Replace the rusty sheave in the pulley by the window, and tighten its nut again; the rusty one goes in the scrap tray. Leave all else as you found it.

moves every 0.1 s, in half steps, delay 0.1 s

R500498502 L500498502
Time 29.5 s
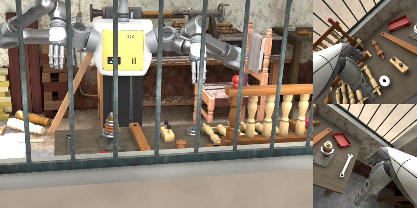C519 R404619725500600500506500400104t509490633i525612635m507613635r489613631e330603785 L544633732500600500494500600103t509510633i525388635m506387635r489387631e600627810

B503500501
B509501503
B519503506
B528504510
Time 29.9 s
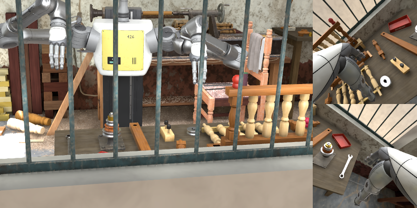C519 R405618721500600500507500400104t509490633i525612635m507613635r489613631e332603780 L546632730500600500493500600103t509510633i525388635m506387635r489387631e601627807

B537505513
B543506515
B549508516
B552508518
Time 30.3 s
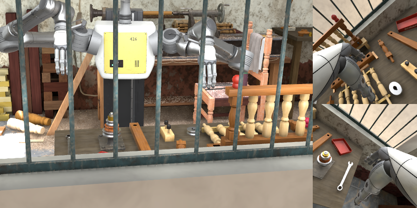C519 R418619698500600500512500401104t509490633i525612635m507613635r489613631e340603758 L558633714500600500488500599103t509510633i525388635m506387635r489387631e608627796

B554508519
B554508519
B552508518
B549507517
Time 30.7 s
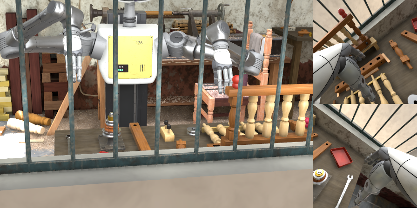C519 R433619673500600500517500402104t509490633i525612635m507613635r489613631e352603729 L572633697500600500483500599103t509510633i525388635m506387635r489387631e617627782

B544506515
B537505513
B528504510
B520503507
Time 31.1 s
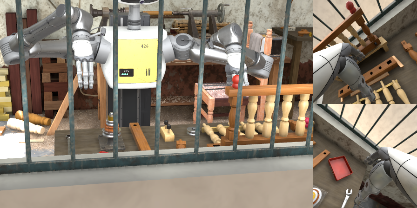C519 R443619659500600500521500402104t509490633i525612635m507613635r489613631e361603709 L580633687500600500480499598103t509510633i525388635m506387635r489387631e624627773

B510502503
hold
hold
hold
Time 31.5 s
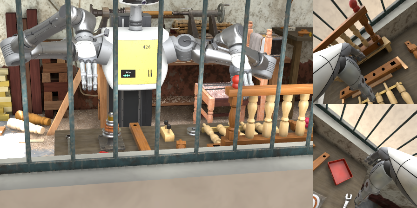C519 R444618658500600500521500402104t509490633i525612635m507613635r489613631e362603706 L582632687500600500479500598103t509510633i525388635m506387635r489387631e625627771

hold
hold
hold
hold
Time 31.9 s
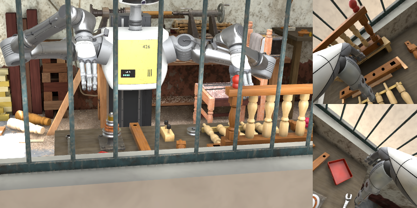C519 R444619657500600500521500402104t509490633i525612635m507613635r489613631e363603706 L582633686500600500479500598103t509510633i525388635m506387635r489387631e625627771

hold
hold
hold
R500498502 L500498502
R500490502e502492498 L500488502e499492496
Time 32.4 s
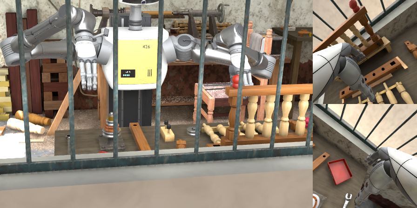C519 R444619657500600500521500402104t509490633i525612635m507613635r489613631e363603706 L582633686500600500479500598103t509510633i525388635m506387635r489387631e625627771

R500474502e502478498 L500474502e499478496
R497458504e505466497 L499458504e499466496
R497450504e505460497 L499450504e497458493
R500452502e505458497 L498450502e497456493
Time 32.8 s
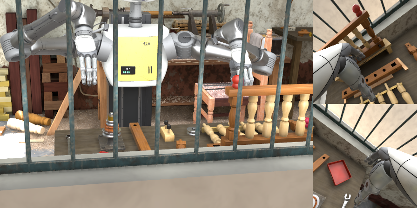C519 R444611657500600500521500402104t509490633i525612635m507613635r489613631e363596706 L582625686500600500479500598103t509510633i525388635m506387635r489387631e625620770

R500454502e505458497 L498454502e499458496
R500458502e503462496 L500458502e499460496
R500460502e502462498 L500458502e498462498
R499460504e502462498 L500458502e498462498
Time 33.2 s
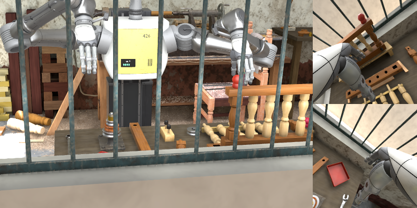C519 R444601657500600500521500402104t509490633i525612635m507613635r489613631e363587706 L582615686500600500479500598103t509510633i525388635m506387635r489387631e625611770

R497458504e502462498 L500458502e499460496
R498462502e502466498 L500462502e499464496
R500466502e503468496 L500466502e499470496
R500474502e500470498 L500474502e498474500
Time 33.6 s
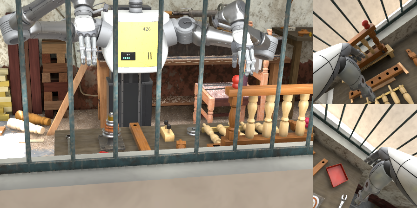C519 R444594657500600500521500402104t509490633i525612635m507613635r489613631e363579706 L582608686500600500479500598103t509510633i525388635m506387635r489387631e625603770

R500486502 L497486504e498484500
L497496504
hold
hold
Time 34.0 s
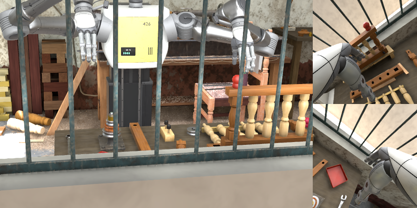C519 R444593657500600500521500402104t509490633i525612635m507613635r489613631e362577706 L582607686500600500479500598103t509510633i525388635m506387635r489387631e625601771

hold
hold
Ri498500500m499491500r500498500
Ri496500500m498468493r499474500
Ri493500500m499444471r499442481
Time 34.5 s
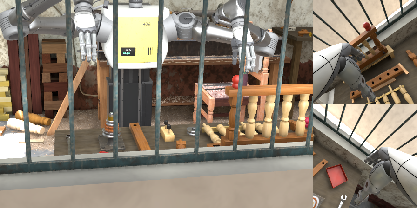C519 R444593657500600500521500402103t509490633i524612635m506607635r489611631e362577706 L582607686500600500479500598103t509510633i525388635m506387635r489387631e625601771

Ri494500499m501449453r500438454
Rm502470455r501462446
Ri498502499r502488465
Rm500498490r501498487
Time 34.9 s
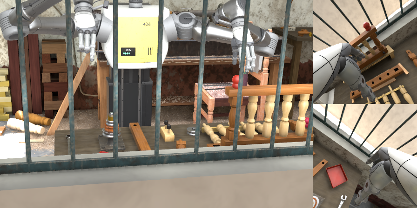C519 R444593657500600500521500402072t509490633i517608636m506548585r488544582e362577706 L582607686500600500479500598103t509510633i525388635m506387635r489387631e625601771

Rr501500493
hold
Lr500503500
Lr499526500
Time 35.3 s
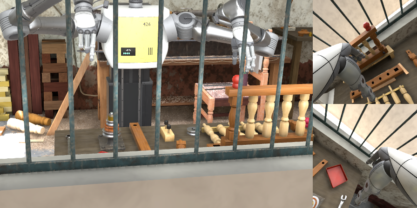C519 R444593657500600500521500402072t509490633i516610635m506547580r490544572e362577706 L582607686500600500479500598103t509510633i525388635m506387635r489387631e625601771

Li501500500r499558482
Lr500562454
Lr501538446
Lr502512464
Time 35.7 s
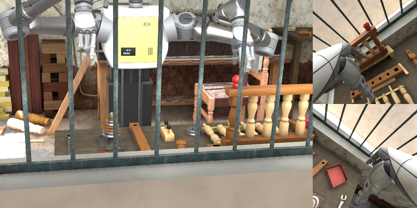C519 R444593657500600500521500402072t509490633i516610635m506547580r490544571e362577706 L582607686500600500479500598103t509510633i526388635m506387635r488456589e625601771

hold
Lr501500493
R499500504500502498500t501504501i500499501 L498498502500502498500t501496501i500503501m500502500
R497504506503506494500t501507501i500495501 L490500499499506494500t501493501i500506501m500506500
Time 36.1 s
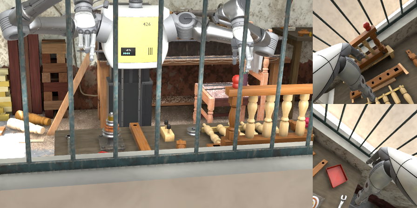C519 R444593657500600500521500402072t509490633i516610635m506547580r490544571e362577706 L582607686500600500479500598103t509510633i526388635m506387635r490457573e625601771

R493510507506512487500t502510500i500492500 L479502495496512485500t502490500i500509500m500509500
R488520512514522476500t502510500i500491500 L461504490494522473500t502490500i500510500m500510500
R482532516519532466500t502510500i500490500 L444506484493530461500t502490500i500509499m500510500
R477540519524540459500t502510496i500490496 L432508480491538450500t502490500i500510500m500511500
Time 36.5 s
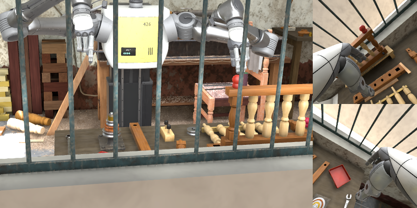C519 R444596659513599506509505401055t511502634i516600636m506547580r490544571e358581710 L577608684515599497491505600083t511498634i526399636m506398635r490456571e622601765

R477546523527546453500t502510493i500489493 L424510479492542444500t502490500i500510500m500511500
R476548527529550452500t503510490i500490490 L424512481493544438500t502490500i500510500m500511500
R478546527531550454500t502510492i500491492 L428512482493542436500t502490500i500511500m500511500
R480544527533552456500t500506499i500497500 L430510482495540437500t502490500i500511500m500511500
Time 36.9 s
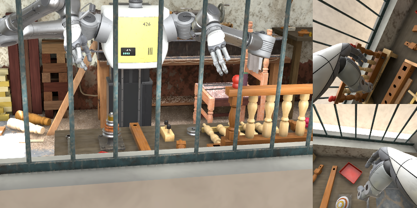C519 R440606664549586514481526406034t514516625i516585627m506547580r490544571e347589720 L563610678551584481525507597057t513485634i526412635m506412635r490456571e615599751

R482544528534552458500t501514499i502487498m501500497r500500498 L432510482495538437500t501491500i500511500m500511500
R480544529536552461500t500498500i500499498m501500500r499500500 L434512484495536437500t501491500i500511500m500510500
R480544529536552461500t500497497m500500501r500500501e466532554 L436512485497534435500t501491500i500506500m500505500
R482544530536554463500t499495498i499504499r500500501 L435512487497532433500t500498500i500506500m501505500
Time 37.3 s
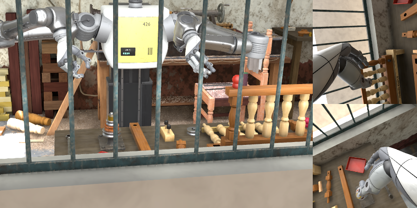C519 R437614669577563508461557428023t515523624i517577624m507547579r489544571e339594733 L549611673576552461550492586031t515474634i526426636m506426635r490456571e604597738

R482542530537554465500t500501499 L437510487497530433500t500497500i500503500m501504500
R482540530539554465500t500508500i502489497m500500498r500500498 L439510487495530433500t499500500i500501500m500501500e444474452
R483540532539554465500t500501500i500499500m501500500r500499500 L439510489495528433500t501489497i499505498m499505498r500500499e446472456
R483540532539554467500i500503501m500500501r500500501 L441510490496526431500t500499500i500501500m500501500r499500500
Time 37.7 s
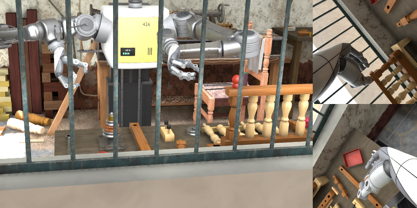C519 R433623674591541488458584465020t515524622i518574622m507547579r489544570e333597745 L535611669581509442558466574025t515471634i526430636m507429635r490456571e592591727

R485540532541552469500t500497500m500500501r500500501 L441510490496524431500t500498500i500502500m500501500
R485538532542552472500 L443508490494524430500t500492498i500505499m500504499r500500498
R485538532542554472500 L443510490494522430500t500501501i500499500m500499500r500500501e442464466
R485536532544554472500 L443510492494520428500e438460467
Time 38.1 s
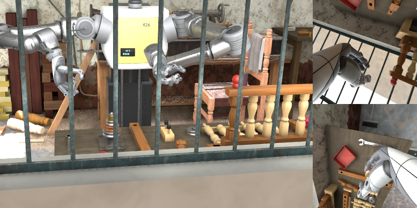C519 R429632680587527459476596512026t515521622i517580624m507547580r489543571e329597755 L520612666559463428543439567012t517463633i525435634m507433634r489456570e579585720

R485536532544554472500 L442508494492520428500m500497501r500500501e433462472
R487536533544554474500 L442508494490518430500e437466475
R487534533544552474500 L445508492488518430500e436464479
R488532531546552474500 L445506492488516430500e444482484
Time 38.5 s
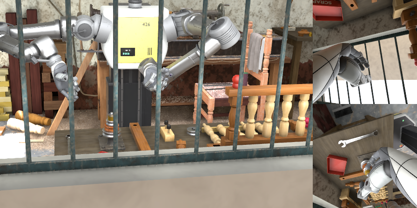C519 R426639685573527438503590543026t515521622i517580624m507547580r489543571e327597762 L507613664527438426520429567021t515468634i525431635m507430635r489456571e565578714

R488534531546552476500 L444508494486514429500e467510489
R490530531546554476500 L446508494484514429500e487524494
R490530531548554477500 L446508496482516429500e496524497
R490530531548552478500 L446508498480514430500e500522498
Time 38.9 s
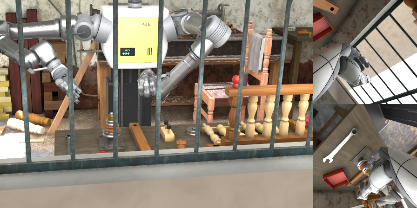C519 R422648691549542423544564563026t515521622i517580624m507547580r489543571e325595768 L492615662476427436488436576021t515468634i525431635m507430635r489456571e561581713

R488530531548552478500 L446508498476514430500e500522500
R488530529548552478500 L446508496474514430500e504514501
R490530529548554478500 L446508498473514432500e498502500
R490528529548554478500 L448508499471512431500e498496500
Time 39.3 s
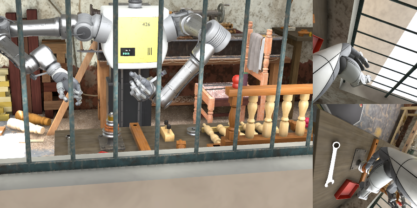C519 R419654696530560426573537558026t515521622i517580624m507547580r489543571e325592770 L479617662440437451471459587021t515468634i525431635m507430635r489456571e561584713

R490528527546552478500 L448508499469512433500e496494499
R490534525543548480500 L447510501467514435500e494492499
R491542521539540483500 L449510501467514437500e498488500
R492554515528530488500 L455508502468512441500e496482499
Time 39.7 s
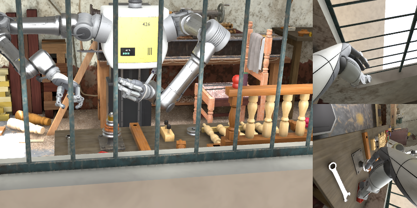C519 R416663701515579441594508534026t515521622i517580624m507547580r489543571e325591771 L466621662412464469469497595021t515468634i525431635m507430635r489456571e560582712

R497566510517520492500 L462506501473510450500e494480499
R499568508 L471502502481508465500e498488500
R499562504 L484500502489506480500e498494500
R501546504 L495498503495502491500e498496500
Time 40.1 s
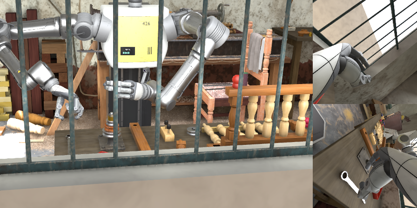C519 R415677703512585448597500523026t515521622i517580624m507547580r489543571e325602772 L458623663403489480478522595021t515468634i525431635m507430635r489456571e559579712

R503528505
R502510502
hold
hold
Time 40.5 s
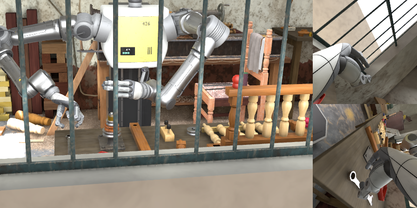C519 R415682703512585448597500523026t515521622i517580624m507547580r489543571e326606772 L458623663402491480479524595021t515468634i525431635m507430635r489456571e559579712

hold
R502498502
hold
R501496504 L503496505
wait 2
L501498504
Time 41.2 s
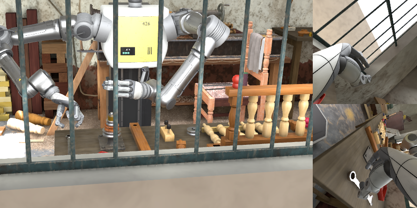C519 R415682704512585448597500523026t515521622i517580624m507547580r489543571e326605772 L458623663402491480479524595021t515468634i525431635m507430635r489456571e559579712

hold
R502500502500502500500
R502504502
R502512500
R500524498
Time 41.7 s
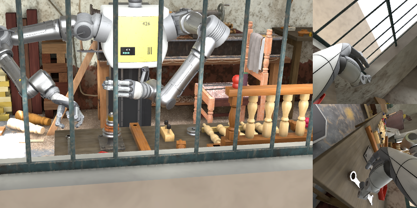C519 R415684703512585448597500522026t515521622i517580624m507547580r489543571e326607772 L458623663402491480479524595021t515468634i525431635m507430635r489456571e559579712

R500534498500502500500
R500536498
R500532500
R500524500
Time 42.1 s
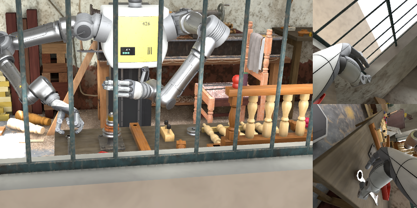C519 R415691702512585448598500522026t515521622i517580624m507547580r489543571e327614773 L458623663402491480479524595021t515468634i525431635m507430635r489456571e559579712

R502516502
R502510502
R502506502
hold
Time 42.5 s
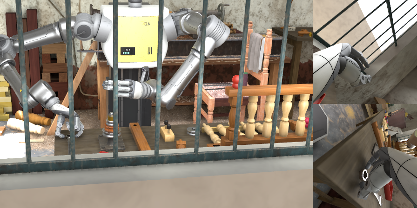C519 R415694702512585448598500521026t515521622i517580624m507547580r489543571e328616773 L458623663402491480479524595021t515468634i525431635m507430635r489456571e559579712

hold
Rt501503500i500498500
R500498502t501506500i500495500
hold
Rt501505500i501495500
R502498502t501505500i501495500
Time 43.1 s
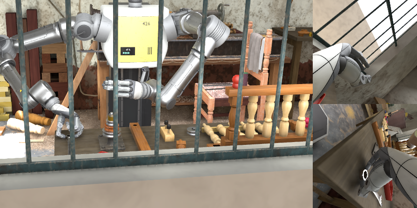C519 R415694702512585448598500521019t516527622i517576624m507547580r489543571e328616773 L458623663402491480479524595021t515468634i525431635m507430635r489456571e559579712

Rt501505500i501495500
Rt501505500i501495500
Rt500501500i500498500
Rt501506498i501494498m500500499r500500499
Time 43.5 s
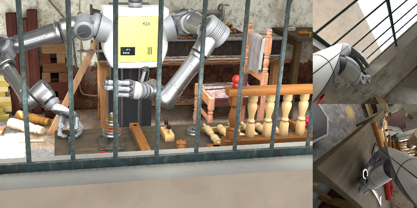C519 R415694702512585448598500521012t516531623i518572624m507547580r489543571e328616773 L458623663402491480479524595021t515468634i525431635m507430635r489456571e559579712

R500496502502500500500t501513496i502487495m500500496r500500497
R502490500504500503500t501515495i502485494r500500497
R503476496508500503500t500509497i501491496m500500497r500500497
R505458493514500504500t500507498i501493497m500500497r500500497
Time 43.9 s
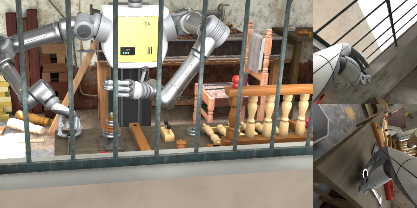C519 R415691702511587452598500521010t517532622i518570623m507547576r489543568e328613771 L458623663402491480479524595021t515468634i525431635m507430635r489456571e559579712

R506436485523500505500t500507498m500500497r500500497
R507420477533500507500t500508498i501492497m500500497r500500497
R511408467541502508500t501509497i502490496m500500497r500501497
R512402457547502509500t501511497i502489496m500500497r500501497
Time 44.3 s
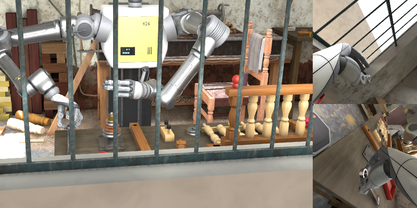C519 R416675697505597475598500521010t517532622i518571623m507547572r489544564e329602757 L458623663402491480479524595021t515468634i525431635m507430635r489456571e559579712

R516402446551502511500t501513496i503487495m500500497r500501497
R519408438553504512500t501515495i502485494m500501497
R522416428555504510500t501516495i502484493r500501498
R525424421555506510500t501516495m500501498
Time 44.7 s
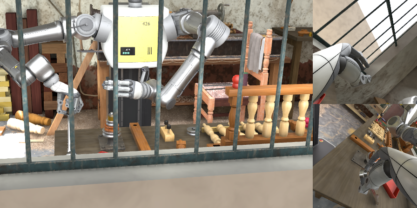C519 R418659687499600509598499519010t517533622i518570623m507548569r489545561e338603736 L458623663402491480479524595021t515468634i525431635m507430635r489456571e559579712

R526432415555506510500t501516494r500502499
R526436415553506510500t501516494
R525434423547506509500t501516495
R523430435537508507500t501516495
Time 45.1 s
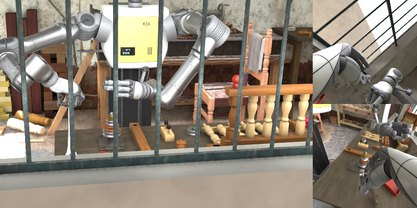C519 R423645670495588546599499514010t517533622i518570623m507548567r489547560e357606712 L458623663402491480479524595021t515468634i525431635m507430635r489456571e559579712

R521418452527506506500t501516495
R518408470520504503500t501516495
R519400482512504502500t501516495
R521398493506504501500t501516495
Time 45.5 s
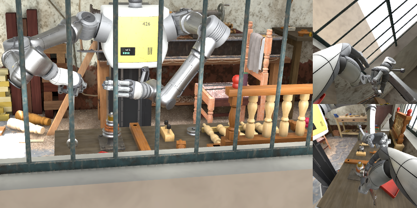C519 R427624662495579561600499509010t517533622i518570623m507548567r489547560e368600703 L458623663402491480479524595021t515468634i525431635m507430635r489456571e559578713

R530402502502504500500t501516495
R535414509502504502500t501516495e518458486 L500498502
R540434514500506500500t501516495e514468486 L494498501
R542452514500506500500t501516495e514478490 L484498502500502500500
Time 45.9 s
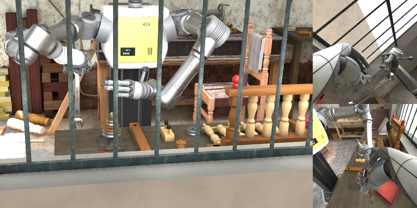C519 R433609663496579562600500506010t517533622i518570623m507548567r489547560e370591700 L457623663402491480479524595021t515468634i525431635m507430635r489456571e559579712

R536472513t501516495 L471496502
R527488512t501516494 L467498501
R517496508t501516494 L472498500
Rt501516495 L480498501
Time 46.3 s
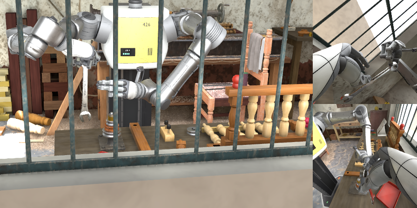C519 R439605665497579562600500505010t517533622i518570623m507548567r489547560e372590699 L451623662402491481480524595021t515468634i525431635m507430635r489456571e554580711

Rt501516495 L490498503
Rt501516495
Rt501516495
Rt501516495
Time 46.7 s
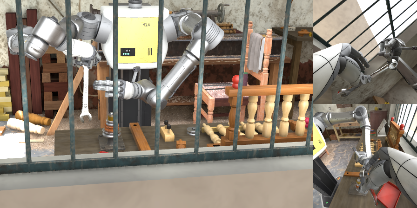C519 R439605665497579562600500504010t517533622i518570623m507548567r489547560e372590699 L449623662402491481480524595021t515468634i525431635m507430635r489456571e553581711

Rt501516495
Rt501516495 L500498502
Rt501516495i503484493 L496496501
Rt501516495 L488496500
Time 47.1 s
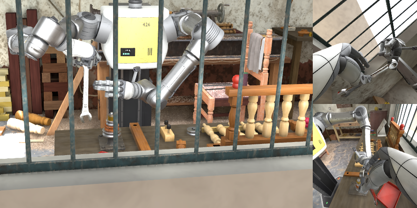C519 R439605665497579562600500504010t517533622i518570623m507548567r489547560e372590699 L449623662402491481480524595021t515468634i525431635m507430635r489456571e553581711

Rt500516495 L482496499
Rt501516495 L478498501500500502500
Rt501516495 L476498501
R502498502t501516494 L478498501
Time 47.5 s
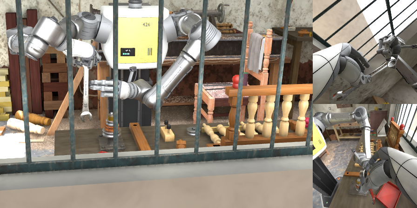C519 R439605665497579562600500504010t517533622i518570623m507548567r489547560e372590699 L444623662402490481479524595021t515468634i525431635m507430635r489456571e549582710

Rt501516494 L480496501
Rt501516495 L488496502
Rt500516495 L493498503
Rt500516495
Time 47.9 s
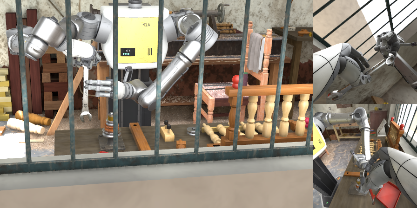C519 R439606665497579562600500504010t517533622i518570623m507548567r489547560e372590699 L441623661402490481479524595021t515468634i525431635m507430635r489456571e547583710

Rt500516495
Rt500516495
Rt500516495
Rt500516495 Lt500497500i500501500m500501500
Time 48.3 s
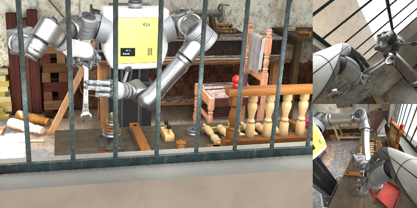C519 R439606665497579562600500504010t517533622i518570623m507548567r489547560e372590699 L441623661402490481479524595021t515468634i525431635m507430635r489456571e547583710

Rt500516495 Lt501494500i500504500m500505500
Rt500516495 Lt501494500
Rt500516495 Lt501495500i500505500m500505500
Rt500516495 Lt501495500i500505500m500505500
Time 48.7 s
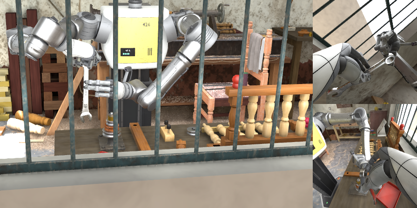C519 R439606665497579562600500504010t517533622i518570623m507548567r489547560e372590699 L441623661402490481479524595011t516462635i526435635m507435635r489456571e547583710

Rt500516495 Lt501495500i500505500m500505500
Rt500516494 Lt501495500i500505500m500505500
Rt500516494 Li500505500m500505500
Rt500516495 Lt500497499i500501500m500501500
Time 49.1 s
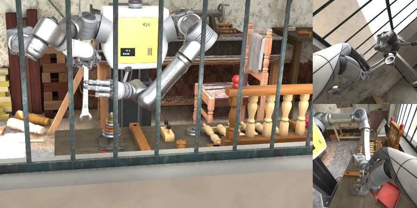C519 R439606665497579562600500504010t517533622i518570623m507548567r489547560e372590699 L441623661402490481479524595003t517460635i526440636m507441636r489456571e547583710

Rt500516495 Lt502481492i498508496m500507495r500500499
Rt500516495 Lt505465482i496515492m499514491r500500497
Rt500516495 Lt506456474i495522489m498520487r500500497
Rt500516495 Lt506458475r500500497
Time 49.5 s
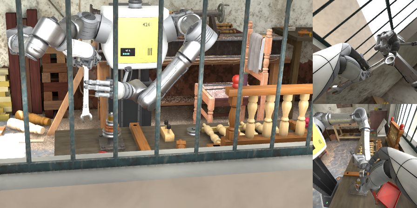C519 R439606665497579562600500504010t517533622i518570623m507548567r489547560e372590699 L441623661402490481479524595000t517456634i525440635m507440635r489456568e547583710

Rt500516495 Lt506459476r500500497
Rt500516495 Lt505459476r500500497
Rt500516495 Lt505459476r500499497
Rt500516495 Lt505459476r500499497
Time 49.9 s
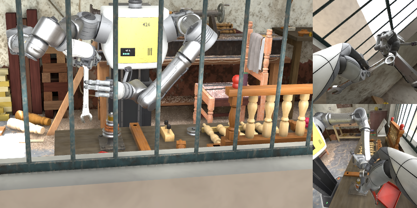C519 R439606665497579562600500505010t517533622i518570623m507548567r489547560e372590699 L441623661402490481479524595000t517456634i525440635m507440635r489456565e547583710

Rt500516495 Lr500503498
Rt500516495
Rt500516495
Rt500516495
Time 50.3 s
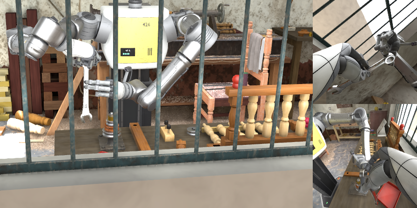C519 R439606665497579562600500505011t517532622i518570623m507548567r489547560e372590699 L441623661402490481479524595000t517456634i525440635m507441635r489459563e547583710

Rt500516495
Rt500516495
Rt500516495
Rt500516495
Rt500516495
Rt500516495
Rt500516495
Rt500516495
Rt500516495
Rt500512496i502488495
Rt500504499i501496499
Rt500499500i500501500
hold
Rt500499500
Ri500501500
Rt500497500i500503500
Rt499492500i499507500m500499504r500499503
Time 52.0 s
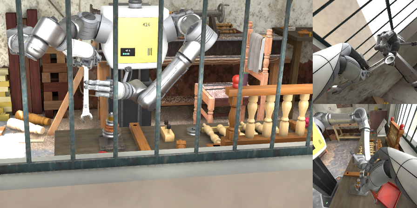C519 R439605665497579562600500504015t516530622i518573623m507548567r489547560e372590699 L441623661402490481479524595000t517456634i525440635m507441634r489459563e547583710

Rm500499506r500497506
Ri499503500m500500506r500497507
Rm500500507r500498507
Rm500500506
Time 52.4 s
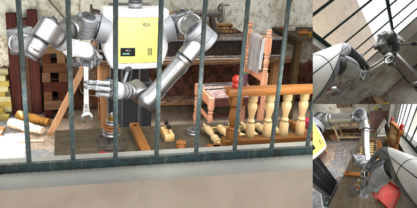C519 R439605665497579562600500504024t515522622i517579623m507548575r489543568e372590699 L441623661402490481479524595000t517456634i525440635m507441634r489459563e547583710

Rm500499505r500500503
R502492498
R503484492r500500501
R504474484
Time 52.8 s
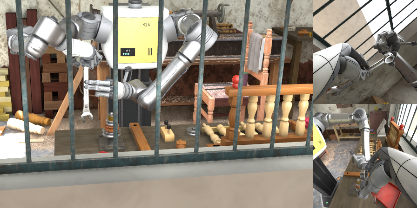C519 R439604664497579562600500504024t515522622i517578623m507547580r489543571e373589698 L441623661402490481479524595000t517456634i525440635m507441634r489459563e547583710

R503466480
R503460476 L502498502502500500500
R504458474 L500500498504500499500e494492499
R504460474e541462482 L500508488515500496500
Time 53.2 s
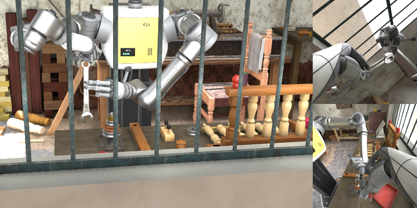C519 R439595657497578562600500504024t515522622i517578623m507547580r489543571e379584695 L441624660402492481480521596000t517456634i525440635m507441634r489459563e547582710

R503464478 L499520478527502492500
R503468480498502500500 L501532464544502488500
R505476482494502501500 L503540452556502488500
R506500489486500502500 L507544449566500487500
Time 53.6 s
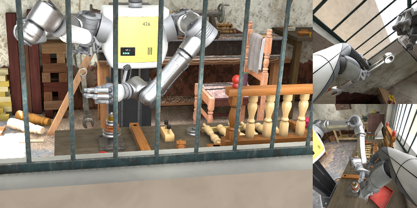C519 R440591652498580561600500503024t515522622i517578623m507547580r489543571e385578693 L440631653402503482482495598000t517456634i525440635m507441634r489459563e547578710

R508528499477500503500 L511546451570498490500
R512562512467500505500 L514542456572498492500
R517586525461498505500 L516542462574496494500
R523602536459494502500 L521538467573496498500
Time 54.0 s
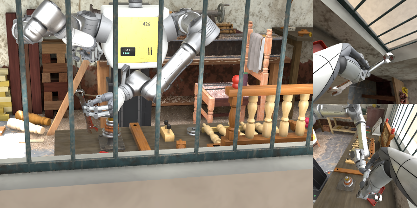C519 R442603653494591542600504504024t515522622i517578623m507547580r489543571e377581697 L442642643402517487479447582000t517456634i525440635m507441634r489459563e549578711

R531606541462490501500 L524538473574496503500
R538606546466488497500e465558521 L528538476574498505500
R543602551471486494500e471562520 L525536481572498506500
R547600555475486492500 L524532487572500508500
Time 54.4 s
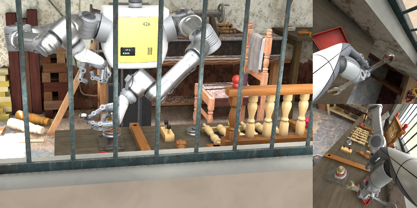C519 R449626661493598518599505512024t515522622i517578623m507547580r489543571e367591702 L447650637402519494480412542000t517456634i525440635m507441634r489459563e550590710

R549596555477486491500 L523528495569500510500
R547584553481488489500 L523522507557500510500
R544570549485490490500 L524518518545502510500
R533550537489492492500 L522514527529502506500
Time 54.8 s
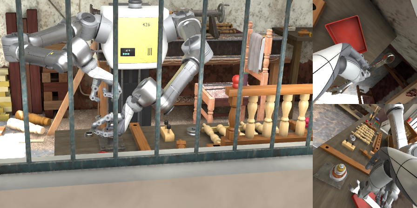C519 R458644670498600503598502520024t515522622i517578623m507547580r489543571e364600705 L452655637401512502488401501000t517456634i525440635m507441634r489459563e543600711

R521530525495496495500 L518510533516500502500
R510512514499498496500 L512504528506500501500
L507502523
hold
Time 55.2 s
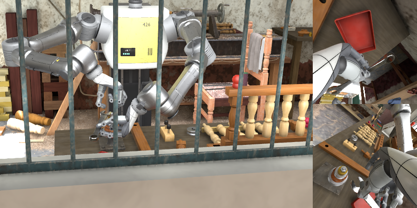C519 R461649673500600501598500522024t515522622i517578623m507547580r489543571e364603706 L454657643401511503489401493000t517456634i525440635m507441634r489459563e548600711

hold
hold
L503498507498500500500
L505500511
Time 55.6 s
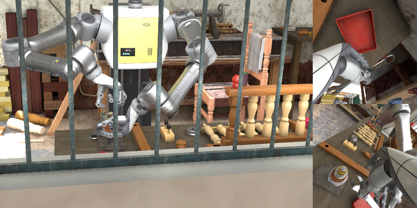C519 R461649673500600501598499522024t515522622i517578623m507547580r489543571e364603706 L454658643401511503489401494000t517456634i525440635m507441634r489459563e549600711

L508502515496498499500
L509504520492496499500
L511506524490496499500
L512508528490496499500
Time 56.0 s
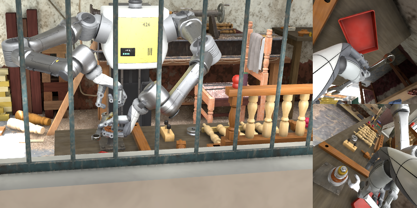C519 R461649673500600501598499522024t515522622i517578623m507547580r489543571e364603706 L456659646401512500488401499000t517456634i525440635m507441634r489459563e555598712

L510506528492496499500
L510504526e520492505
L508500525498500500500
L509498523
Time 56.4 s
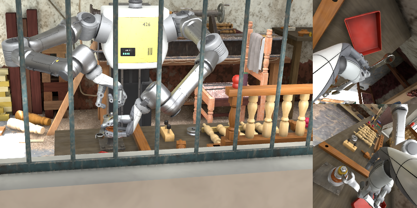C519 R461648673500600501598499522024t515522622i517578623m507547580r489543571e364603706 L457660651401512497488401503000t517456634i525440635m507441634r489459563e561596713

L509498521
L509498521500500500500
L505498519
L506498517
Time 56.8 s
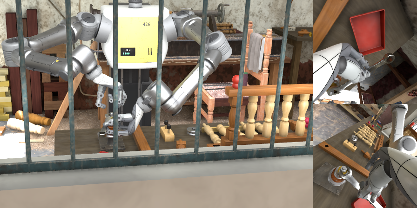C519 R461649673500600501598499522024t515522622i517578623m507547580r489543571e364603706 L459661655401513497487401503000t517456634i525440635m507441634r489459563e564594714

L504496513
L503496508
hold
L501498504
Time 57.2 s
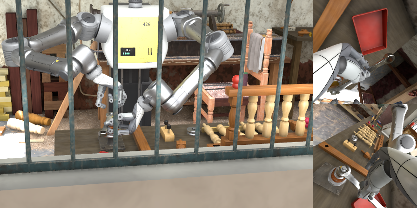C519 R461649673500600501598499522024t515522622i517578623m507547580r489543571e364603706 L459661656401513497487401503000t517456634i525440635m507441634r489459563e565594714

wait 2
L504496503500498500500
L508496503500494500500
L513496506500490500500
L517498507500488500500
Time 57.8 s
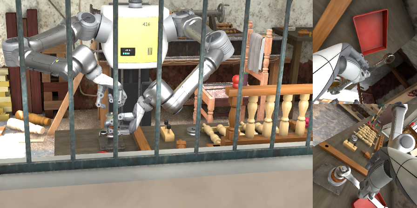C519 R461649673500600501598499522024t515522622i517578623m507547580r489543571e364603706 L460661656401513495487401503000t517456634i525440635m507441634r489459563e567593715

L517498507500486500500
L521498505500486500500
L521496505500488500500
L518496505500492500500
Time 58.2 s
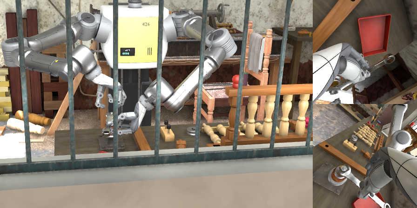C519 R461649673501600501598499522024t515522622i517578623m507547580r489543571e364603706 L462661656402513485487401502000t517456634i525440635m507441634r489459563e570591715

L512498504
hold
hold
hold
L512496504500496500500
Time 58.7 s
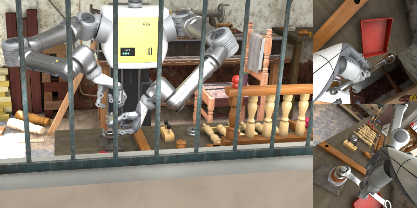C519 R461649673500600501598499522024t515522622i517578623m507547580r489543571e364603706 L463661656402513483487401501000t517456634i525440635m507441634r489459563e570590716

L517496507500490500500
L525498510502484500500
L531498512500476500500
L530498514500470500500
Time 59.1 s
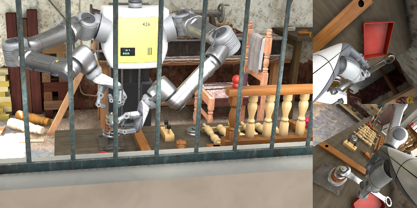C519 R461649673500600501598499522024t515522622i517578623m507547580r489543571e364603706 L467661657404513474487401500000t517456634i525440635m507441634r489459563e573587717

L532496517500468500500
L531498521500468500500
L531498521500468500500
L525498520502472500500
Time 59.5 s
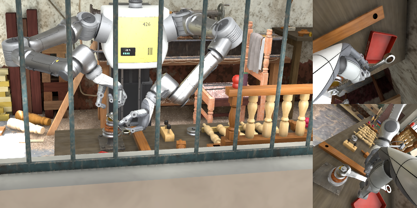C519 R461649673500600501598499522024t515522622i517578623m507547580r489543571e364603706 L474661659413512453487401497000t517456634i525440635m507441634r489459563e574577718

L520496515502478500500
L511498506
L507498493
L507498481500502500500
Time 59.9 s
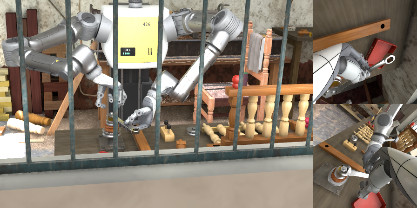C519 R461648673500600501598499522024t515522622i517578623m507547580r489543571e364603706 L477661660420513442488401495000t517456634i525440635m507441634r489459563e572573717

L506496475
L508496473500502500500
L507496477
L506498485
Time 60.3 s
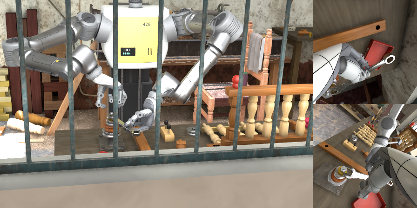C519 R461649673500600501598499522024t515522622i517578623m507547580r489543571e364603706 L478661655419513443488401495000t517456634i525440635m507441634r489459563e573575718

L505498491
hold
L502496500
hold
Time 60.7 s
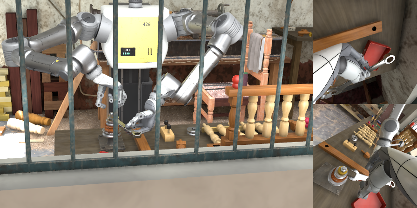C519 R461649673500600501598499522024t515522622i517578623m507547580r489543571e364603706 L479661653419513443488401495000t517456634i525440635m507441634r489459563e574576718

hold
hold
Rt500499500i500502500 L505494497
Rt499495501i499506501 L511492492500500502500
Rt498492505i499509505 L531490492502500502500
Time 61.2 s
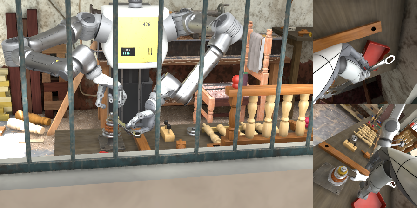C519 R461649673500600501598499522027t515521622i517581624m507547580r489543571e364603706 L480660651419513443488401495000t517456634i525440635m507441634r489459563e574577718

Rt498491507i500510508 L550490501503500505500
Rt498491508i501506508 L574490517505498507500
Rt498492506i500505506 L592492531507496509500
R499500508498500498500t499496503i500503503 L605496543507496509500
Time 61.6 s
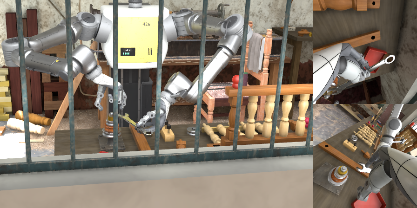C519 R461649673501600501598499522045t512508632i516593634m507547580r489543571e364603706 L497658655420511442493401491000t517456634i525440635m507441634r489459563e589579725

R494504511501500494500 L608498550507498509500
R485512520502500488500t500501500 L607498554505498509500
R480518527505500482500 L605498555505498509500
R475524533505500477500 L605498557503498508500
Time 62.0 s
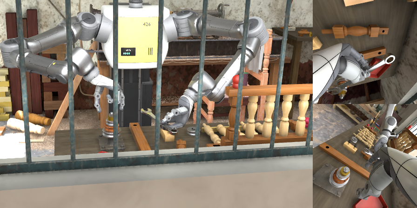C519 R459651677511599502597489522045t512509633i516594635m507547580r489543571e359607711 L520658665420509441499401486000t517456634i525440635m507441634r489459563e609584743

R473526533505500477500 L607498558501498506500
R478528529503500480500t500499500 L607500558499498506500e566522602
R485526522502500484500 L605498559e556516603
R490524513 L604498561497498504500e548514606
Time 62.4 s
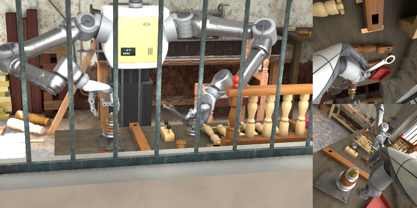C519 R455657682524597504594475522046t512508633i516594635m507547580r489543571e351614721 L543658678421507439502401487000t517456634i525440635m507441634r489459563e624587766

R495522505503500496500 L602498561498498502500
R500520502 L602500563496498499500
R500518502 L600500565496500497500
R500512502 L600498567494500497500
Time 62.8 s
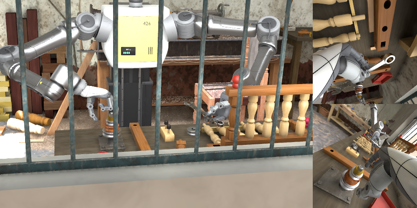C519 R455661683525597506594474521046t512508633i516594635m507547580r489543571e351617722 L562658689421506438501401489000t517456634i525440635m507441634r489459563e631587788

R500506502 L598496566495502495500
R500502502 L598496566495502493500
L596496566497504493500
L595498568497504492500
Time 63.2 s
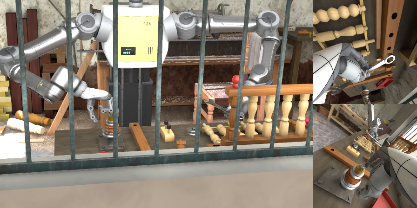C519 R455662683525597505594474521046t512508633i516594635m507547580r489543571e351618722 L586658705420508440496400492000t517456634i525440635m507441634r489459563e633582806

L595498568495504491500
L584496562495506491500
L571496553497506492500
L549498537499504494500
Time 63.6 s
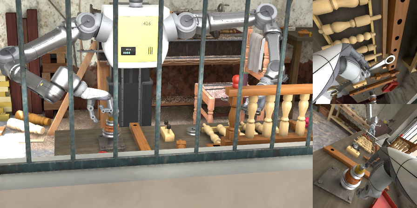C519 R455662683525597505594474521046t512508633i516594635m507547580r489543571e352618722 L601658716419511442490401495000t517456634i525440635m507441634r489459563e632576816

L529498522499502496500
L512496512
hold
hold
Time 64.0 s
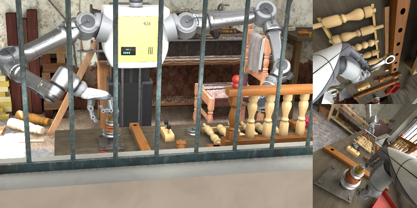C519 R455662683525597505594474521046t512508633i516594635m507547580r489543571e352618722 L606658719419512443488401496000t517456634i525440635m507441634r489459563e631574818

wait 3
R496498501 L494498499
hold
R496500501
hold
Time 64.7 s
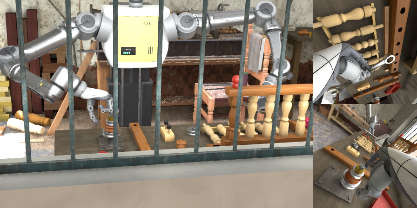C519 R455662683525597505594474521046t512508633i516594635m507547580r489543571e351618722 L605658719419512443488401496000t517456634i525440635m507441634r489459563e631574818

hold
R489498507
R482498512
R488498516
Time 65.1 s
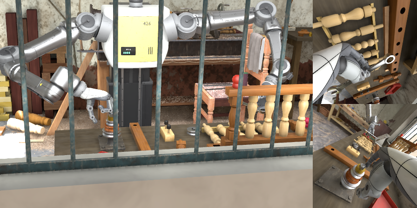C519 R453662683525597505594474521046t512508633i516594635m507547580r489543571e350617724 L605658719419512443488401496000t517456634i525440635m507441634r489459563e631574818

R493500521
R491498523i501497500
R485498520i502495500
R480498515
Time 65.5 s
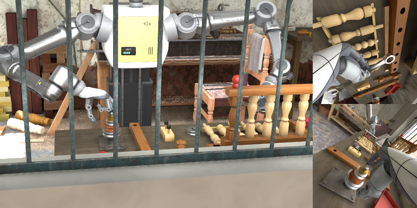C519 R452662687525597505594475521048t512508633i515598634m507547580r489543571e348616726 L605658719419512443488401496000t517456634i525440635m507441634r489459563e631574818

R475500508i502492500
R474500500i501490501
R475500490i499490501
R482500481i498491500
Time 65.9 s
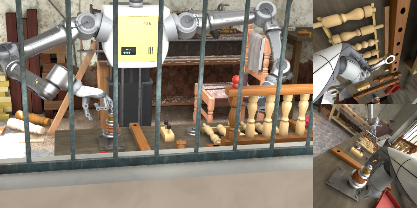C519 R448662688525597505594474522046t512508633i518594635m507547580r489543571e346615729 L605658719419512443488401496000t517456634i525440635m507441634r489459563e631574818

R491500477i498496500
R502500474
R509500479i499501500
R516500490i499501500
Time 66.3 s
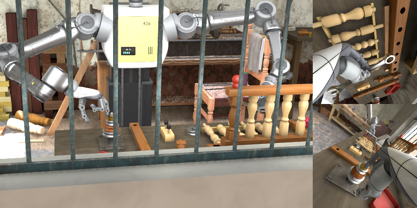C519 R447662683525597506594474522044t512508633i517588635m507547580r489543571e348616726 L605658718419512443488401496000t517456634i525440635m507441634r489459563e631574817

R521500497i499503500
R521502505i499506500
R520502513i499508500
R515502520i500509500
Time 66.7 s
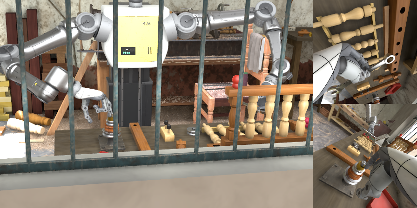C519 R451662682525597505594474521042t512508633i515586634m507547580r489543571e349617724 L605658718419512443488401496000t517456634i525440635m507441634r489459563e631574817

R508502525i501511500
R502500531i502511500
R492498529i503505500
R483498520i503500500
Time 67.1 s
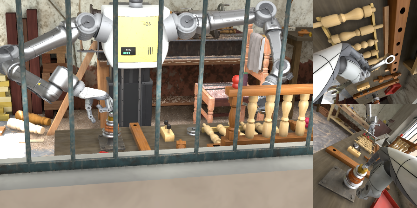C519 R452662686525597505594474521049t512508633i515599634m507547580r489543571e348616726 L605658719419512443488401496000t517456634i525440635m507441634r489459563e631574818

R478500511i502497500
R475500503i501496500
R476500497i500494501
R480498487i499491501
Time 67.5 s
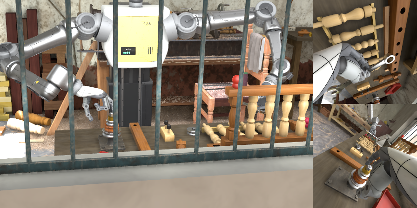C519 R449662688525597505594474521050t512508633i518602634m507547580r489543571e346615728 L605658719419512443488401496000t517456634i525440635m507441634r489459563e631574818

R485498480i498490501
R494500473i498490500
R504500470i495492500
R515500478
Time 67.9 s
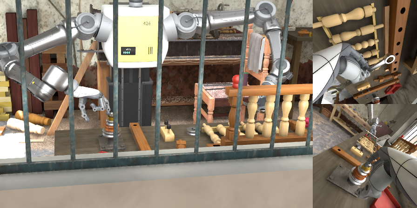C519 R446662684525597506594474522044t512508633i519590635m507547580r489543571e347615727 L605658719419512443488401496000t517456634i525440635m507441634r489459563e631575817

R521500491i497500500
R522500503i498501500
R521502511i499504500
R516502518i500507500
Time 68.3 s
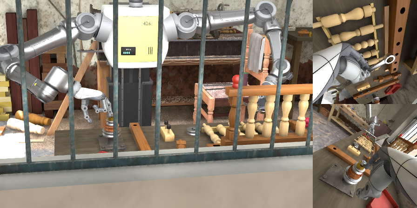C519 R450662682525597505594474521042t512508633i514586634m507547580r489543571e349616724 L605658719419512443488401496000t517456634i525440635m507441634r489459563e631574817

R513502524i501509500
R506502529i501510500
R497500532i502507500
R486496524i503501500
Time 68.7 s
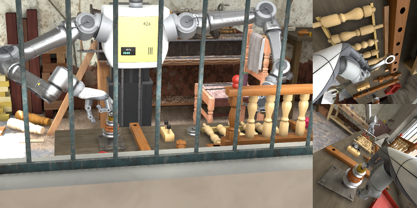C519 R453662685525597506594474520048t512508633i514598634m507547580r489543571e348616725 L605658718419512443488401496000t517456634i525440635m507441634r489459563e631574818

R481498518i503498500
R486500516i502496500
R493500517i502494501
Ri501494501
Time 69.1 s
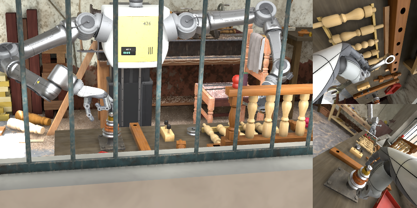C519 R450662689525597505594474521048t512508633i517597634m507547580r489543571e346615728 L605658719419512443488401496000t517456634i525440635m507441634r489459563e631574818

R499498506i499497500
hold
Ri499500500
R498500502
R497500493
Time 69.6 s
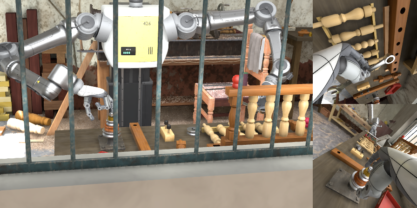C519 R450662690525597505594474521046t512508633i516593634m507547580r489543571e346615728 L605658719419512443488401496000t517456634i525440635m507441634r489459563e631574818

R496500487e507512493
R490498488 Le499498494
R481498491
R478498487i498498500
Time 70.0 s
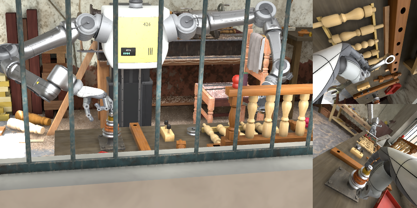C519 R449662688525597506594474522047t512508633i518596635m507547580r489543571e346616728 L605658719419512443488401496000t517456634i525440635m507441634r489459563e631574817

R480498481
R492498475i497496500
R502500472
R514500476i496501499
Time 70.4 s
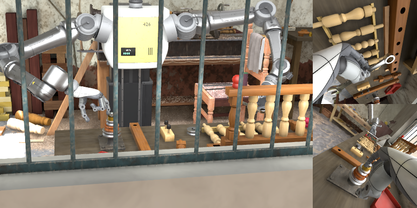C519 R446662685525597506594474522044t512508633i518590635m507547580r489543571e347616727 L605658719419512443488401496000t517456634i525440635m507441634r489459563e631574817

R522500487i497502499
R524500499i497505499
R523500509i498508500
R518500517i500509500
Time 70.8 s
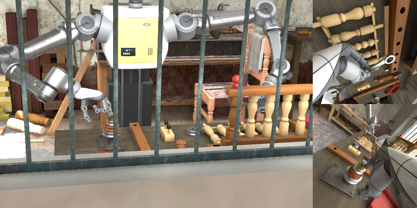C519 R451662682525597506594474521043t512508633i514588634m507547580r489543571e349617724 L605658718419512443488401496000t517456634i525440635m507441634r489459563e631574817

R513500522i500509500
R504500527i501506500
R494498525i502502500
R487498520i503499501
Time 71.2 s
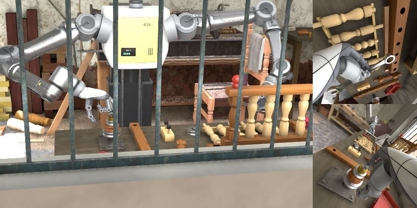C519 R453662686525597505594475521049t512508633i514599634m507547580r489543571e348617725 L605658719419512443488401496000t517456634i525440635m507441634r489459563e631574817

R484498514i502497501
R488500516i502495501
R493500519i502493501
R498498514i501493500
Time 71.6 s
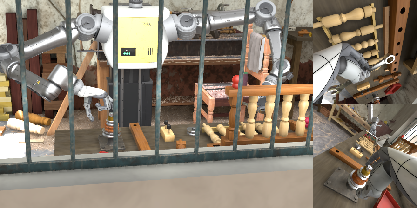C519 R451662689525597505594475521048t512508633i517597635m507547580r489543571e346616728 L605658719419512443488401496000t517456634i525440635m507441634r489459563e631574817

Ri500498500
Ri499500500
hold
R500500502t500502499i499498498
R512498498499496508500t501505495i500495494
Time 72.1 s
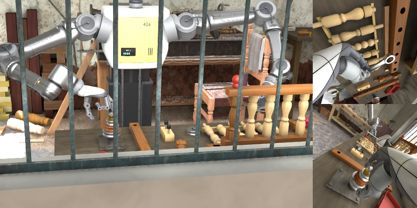C519 R451662690525597505594474521046t512508633i516594635m507547580r489543571e346616728 L605658719419512443488401496000t517456634i525440635m507441634r489459563e631574817

R525496493496490514500t502508492i500492491
R536494491496484516500t502509491i500491491
R536496491495480518500t502510494i500491495
R529496494494478515500t502509497i500503502
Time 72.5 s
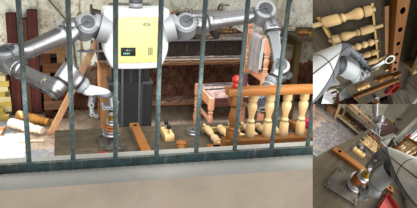C519 R457662688513599505594486532028t514519623i516581624m507547580r489543571e354614717 L605658718419512443488401496000t517456634i525440635m507441634r489459563e631574817

R521496497494476513500t501507499
R512496498494476511500
R508496499494476511500t501503500
R504496501495476507500t501504500
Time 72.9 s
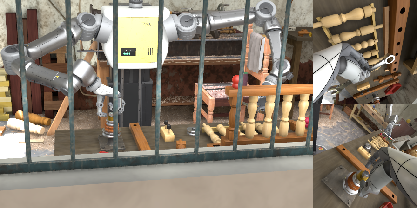C519 R460662687505600503588495546025t516526622i516587628m507547580r489543571e363613709 L605658719419512443488401496000t517456634i525440635m507441634r489459563e631574817

R500498502495478505500t499499500i500492496
R498498502497482504500t500499500i500498499
R498496502497488504500t500501500i500497497
Ri500496498
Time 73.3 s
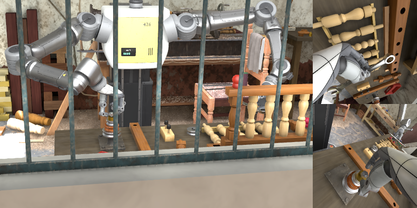C519 R460661687501600500581499559022t516526622i516583626m507547580r489543571e366612706 L605658719419512443488401496000t517456634i525440635m507441634r489459563e631574817

R497500504500498500500i501492498
Ri501493500
R498498502t501508498i501495498m500500499r500500499
Rt500501500i500499500m500500501r500500501
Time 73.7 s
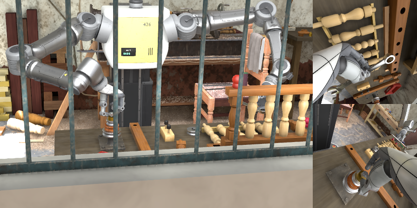C519 R460662687500600500580500560016t516529622i517575624m507547580r489543571e366612706 L605658719419512443488401496000t517456634i525440635m507441634r489459563e631574817

Rt500503500i500497500
Rt500503501i500497501r500500501
Ri501496500
R498500502t501504500i501495500
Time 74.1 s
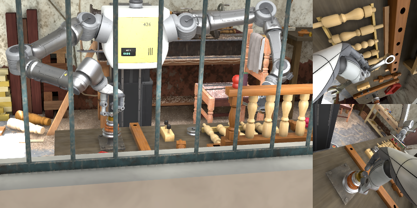C519 R460661687500600500580500560009t517534622i518572623m507546580r489543572e366612706 L605658719419512443488401496000t517456634i525440635m507441634r489459563e631574817

Rt500499500i500495500
Rt500499500i500496500
Ri500495500
Rt501507498i501494498m500501499r500500499
Rt502516495i503487494m500500497r500500497
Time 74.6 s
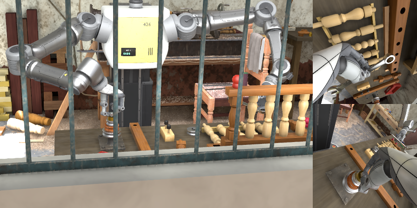C519 R461661687500600500580500560006t517534622i518566624m507547580r489543572e367612706 L605658719419512443488401496000t517456634i525440635m507441634r489459563e631574817

Rt502523491i504480489m500500496
Rt502522491i504480489r500500497
R497498504500496500500t502523491i503479488m500500497r500500497
R497498504500480500500t502523491m500500497r500500497
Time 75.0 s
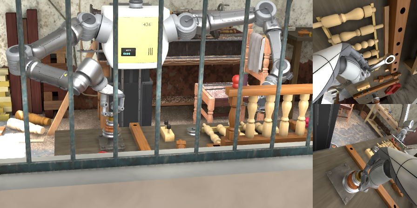C519 R460662687500600500579500561003t517537622i518566623m507547576r489543568e367612706 L605658719419512443488401496000t517456634i525440635m507441634r489459563e631574817

R500498502500458500500t502523491m500500497r500500497
R499498504500426500500t502522490m500500497r500500497
R499498504498402500500t502522490m500500497r500501497
R499498504500390500500t502522490m500500497r500501497
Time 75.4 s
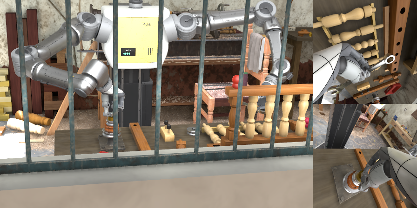C519 R461662687501600500532500595003t518537622i519566623m507547571r489544563e378612699 L605658718419512443488401496000t517456634i525440635m507441634r489459563e631574817

R499496504500386502500t502522491m500500497e592462450
R499496504498386502500t502522491m500501497r500501498e592420449
R499496504498388502500t502522491e587386454
R497496504500388502500t502522491m500501499r500501499e588374464
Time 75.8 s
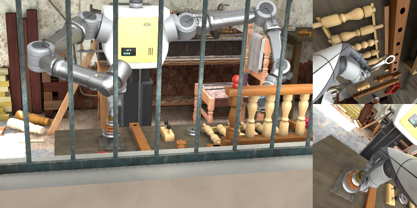C519 R461662688501600500453501588003t518537622i519566623m507548568r489545561e395598689 L605658719419512443488401496000t517456634i525440635m507441634r489459563e631574817

R497496504500388502500t502522491m500501499r499502499e588380476
R495496503500386502500t502522491e579406487
R495496503500386500500t502522491e567420495
R496498501500388500500t502522491
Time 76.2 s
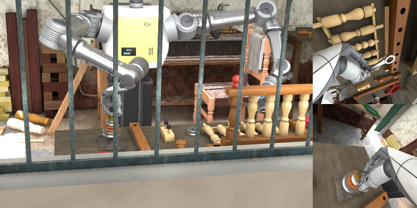C519 R461662688500600500407500536004t518537622i519566623m507549567r488547560e410577686 L605658719419512443488401496000t517456634i525440635m507441634r489459563e631573817

R496496501500388500500t502522491
R496496501500388502500t502522491e515454506
R496496501498388500500t502522491
R496496501498390500500t502523491
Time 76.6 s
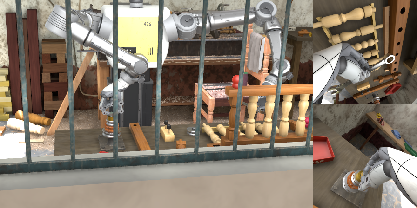C519 R460661688500600500410500455004t517537622i519566623m507549567r488547560e413567687 L605658719419512443488401496000t517456634i525440635m507441634r489459563e631574817

R496496499500390500500t502522491
R496496499500390500500t502522491
R496496499500390500500t502523490
R496496499498390500500t502523491
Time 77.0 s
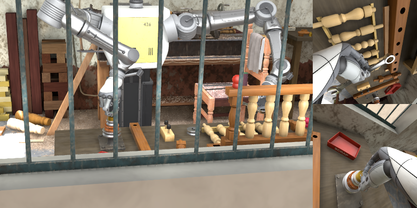C519 R460661688499600500481500402004t517537622i519566623m507549567r488547560e402559691 L605658719419512443488401496000t517456634i525440635m507441634r489459563e631574817

R498496500500392498500t502523491
R498496500500406498500t502523491
R498496500500424498500t502523490
R498494500500446498500t502522490e460476527
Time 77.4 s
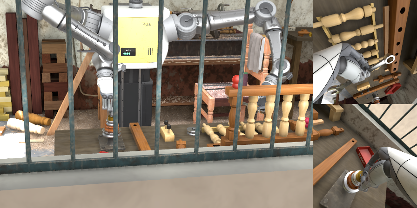C519 R460661688499600500540500408004t517537622i519566623m507549567r488547560e385553699 L605658719419512443488401496000t517456634i525440635m507441634r489459563e631574817

R498490500500466498500t502522490
R498488500500484498500t502522491
R498484500t502522491
R498482502t502522491
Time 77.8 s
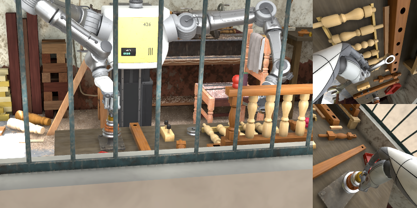C519 R460659687500600500554500416004t518537622i519566623m507549567r488547560e382549702 L605658719419512443488401496000t517456634i525440635m507441634r489459563e631574817

R498484502t502522491
R498490502500500500500t502522491
Rt502522491
R496498501t502522491
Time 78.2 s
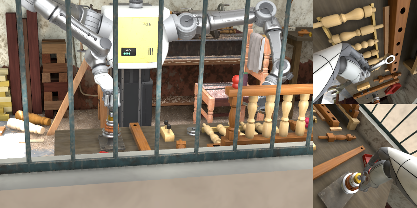C519 R460656688500600500554500416004t518537622i519566623m507549567r488547560e382547703 L605658719419512443488401496000t517456634i525440635m507441634r489459563e631574817

Rt502522491
R496496501500502500500t502522491
R493486505500516500500t502522491
R487476508500536500500t502522491
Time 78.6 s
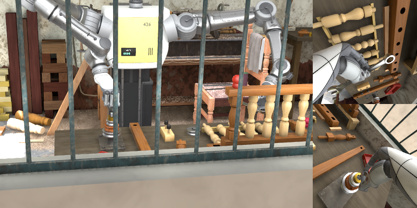C519 R459655688500600500550500413004t518537622i519566623m507549567r488547560e381547703 L605658719419512443488401496000t517456634i525440635m507441634r489459563e631574817

R469476518500558500500t502522491e511498495
R449484529500576500500t502522491e518502488
R434494539500584500500t502522491e521512483
R425504544500588500500t502522491e521522479
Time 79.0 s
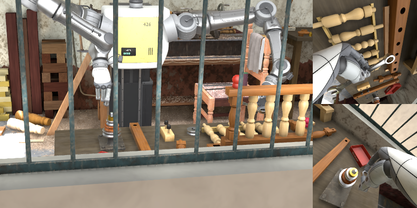C519 R449652694501600500494500400004t518537622i519566623m507549567r488547560e383548702 L605658719419512443488401496000t517456634i525440635m507441634r489459563e631574817

R421516543500588502500t502522491e524534475
R421526543502588502500t502522491e522544475
R430534538502588502500t502522491
R441544534500588502500t502522491
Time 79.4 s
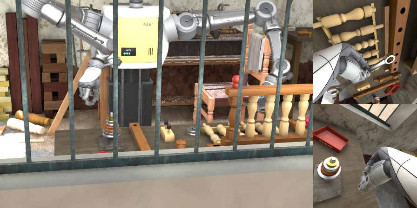C519 R435657701501600500442501419004t518537622i519566623m507549567r488547560e386556697 L605658719419512443488401496000t517456634i525440635m507441634r489459563e631574817

R452556527499588504500t502522491
R460564523502588502500t502522491
R471572518502588502500t502522491e505578482
R480580513502586500500t502522491e504580488
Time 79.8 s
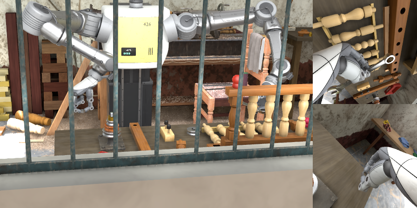C519 R427670706500600500405500470004t518537622i519566623m507549567r488547560e387572693 L605658719419512443488401496000t517456634i525440635m507441634r489459563e631574817

R489588507500586500500t502522491
R493590503500582500500t502522491
R496580501500568500500t502522491
R496564501500550498500t502522491
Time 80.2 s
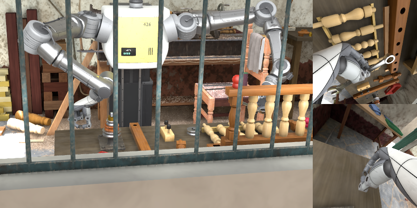C519 R426688707499600500404499528004t518537622i519566623m507549567r488547560e385590692 L605658719419512443488401496000t517456634i525440635m507441634r489459563e631574817

R498542502500528498500t502522491
R498524502t502522491
R500510502t502522491
Rt502522491
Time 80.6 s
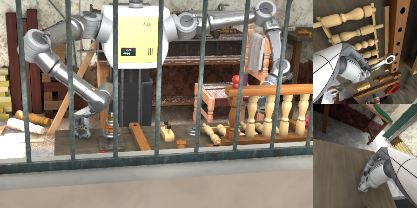C519 R426695707500600501408499540004t518537622i519566623m507549567r488547560e385595693 L605658719419512443488401496000t517456634i525440635m507441634r489459563e631574817

R498498502t502522491i504479489
Rt502522491
Rt501517494i503484492
Rt500506498i501494498
Rt500499500i499500500
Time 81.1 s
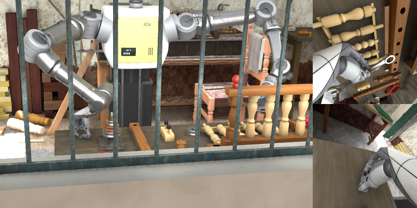C519 R426695707500600500408500539005t517536622i519566623m507549567r488547560e385595693 L605658719419512443488401496000t517456634i525440635m507441634r489459563e631574817

hold
Ri500501500
Rt500500499
Rt500498499i500503499
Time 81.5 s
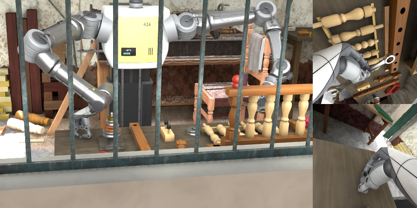C519 R426695707500600500408500539007t517535622i518568624m507549567r488547560e385595693 L605658719419512443488401496000t517456634i525440635m507441634r489459563e631574817

Rt499493500i499507500m500499504r500498503
Rt499492500i499508500m500498507r500499505
Rt499495501i499504501m500499509r501499506
R498496502m500500507r501499506
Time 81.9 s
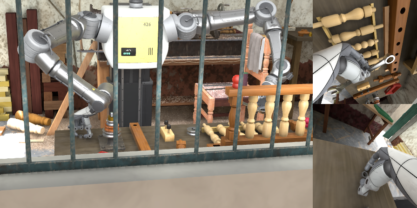C519 R426695707500600500408500539017t516527622i518575623m507547574r489546565e385595693 L605658719419512443488401496000t517456634i525440635m507441634r489459563e631574817

R498484502m500500505r500499505
R498468502m500500503r500498504
R498442502i500499500r500499503
R500424500
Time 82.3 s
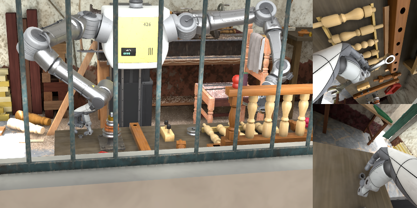C519 R426688707500600500408500539017t516527622i517574624m507547579r489544571e383590693 L605658719419512443488401496000t517456634i525440635m507441634r489459563e631574817

R498430502m500500501
R498454502e493466503
R498478502500500500500e500480500
hold
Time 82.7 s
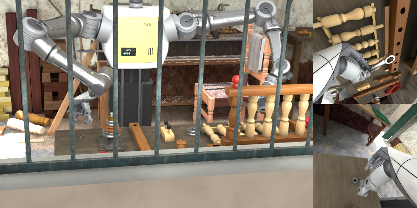C519 R426677707500600500408500539017t516527622i517574624m507547580r489544571e381583694 L605658719419512443488401496000t517456634i525440635m507441634r489459563e631574817

R498498502
hold
hold
Rt499498503i500505504m499500504
Rt497488510i501517511m498505524
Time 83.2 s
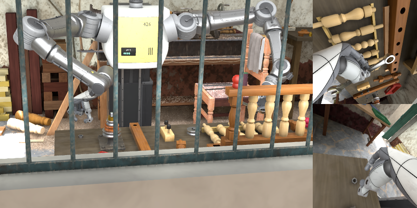C519 R426677707500600500408500539018t516527623i517575625m507547581r489544571e381582694 L605658719419512443488401496000t517456634i525440635m507441634r489459563e631574817

Rt495474511i505529511m498530546
Rt494469507i506529506m501557547
Rt496476501i503515501m501554529
Ri504508499m501537508
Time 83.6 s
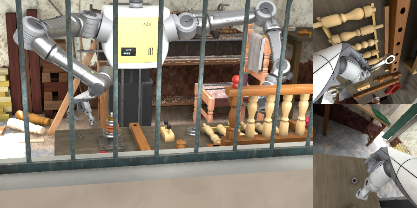C519 R426677707500600500408500539092t509495634i523609636m506597635r489544571e381582694 L605658719419512443488401496000t517456634i525440635m507441634r489459563e631574817

Rt499495498i503503499m501516500
Rt500498499
R498498502t500502500i501500500m500498500
R498486502t501506501i500498500m500493500
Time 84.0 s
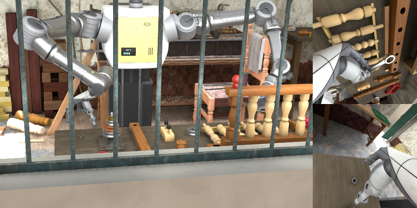C519 R426677707500600500408500539103t509491633i525609636m507611635r489544571e381582694 L605658719419512443488401496000t517456634i525440635m507441634r489459563e631574817

R500468500t501509501i500495499m500490500
R507440495t502511500i500493499m500489500
R518416490t502511500m500489500
R544412478500502500500t502510500i500495499m500489500
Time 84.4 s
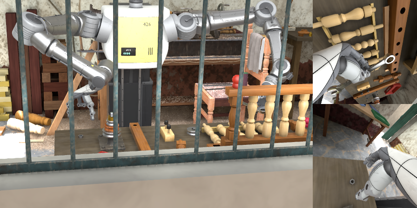C519 R428665705500600500408500539079t511504634i525601636m507598635r489544571e380575695 L605658719419512443488401496000t517456634i525440635m507441634r489459563e631574817

R570422462t501506500i500492500m500495500
R592442449500502500500t501505500i500490500m500495500
R601462444500502500500t501504500i500495500m500496500e595488469
R601484446t501504500i500495500e597498471
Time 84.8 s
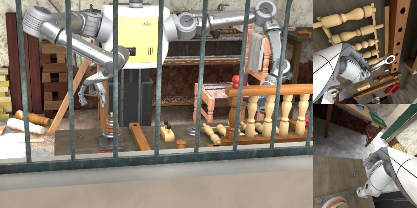C519 R446653695500600500409500541063t512511634i525591635m507590635r489544571e394570690 L605658719419512443488401496000t517456634i525440635m507441634r489459563e631574817

R590502452t500505500i500498500e596500477
R563522469t501514499i500493500m500494499r500500497e579500485
R533536482498502498500t500500501i500499500m500499500r500499500e550508491
R511550493t499496500m500501500r500500501
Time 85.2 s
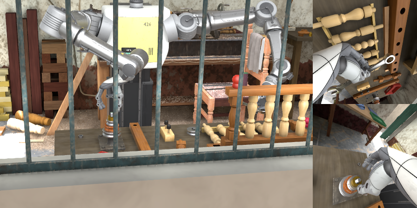C519 R460658688500600501409499542052t513518634i525587635m507586635r489543570e410570687 L605658719419512443488401496000t517456634i525440635m507441634r489459563e631573817

R500558498t499493500
R498552502
R498536502
R500518502
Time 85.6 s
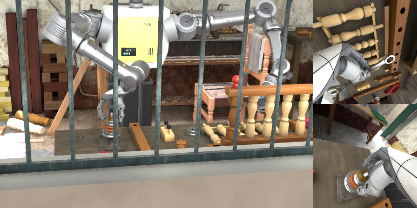C519 R460667687500600501409500542058t513514634i525588635m507588635r489544572e412577686 L605658718419512443488401496000t517456634i525440635m507441634r489459563e631573817

hold
R498500502
hold
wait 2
Rt501504500i500497500m500497500
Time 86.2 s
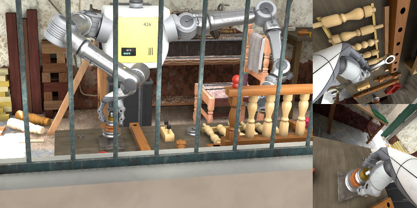C519 R460668687500600500409500542058t513514634i525588635m507588635r489544572e412578686 L605658719419512443488401496000t517456634i525440635m507441634r489459563e631574817

Rt501506500i500495500m500495500
Rm500495500
Rt501504500i500495500m500495500
Rt501503500i500495500m500495500
Rt500503500i500495500m500495500
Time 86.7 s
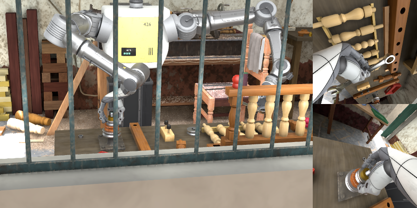C519 R460668687500600500409500542046t514520634i525582635m507581635r489544572e412578686 L605658719419512443488401496000t517456634i525440635m507441634r489459563e631574817

Rt500503500i500495500m500495500
Rt501503500i500495500m500495500
Rt500505499i500497499m500497499
R498498502t501518496i499492498m500492497r500500497
Rt503530492i499486497m499487495
Rt503533490i498484496m499485494r500500497
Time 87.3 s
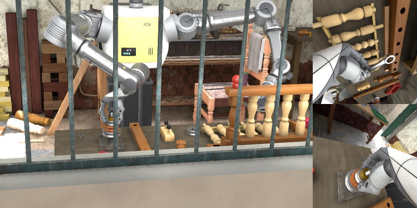C519 R460668687500600500409500542038t514523633i525577635m507577635r489544569e412578686 L605658719419512443488401496000t517456634i525440635m507441634r489459563e631574817

R498492502t503533490i498483496m499483495r500500497
R498482502t503533489i498482495m500483494r500500497
R498468502t503533489r500500497
R498456502t503533489r500501497
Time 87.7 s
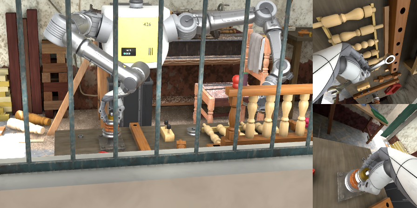C519 R460665687500600500409500542037t514524634i526577635m507576635r489544566e412576686 L605658719419512443488401496000t517456634i525440635m507441634r489459563e631573817

R498450502t503533489r500501497
R498448502t503533489r500501497
R498454502t503533489r500501497
R497464504t503533489
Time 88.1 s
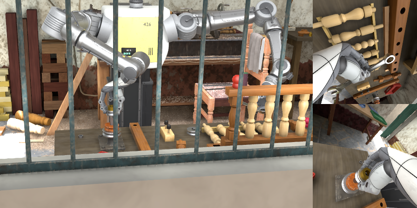C519 R460655687500600500409500542037t514524634i526577635m507576635r489545562e410570687 L605658719419512443488401496000t517456634i525440635m507441634r489459563e631574817

R498476502t503533489r500501498
Rt503533489r500501499
Rt503533489
Rt503533489
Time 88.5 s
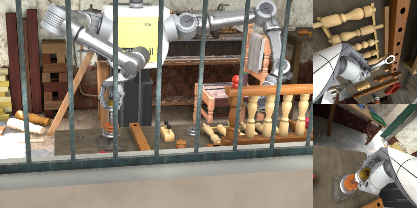C519 R460652687500600500409500542037t514524634i526577635m507576635r489546560e409568687 L605658719419512443488401496000t517456634i525440635m507441634r489459563e631574817

Rt503533489
R490494503t503533489
R480488501t503533489
R454490495t503533489
R422498491t503533489
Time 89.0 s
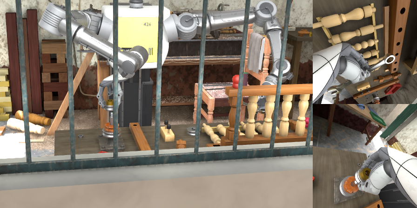C519 R456651687500600500409500542037t514524634i526577635m507576635r489546560e405567688 L605658719419512443488401496000t517456634i525440635m507441634r489459563e631573817

R397516487500502500500t503533489e424496520
R387536486t503533489
R399560488500502502500t503533489
R424588491500502502500t503533489
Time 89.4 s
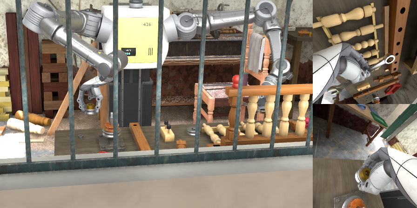C519 R434659684500600500410500543037t514524634i526577635m507576635r489546560e388569693 L605658719419512443488401496000t517456634i525440635m507441634r489459563e631574817

R454608495t503533489
R476616499t503533489
R490604501t503533489
R496582501t503533489e522552489
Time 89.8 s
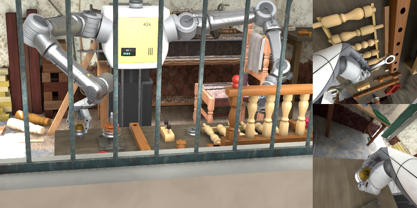C519 R428682683500600501410499544037t514524634i526577635m507576635r489546560e388583691 L605658718419512443488401496000t517456634i525440635m507441634r489459563e631574817

R498554502498502500500t503533489e518534490
R500530502t503533489e513522496
R499514504t503533489e508514497
Rt503533489e504506499
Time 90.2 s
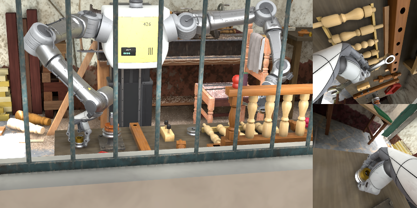C519 R428691683499600500410500544037t514524634i526577635m507576635r489546560e390588690 L605658719419512443488401496000t517456634i525440635m507441634r489459563e631573817

R498498502t503533489
Rt503533489
Rt503533489
R498498502t501517496i499491498m500491497
Rt500499500i500499500m500499500
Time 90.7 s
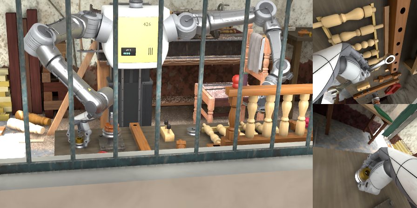C519 R428691683500600500410500544038t514523634i526577635m507577635r489546560e390588690 L605658719419512443488401496000t517456634i525440635m507441634r489459563e631574817

Ri500501500m500501500
hold
Rt500501500i500501500m500501500
Rt500500499i500501500m500501500
Rt499496500i500505500m500505500
Rt499493500i500508500m500508500r500498505
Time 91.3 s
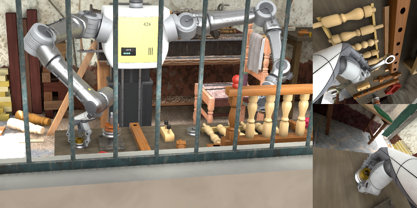C519 R428691683500600500410500544044t514520633i526580635m507580635r489546560e390588690 L605658719419512443488401496000t517456634i525440635m507441634r489459563e631574817

Rt499491500i500510500m500510500r500497507
Rt499491500i500511500m500510500r500497507
Rt499493500i500509500m500508500r500499506
Ri499505500r500500504
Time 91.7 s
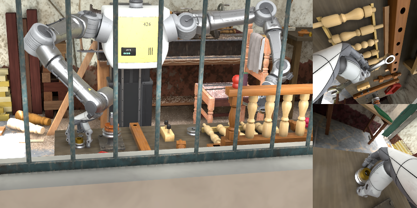C519 R428691683500600500410500544067t512509634i526593636m507592636r489543568e390588690 L605658719419512443488401496000t517456634i525440635m507441634r489459563e631574817

hold
Rr500500501
R498492502r500500501
R498478502
R498450502500498498500
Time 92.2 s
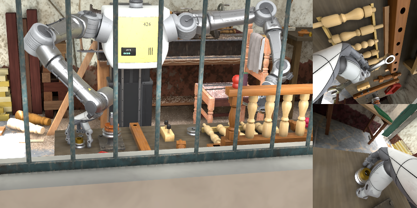C519 R428690683500600500410500544071t512507634i525595636m507594636r489543571e390587690 L605658719419512443488401496000t517456634i525440635m507441634r489459563e631574817

R498420502
R504394501500494500500
R514380504500490500500
R537384507500488500500e516430504
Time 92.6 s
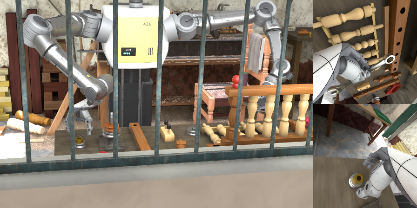C519 R429669683501600499409501540071t512507634i525595636m507594636r489543571e386574693 L605658719419512443488401496000t517456634i525440635m507441634r489459563e631574817

R565398511502486500500
R591424515502486502500
R611454516502488502500
R607486517500488500500
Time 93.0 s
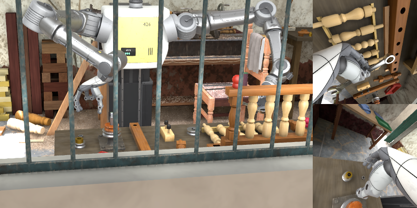C519 R444653685500600500405500533071t512507634i525595636m507594636r489543571e399566690 L605658719419512443488401496000t517456634i525440635m507441634r489459563e631574817

R585516514500488498500
R551536511500492498500
R519546507500496498500
R502556502e521532493
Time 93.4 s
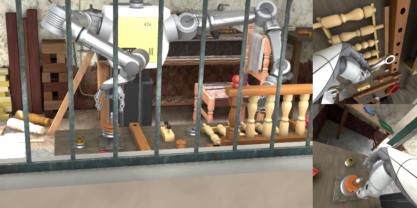C519 R460657688500600500403500526071t512507634i525595636m507594636r489543571e412571687 L605658719419512443488401496000t517456634i525440635m507441634r489459563e631573817

R498568502
R498566502
R498550500
R498530502
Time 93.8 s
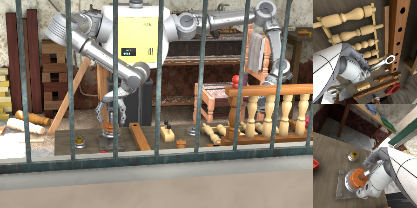C519 R460670687500600500403500526071t512507634i525595636m507594636r489543571e415579685 L605658719419512443488401496000t517456634i525440635m507441634r489459563e631574817

hold
hold
R498498502
hold
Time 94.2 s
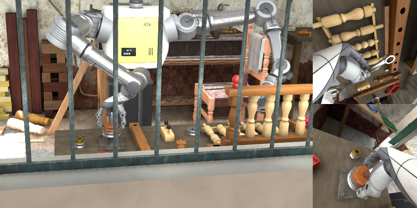C519 R460673688500600500403500526071t512507634i525595636m507594636r489543571e415580685 L605658719419512443488401496000t517456634i525440635m507441634r489459563e631574817

R498500502t501504500i500497500m500496500
Rt501506500i500496500m500495500
Ri500496500m500495500
Rt501505500i500495500m500495500
Rt501504500i500495500m500495500
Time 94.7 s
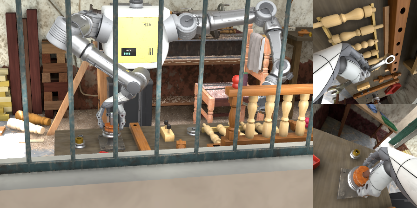C519 R460673688500600500403500526061t512513634i525591636m507589636r489543571e415580685 L605658719419512443488401496000t517456634i525440635m507441634r489459563e631574817

Rt501504501i500495500m500495500
Rt500499500i500495500m500494500
Ri500495500m500499500
Rt500508499i500497499m500496498
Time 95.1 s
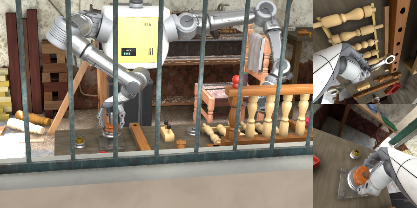C519 R460673688500600500403500526055t513514634i525585636m507585636r489543571e415580685 L605658719419512443488401496000t517456634i525440635m507441634r489459563e631574817

Rt502527495i499489498m499488496r500501497
Rt504542489i498480496m499479494r500500497
Rt505546485i498477495m499477492r500500497
R498492502t505546485i498475495m499475492r500500497
R498482502t505546485r500500497
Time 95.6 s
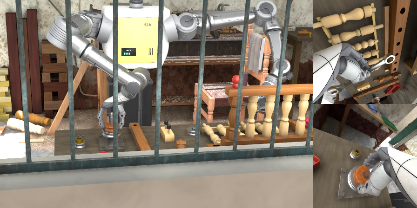C519 R460673688500600500403500526050t513518634i525584635m507584635r489543568e415580685 L605658719419512443488401496000t517456634i525440635m507441634r489459563e631574817

R498470502t504546484r500500497
R498458502t505546484r500501497
R498454502t505547484r500501497
R498446502t504546484r500501497
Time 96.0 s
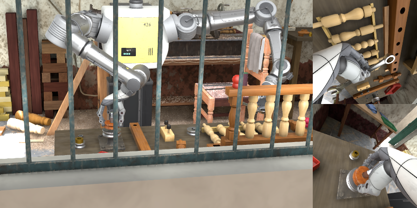C519 R460668687500600500403500526050t513517634i526583636m506583635r489544564e413576686 L605658718419512443488401496000t517456634i525440635m507441634r489459563e631573817

R498446502t504546484
R498450502t504546484r500501498
R497456504t504546484
R497456504t504546484r500502499
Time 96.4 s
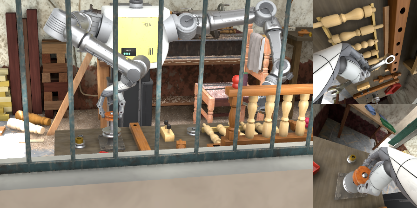C519 R460659687501600500403501526050t513517634i526583636m506584635r489545561e412571687 L605658719419512443488401496000t517456634i525440635m507441634r489459563e631574817

R498454502t505547483i498477494
R499454504t505547483
R499464504t505547483
Rt505547484
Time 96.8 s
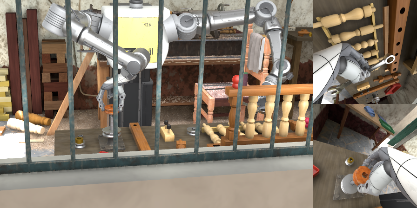C519 R460651688501600500403501526050t513517634i526583635m506584635r489547560e410566688 L605658719419512443488401496000t517456634i525440635m507441634r489459563e631573817

Rt505547484
Rt505547484
Rt505547484
R498494498500498500500t505547484
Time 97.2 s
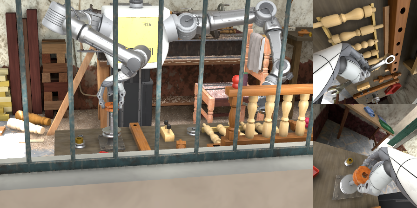C519 R460651687500600500403500526050t513517634i526583635m506584635r489547560e410566688 L605658718419512443488401496000t517456634i525440635m507441634r489459563e631574817

R498490488t505547484
R501492464498496500500t505547484
R505500434498494500500t505547484
R507508410500492500500t505547484e531512494
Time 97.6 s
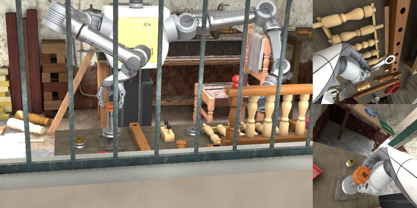C519 R461651682500600500403500523050t513517634i526583635m506584635r489547560e412566687 L605658719419512443488401496000t517456634i525440635m507441634r489459563e631574817

R509514394500492500500t505547484e537516493
R510518386498490500500t505547484e544526492
R508522386498490500500t505547484e554532492
R508532390496490499500t505547484e557536494
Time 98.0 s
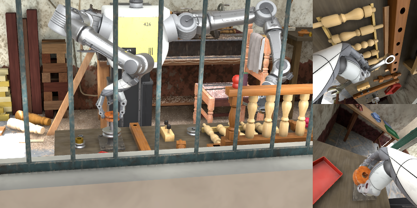C519 R463655659500600501402499517050t513517634i526583635m506584635r489547560e420571686 L605658718419512443488401496000t517456634i525440635m507441634r489459563e631574817

R509546396496490499500t505547484
R506564414496488499500t505547484
R505584434496488499500t505547484
R502590460496490499500t506547484
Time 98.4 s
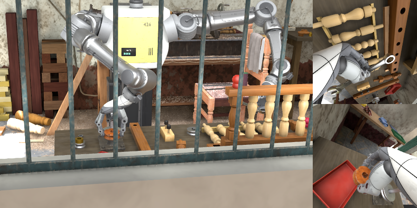C519 R465666638500600501401499510050t513517634i526583635m506584635r489547560e432584685 L605658719419512443488401496000t517456634i525440635m507441634r489459563e631573817

R498584484496492499500t506547484
R496572497t506547484
R498560502t506547484
R498544502t506547484
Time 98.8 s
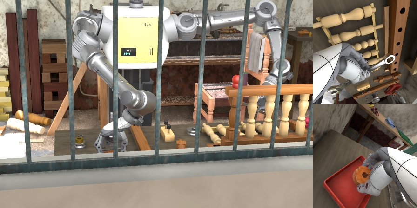C519 R466684634500600500400500506050t513517634i526583635m506584635r489547560e437596686 L605658719419512443488401496000t517456634i525440635m507441634r489459563e631573817

R498526502t506547484
R497512504t506547484
Rt506547484
Rt506547484
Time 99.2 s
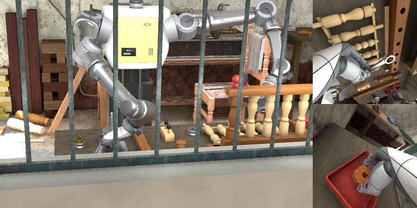C519 R466690634500600500400500506050t513517634i526583635m506584635r489547560e438599687 L605658719419512443488401496000t517456634i525440635m507441634r489459563e631573817

Rt506547484
R498496502t506547484
R498504502t502525495i498488498m500487497
Rt500499500i500499500m500499500
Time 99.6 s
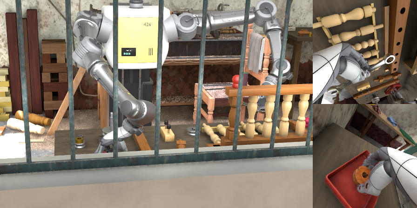C519 R466690634500600500400500506050t513517634i526583635m506584635r489547560e438599687 L605658719419512443488401496000t517456634i525440635m507441634r489459563e631573817

Ri500501500m500501500
hold
Rt500501500i500501500m500501500
Ri500501500m500501500
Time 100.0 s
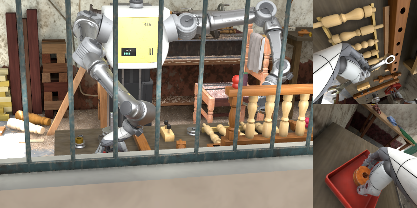C519 R466690634500600500400500506055t513514634i526585636m506586636r489547560e438599687 L605658719419512443488401496000t517456634i525440635m507441634r489459563e631574817

Rt500497500i500505500m500505500
Rt499493500i500508500m500509500r500498505
Ri499509500m500509500
Rt500497500i499504500m500505500r500499506
Ri499500500r500499506
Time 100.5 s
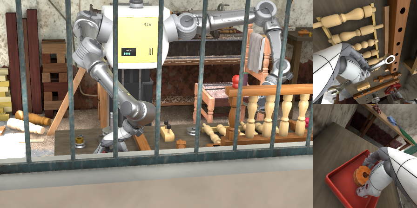C519 R466691634500600500400500506070t512508634i526594636m506595636r489545566e438599687 L605658719419512443488401496000t517456634i525440635m507441634r489459563e631573817

Rt500501500
Rt500501500r500499504
Rr500499502
R498490502t500501500
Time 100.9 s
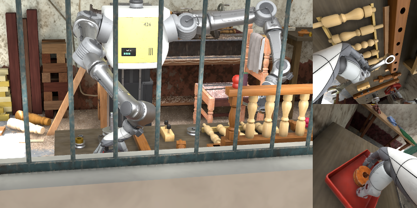C519 R466691634500600500400500506069t512509634i525593636m506595636r489544571e438599687 L605658719419512443488401496000t517456634i525440635m507441634r489459563e631573817

R498476502
R497450504500502498500m500499500
R499420504500506498500m500498500
R510406518500514500500
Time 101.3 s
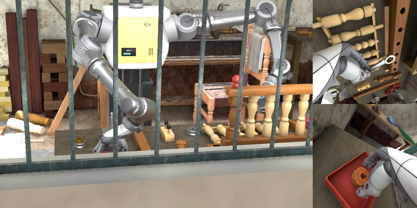C519 R466683634500600500400500507068t512509634i525593636m506595636r489543571e435592686 L605658719419512443488401496000t517456634i525440635m507441634r489459563e631573817

R529410538502522500500m500498500
R551430564502528500500
R569456583502532500500
R577478596502530500500
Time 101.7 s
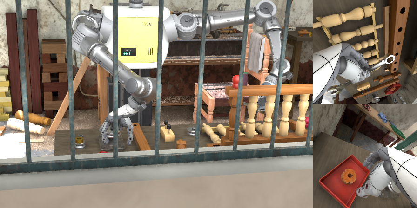C519 R476666646500600499404500526067t512509634i525593636m506592636r489543571e437584686 L605658719419512443488401496000t517456634i525440635m507441634r489459563e631574817

R581492598502528500500
R583498601502528500500e555502514
R583500601502528498500e559500514
R584500603500526498500
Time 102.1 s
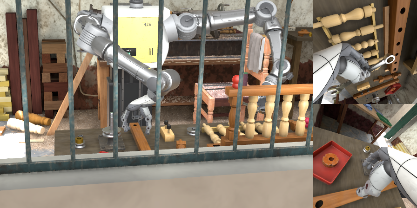C519 R491665664500600499410500543067t512509634i525593636m506592636r489543571e447584688 L605658718419512443488401496000t517456634i525440635m507441634r489459563e631573817

R582500603502526500500
R583500601502528500500
R583500601502528498500
R583500601502526498500
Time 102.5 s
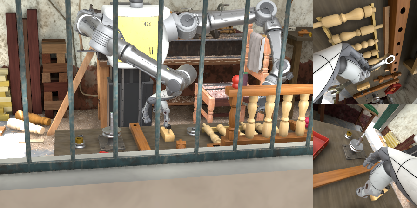C519 R512665687499600499421500561067t512509634i525593636m506592636r489543571e457587691 L605658719419512443488401496000t517456634i525440635m507441634r489459563e631573817

R583500601500526498500
R584500603500528498500
R584502603502528498500
R581510600502528498500
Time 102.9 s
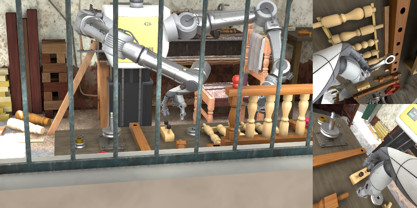C519 R527665705499600499433500574067t512509634i525593636m506592636r489543571e469592697 L605658719419512443488401496000t517456634i525440635m507441634r489459563e631573817

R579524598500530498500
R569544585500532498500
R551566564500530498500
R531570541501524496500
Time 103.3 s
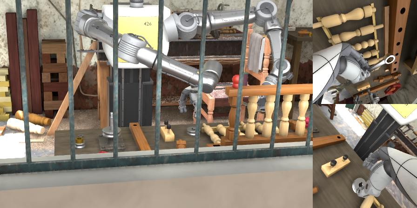C519 R544674725499600500452500588067t512509634i525593636m506592636r489543571e479601705 L605658719419512443488401496000t517456634i525440635m507441634r489459563e631573817

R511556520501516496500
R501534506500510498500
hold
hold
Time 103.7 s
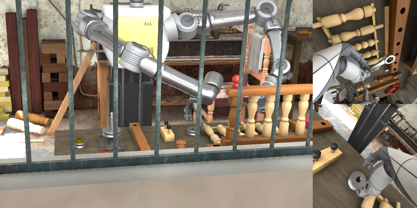C519 R546682727499600500459500591067t512509634i525593636m506592636r489543571e480607707 L605658718419512443488401496000t517456634i525440635m507441634r489459563e631573817

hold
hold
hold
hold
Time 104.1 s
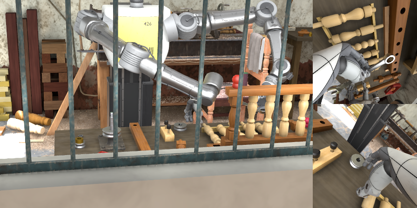C519 R546682727500600500460500591067t512509634i525593636m506592636r489543571e480607707 L605658719419512443488401496000t517456634i525440635m507441634r489459563e631573817

R495498503t500499500i500501500m500501500
R488498510500496500500t500498500i500502500m500502500
R475498521500492500500
R456498536500486498500
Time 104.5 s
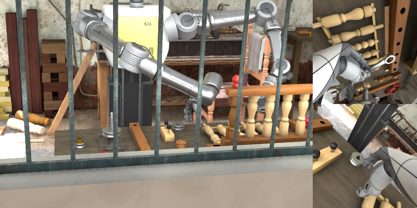C519 R545682728500600500458500591069t512508634i525594636m506594636r489543571e478606706 L605658719419512443488401496000t517456634i525440635m507441634r489459563e631573817

R441498548500482498500
R439502548500482500500
R450508541500484502500
R470524526502490502500
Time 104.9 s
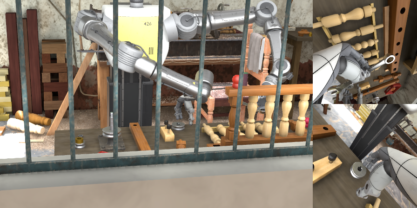C519 R534682737501600499447501585070t512508634i525594636m506594636r489543571e472605701 L605658719419512443488401496000t517456634i525440635m507441634r489459563e631573817

R486540512
R495540505
R496530501
R496516501
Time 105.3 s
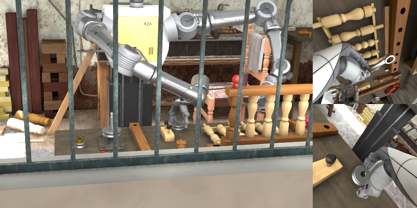C519 R531691739500600500445500583070t512508634i525594636m506594636r489543571e473610703 L605658719419512443488401496000t517456634i525440635m507441634r489459563e631573817

hold
hold
hold
Rt500503500i500497500m500496500
Rt501504500i500496500m500495500
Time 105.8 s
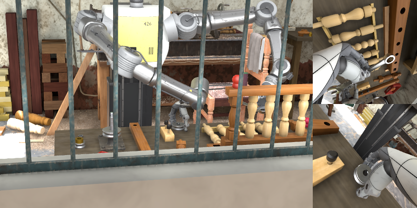C519 R531691739500600500445500583069t512508634i525594636m507594636r489543571e473610703 L605658719419512443488401496000t517456634i525440635m507441634r489459563e631573817

Rt501504500i500496500m500495500
Rt501504500i500496500m500495500
Rt501504500i500496500m500495500
Rt501504500i500495500m500494500
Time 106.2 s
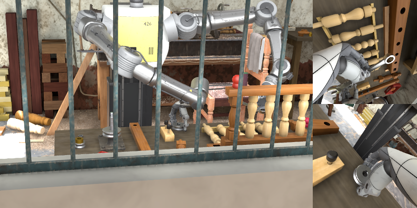C519 R531691739500600500445500583058t512513634i525589636m506587636r489543571e473610703 L605658719419512443488401496000t517456634i525440635m507441634r489459563e631573817

Rt501504500i500495500m500494500
Rt500499500i500495500m500499500
Rt500505500i500498500m500497499
Rt501518498i500493499m500492498r500500497
Rt503530494i499488498m500486496
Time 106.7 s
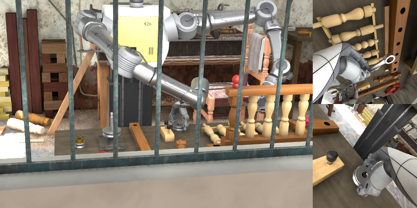C519 R531691739500600500445500583052t513516634i526585636m507584636r489543570e473610703 L605658719419512443488401496000t517456634i525440635m507441634r489459563e631573817

Rt503533492i499485497m500485495r500500497
R498490502t503533492i498483497m500482495r500500497
R498476502t503532492r500500497
R496450501t503532492r500500497
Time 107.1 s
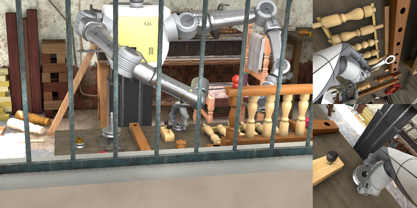C519 R531689739500600500445500583051t513517634i526584635m507584635r489543566e472609702 L605658719419512443488401496000t517456634i525440635m507441634r489459563e631573817

R492420499500502500500t503532492r500501497
R480398487500508500500t503532492r500501497
R459392474500510500500t503532492r500501497
R436406456500512500500t503532492r500501497
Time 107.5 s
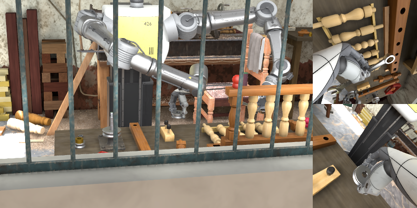C519 R527671736500600500448500586051t513517634i526584635m507584635r489545563e465597696 L605658719419512443488401496000t517456634i525440635m507441634r489459563e631573817

R415430441500512500500t503532492
R403452432502512500500t503532492r500501499e397462459
R399468429502510502500t503532492r500502499e393468469
R399474429500510502500t503532492
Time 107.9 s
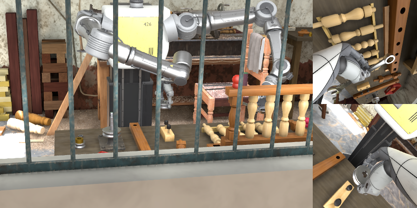C519 R509660723501600500456501590051t513517634i526584635m507584635r489546560e443588687 L605658718419512443488401496000t517456634i525440635m507441634r489459563e631573817

R397476429500510502500t503532492
R395478426500510502500t503532492
R395478426502510502500t503532492
R395476426502510502500t503532492
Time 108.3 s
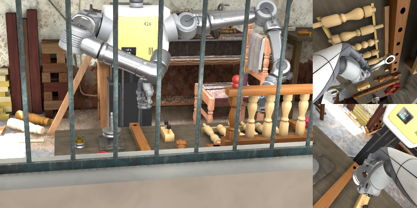C519 R487655707501600500462500593051t513517634i526584635m507584635r489547560e419583685 L605658719419512443488401496000t517456634i525440635m507441634r489459563e631573817

R395476426500510502500t503532492
R399480429498510502500t503532492
R406486434500508502500t503532492
R424494449500508502500t503532492
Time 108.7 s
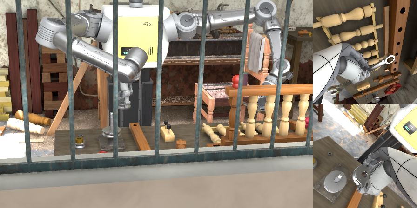C519 R467651692501600500469500595051t513517634i526584635m507584635r489547560e400579688 L605658719419512443488401496000t517456634i525440635m507441634r489459563e631573817

R450504467500506500500t503532492
R472506482t503532492
Rt503532492
Rt503532492
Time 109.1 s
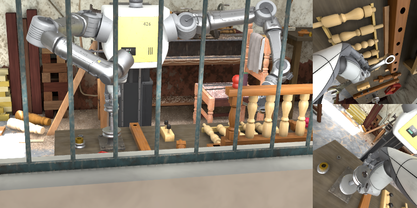C519 R460652687501600500471500596051t513517634i526584635m507584635r489547560e394580689 L605658719419512443488401496000t517456634i525440635m507441634r489459563e631573817

Rt503533492
R496498501t503533492
R496498501t503533492
Rt503533492
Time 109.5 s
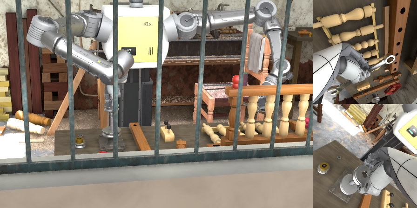C519 R460652687501600500471500596051t513517634i526584635m507584635r489547560e394580689 L605658719419512443488401496000t517456634i525440635m507441634r489459563e631573817

R496498501t503533492
Rt503533492
Rt503533492
Rt503533492
Rt503533492
R498498502t503533492
R499504504t503533492
R501510504500500502500t503533492
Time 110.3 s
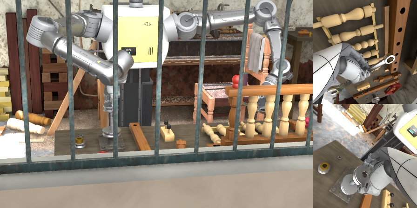C519 R460654688500600500471500596051t513517634i526584635m507584635r489547560e394580689 L605658719419512443488401496000t517456634i525440635m507441634r489459563e631573817

R501520504t503533492
R500528502t503533492
R498532502t503533492
R498532502t503533492
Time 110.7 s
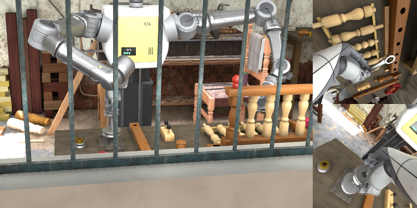C519 R460660688500600500471500596051t513517634i526584635m507584635r489547560e396584689 L605658719419512443488401496000t517456634i525440635m507441634r489459563e631573817

R497532504t503533492
R497532504t503533492e508516497
R498530502t503533492e510516497
R496530501t503533492e511518495
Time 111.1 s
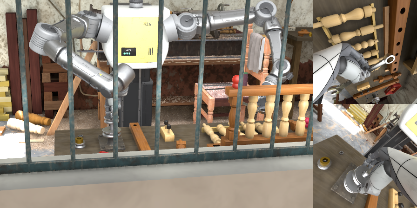C519 R461667688499600500471499596051t513517634i526584635m507584635r489547560e397588688 L605658719419512443488401496000t517456634i525440635m507441634r489459563e631574817

R496528501t503533492
R498528502t503533492
R498520502t503533492
R497512504t503533492
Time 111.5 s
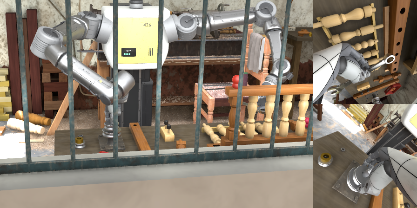C519 R460673688500600500471499596051t513517634i526584635m507584635r489547560e398591688 L605658719419512443488401496000t517456634i525440635m507441634r489459563e631574817

R498504502t503533492
Rt503533492
Rt503533492
Rt504533492
R496502501t502525495i498487498m500487497
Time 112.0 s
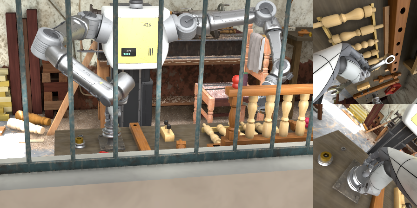C519 R460674688500600500471500596052t513516634i526585635m507584635r489547560e398591688 L605658719419512443488401496000t517456634i525440635m507441634r489459563e631574817

Rt501509499i499496499m500495499
Rt500499500i500501500m500501500
hold
Ri500501500m500501500
R498502502t500501500i500501500m500501500
Rt500498500i500503500m500504500
Rt499494499i500506500m500508500r500498503
Rt499493499i500507500m500511500r500499505
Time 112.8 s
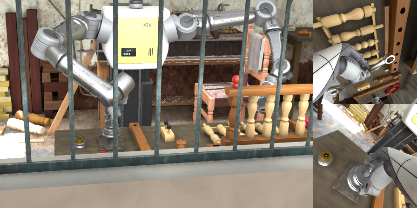C519 R460674688500600500471500596063t512510634i526590635m507590635r489546562e398591688 L605658719419512443488401496000t517456634i525440635m507441634r489459563e631574817

Rt499496500i500504500m500510501r500499506
Rt500500501i500501500m500501500r500499506
Rm500497500r500499505
R498496502r500498504
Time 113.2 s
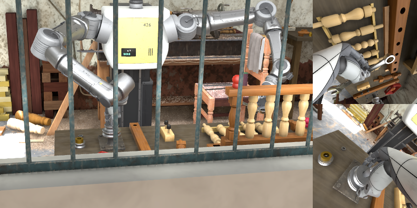C519 R460674688500600500471500596068t512509634i526593635m507593635r489545569e398592688 L605658719419512443488401496000t517456634i525440635m507441634r489459563e631574817

R498486502t500501500r500499503
R498470502
R498444502
R496422501500498498500
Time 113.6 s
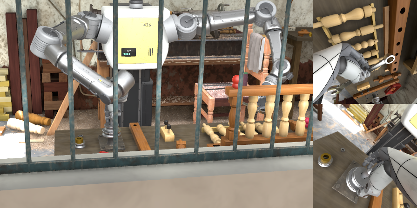C519 R460668688500600500471500596067t512510634i526593635m507593635r489544571e397588688 L605658719419512443488401496000t517456634i525440635m507441634r489459563e631574817

R492418501500492500500
R482428499500482500500
R454450495500468500500
R422476491500458500500
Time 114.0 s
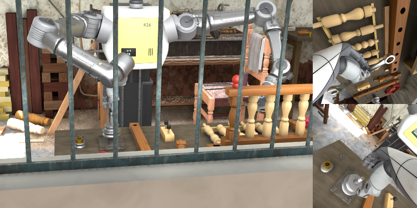C519 R456653687501600500459501591067t512510634i526593635m507593635r489544571e393579690 L605658719419512443488401496000t517456634i525440635m507441634r489459563e631574817

R399502486500454500500e455476518
R389526484500452502500
R401558488500450502500
R421582491500448502500
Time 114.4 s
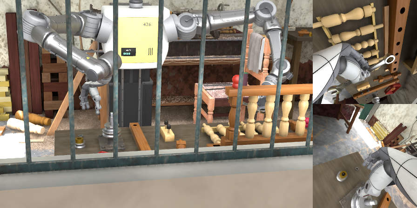C519 R433661684501600500427501568067t512510634i526593635m507593635r489544571e383576694 L605658719419512443488401496000t517456634i525440635m507441634r489459563e631574817

R447594492500450502500
R470590498500458502500
R486570502500470502500
R494544501500482500500
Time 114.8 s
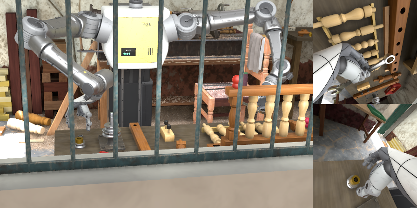C519 R428676683500600500412500547067t512510634i526593635m507593635r489544571e383584693 L605658719419512443488401496000t517456634i525440635m507441634r489459563e631574817

R496520501
R497506504498498500500
hold
hold
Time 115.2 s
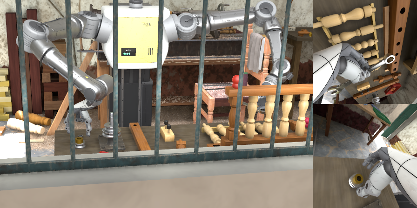C519 R428679683500600500410500544067t512510634i526593635m507593635r489544571e384585693 L605658719419512443488401496000t517456634i525440635m507441634r489459563e631574817

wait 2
R498498500
hold
R500498502
hold
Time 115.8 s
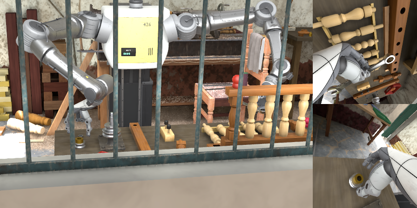C519 R428679683500600500410500544067t512510634i526593635m507593635r489544571e384585693 L605658719419512443488401496000t517456634i525440635m507441634r489459563e631574817

hold
hold
R498512502t500502500i500496500m500497500
R498526502t501503500m500496500
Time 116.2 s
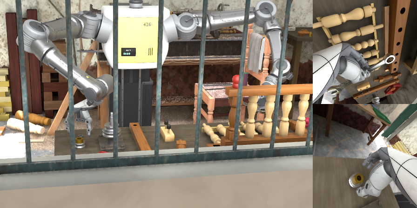C519 R428680683500600500410500544064t512510634i526591635m507591635r489544571e384586693 L605658719419512443488401496000t517456634i525440635m507441634r489459563e631574817

R498542502i500496500m500496500
R498552502t500504500
R498546502t501513499i499493500m500494499r500500498
R498532502500500500500t500501500i499500500m500499500r500499500
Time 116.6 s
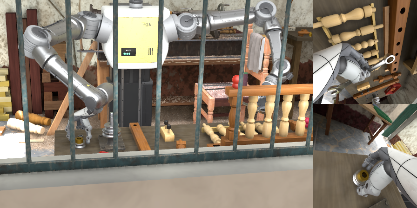C519 R428689683500600500410500544054t513516634i526587635m507587635r489544571e386592692 L605658719419512443488401496000t517456634i525440635m507441634r489459563e631574817

R498516502m500501500r500500501
Ri500503500r500500501
hold
hold
Rt500502500i500498500m500499500
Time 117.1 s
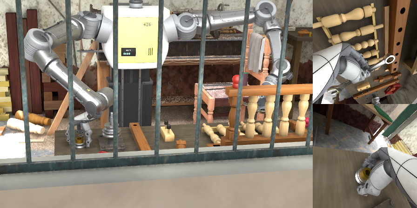C519 R428691683500600500410500544057t513514634i525587635m507588635r489543571e387594692 L605658719419512443488401496000t517456634i525440635m507441634r489459563e631574817

Rt501506500i500495500m500495500
hold
Rt501505500i500495500m500495500
Rt501504500i500495500m500496500
Rt501504500i500495500m500496500
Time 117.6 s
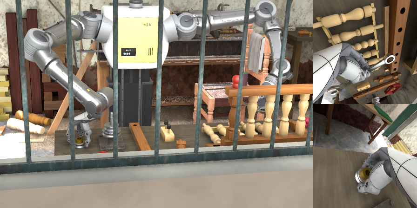C519 R428691683500600500410500544044t514521634i525581635m507581635r489543571e387594692 L605658719419512443488401496000t517456634i525440635m507441634r489459563e631574817

Rt501504500i500495500m500496500
Rt500499500i501500500m500496501
Rm500496501
Rt501507498i500496499m500498499
Rt502521496i499490498m500494497r500500497
Rt502521495
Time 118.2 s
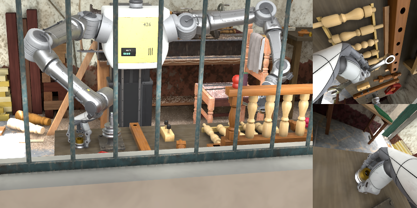C519 R428691683500600500410500544039t514523634i526578635m507578635r489544571e387594692 L605658719419512443488401496000t517456634i525440635m507441634r489459563e631574817

R498498502t502521495i499489498m500492497r500500497
R498486502t502522495i498488498m500491497r500500497
R498470502t502522495m499490497r500500497
R498442502t502524494i498487497m499489497r500500497
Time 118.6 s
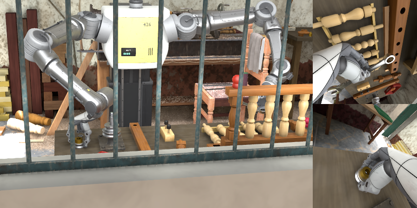C519 R428690683500600500410500544038t514524634i526578636m507578635r489544567e386592692 L605658719419512443488401496000t517456634i525440635m507441634r489459563e631574817

R500416502t502525493i498486496r500501497e489444505
R506396503t502527492i498484496m500488496r500501497
R514386504500498500500t502530491i498483496m500487495r500501497
R531390507t502530491
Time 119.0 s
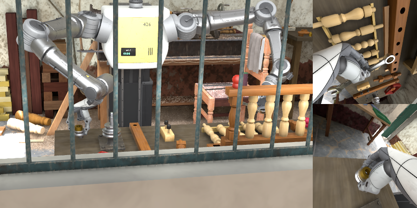C519 R430668683500600499410500544037t514524634i525578635m506577635r489545562e383579693 L605658719419512443488401496000t517456634i525440635m507441634r489459563e631574817

R553402510t502530491r500501498e540442492
R581426514502498500500t502530491e574448480
R599450516t502530491r500502499e592468475
R599472516t502530491
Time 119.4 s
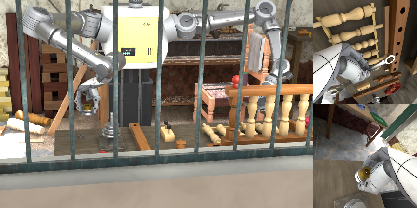C519 R443653685500600500410500543037t514524634i526578635m507577635r489546561e396569690 L605658719419512443488401496000t517456634i525440635m507441634r489459563e631574817

R587486514t502530491e585494482
R559498512t502530491e566490489
R531504508t502530491e545494494
R512504504498498498500t502530491e523498497
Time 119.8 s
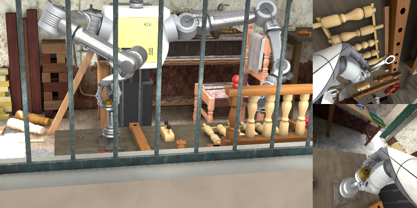C519 R460652688499600500410499543037t514524634i526578635m507577635r489547560e409567688 L605658719419512443488401496000t517456634i525440635m507441634r489459563e631573817

Rt502530491e508500499
Rt502530491
R496498501t502530491
Rt502530491
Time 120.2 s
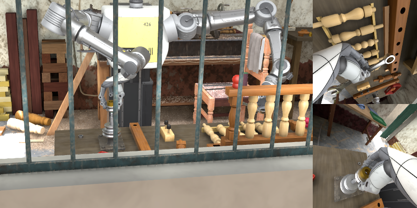C519 R460652687500600500409500542037t514524634i526578635m507577635r489547560e410567688 L605658719419512443488401496000t517456634i525440635m507441634r489459563e631574817

R498506502t502530491
R497516504t501530491
R495526503t501530491
R496532501t501530491
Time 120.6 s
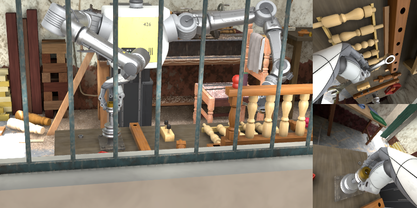C519 R460656688500600500409500542037t514524634i526578635m507577635r489547560e410569687 L605658719419512443488401496000t517456634i525440635m507441634r489459563e631574817

R498536502t501530491
R500536502500500500500t501530491
R498534502t501530491
R496532501t501530491
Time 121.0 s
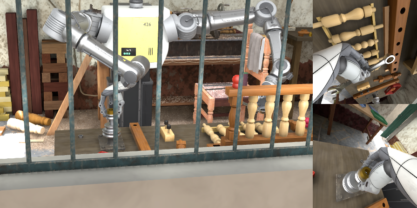C519 R460664688500600500409500542037t514524634i526577635m507577635r489547560e412575686 L605658719419512443488401496000t517456634i525440635m507441634r489459563e631574817

R496524501t501530491
R498516502t501530491
R498506502t501530491
Rt501530491
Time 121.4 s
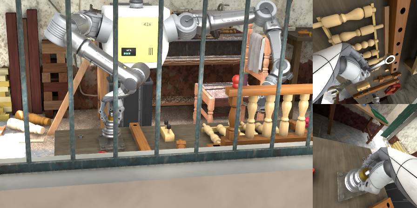C519 R460668688500600500409500542037t514524634i526577635m507577635r489547560e413577686 L605658719419512443488401496000t517456634i525440635m507441634r489459563e631573817

Rt501530491
Rt501530491
R498500502t500523494i499488497m500490497
Rt500508498i500496499m500497499
Rt500499500i500501500m500501500
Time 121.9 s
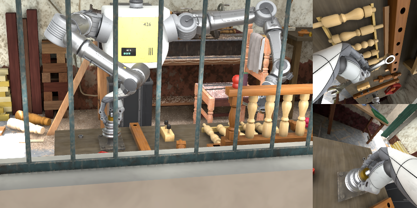C519 R460668688500600500409500542039t514523634i526578635m507577635r489547560e413577686 L605658719419512443488401496000t517456634i525440635m507441634r489459563e631574817

hold
Ri499501500m500501500
Rt500499500
Rt500498500i500503500m500503500
Rt499493500i500507500m500507500r500499503
Rt499493500i500507500m500508500r500497506
Rt499495500m500505500r500497507
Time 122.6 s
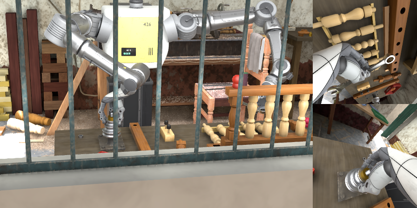C519 R460668688500600500409500542053t513516634i525585635m507585635r489545563e413577686 L605658719419512443488401496000t517456634i525440635m507441634r489459563e631574817

Rt500499500i500501500r500498507
hold
Rr500500503
R496486501
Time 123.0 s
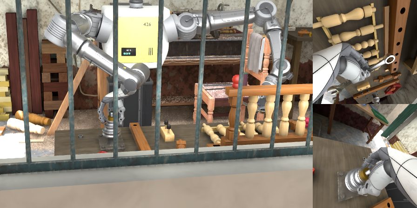C519 R460668688500600500409500542056t513515634i525587635m507587635r489543570e413577686 L605658719419512443488401496000t517456634i525440635m507441634r489459563e631574817

R496468501
R498444502
R499428504e495454507
R498436502e495458507
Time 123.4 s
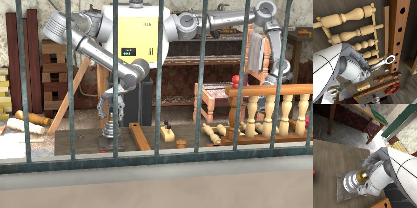C519 R460660688500600500409500542055t513515634i525587635m507587635r489544571e411570687 L605658719419512443488401496000t517456634i525440635m507441634r489459563e631574817

R498456502
R498478502
hold
hold
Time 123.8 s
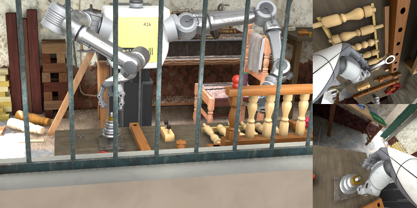C519 R460652688500600500409500542055t513515634i525587635m507587635r489544571e410567688 L605658719419512443488401496000t517456634i525440635m507441634r489459563e631574817

hold
hold
Rt499497501i499504501m500495498
Rt498490501i496512501m499481488
Rt497482500i494520500m499467469
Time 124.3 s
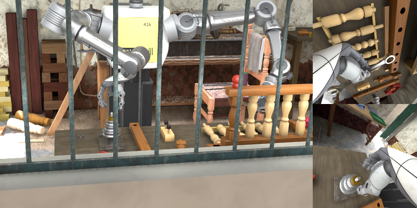C519 R460652688500600500409500542058t512511635i524592636m506579631r489544571e410567688 L605658719419512443488401496000t517456634i525440635m507441634r489459563e631574817

Rt497480498i494520498m500468455
Rt498485498i495513498m501483463
Rm501494479
Rm500499491
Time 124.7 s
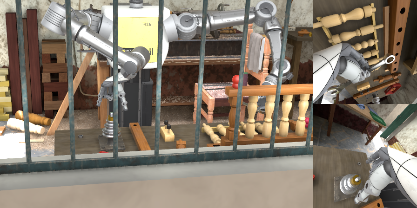C519 R460652688500600500409500542073t509490633i517612635m506548584r489544571e410567688 L605658719419512443488401496000t517456634i525440635m507441634r489459563e631574817

hold
R496498501t500503501i499498501
R489494507t501507501i499495501
R476492513t502510500i500492500
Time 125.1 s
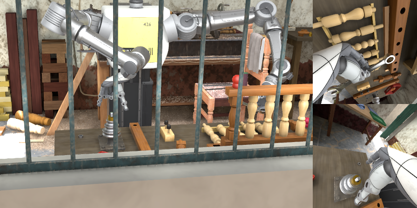C519 R459651688500600500409500542065t509495634i516606636m506547580r489544571e409566688 L605658719419512443488401496000t517456634i525440635m507441634r489459563e631574817

R452496527t502511500i500491500
R428504540t501509500i500490500
R408514550t502509498i500490497
R401524555502498500500t502510494i500489493
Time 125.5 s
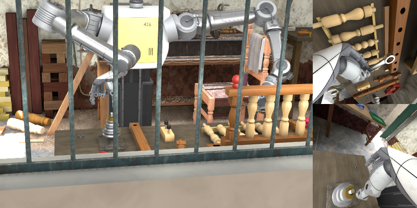C519 R446652695500600499409501542048t511506634i516594635m506547580r489544571e396565691 L605658719419512443488401496000t517456634i525440635m507441634r489459563e631574817

R404542553t503510491i500490490
R415560546t502510490i500491491e445526516
R434584537500498502500t502509494i500491495e471542504
R454598526t502509497i501491498e489558494
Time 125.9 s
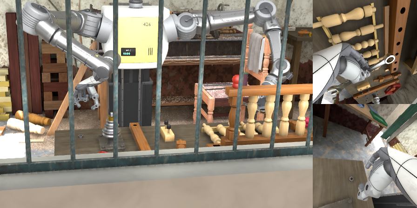C519 R429665705500600500409500540028t515520623i516581624m506547580r489544571e384571694 L605658719419512443488401496000t517456634i525440635m507441634r489459563e631574817

R474600514i500497499e504564488
R487588506t501504500i501496500e514558488
R495564503t500503500
R497538504t499497502i501494499m500500499
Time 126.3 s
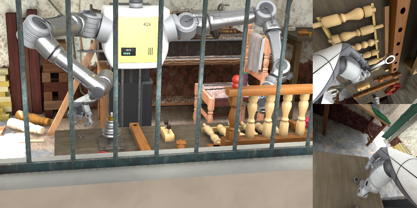C519 R425684707500600500408500540019t516526622i518575624m506547580r489544571e386583692 L605658718419512443488401496000t517456634i525440635m507441634r489459563e631574817

R498516502t500499500i500499500m501500500
Rt500503499i500498499
Rt501503499i500501501m500500501
hold
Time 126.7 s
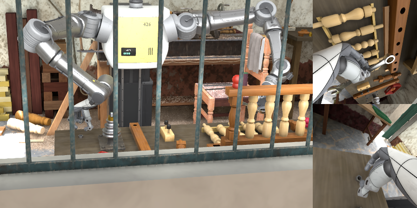C519 R425686707500600500408500540017t516527622i518573624m507547580r489544571e386584692 L605658719419512443488401496000t517456634i525440635m507441634r489459563e631574817

R498500502
R500508502500498500500
R500520502
R498532502500498498500
R498536502500498498500
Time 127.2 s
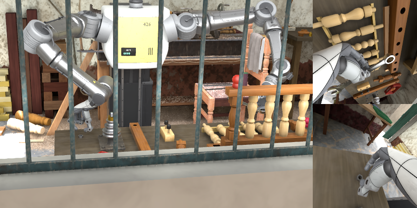C519 R426689707500600500408500539017t516527622i518574624m507547580r489544571e387587691 L605658719419512443488401496000t517456634i525440635m507441634r489459563e631574817

R498530502
R498516502
R498506502
hold
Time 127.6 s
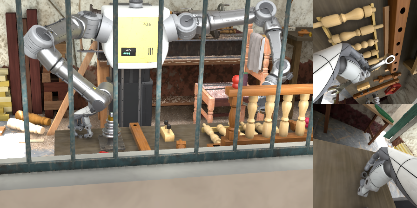C519 R426694707500600500408500539017t516527622i518574624m507547580r489544571e388590691 L605658719419512443488401496000t517456634i525440635m507441634r489459563e631574817

Ri499500500
hold
Rt500502500i499498500
Rt501505500i501495500
Rt501505500
Rt501505500i501495500
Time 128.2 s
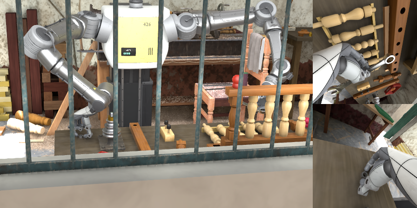C519 R426694707500600500408500539010t517532622i518569624m507547580r489544571e388590691 L605658719419512443488401496000t517456634i525440635m507441634r489459563e631574817

Rt501505500i500495500
Rt501505500i500495500
Rt500502500i500498500
Rt500504498i501495497m500500499
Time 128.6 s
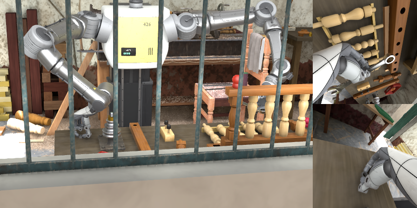C519 R426694707500600500408500539006t517535623i518567624m507547580r489544571e388590691 L605658719419512443488401496000t517456634i525440635m507441634r489459563e631574817

Rt501510496i502490495m500500496r500500497
Rt501514495i502487493
R498498502t501513496i502488495m500500497r500500497
R498488502t501513496i502488495m500500497r500500497
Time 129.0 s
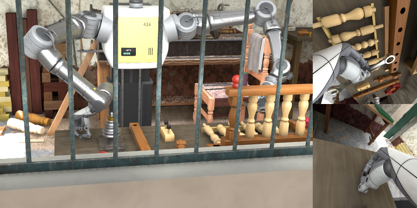C519 R426695707500600500408500539004t517536622i519566623m507547576r489544568e388590691 L605658719419512443488401496000t517456634i525440635m507441634r489459563e631574817

R498472502500494500500t501513496m500500497r500500497
R498448502500474500500t501512496m500500497r500500497
R498426502500448500500t501512496m500500497r500501497
R500414502500428500500t501512496m500500497r500501497
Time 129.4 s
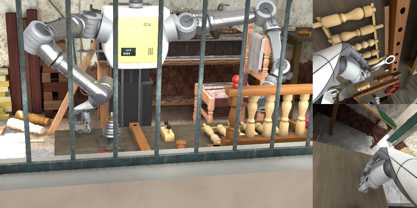C519 R426684707501600500402501520004t517536622i518566623m507547573r489544564e388582691 L605658719419512443488401496000t517456634i525440635m507441634r489459563e631574817

R502412500500416500500t500512496m500500497r500501497e522414503
R509416495500410502500t500513496m500500497r500501498
R515424492500410502500t500513496m500501497r500501498
R522432487500412500500t500513496r500501499
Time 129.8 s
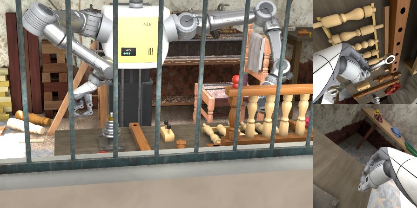C519 R428667706500600500410500457004t517536622i518566623m507548569r489545561e391564693 L605658719419512443488401496000t517456634i525440635m507441634r489459563e631574817

R529440484500412500500t500512495m500501499r500501499
R540448477498412500500t500512495e496430526
R550458473498410500500t500512495e492434529
R561466468500410500500t500512496e484444530
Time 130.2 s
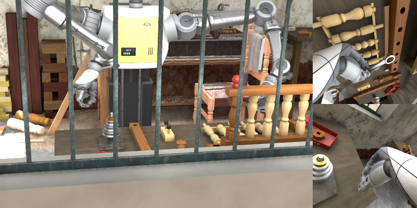C519 R436656701500600500455500411005t517536622i518566623m507548568r489546560e389549698 L605658719419512443488401496000t517456634i525440635m507441634r489459563e631574817

R568474463500412500500t500512496e478456529
R568482459500412498500t500512496e476466529
R566490461501410496500t500512496e474474527
R562500464501410496500t500512496e481482520
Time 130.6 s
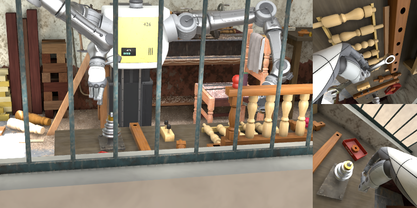C519 R451652693499600500519501402005t517536622i518566623m507548568r489546560e385541704 L605658719419512443488401496000t517456634i525440635m507441634r489459563e631574817

R553510469501412496500t500512496e482500510
R535520479501428496500t500512496e480518501
R518524488501448496500t500513496e480528495
R505518495501472496500t500513496e486522496
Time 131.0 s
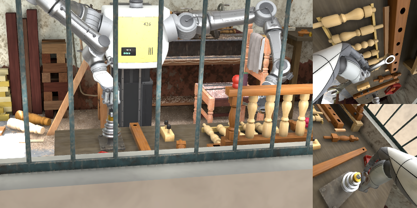C519 R460655688499600500567501425005t517536622i518566623m507548568r489546560e382542705 L605658719419512443488401496000t517456634i525440635m507441634r489459563e631574817

R498506500t500513495e490512499
R497500504500500498500t500512495e496506497
Rt500512495
Rt500512496
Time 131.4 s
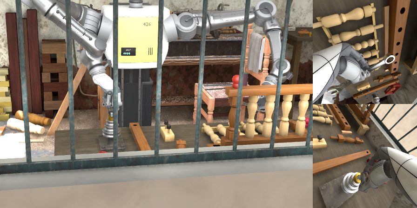C519 R460656688500600500570500428005t517536622i518566623m507548568r489546560e381544705 L605658719419512443488401496000t517456634i525440635m507441634r489459563e631573817

R498500500t500512496
Rt500512496
R498502502t501518493i504482491
R498508502t501520492i504481490
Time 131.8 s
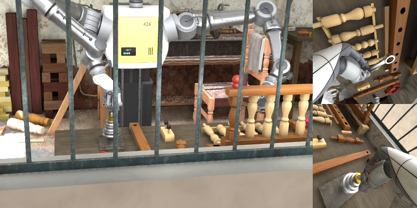C519 R460657688500600500570500428004t517536622i523565623m507548568r489546560e381544705 L605658719419512443488401496000t517456634i525440635m507441634r489459563e631574817

R498512502t501521492i502480490
R496514501t501521492
R496514501t502521492
R496514501t502520492
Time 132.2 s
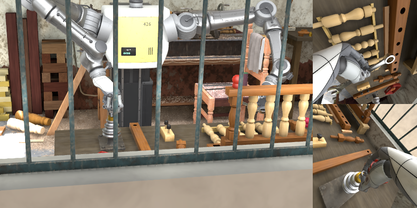C519 R460660688500600500570500428004t517537622i521565624m507548568r489546560e381547703 L605658719419512443488401496000t517456634i525440635m507441634r489459563e631574817

R498510502500510500500t502520491
R498504502500530500500t502520491
R499500504500558500500t502521491e520532477
R499500504500584500500t502520492
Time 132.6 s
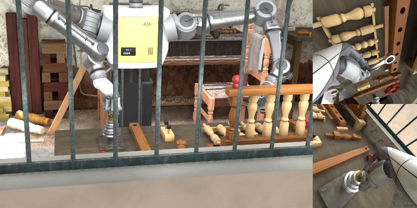C519 R460661687500600501552500415004t517537622i521565624m507548568r489546560e382552701 L605658719419512443488401496000t517456634i525440635m507441634r489459563e631574817

R499500504500602500500t503520492e575540454
R499500504500610500500t503520492
R502500502500612502500t503520492e601540456
R500500502500612502500t503521491
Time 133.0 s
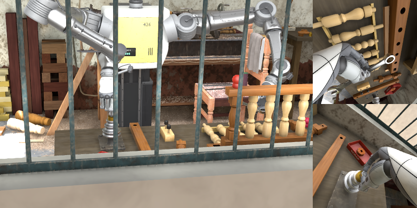C519 R460661688501600501478501402004t517536622i521565624m507548568r489546560e398560692 L605658719419512443488401496000t517456634i525440635m507441634r489459563e631574817

R500500502500612502500t503521491
R500500502500612502500
R500500500500612502500e547544484
R500500500500612500500e538528491
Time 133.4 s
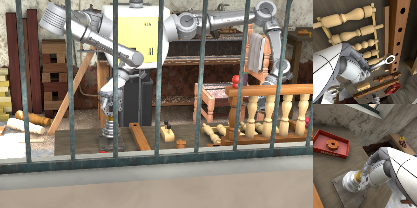C519 R460661688500600500414500449004t517537622i521565624m507548568r489546560e410569687 L605658719419512443488401496000t517456634i525440635m507441634r489459563e631574817

R500500500500614500500e529518494
R500500500500614500500
R500500498500612500500
R498500498500612498500e470534500
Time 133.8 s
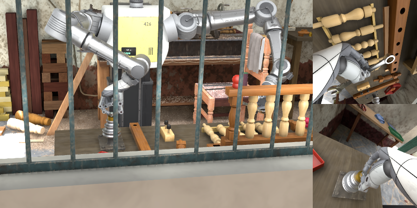C519 R461661688500600500407500538004t517537622i521565624m507548568r489546560e412575686 L605658719419512443488401496000t517456634i525440635m507441634r489459563e631573817

R498500500500612498500
R498500498500614498500
R496500497500612498500
R496500499500612498500t504520492
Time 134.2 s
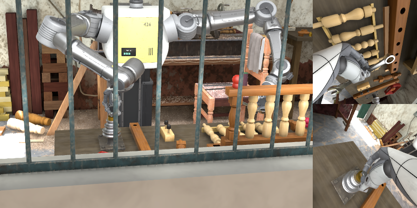C519 R461661688500600500454500589004t517537622i521565624m507548568r489546560e401581687 L605658719419512443488401496000t517456634i525440635m507441634r489459563e631574817

R496500499500614498500
R496500499500614498500
R494500499500614498500
R494500499500612498500
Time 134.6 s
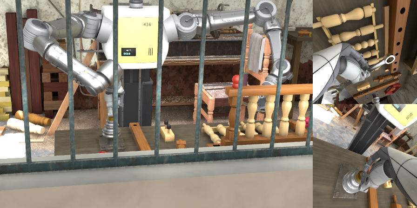C519 R461661687499600500534500594004t517537622i521565624m507548568r489546560e382584693 L605658719419512443488401496000t517456634i525440635m507441634r489459563e631574817

R494500501500612498500
R494500501500610498500
R496500501498596498500
R495500503498574498500
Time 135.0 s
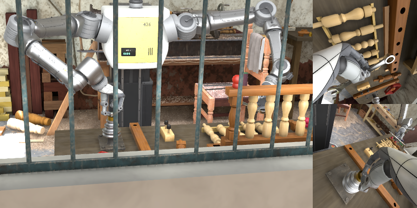C519 R460661687499600500590501544004t517537622i521565624m507548568r489546560e366581703 L605658719419512443488401496000t517456634i525440635m507441634r489459563e631574817

R495500503500546498500
R498498502500520498500
hold
hold
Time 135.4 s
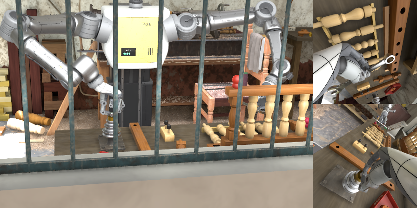C519 R460661687500600500597500525004t517537622i521565624m507548568r489546560e363578706 L605658719419512443488401496000t517456634i525440635m507441634r489459563e631574817

R497500504t504516494i501484492
Rt502505499i500494498
R495500503500498500500t500499500i500500501
R496500501500494500500i500501500
R498500502500482500500
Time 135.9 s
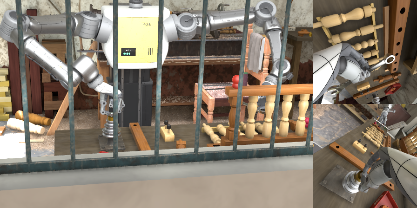C519 R460661687500600500596500527007t517535622i521567625m507548568r489546560e363579706 L605658719419512443488401496000t517456634i525440635m507441634r489459563e631574817

R498500502500466500500t500499500i500500499
R498500502498442500500t499497500i500502500
R498500502500418500500t499493500i499506499m500499504r500499503
R498498500500406500500t498491500i498510499m500499506r500499506
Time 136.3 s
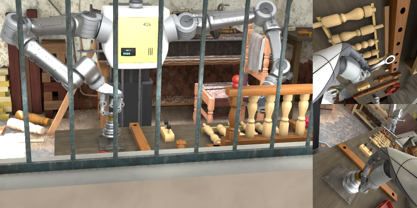C519 R460661687500600500583500555010t517533622i520569624m507548568r489546560e369583701 L605658719419512443488401496000t517456634i525440635m507441634r489459563e631574817

R500498500500406500500t498489500i496512499m500500506r500499506e577510454
R500498500502406500500t498489501i497511501m500500507r500499506
R502498498504404501500t498489505i498509505m500500506r500499505
R507500495508404501500t497489508i499509508m500499505r500499504
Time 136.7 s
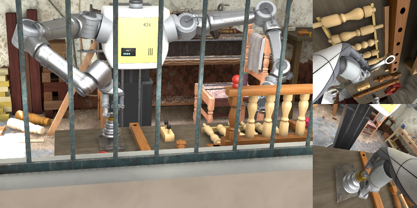C519 R460661687501600502520498598032t514518624i516585625m507547578r489544569e385585692 L605658719419512443488401496000t517456634i525440635m507441634r489459563e631574817

R509500493510404501500t497490509i500506508
R511500492511406506500t498491506i500506506m500500501r500499501
R513500492513406508500e621490473
R517502492512404512500t500500501e638454483 Le501500492
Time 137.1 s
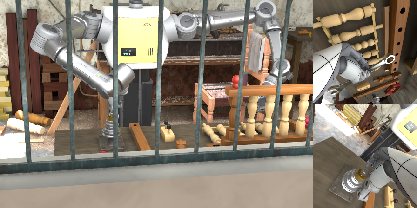C519 R463662685496599511453488587048t511506633i516594634m507547580r489543571e407586686 L605658719419512443488401496000t517456634i525440635m507441634r489459563e631573817

R517502492510404514500t500502500e648426495
R515500494506404513500e638426508
R513494496504408513500e617432517
R506498499503426510500i500499500
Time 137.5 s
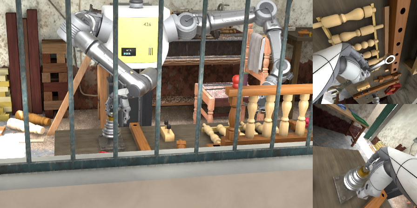C519 R466662684479597509410477536046t512508633i516595635m507547580r489543571e434571687 L606658719419512443488401496000t517456634i525440635m507441634r489459563e631573817

R502500498499448508500
R498500498497472504500
hold
hold
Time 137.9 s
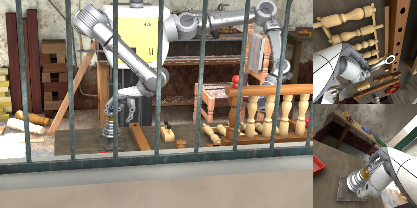C519 R466662683474597504404474513046t512508633i516594635m507547580r489543571e439568688 L605658719419512443488401496000t517456634i525440635m507441634r489459563e631573817

R498498502500500500500
hold
hold
R505498507
R510498512
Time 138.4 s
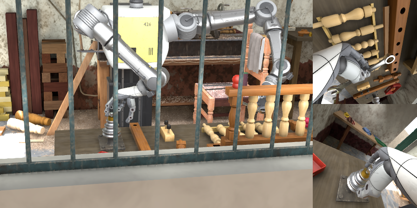C519 R467662684474597504404474513046t512508633i516594635m507547580r489543571e440568688 L605658719419512443488401496000t517456634i525440635m507441634r489459563e631573817

R508498517
R501500520
R503498523
R509498523i499496500
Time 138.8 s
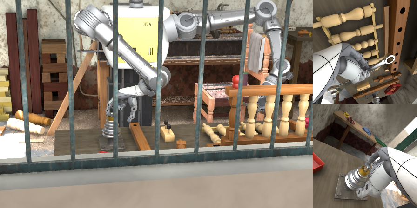C519 R468662687474597504404474513048t512508633i517597635m507547580r489543571e441569688 L605658718419512443488401496000t517456634i525440635m507441634r489459563e631573817

R516498518i499495500
R521498511i499493500
R522498501
R521498493i501492500
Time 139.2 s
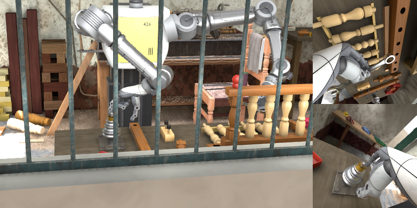C519 R472662689474597504404474514047t512508633i514595634m507547580r489543571e444569689 L605658719419512443488401496000t517456634i525440635m507441634r489459563e631573817

R514500484i502492500
R505500479i502495500
R493500477i502499500
R485498478i502501501
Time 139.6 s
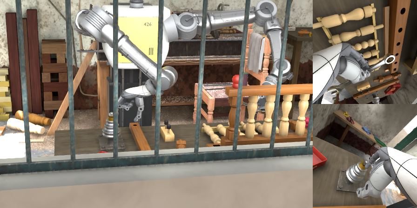C519 R474662684474597504404474514043t512508633i516588634m507547580r489543571e446570689 L605658719419512443488401496000t517456634i525440635m507441634r489459563e631573817

R480498487i501503501
R476500497i501505501
R475500507i500507500
R476502513i499510500
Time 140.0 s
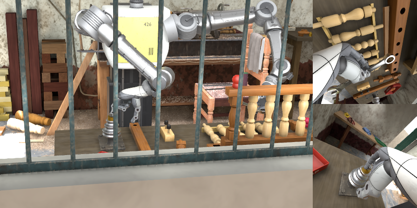C519 R470662683474597504404474513042t512508633i518585635m507547580r489543571e443569688 L606658719419512443488401496000t517456634i525440635m507441634r489459563e631573817

R481502520i498512500
R486500526i497512499
R496500530i497511499
R507498525i497503499
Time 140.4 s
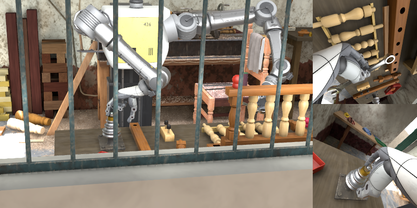C519 R468662687474597504404474513049t512508633i517599634m507547580r489543571e441569688 L605658718419512443488401496000t517456634i525440635m507441634r489459563e631573817

R514498516i498499500
R517500510i500495500
R520500503i501494501
R521498497i501491501
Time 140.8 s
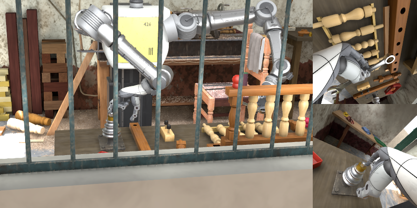C519 R472662689474597504404474514049t512508633i515601634m507547580r489543571e444570689 L605658719419512443488401496000t517456634i525440635m507441634r489459563e631573817

R516498488i502490501
R509500479i503490501
R500500474i503494500
R488500474
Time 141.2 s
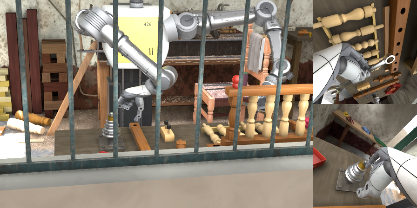C519 R474662685474597504404474514044t512508633i517589635m507547580r489543571e446571689 L606658719419512443488401496000t517456634i525440635m507441634r489459563e631573817

R480498483i501501500
R477498495i501502500
R475500505i500505500
R474500510i500509500
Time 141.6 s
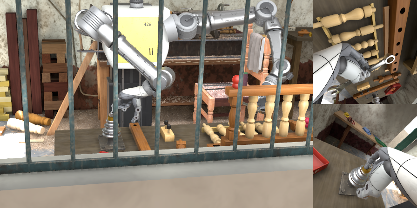C519 R471662683474597504404474513042t512508633i519585634m507547580r489543571e443570688 L606658719419512443488401496000t517456634i525440635m507441634r489459563e631573817

R477500517i498511500e492496499
R483500522i498512500e498496500
R494500529i497512500
R502498529i497506500
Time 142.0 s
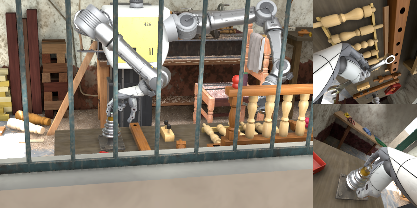C519 R468662687474597504404474513049t512508633i517599634m507547580r489543571e441568688 L605658719419512443488401496000t517456634i525440635m507441634r489459563e631573817

R511498520i496501500
R517500510i498496500
R520500505i500494500
R518498499i502492500
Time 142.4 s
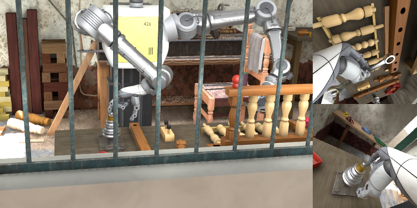C519 R472662689474597504404474514048t512508633i514599634m507547580r489543571e444569689 L605658719419512443488401496000t517456634i525440635m507441634r489459563e631573817

R516498490i502493500
R513498482i503492501
R503500476i503494501
R492500473i504495501
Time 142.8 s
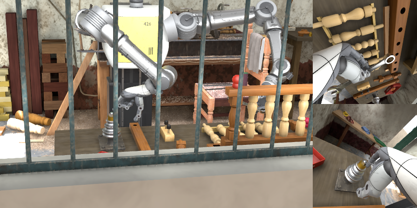C519 R475662687474597504405474514044t512508633i514591634m507547580r489543571e446570689 L606658719419512443488401496000t517456634i525440635m507441634r489459563e631573817

R481502477i504499500
R475500488i502501500
R474498500i501503500
R475500508i500506500
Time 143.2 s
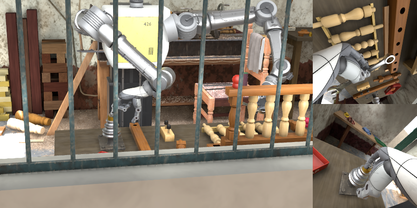C519 R471662683474597504404474513042t512508633i519585634m507547580r489543571e443569688 L605658718419512443488401496000t517456634i525440635m507441634r489459563e631573817

R478500515i499509500
R483500520i499510500
R490500525i498512500
R498500530i496511500
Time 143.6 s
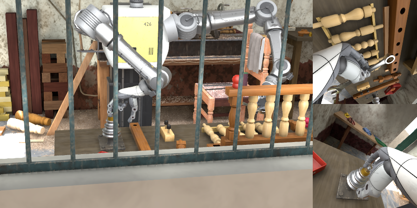C519 R468662685474597504404474513047t512508633i521595635m507547580r489543571e441569688 L605658718419512443488401496000t517456634i525440635m507441634r489459563e631573817

R508498525
R514498518i496500500
R508500517i498496500
R497500518i499493500
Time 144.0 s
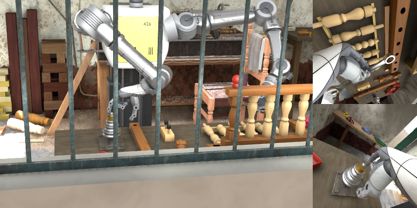C519 R470662690474597504404474513048t512508633i515597635m507547580r489543571e443569688 L605658719419512443488401496000t517456634i525440635m507441634r489459563e631573817

R494498513
hold
hold
hold
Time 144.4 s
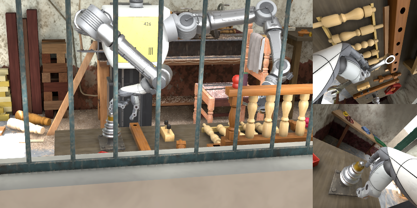C519 R470662691474597504404474513046t512508633i516594634m507547580r489543571e442569688 L605658719419512443488401496000t517456634i525440635m507441634r489459563e631573817

R499500492
R502500484
R508500489
R515500496i501499500
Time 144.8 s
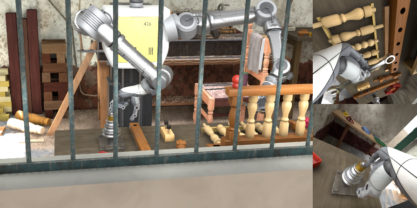C519 R471662689474597504404474514047t512508633i514597634m507547580r489543571e443570688 L605658719419512443488401496000t517456634i525440635m507441634r489459563e631573817

R517498494
R518498488i503495501
R511498481i503492501
R503498476i505488502
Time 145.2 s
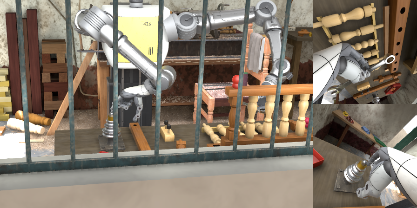C519 R474662687474596505405474515050t512508633i512602633m507547580r489543571e445571689 L605658719419512443488401496000t517456634i525440635m507441634r489459563e631573817

R494502473i506486502
R486502470i507484502
R478502471i507482501
R471504474i508482501
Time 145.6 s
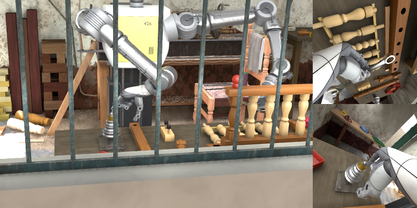C519 R473661687474596506405473518048t512508633i513598634m507547580r489543571e444571689 L606658720419512443488401496000t517456634i525440635m507441634r489459563e631573817

R471506478i508483500
R473508480i508485500
R474508486i508487500
R477508491i509489501e496488501
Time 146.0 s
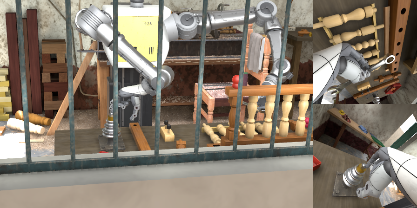C519 R470661688473596506406473518044t512508633i514589633m507547580r489543571e441570688 L606658719419512443488401496000t517456634i525440635m507441634r489459563e631573816

R475510488e494488501
R474510486i509495501
R476512484i509498502
Ri505496501
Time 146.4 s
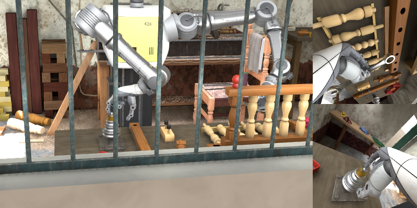C519 R465662686473596504405473515042t512508633i522586635m507547580r489543571e439569688 L605658718419512443488401496000t517456634i525440635m507441634r489459563e631573816

Ri502500501
Ri500503500
Ri499504500
Ri498504500
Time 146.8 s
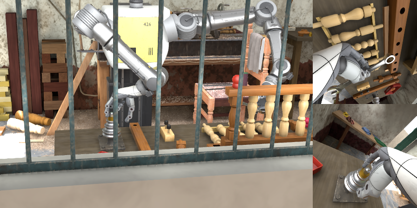C519 R466662686474597504404474514043t512508633i524588635m507547580r489543571e439568688 L606658719419512443488401496000t517456634i525440635m507441634r489459563e631573817

Ri496504500
R496500501i495504499
Ri495503499
hold
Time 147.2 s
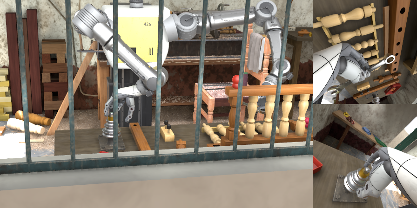C519 R465662686474597504404474513046t512508633i517593635m507547580r489543571e439568688 L605658719419512443488401496000t517456634i525440635m507441634r489459563e631573817

hold
R498490502t501503496i499497496 L488498498502502500500
R494482501498500498500t502506493i500493493 L475500490506504501500
R490472503497500492500t502508490i499491490 L456502480512508504500
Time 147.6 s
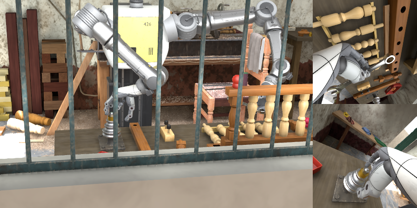C519 R465660686475597503404475514038t513514628i517588629m507547580r489543571e438567688 L602659717418513445489401493000t517456634i525440635m507441634r489459563e631574816

R487462508498500484500t502509493i500490493 L437502471518510505500
R477456517497500475500t502510496i501490496 L417504462521512505500
R468458528496500471500t501508498i501490499 L403506456524514503500
R464464539498500473500i501495500 L398506453523514497500
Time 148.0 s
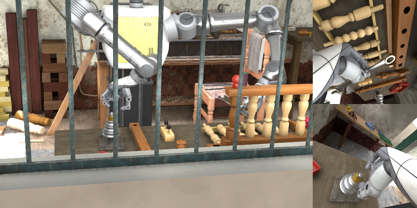C519 R462653689491600501401491514022t515524622i517576624m507547580r489543571e424557689 L587660710413517454491402481000t517456634i525440635m507441634r489459563e632580804

R466474544499500480500t500503500i500496500 L400506453521512493500
R472484538t500503500 L400506453520508491500
R478492527t499497500i500496499 L402506452516504486500
R488496514t500505498i502491497m500500498r500501498 L402506450512500484500
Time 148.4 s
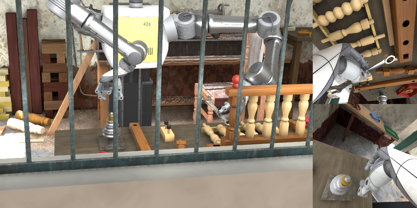C519 R457649697500600499401500513017t516526622i518572624m507547580r489543571e414553691 L566663701412529463482407468000t517456634i525440635m507441634r489459563e630583785

Rt500503500i500501500m500500501r500500501 L400504447508496483500e469494395
Rt500506499i500497499m500500499r500500499e502498500 L400502447503492482500e461484393
R497500504500500498500t500500501i499505502m500500501r500500501 L402498448499488482500
R497498504 L403496446494484483500
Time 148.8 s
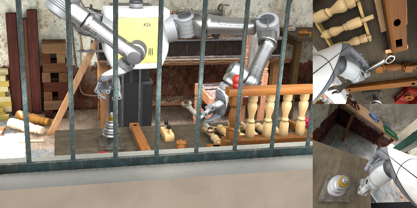C519 R456649697500600500401500514012t516530621i518569623m507547579r489543570e413552691 L546664689419541459472411465000t517456634i525440635m507441634r489459563e623580764

Rr500500501 L403498446490480486500
Ri500501500 L403494446485476490500
L407492446481472493500e408444396
L409490447478470497500e393440398
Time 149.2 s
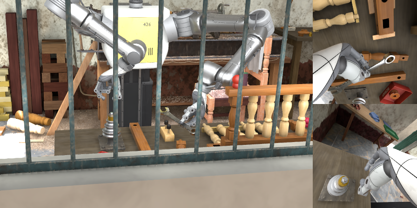C519 R456649697500600500401500513015t516529622i518573624m507547580r489543571e413552691 L526664676430541442471409470000t517456634i525440635m507441634r489459563e607571742

L408488449477472503500e405470416
L408486451477470509500e430528436
L410486453476468513500e454574451
L419486462476470515500e465584463
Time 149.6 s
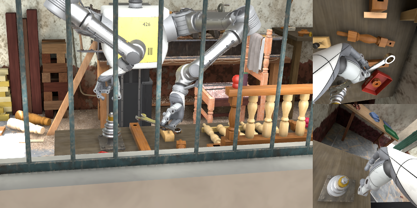C519 R456649697500600500401500513015t516529622i518573624m507547580r489543571e413552691 L505661663444524421483403483000t517456634i525440635m507441634r489459563e591574728

L428490478480476515500e466584469
L444494498486482512500e477568480
L460496514491490507500e483548490
L475500519495494503500e491530493
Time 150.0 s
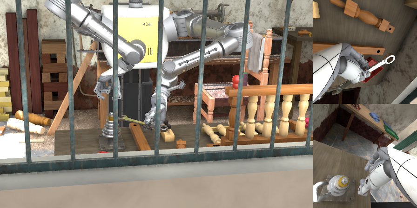C519 R456649697500600500401500513015t516529622i518573624m507547580r489543571e413552691 L495659661450513414490401491000t517456634i525440635m507441634r489459563e586587723

L488502516e493512495
L495500509e498506498
hold
hold
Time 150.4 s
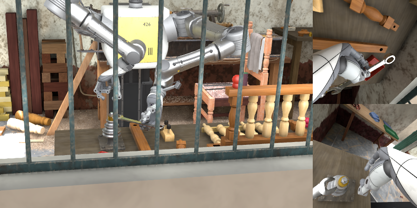C519 R456649697500600500401500513015t516529622i518573624m507547580r489543571e413552691 L493660663451512413491401491000t517456634i525440635m507441634r489459563e585589723

hold
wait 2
R502498502 L503498505
hold
hold
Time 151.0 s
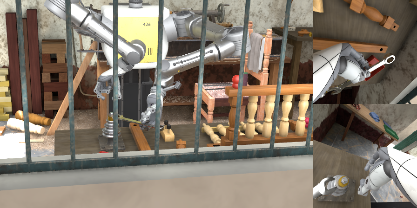C519 R456649697501600500401501513015t516529622i518573624m507547580r489543571e414552691 L493660664451512413491401491000t517456634i525440635m507441634r489459563e585589723

hold
L497500504
L495500507
L490500513500500502500
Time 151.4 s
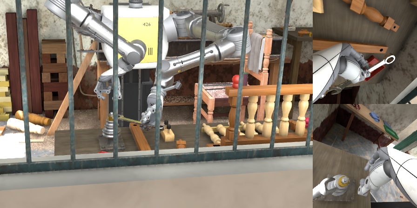C519 R456649697500600500401500513015t516529622i518573624m507547580r489543571e414552691 L493660664451512413491401491000t517456634i525440635m507441634r489459563e585589723

L488500516
L485500518
L485498518500500502500
L485498520
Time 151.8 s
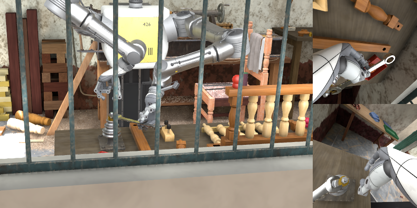C519 R456649697500600500401500513015t516529622i518573624m507547580r489543571e414552691 L490661667451512413492401491000t517456634i525440635m507441634r489459563e584592722

L485498520
L488498516
L488498514e489500494
L492498511
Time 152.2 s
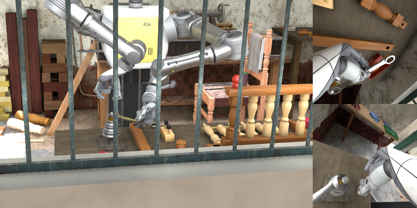C519 R456649697500600500401500513015t516529622i518573624m507547580r489543571e414552691 L487661670451511413493401491000t517456634i525440635m507441634r489459563e582593721

L495498507
hold
hold
hold
L496498497500506500500
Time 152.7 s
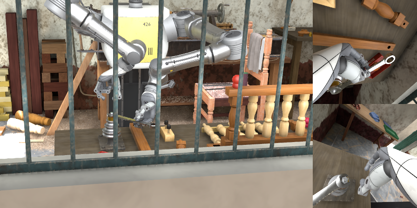C519 R456649697500600500401500513015t516529622i518573624m507547580r489543571e414552691 L487661671451511413493401491000t517456634i525440635m507441634r489459563e582593721

L493498491500514500500
L490498484500520500500
L487498480502524500500
L487496480500522500500
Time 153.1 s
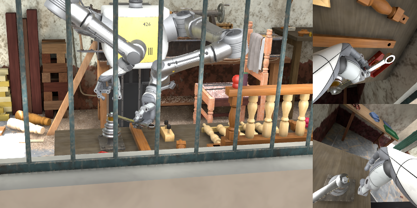C519 R456649697500600500401500513015t516529622i518573624m507547580r489543571e414552691 L485661668442512419492401492000t517456634i525440635m507441634r489459563e582589721

L490496486500518500500
L495496495
hold
hold
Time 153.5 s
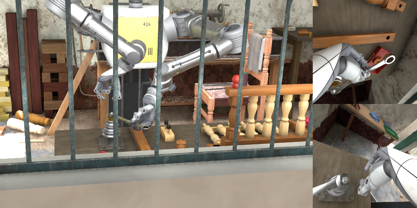C519 R456649697500600500401500513015t516529622i518573624m507547580r489543571e414552691 L482661666434512426491401492000t517456634i525440635m507440634r489459563e582586721

L498498500500506500500e494488497
L493498495500512500500e489478494
L486498488500518500500e473462488
L482500485500522500500
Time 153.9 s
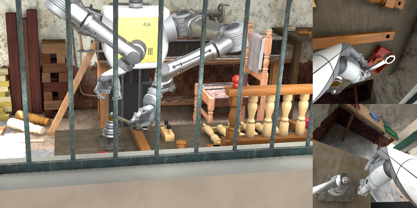C519 R456649697500600500401500513015t516529622i518573624m507547580r489543571e414552691 L481661664429512431490401493000t517456634i525440635m507441634r489459563e579582720

L484498488500520500500
L489494492500514500500
L496496497
L500498502500502500500
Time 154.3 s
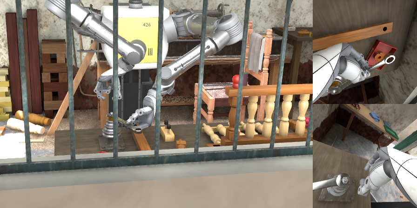C519 R456649697501600500401501513015t516529622i518573624m507547580r489543571e413552691 L478661662422512439490401494000t517456634i525440635m507440634r489459563e574575718

hold
hold
L494498499500506500500
L488498496500510500500
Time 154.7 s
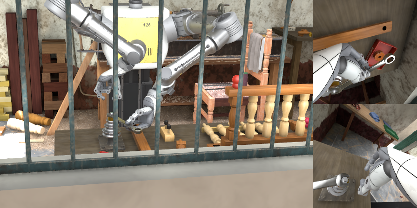C519 R456649697500600500401500513015t516529622i518573624m507547580r489543571e413552691 L478661662421512440489401495000t517456634i525440635m507441634r489459563e573574718

L483498492500518500500
L481498489500522500500
L481496489500520500500
L487496494500514500500
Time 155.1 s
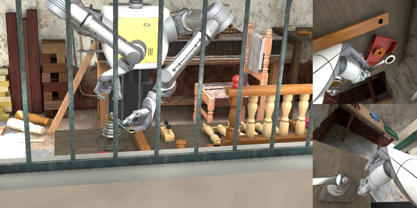C519 R456649697500600500401500514015t516529622i518573624m507547580r489543571e413552691 L474661660413511452489401496000t517456634i525440635m507441634r489459563e556562715

hold
hold
hold
hold
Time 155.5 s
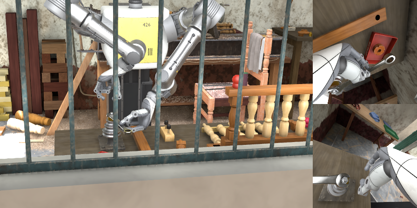C519 R456649697500600500401500513015t516529622i518573624m507547580r489543571e413552691 L473661659412511454489401497000t517456634i525440635m507440634r489459563e553560715

L496498501500506500500
L490498497500512500500
L481498493500518500500
L477498493500522500500
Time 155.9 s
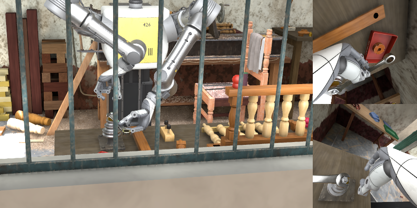C519 R456649697500600500401500513015t516529622i518573624m507547580r489543571e413552691 L471661658408511461489401498000t517456634i525440635m507440634r489459563e545558714

L480498495500520498500
L486498498500514498500
L494498501
hold
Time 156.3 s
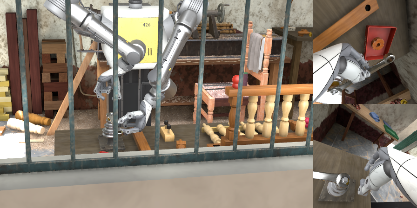C519 R456649697501600500401501513015t516529622i518573624m507547580r489543571e413552691 L468661657405512471488401499000t517456634i525440635m507441634r489459563e537557714

hold
L496496501500506500500
L488496500500512500500
L480498497500518500500e477518495
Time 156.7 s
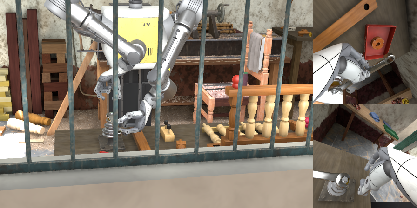C519 R456649697500600500401500513015t516529622i518573624m507547580r489543571e413552691 L467661657404512475488401499000t517456634i525440635m507440634r489459563e535557714

L476498497500522500500e481524493
L480498499500518500500
L486498500500514500500
hold
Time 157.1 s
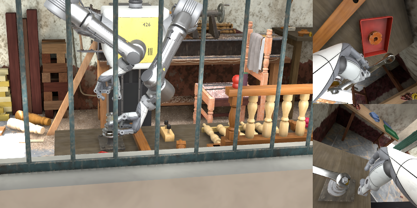C519 R456649697501600500401501513015t516529622i518573624m507547580r489543571e413552691 L463661656401512489488401501000t517456634i525440635m507440634r489459563e531560713

L497498504
hold
hold
L493498503500504500500
L488496502500510500500
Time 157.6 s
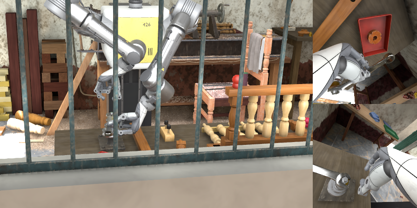C519 R456649697501600500401501513015t516529622i518573624m507547580r489543571e413552691 L462661656401512490488401501000t517456634i525440635m507441634r489459563e531561713

L480496501500518500500
L476498501500522500500
L477498503500520500500
L483496504500514502500
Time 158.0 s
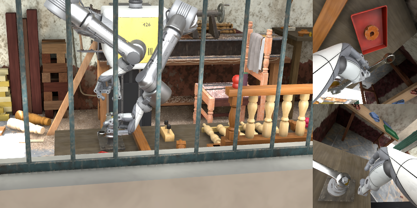C519 R456649697501600500401501513015t516529622i518573624m507547580r489543571e413552691 L458661656401512504488401502000t517456634i525440635m507440634r489459563e526564712

hold
L497498504500502500500
hold
hold
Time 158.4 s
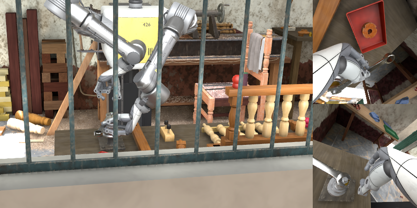C519 R456649697501600500401501513015t516529622i518573624m507547580r489543571e413552691 L457661657401512507488401503000t517456634i525440635m507440634r489459563e525566712

L493496505500504500500
L487496504500510500500
L479496505500518500500
L475498507500522500500
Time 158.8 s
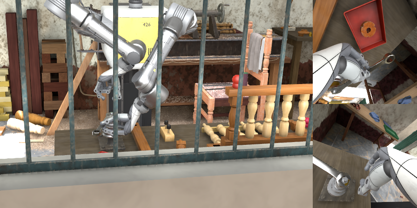C519 R456649697501600500401501513015t516529622i518573624m507547580r489543571e413552691 L454661657402512516488401504000t518456634i525440635m507440634r489459563e522568712

L477498507500518502500
L483496508500514502500
L491496507
hold
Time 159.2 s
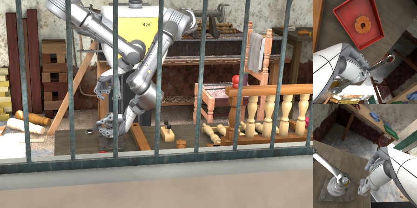C519 R456649697501600500401501513015t516529622i518573624m507547580r489543571e413552691 L452661657404512524489401505000t518456634i525440635m507440634r489459563e519572712

hold
hold
L499496506500498500500
L501496504500496500500
L505496505500494500500
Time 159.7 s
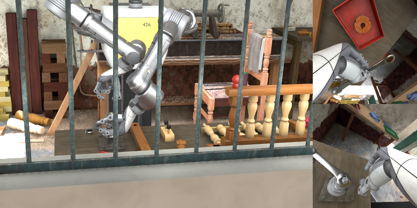C519 R456649697501600500401501513015t516529622i518573624m507547580r489543571e413552691 L452661657403512522489401505000t517456634i525440635m507440634r489459563e520571712

L508498503500492500500
R502498502 L508498503500492500500
L508496501500494500500
L503496496500496500500
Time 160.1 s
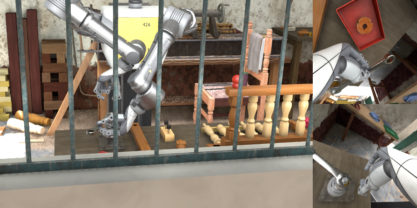C519 R456649697501600500401501514015t516529622i518573624m507547580r489543571e413552691 L453661657402512517489401504000t517456634i525440635m507440634r489459563e521570712

L495496489
L490498482
L489498476
L487498478
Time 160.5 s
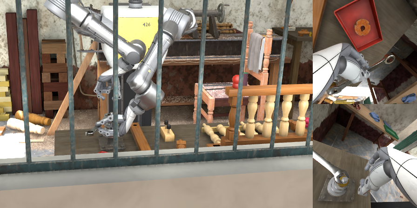C519 R456649697501600500401501513015t516529622i518573624m507547580r489543571e413552691 L451661652402512517489401504000t517456634i525440635m507440634r489459563e519573712

L488496482
L493496489
L497498493
hold
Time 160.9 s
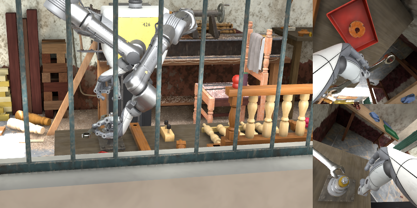C519 R456649697501600500401501513015t516529622i518573624m507547580r489543571e414552691 L449661650402512517489401504000t517456634i525440635m507440634r489459563e516577712

hold
hold
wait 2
L501494504
hold
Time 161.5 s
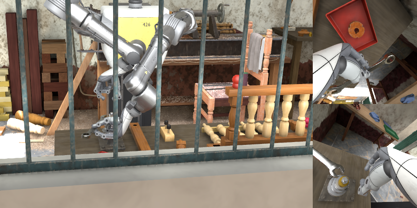C519 R456649697501600500401501513015t516529622i518573624m507547580r489543571e414552691 L449661649402512517489401504000t517456634i525440635m507440634r489459563e516577712

hold
L504496503
hold
R502498502500502500500
R504494503500508500500 L510496503500492500500
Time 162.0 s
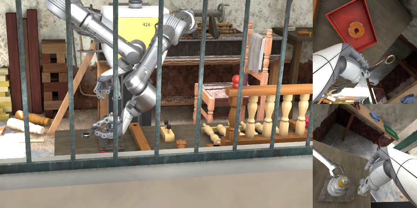C519 R456649697501600500401501514015t516529622i518573624m507547580r489543571e413552691 L449661649402512517489401504000t517456634i525440635m507440634r489459563e517577712

R506490503500518502500 L524496503500484500500
R514490504500532502500 L546494503500470502500
R522494503500544500500 L566494505500454502500
R528500504500552500500 L583494510502440500500e582436504
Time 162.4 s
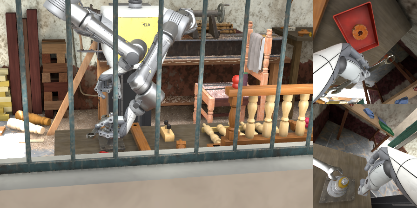C519 R458647697500600500405500531015t516529622i518573624m507547580r489543571e414554691 L455660648401511500489401502000t517456634i525440635m507440634r489459563e525567712

R528504504500550500500 L592496519502432500500e608444509
R522504503500538500500 L594496532500428500500e632468513
R514504502500524500500 L589498545500428500500
R508504503498512500500 L580502560504432499500e696580528
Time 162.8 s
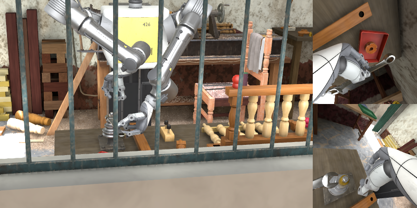C519 R462648697499600500419499559015t516529622i518573624m507547580r489543571e414557690 L475660651413511452490401497000t517456634i525440635m507440634r489459563e556561715

L575504567504434499500e673624537
R502498502500500500500 L566498572500432500500e618618537
L553494578498428500500e556600520
L538494584498426500500e506576499
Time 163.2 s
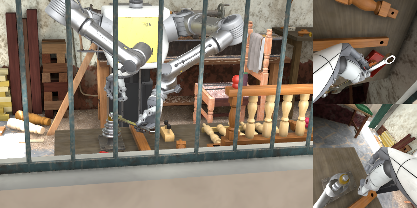C519 R464649697499600500421499562015t516529622i518573624m507547580r489543571e414557690 L492660663447513416492401490000t517456634i525440635m507441634r489459563e583584722

L525496591498426502500e456558480
L512498597498426502500e424556467
L500498597498428502500e400560464
L489498589498434500500e386546464
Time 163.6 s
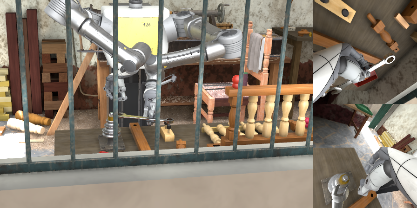C519 R463649697499600500421500562015t516529622i518573624m507547580r489543571e414557690 L500660684503513401499401487000t517456634i525440635m507441634r489459563e571596716

L485500579498442500500e381518467
L484498558498456500500e406504477
L489498537498472500500e439500487
L493500519498486500500e469500493
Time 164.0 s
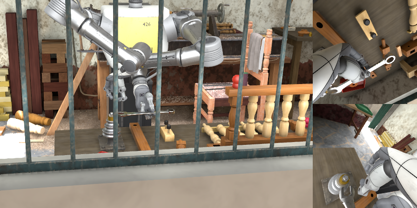C519 R463649697500600500421500562015t516529622i518573624m507547580r489543571e414557690 L500659697534512407502401488000t517456634i525440635m507440634r489459563e552599712

Le490498497
L498498502500498502500
hold
L500498502
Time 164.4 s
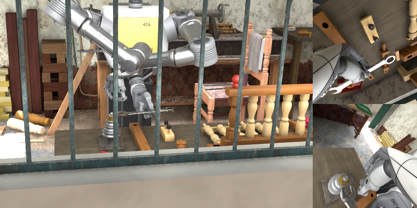C519 R463649697500600500421500562015t516529622i518573624m507547580r489543571e414557690 L499660698537512408503401488000t517456634i525440635m507440634r489459563e550599711

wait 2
L500498502
L500500502
hold
L500498502
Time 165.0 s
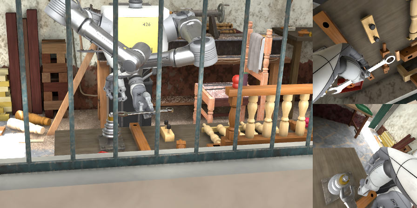C519 R463649697500600500421500562015t516529622i518573624m507547580r489543571e414557690 L499660698537512408503401488000t517456634i525440635m507440634r489459563e550599711

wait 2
L498500502e494492499
L493502503498500500500e484484496
L490502503e480482495
L485502504498502500500e478488497
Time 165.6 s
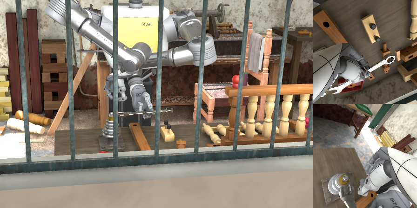C519 R463649697500600500421500562015t516529622i518573624m507547580r489543571e414557690 L498660698537511408502401489000t517456634i525440635m507440634r489459563e547597711

L481500503498502502500e476486497
L479500503e476488497
L480498501e476484497
L482498501e472480498
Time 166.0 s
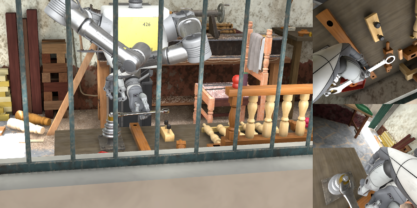C519 R463649697500600500421500562015t516529622i518573624m507547580r489543571e414557690 L494661698536511407503401490000t517456634i525440635m507440634r489459563e541594710

L484498502e476482499
L486498502e480484499
L490498503e482482499
L494498501e488486500
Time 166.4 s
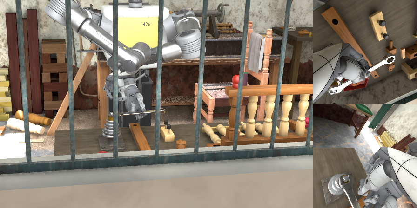C519 R463649697500600500421500562015t516529622i518573624m507547580r489543571e414557690 L490661698536511407503401490000t517456634i525440635m507440634r489459563e535590709

L498498502e496490499
hold
hold
hold
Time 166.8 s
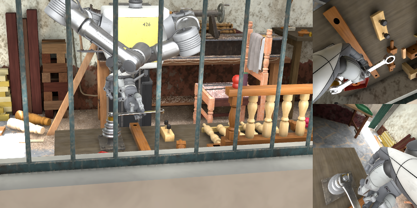C519 R463649697500600500421500562015t516529622i518573624m507547580r489543571e414557690 L490661698536511407503401489000t517456634i525440635m507440634r489459563e534589709

L503496496498506500500
L505496491498512500500
L508498483500520500500
L509498477500524500500
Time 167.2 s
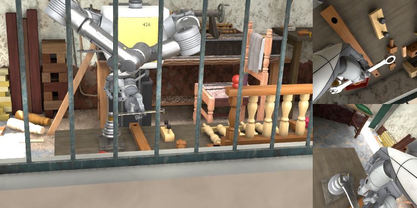C519 R463649697500600500421500562015t516529622i518573624m507547580r489543571e414557690 L490661696530510405502401490000t518456634i525440635m507440634r489459563e537586709

L510498475500522500500
L507498481500518502500
L504498488
hold
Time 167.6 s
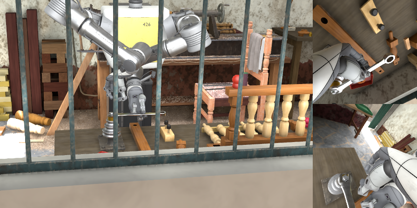C519 R463649697500600500421500562015t516529622i518573624m507547580r489543571e414557690 L491661692516511402501401489000t518456634i525440635m507440634r489459563e543583710

hold
L501498492500504500500
L502498486500508500500
L505496480500514500500
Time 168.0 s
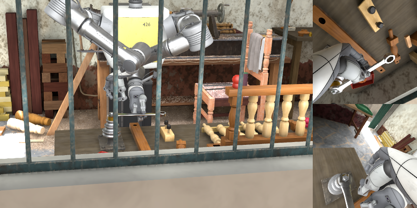C519 R463649697500600500421500562015t516529622i518573624m507547580r489543571e414557690 L491661691513511401500401489000t518456634i525440635m507440634r489459563e544582710

L505496477498520500500
L503498478498518500500
L503498482500512500500
L502498488500506500500e512486502
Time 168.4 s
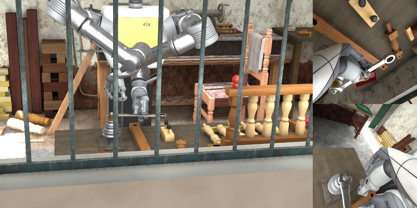C519 R463649697500600500421500562015t516529622i518573624m507547580r489543571e414557690 L492661688502511401499401489000t518456634i525440635m507440634r489459563e549580710

hold
hold
hold
L499496492500504502500
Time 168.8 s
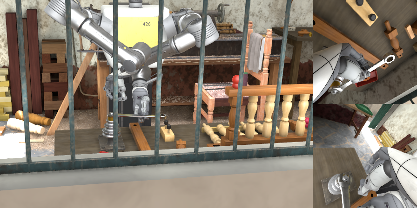C519 R463649697500600500421500562015t516529622i518573624m507547580r489543571e414557689 L492661687501511401498401489000t518456634i525440635m507440634r489459563e549579710

L500496486500508502500
L501498480500514500500
L500498474498518500500
L499496476498518500500
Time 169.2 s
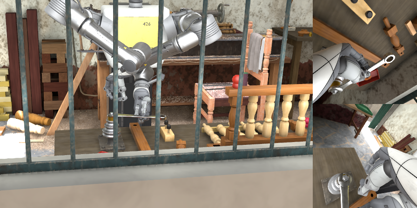C519 R463649697500600500421500562015t516529622i518573624m507547580r489543571e414557689 L491661684490510401498401490000t518456634i525440635m507440634r489459563e552577711

L499496482500512500500
L500496488500506500500
hold
hold
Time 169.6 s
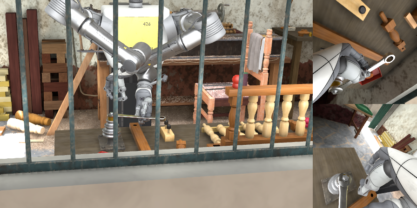C519 R463649697500600500421500562015t516529622i518573624m507547580r489543571e414557689 L491661683486511402497401490000t518456634i525440635m507440634r489459563e555575712

L498498484500508502500
L497498475500516502500
L496498473498518500500e517484507
L495496475498518500500e517478507
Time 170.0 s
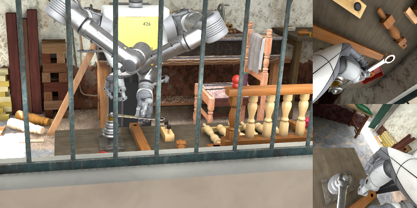C519 R463649697499600500421500562015t516529622i518573624m507547580r489543571e414557690 L491661680478510403497401490000t518456634i525440635m507440634r489459563e558573713

L497496481500512500500
hold
hold
L494496483498508500500
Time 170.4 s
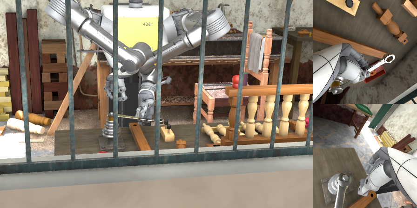C519 R463649697499600500421500562015t516529622i518573624m507547580r489543571e414557690 L490661679473511404496401490000t518456634i525440635m507440634r489459563e559572713

L493496477498516500500
L492496473500518500500
L492496475500516500500
L493496481498512500500
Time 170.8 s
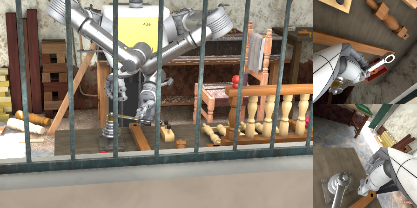C519 R463649697499600500421500562015t516529622i518573624m507547580r489543571e414557690 L489661676463511408495401490000t518456634i525440635m507440635r489459563e562570714

hold
hold
hold
L492498483500506502500
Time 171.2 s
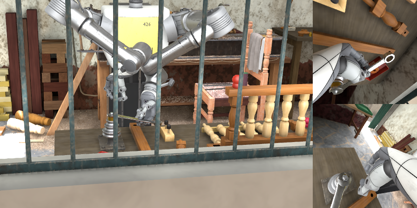C519 R463649697499600500421500562015t516529622i518573624m507547580r489543571e414557690 L489661676461511409494401491000t518456634i525440635m507440635r489459563e563570715

L489498476500514502500
L488496474500516500500e501484504
L487496476500516500500e498482502
L489496480498510500500
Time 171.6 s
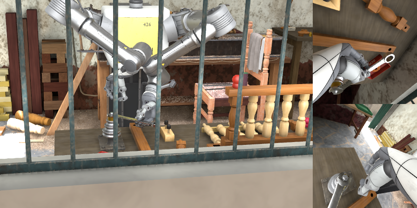C519 R464649697499600500421500562015t516529622i518573624m507547580r489543571e414557690 L488661673452511413494401491000t518456634i525440635m507440634r489459563e564567716

hold
hold
hold
L488496482500508500500
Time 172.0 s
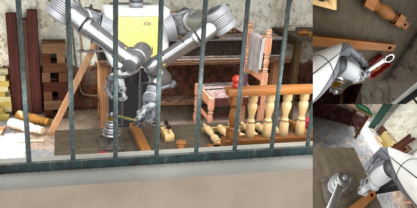C519 R464649697499600500421500562015t516529622i518573624m507547580r489543571e414557689 L488661673451511414494401492000t518456634i525440635m507440634r489459563e565567715

L487496476500512500500
L485496476500514500500
L485496478498514500500e506500503
L487494480498510500500
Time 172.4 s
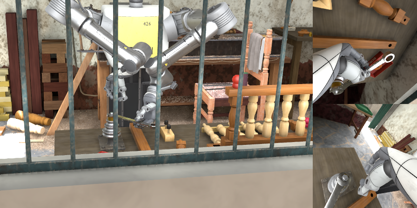C519 R463649698499600500421500562015t516529622i518573624m507547580r489543571e414557689 L486661670442511419493401492000t518456634i525440635m507440634r489459563e566566716

hold
hold
hold
L486496484498506500500
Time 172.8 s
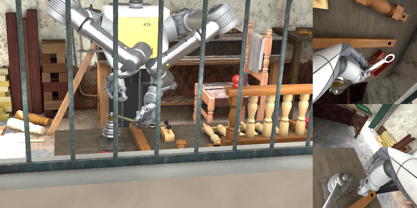C519 R463649697499600500421500562015t516529622i518573624m507547580r489543571e414557690 L486661670442511419492401492000t518456634i525440635m507440634r489459563e566566716

L483496477498512500500e500506498
L481496475500516502500e506506501
L483496477500514502500e502504500
Le498500500
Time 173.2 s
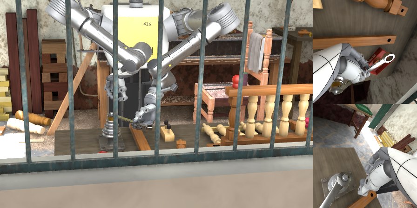C519 R464649697499600500421499562015t516529622i518573624m507547580r489543571e414557690 L484661668435511425492401492000t518456634i525440635m507440634r489459563e568567717

L488494486498504500500
L488496488
hold
hold
L484496486500506500500
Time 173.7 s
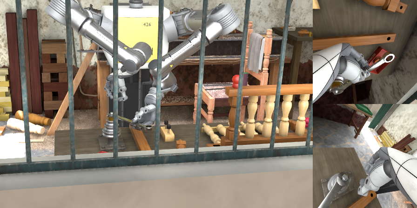C519 R464649697499600500421500562015t516529622i518573624m507547580r489543571e414557690 L484661667434511426492401493000t518456633i525440635m507440634r489459563e569567717

L480496481500512500500e490500497
L479496477498514500500e494500497
L479496479498514500500e490498497
hold
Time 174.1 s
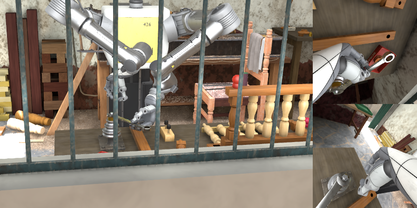C519 R464649697499600500421500562015t516529622i518573624m507547580r489543571e414557690 L483661666429511431491401493000t518456634i525440635m507440634r489459563e569567717

hold
hold
L482496485500506500500
L479496481500512500500
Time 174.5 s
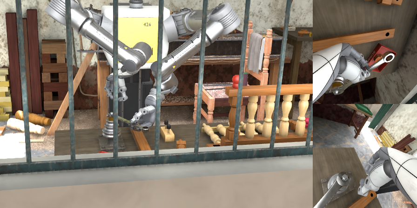C519 R464649697499600500421500562015t516529622i518573624m507547580r489543571e414557690 L482661665427511433491401494000t518456634i525440635m507440634r489459563e568566717

L477496480498514500500e481498493
L477496480498512500500e485502494
Le483500493
L484494488500504502500
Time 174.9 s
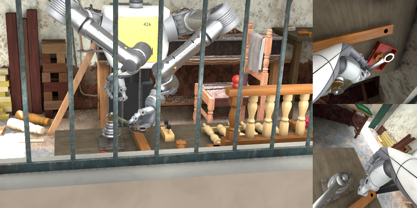C519 R464649697499600500421500562015t516529622i518573624m507547580r489543571e414557690 L480661664422511439490401494000t518456633i525440635m507440634r489459563e567566717

L483496490
L483496490
hold
L480496487498506500500
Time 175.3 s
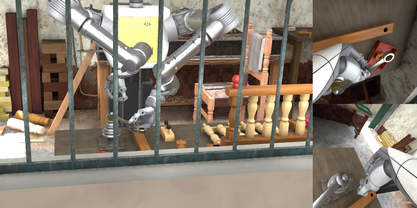C519 R464649697499600500421500562015t516529622i518573624m507547580r489543571e414557690 L480661664421511439491401494000t518455633i525440635m507440634r489459563e567566717

L476496482498510500500
L474496482500512500500
L472496482500510500500
L476494484500508500500
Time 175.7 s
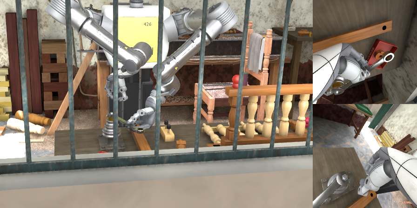C519 R464649697499600500421500562015t516529622i518573624m507547580r489543571e414557690 L478661662417511445490401495000t518455633i525440635m507440634r489459563e564564716

L481496489
hold
hold
L479496489498504500500
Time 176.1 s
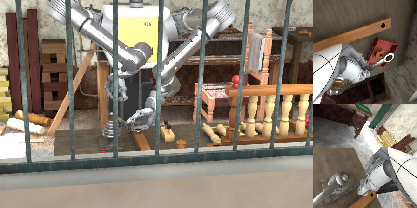C519 R464649697499600500421500562015t516529622i518573624m507547580r489543571e414557690 L478661662416511446490401495000t518455633i525440635m507440634r489459563e563563716

L474496486498510500500
L472496484500512500500
L470496484500512502500
L472494486
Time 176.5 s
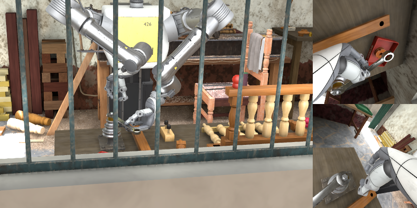C519 R464649697499600500421499562015t516529622i518573624m507547580r489543571e414557689 L477661661413510452490401496000t518455633i525440635m507440634r489459563e560562715

L475496488500504500500
hold
hold
L475496488498506500500
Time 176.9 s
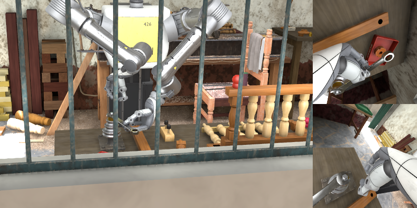C519 R464649698499600500421499562015t516529622i518573624m507547580r489543571e414557690 L476661661412511453490401496000t518455633i525440635m507440634r489459563e559562715

L471496488498510500500
L470496486500510502500
L469496488500510502500
hold
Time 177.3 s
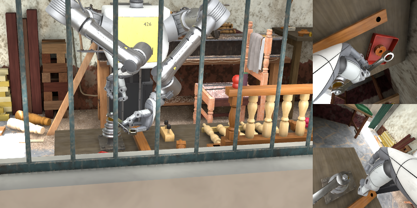C519 R464649698499600500421499562015t516529622i518573624m507547580r489543571e414557690 L475661660410511459490401497000t518455633i525440635m507440634r489459563e557561715

hold
hold
L471494490500504500500
L469494488500506500500e463498493
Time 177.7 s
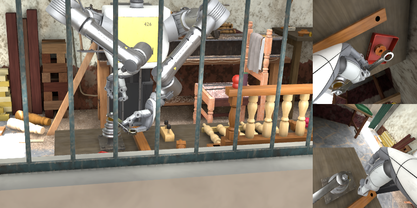C519 R464649697499600500421499562015t516529622i518573624m507547580r489543571e414557690 L475661660409511459490401497000t518455633i525440635m507440634r489459563e556561715

L467496487500506500500e461500492
L465496487498506502500e465502493
Le475504494
hold
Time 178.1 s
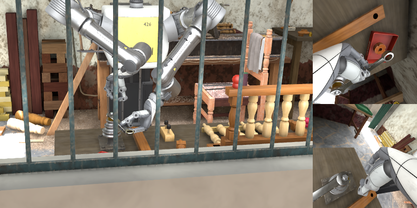C519 R464649697499600500421499562015t516529622i518573624m507547580r489543571e414557690 L473661659408510462490401497000t518455633i525440635m507440634r489459563e553560714

hold
L477496493500502500500
hold
hold
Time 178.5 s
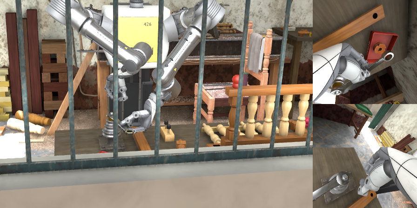C519 R464649697499600500421499562015t516529622i518573624m507547580r489543571e414557690 L473661659408511463489401497000t518455633i525440635m507440634r489459563e552560714

L473496492500504500500
L469496490500508500500
L467494489500510502500
L463494489500510502500
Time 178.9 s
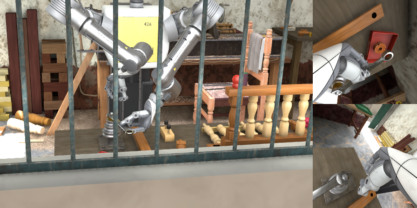C519 R464649698499600500421499562015t516529622i518573624m507547580r489543571e414557689 L473661659406511467490401498000t518455633i525440635m507440634r489459563e550560714

hold
L469496492500504500500
hold
hold
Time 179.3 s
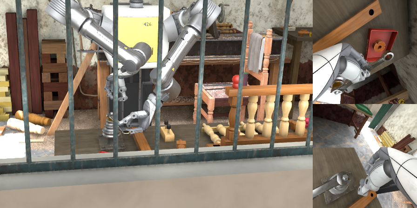C519 R464649697499600500421499562015t516529622i518573624m507547580r489543571e414557690 L472661658406511469489401498000t518455633i525440635m507440634r489459563e548559714

R495496493500508500500t500498500i500502500
R491492480500518498500t499495500i499505500
R487486464500534498500t499493500i499507500
R483480449500548498500t499495500i499505500
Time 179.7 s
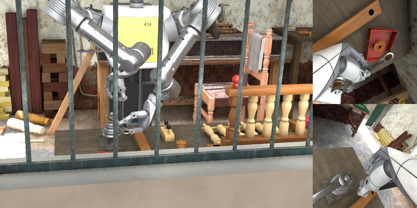C519 R463647693500600500430500572022t515524622i517577624m507547580r489543571e411558690 L472661658406511469489401498000t518455633i525440635m507440634r489459563e548560714

R481476433498562500500
R478474424498570500500
R479472420500574498500
R479472420500576498500e469510504
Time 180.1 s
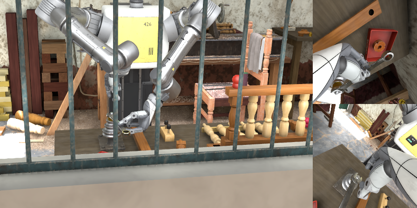C519 R460641676500600501480499598025t515522622i517580624m507547580r489543571e402560691 L472661658406511469489401498000t518455633i525440635m507440634r489459563e548560714

R487480423498576500500
R498488427498574500500
R512504429498574498500
R524518433498574498500
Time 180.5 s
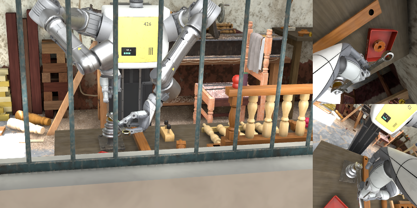C519 R460639662500600501528499596025t515522622i517580624m507547580r489543571e398563691 L471661658406511469489401498000t518455633i525440635m507440634r489459563e548559714

R533528438498574500500
R541534439498576500500
R545538442496574497500
R544540444496572497500e511526493
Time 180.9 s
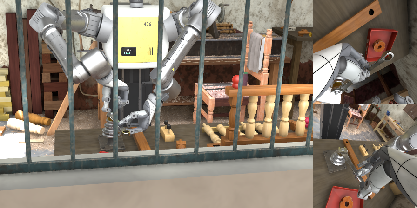C519 R469646648499600501574500568025t515522622i517580624m507547580r489543571e399570689 L471661658406511469489401498000t518455633i525440635m507440634r489459563e548559714

R539544455498560498500e515524494
R535546467498546498500e515530494
R525548481496530497500e513536492
R515546492496516499500
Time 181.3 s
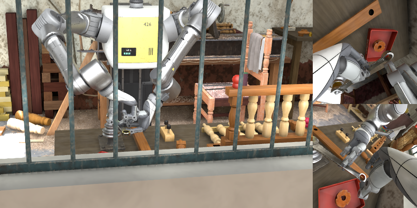C519 R476655640500600501593500537025t515522622i517580624m507547580r489543571e401575688 L471661658406511469489401498000t518455633i525440635m507440634r489459563e548560714

R506540501
R501530504
R497520504
R497510504
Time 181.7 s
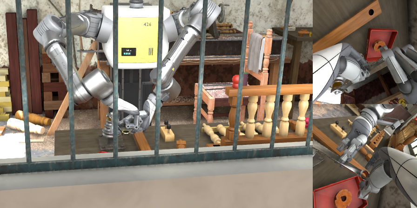C519 R478662640500600500594501535025t515522622i517580624m507547580r489543571e402579687 L471661658406511469489401498000t518455633i525440635m507440634r489459563e548559714

R496504501
hold
hold
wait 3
R492500501
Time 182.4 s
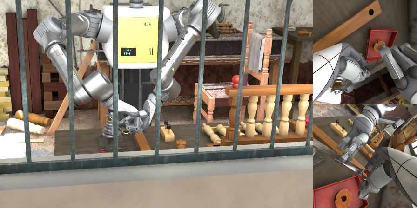C519 R478663640500600500593501536025t515522622i517580624m507547580r489543571e402580687 L471661658406511469489401498000t518455633i525440635m507440634r489459563e548559714

hold
hold
hold
R488498498500504498500
R480498497500508498500 L477496495
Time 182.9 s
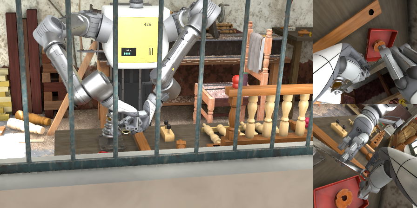C519 R477663640500600500594500535025t515522622i517580624m507547580r489543571e401580687 L471661658406511469489401498000t518455633i525440635m507440634r489459563e548560714

R471500494500514500500 L473496494500504500500
R467500493500518500500 L469496492500508500500
R467500493500516500500 L467496491500510502500e477516493
R473500494500512500500i500494499 L465496491500510502500
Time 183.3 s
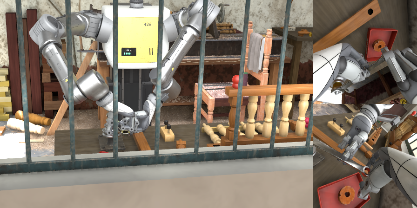C519 R473662639500600500597500526029t515522622i516586625m507547580r489543571e396578689 L471661658405511472489401498000t518455633i525440635m507440634r489459563e547560713

R479502495i501490498
Ri501487498 L467496493
Ri501485497
Ri501483497
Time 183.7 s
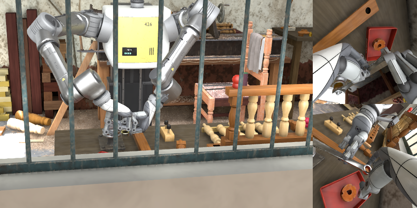C519 R472662639500600500597500522030t515522622i516590625m507547580r489543571e395578689 L471661658404511475489401498000t518455633i525440635m507440634r489459563e546560713

Ri502481496
Ri502479496
Ri502478495
Ri502476494
Ri503475494
Ri503475493
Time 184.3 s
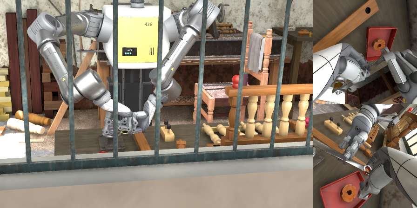C519 R472662639500600500597500523029t515522622i516587624m507547580r489543571e395578689 L471661658404511475489401498000t518455633i525440635m507440634r489459563e546560713

Ri504474492
Ri504473492
Ri504473491
Ri504472491
Ri505471490
hold
Ri505471490
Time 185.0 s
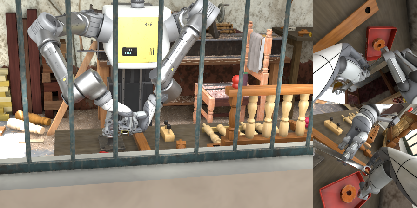C519 R473662639499600500597501522028t515522622i517584624m507547580r489543571e396578689 L471661658404511475489401498000t518455633i525440635m507440634r489459563e545560713

hold
Ri504471489
hold
L467496493500502500500
hold
R479502493
R483502493500498498500
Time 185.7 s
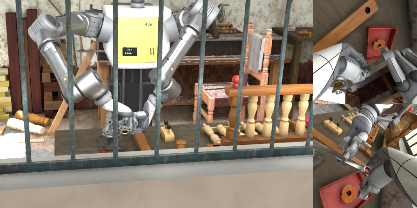C519 R473662639499600500597501522027t515522622i516583624m507547580r489543571e396578689 L471661658404511475489401498000t518455633i525440635m507440634r489459563e545560713

R488500496500494498500 L468496495500498502500
R496500499498490498500 L472496496500496502500
R506500503498486500500 L480496499500490500500
R515500508500480500500 L488496502500484500500
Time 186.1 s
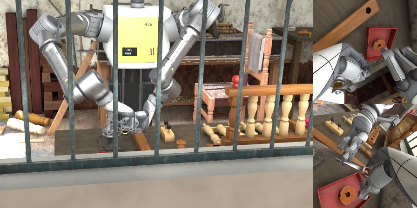C519 R475663639500600500596500528024t515522622i517577623m507547580r489543571e399579688 L471661658404511473489401498000t518455633i525440635m507440634r489459563e547560713

R522498513500476498500i503481491 L493496505500482500500
R528496516500476498500i502486493 L501498508500480502500
R528488516500480500500i501493496 L505498509500482502500
R524480516500482500500i500499499 L507498509500486500500
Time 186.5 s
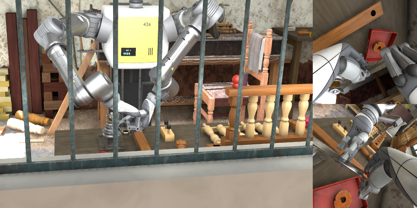C519 R480663641500600500591500542017t515521622i520562617m507547580r489543571e406580687 L472661659409511460490401497000t518455633i525440635m507440634r489459563e554561714

R516468514500486498500i498504503 L505498505500490500500
R504458513i497509504 L503498496
R492452511500496500500t501504499i497515506 L500498486
R478452511t500502500i497514505 L501498478
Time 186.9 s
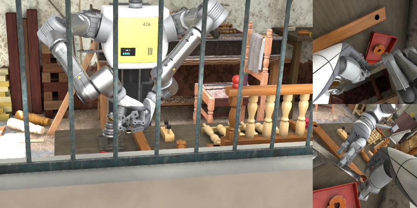C519 R483656643500600500587500549020t515521622i519567620m507547580r489543571e406576687 L473660658411510455490401497000t518455633i525440636m507440634r489459563e555561714

R472454510 L504498474
R472460510t500499500 L506498475
R479468509i500501500 L503498478
R487478508 L504498484
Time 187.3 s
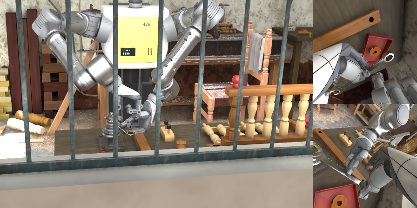C519 R477647645500600499586500550025t515522622i517579624m507547580r489543571e400570689 L474661652411511455490401497000t518455633i525440636m507440634r489459563e551561714

R493488507 L505496493
L502496498
hold
hold
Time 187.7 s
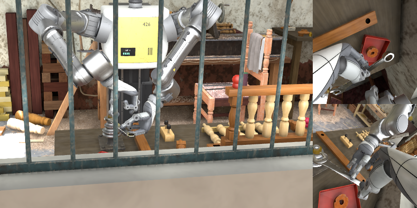C519 R476645645500600500586500550026t515521622i517579624m507547580r489543571e399569689 L474661650411511455490401497000t518455633i525440636m507440634r489459563e550561714

L501498504
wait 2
R506496503
R508496503 L503498505
R505496505
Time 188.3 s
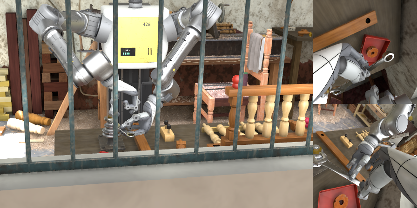C519 R476645645500600500586500550026t515521622i517579624m507547580r489543571e400569689 L474661650411511455490401497000t518455633i525440636m507440634r489459563e550561714

hold
hold
R494488501502502500500 L502496500
R486476500506506503500 L502494498
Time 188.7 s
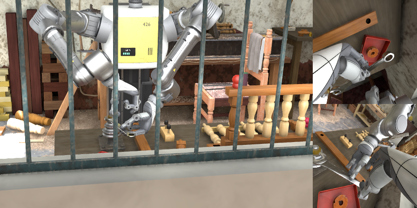C519 R475644645500600501587499549026t515521622i517579624m507547580r489543571e400569689 L475661650411511455490401497000t518455633i525440636m507440634r489459563e550561714

R472456498510510503500 L499490490498502502500
R458438496514512504500 L497484481495508503500
R446422494520516505500 L489478476487518506500
R438410493523518507500e493472509 L481474477479530509500
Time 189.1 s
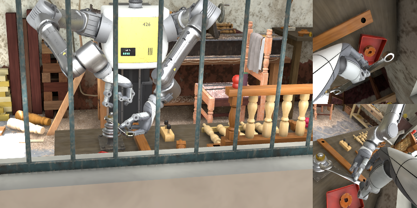C519 R467633644498599510591497542026t515521622i517579624m507547580r489543571e396564691 L473658646408507460492400502000t518455633i525440636m507440634r489459563e549562713

R438404493525520508500e497470510 L472472482468538514500
R440400495527520508500e501474508 L467470491459542516500e516564490
R443400500529520508500 L462466499451542519500e509568491
R443398504531520508500 L457460502444536522500e507570493
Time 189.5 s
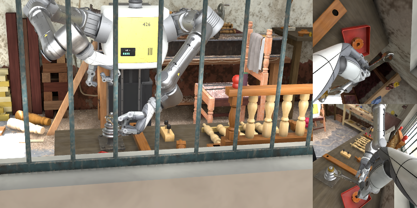C519 R454612644496595530596495527026t515521622i517579624m507547580r489543571e393557694 L465651645401489490507405530000t518455633i525440636m507440634r489459563e553573712

R446398508533522511500 L458460508440528522500e519576497
R454400512535522511500 L462458511436520523500e518578499
R464408515533518511500 L465456515434510523500e522578503
R472424514529516510500 L463456521432502521500
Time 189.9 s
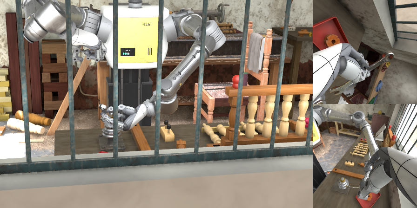C519 R443591646497586552599497511026t515521622i517579624m507547580r489543571e393553696 L456642647404475515528430566000t518455633i525440636m507440634r489459563e557587712

R482446514521510507500 L464456525433492515500
R490468513514506504500 L467458532434484513500
R496488514508502503500 L469456536434476509500
R500504516 L470458538437470503500
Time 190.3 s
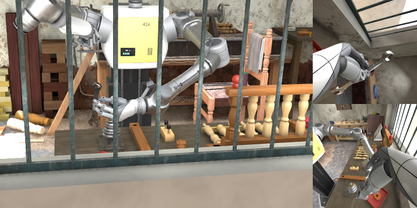C519 R440583648497579561600500505026t515521622i517579624m507547580r489543571e394552696 L449633653405476518524472593000t518455633i525439636m507440634r489459563e565607716

R501518522 L470460540440464495500
R502528527 L472462542445462492500
R499536532 L478468539453462491500
R499542536 L483474534463466491500
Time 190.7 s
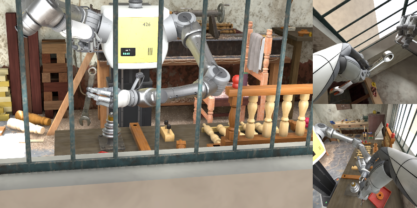C519 R440589653497579561600500505026t515521622i517579624m507547580r489543571e388551698 L443626660401486500498511599000t518455633i525439636m507440634r489459563e563642731

R499540536 L488480525475474492500
R502532531 L494486515484482496500
R503522521 L499492508492492499500
R502512512
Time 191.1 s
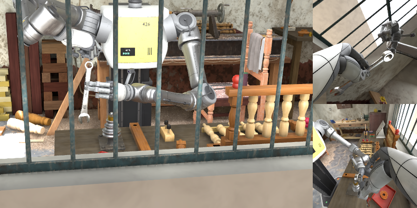C519 R440597658497579561600500505026t515521622i517579624m507547580r489543571e382551701 L441624662401490488486524596000t518455633i525439636m507440634r489459563e554658742

R503504508
hold
hold
hold
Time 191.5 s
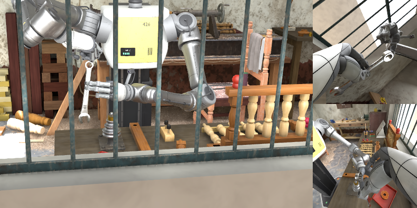C519 R440597659497579561600500505026t515521622i517579624m507547580r489543571e381551702 L441624662401490488486524596000t518455633i525439636m507440634r489459563e554658742

hold
hold
L500496502
hold
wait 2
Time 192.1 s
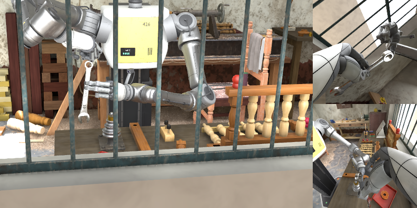C519 R440597659497579561600500505026t515521622i517579624m507547580r489543571e381551702 L441624662401490488486524596000t518455633i525439636m507440634r489459563e554658741

R501498504 L501496504498498498500
R501500506 L501496504497498493500
R501506510500502500500 L499496504497498492500
R502512514 L499494504497498490500e496498497
R501516518 L499494504497498490500
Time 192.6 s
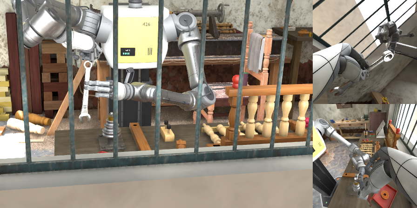C519 R440599660497579561600500504026t515521622i517579624m507547580r489543571e379551702 L440624662401495486486527595000t518455633i525439636m507440634r489459563e553658742

R501520522 L499494504497498492500
R499520522
R499518520
R501514518
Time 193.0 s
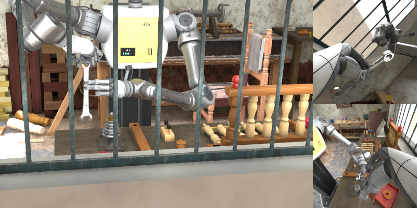C519 R439603664497579561600500504026t515521622i517579624m507547580r489543571e376552704 L440623662401499486486528595000t518455633i525439636m507440634r489459563e553658742

R502512514
R503508510
R501504506
hold
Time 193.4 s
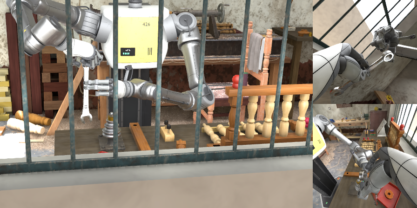C519 R439606666497579561600500504026t515521622i517579624m507547580r489543571e375552705 L440623662401499486486528595000t518455633i525439636m507440634r489459563e553658742

R501498504
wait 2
Rt500502500i500498500
Rt501505500i501495500
Ri501495500
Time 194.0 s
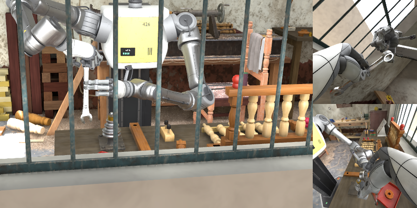C519 R439606666497579561600500504023t515523622i517577624m507547580r489543571e375552705 L440623662401499486486528595000t518455633i525439636m507440634r489459563e553658742

Rt501504500i501495500
Rt501504500i501495500
Rt500504500i500495500
Rt501504500i500495500
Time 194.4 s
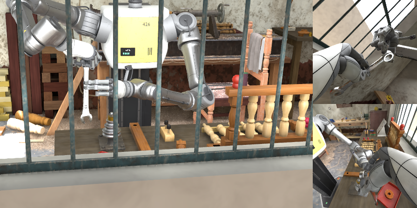C519 R439606666497579561600500504014t516529622i518571624m507547580r489543571e375552705 L440623662401499486486528595000t518455633i525439636m507440634r489459563e553658742

Rt500501500i500498500
Rt500505498i501494497m500500499r500500499
Rt501512496i502488494m500500497r500500497
Rt501517495i503483492m500500496
Rt501516496r500500497
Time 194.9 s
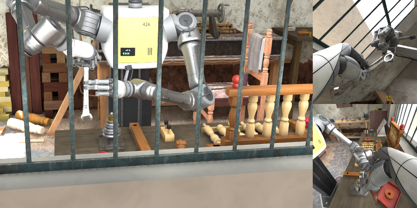C519 R439606666497579561600500504011t516530621i518569623m507547578r489544569e375552705 L440623662401499486486528595000t518455633i525439636m507440634r489459563e553658742

Rt501517495m500500497r500500497
Rt501517495m500500497r500500497
Rt501517495m500500497r500500497
Rt501516495m500500497r500501497 Lt506469484i497517492m498516491
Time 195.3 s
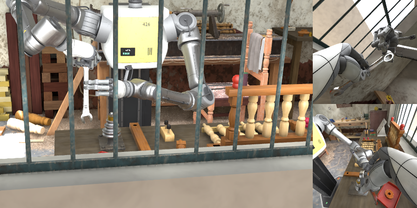C519 R439606666497579561600500504011t516531622i518568623m507547574r489544566e375552705 L440623662401499486486528595000t518455633i525439636m507440634r489459563e553658742

Rt501516495m500500497r500501497 Lt502489496i499506498m499506498
Rt501516495m500500497r500501497 Lt500501500i500499500m501500500
Rt501516495m500500497 Lm501499500
Rt501516495m500501498r500501498 Li500499500
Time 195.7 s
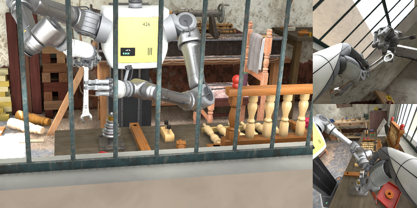C519 R439606666497579561600500504011t516531622i518568623m507547570r489545562e375552705 L440623662401499486486528595002t517458634i526438636m507439635r489459563e553658742

Rt501516495 Lt500500499m500499500
Rt501516495m500501499r500502499 Lt500502500i499497500m500497500
Rt501516495 Lt499508500i499493500m500492500r500499503
Rt501516495 Lt498512500i500492499m500491500r500499505
Rt501516495 Lt498509500r500498506
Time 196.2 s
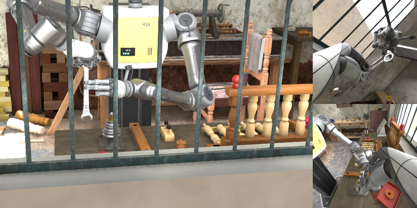C519 R439606666497579561600500504011t516531622i518568623m507548568r489547560e375552705 L440623662401499486486528595017t516465634i525431636m507431635r489458566e553658742

Rt501516495 Li501498500m500498501r500499505
Rt501516495 Lr500499503
Rt501517495
Rt501517495 L508498503r500499501
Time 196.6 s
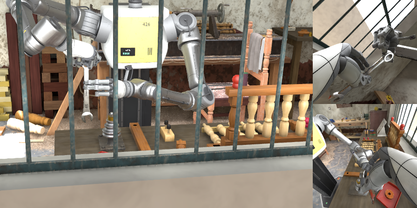C519 R439606666497579561600500504011t516531622i518568623m507548568r489547560e375552705 L440623662401499486486528595024t515470634i526429635m507429636r489457570e553658742

Rt501516495 L516498504
Rt501516495 L532498505
R501498504t501516495 L548498507
R492498501t501516495e507500495 L560498506
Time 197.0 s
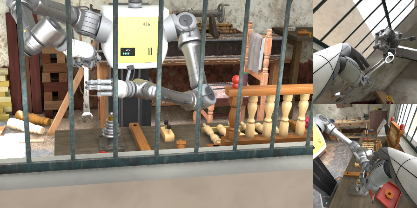C519 R439606666497579561600500504011t516531622i518568623m507548568r489547560e375552705 L445623662401499485486528595024t515470634i526429636m507429636r489456571e559657743

R482500495500498500500t501516495 L564498507
R469510492t501516495 L554498506
R461526490500496500500t501516495 L538496505
R461546490500496500500t501516495 L518498503
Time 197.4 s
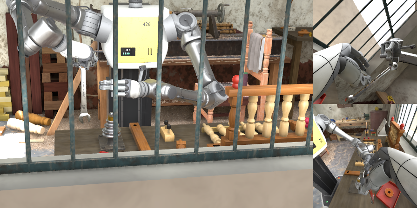C519 R433609664497579562600500506011t516531622i518568623m507548568r489547560e374554704 L457623663401499485486528595024t515470634i526429636m507429636r489456571e570654744

R467566491498496500500t501517495 L506498503
R476580499498496502500t500517495
R481586505496496501500t500516495
R486586512492496499500t500516495e497534492
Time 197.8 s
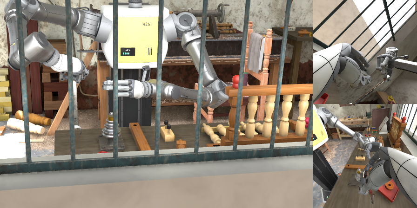C519 R427623662495579561600500508011t516531622i518568623m507548568r489547560e373562702 L458624663401499486486528595024t515470634i526429636m507429636r489456571e571654744

R489586521488494498500t500516494
R489578535480494499500t500517494
R487568549472494498500t500516495
R485556564464494495500t500516495
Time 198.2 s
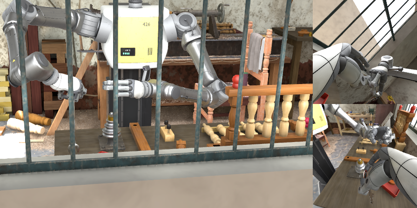C519 R425642667493585552599500512011t516531622i518568623m507548568r489547560e366565706 L458624663401499486486528595024t515470634i526429636m507429636r489456571e571654744

R483548576456494494500t500516495
R479560580452494493500t501516496
R477568576451494491500t501516496
R480566572451494489500t501516495
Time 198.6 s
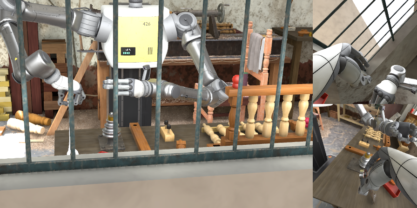C519 R421654682496597522598500517011t516531621i518568623m507548568r489547560e350564722 L458623664401499486486529595024t515470634i526429636m507429636r489456571e571653744

R484562572451496489500t501517495i503484493
R486568571451496489500t501516495
R487572561453496489500t501516495
R490562543463498491500t501516495
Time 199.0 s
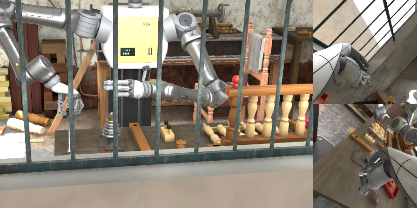C519 R417669694503599486598500521011t516531621i519568623m507548568r489547560e338569738 L458623663401499486486528595024t515470634i526429636m507429636r489456571e571654744

R492550527473500494500t501517495
R495546521479500495500t501517495
R497544522480500495500t501516495
R497540520480500495500t501516495
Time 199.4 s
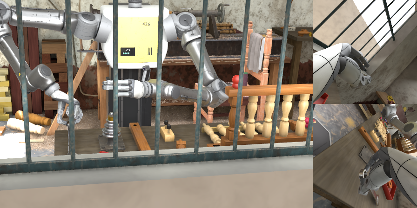C519 R416680699508594467598500521011t516531621i519568623m507548568r489547560e334577744 L458624663401499486486528595024t515470634i526429636m507429636r489456571e571653744

R497538518482500497500t501516495
R500538516484500496500t501517495
R500538512484500496500t501517495
R498536512484500496500t501516495
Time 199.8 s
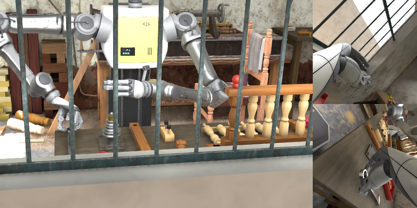C519 R416689702510588454598500522011t516531621i519568623m507548568r489547560e329590753 L458624663401499486486528595024t515470634i526429636m507429636r489456571e571653744

R499532510486500498500t501516495
R499520508490500499500t501516495
R499510504t501516495
Rt501516495
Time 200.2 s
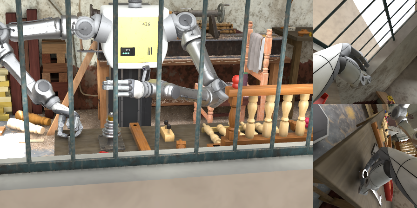C519 R415694702512585448598500522011t516531621i519568623m507548568r489547560e328599759 L458623663401499486486528595024t515470634i526429636m507429636r489456571e571653744

Rt501516495
Rt501516495
Rt501516495
Rt501512497i502488495
Rt500503499i500496499
Rt500499500i500501500
hold
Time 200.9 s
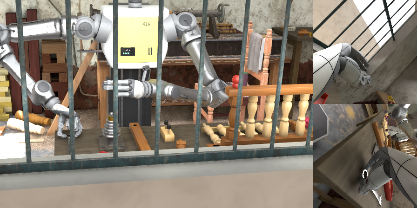C519 R415694702512585448598500522014t516529622i518569623m507548568r489547560e328599759 L458624663401499486486528595024t515470634i526429636m507429636r489456571e571653744

R502498502t500500499i500501500
Rt500499500i500501500
Rt500497500i500503500
Rt499493500i499509500m500499504r500498504
Rt499493500i499511500m500499506r500499505
Rt499496501i498507501m500500506r500499506
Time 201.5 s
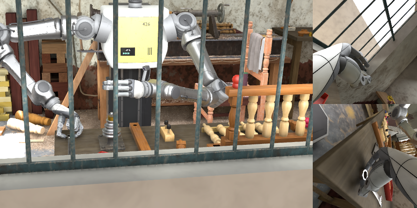C519 R415694702512585448598500522022t515524621i518576623m507548570r489546562e328599759 L458624663401499486486528595024t515470634i526429636m507429636r489456571e571653744

Rt500499501m500500507r500499506
Ri500499500m500500506r500499505
Rr500498504
R499492506m500500502
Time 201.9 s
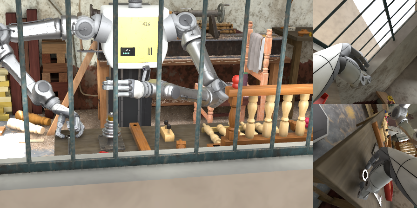C519 R415694702512585448598500522026t515521622i517580623m507547579r489544570e328599759 L458624663401499486486528595024t515470634i526429636m507429636r489456571e571653744

R500480512m500500501
R499458522
R500440530
R499426534
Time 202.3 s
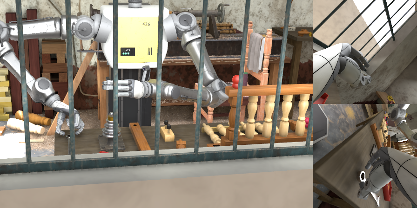C519 R415686706511585448598500521026t515522622i517579623m507547580r489543571e327591762 L458624663401499486486528595024t515470634i526429636m507429636r489456571e571653744

R501420533
R502428531
R503444525
R501456518
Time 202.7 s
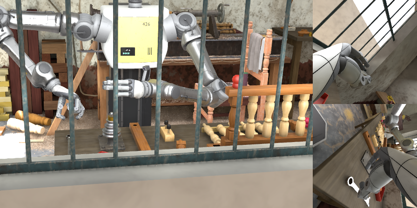C519 R415672712511585448598500522026t515522622i517579623m507547580r489543571e326577768 L458623663401499486486528595024t515470634i526429636m507429636r489456571e571653744

R500460514
R500462514
R502462516
R504462515
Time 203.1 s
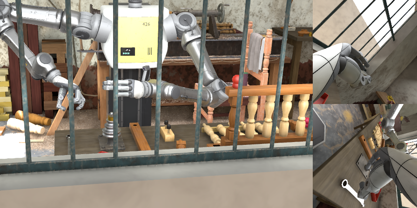C519 R415665714511585448598500522026t515522622i517579623m507547580r489543571e327570772 L458624663401499486486528595024t515470634i526429636m507429636r489456571e571653744

R501474510
hold
hold
hold
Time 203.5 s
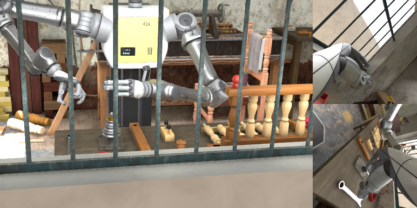C519 R415661716511585448598500521026t515522622i517579623m507547580r489543571e327568774 L458624663401499486486528595024t515470634i526429636m507429636r489456571e571653744

L509492507t500501501i500499500m500499500
L518486515t499504501i500495500m500495500
L533476527t499507500i500492500m500492500
R501498504 L545468537t498510500i500490500m500490500
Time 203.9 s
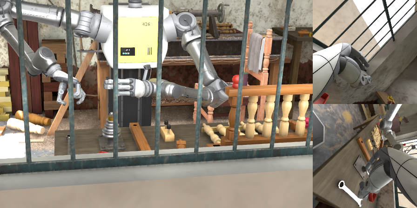C519 R415661715511585448598500522026t515522622i517579623m507547580r489543571e327569774 L460622665401499486486528595029t515472635i526426636m507426636r489456571e574654746

L558460547t499509500i500492500m500492500e544502533
L565452552i500495500
L569450554
L569450554
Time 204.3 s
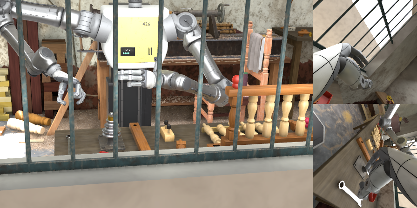C519 R415661716512585448598500522026t515522622i517579623m507547580r489543571e327569774 L472613674401499485486528595048t513482634i526417636m507417636r489456571e584654754

L562456549
L551462542
L536472529
L523482520
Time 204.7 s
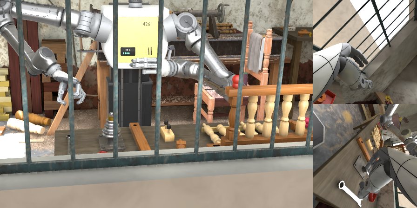C519 R415661716511585448598500522026t515522622i517579623m507547580r489543571e327569774 L484605683401499485486528595049t513482634i526417636m507417636r489456571e594651760

L511490510
L503496505
hold
hold
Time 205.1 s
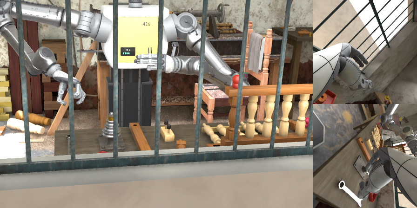C519 R415661716511585448598500522026t515522622i517579623m507547580r489543571e327569774 L486604685401499486486528595049t513482634i526417636m507417636r489456571e595650761

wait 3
L504500503
hold
hold
L502498502
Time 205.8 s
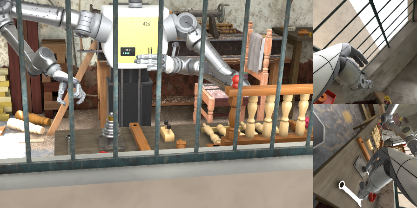C519 R415661716511585448598500522026t515522622i517579623m507547580r489543571e327569774 L487604685401499486486528595049t513482634i526417636m507417636r489456571e596650761

hold
hold
hold
hold
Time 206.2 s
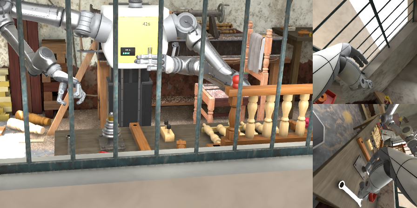C519 R415661716511585448598500522026t515522622i517579623m507547580r489543571e327569774 L487604685401499486486528595049t513482634i526417636m507417636r489456571e596650761

hold
hold
hold
hold
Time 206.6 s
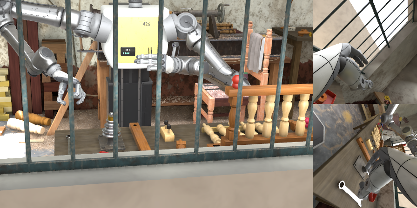C519 R415661716511585448598500522026t515522622i517579623m507547580r489543571e327569774 L487604685401499486486528595049t513482634i526417636m507417636r489456571e596650761

done
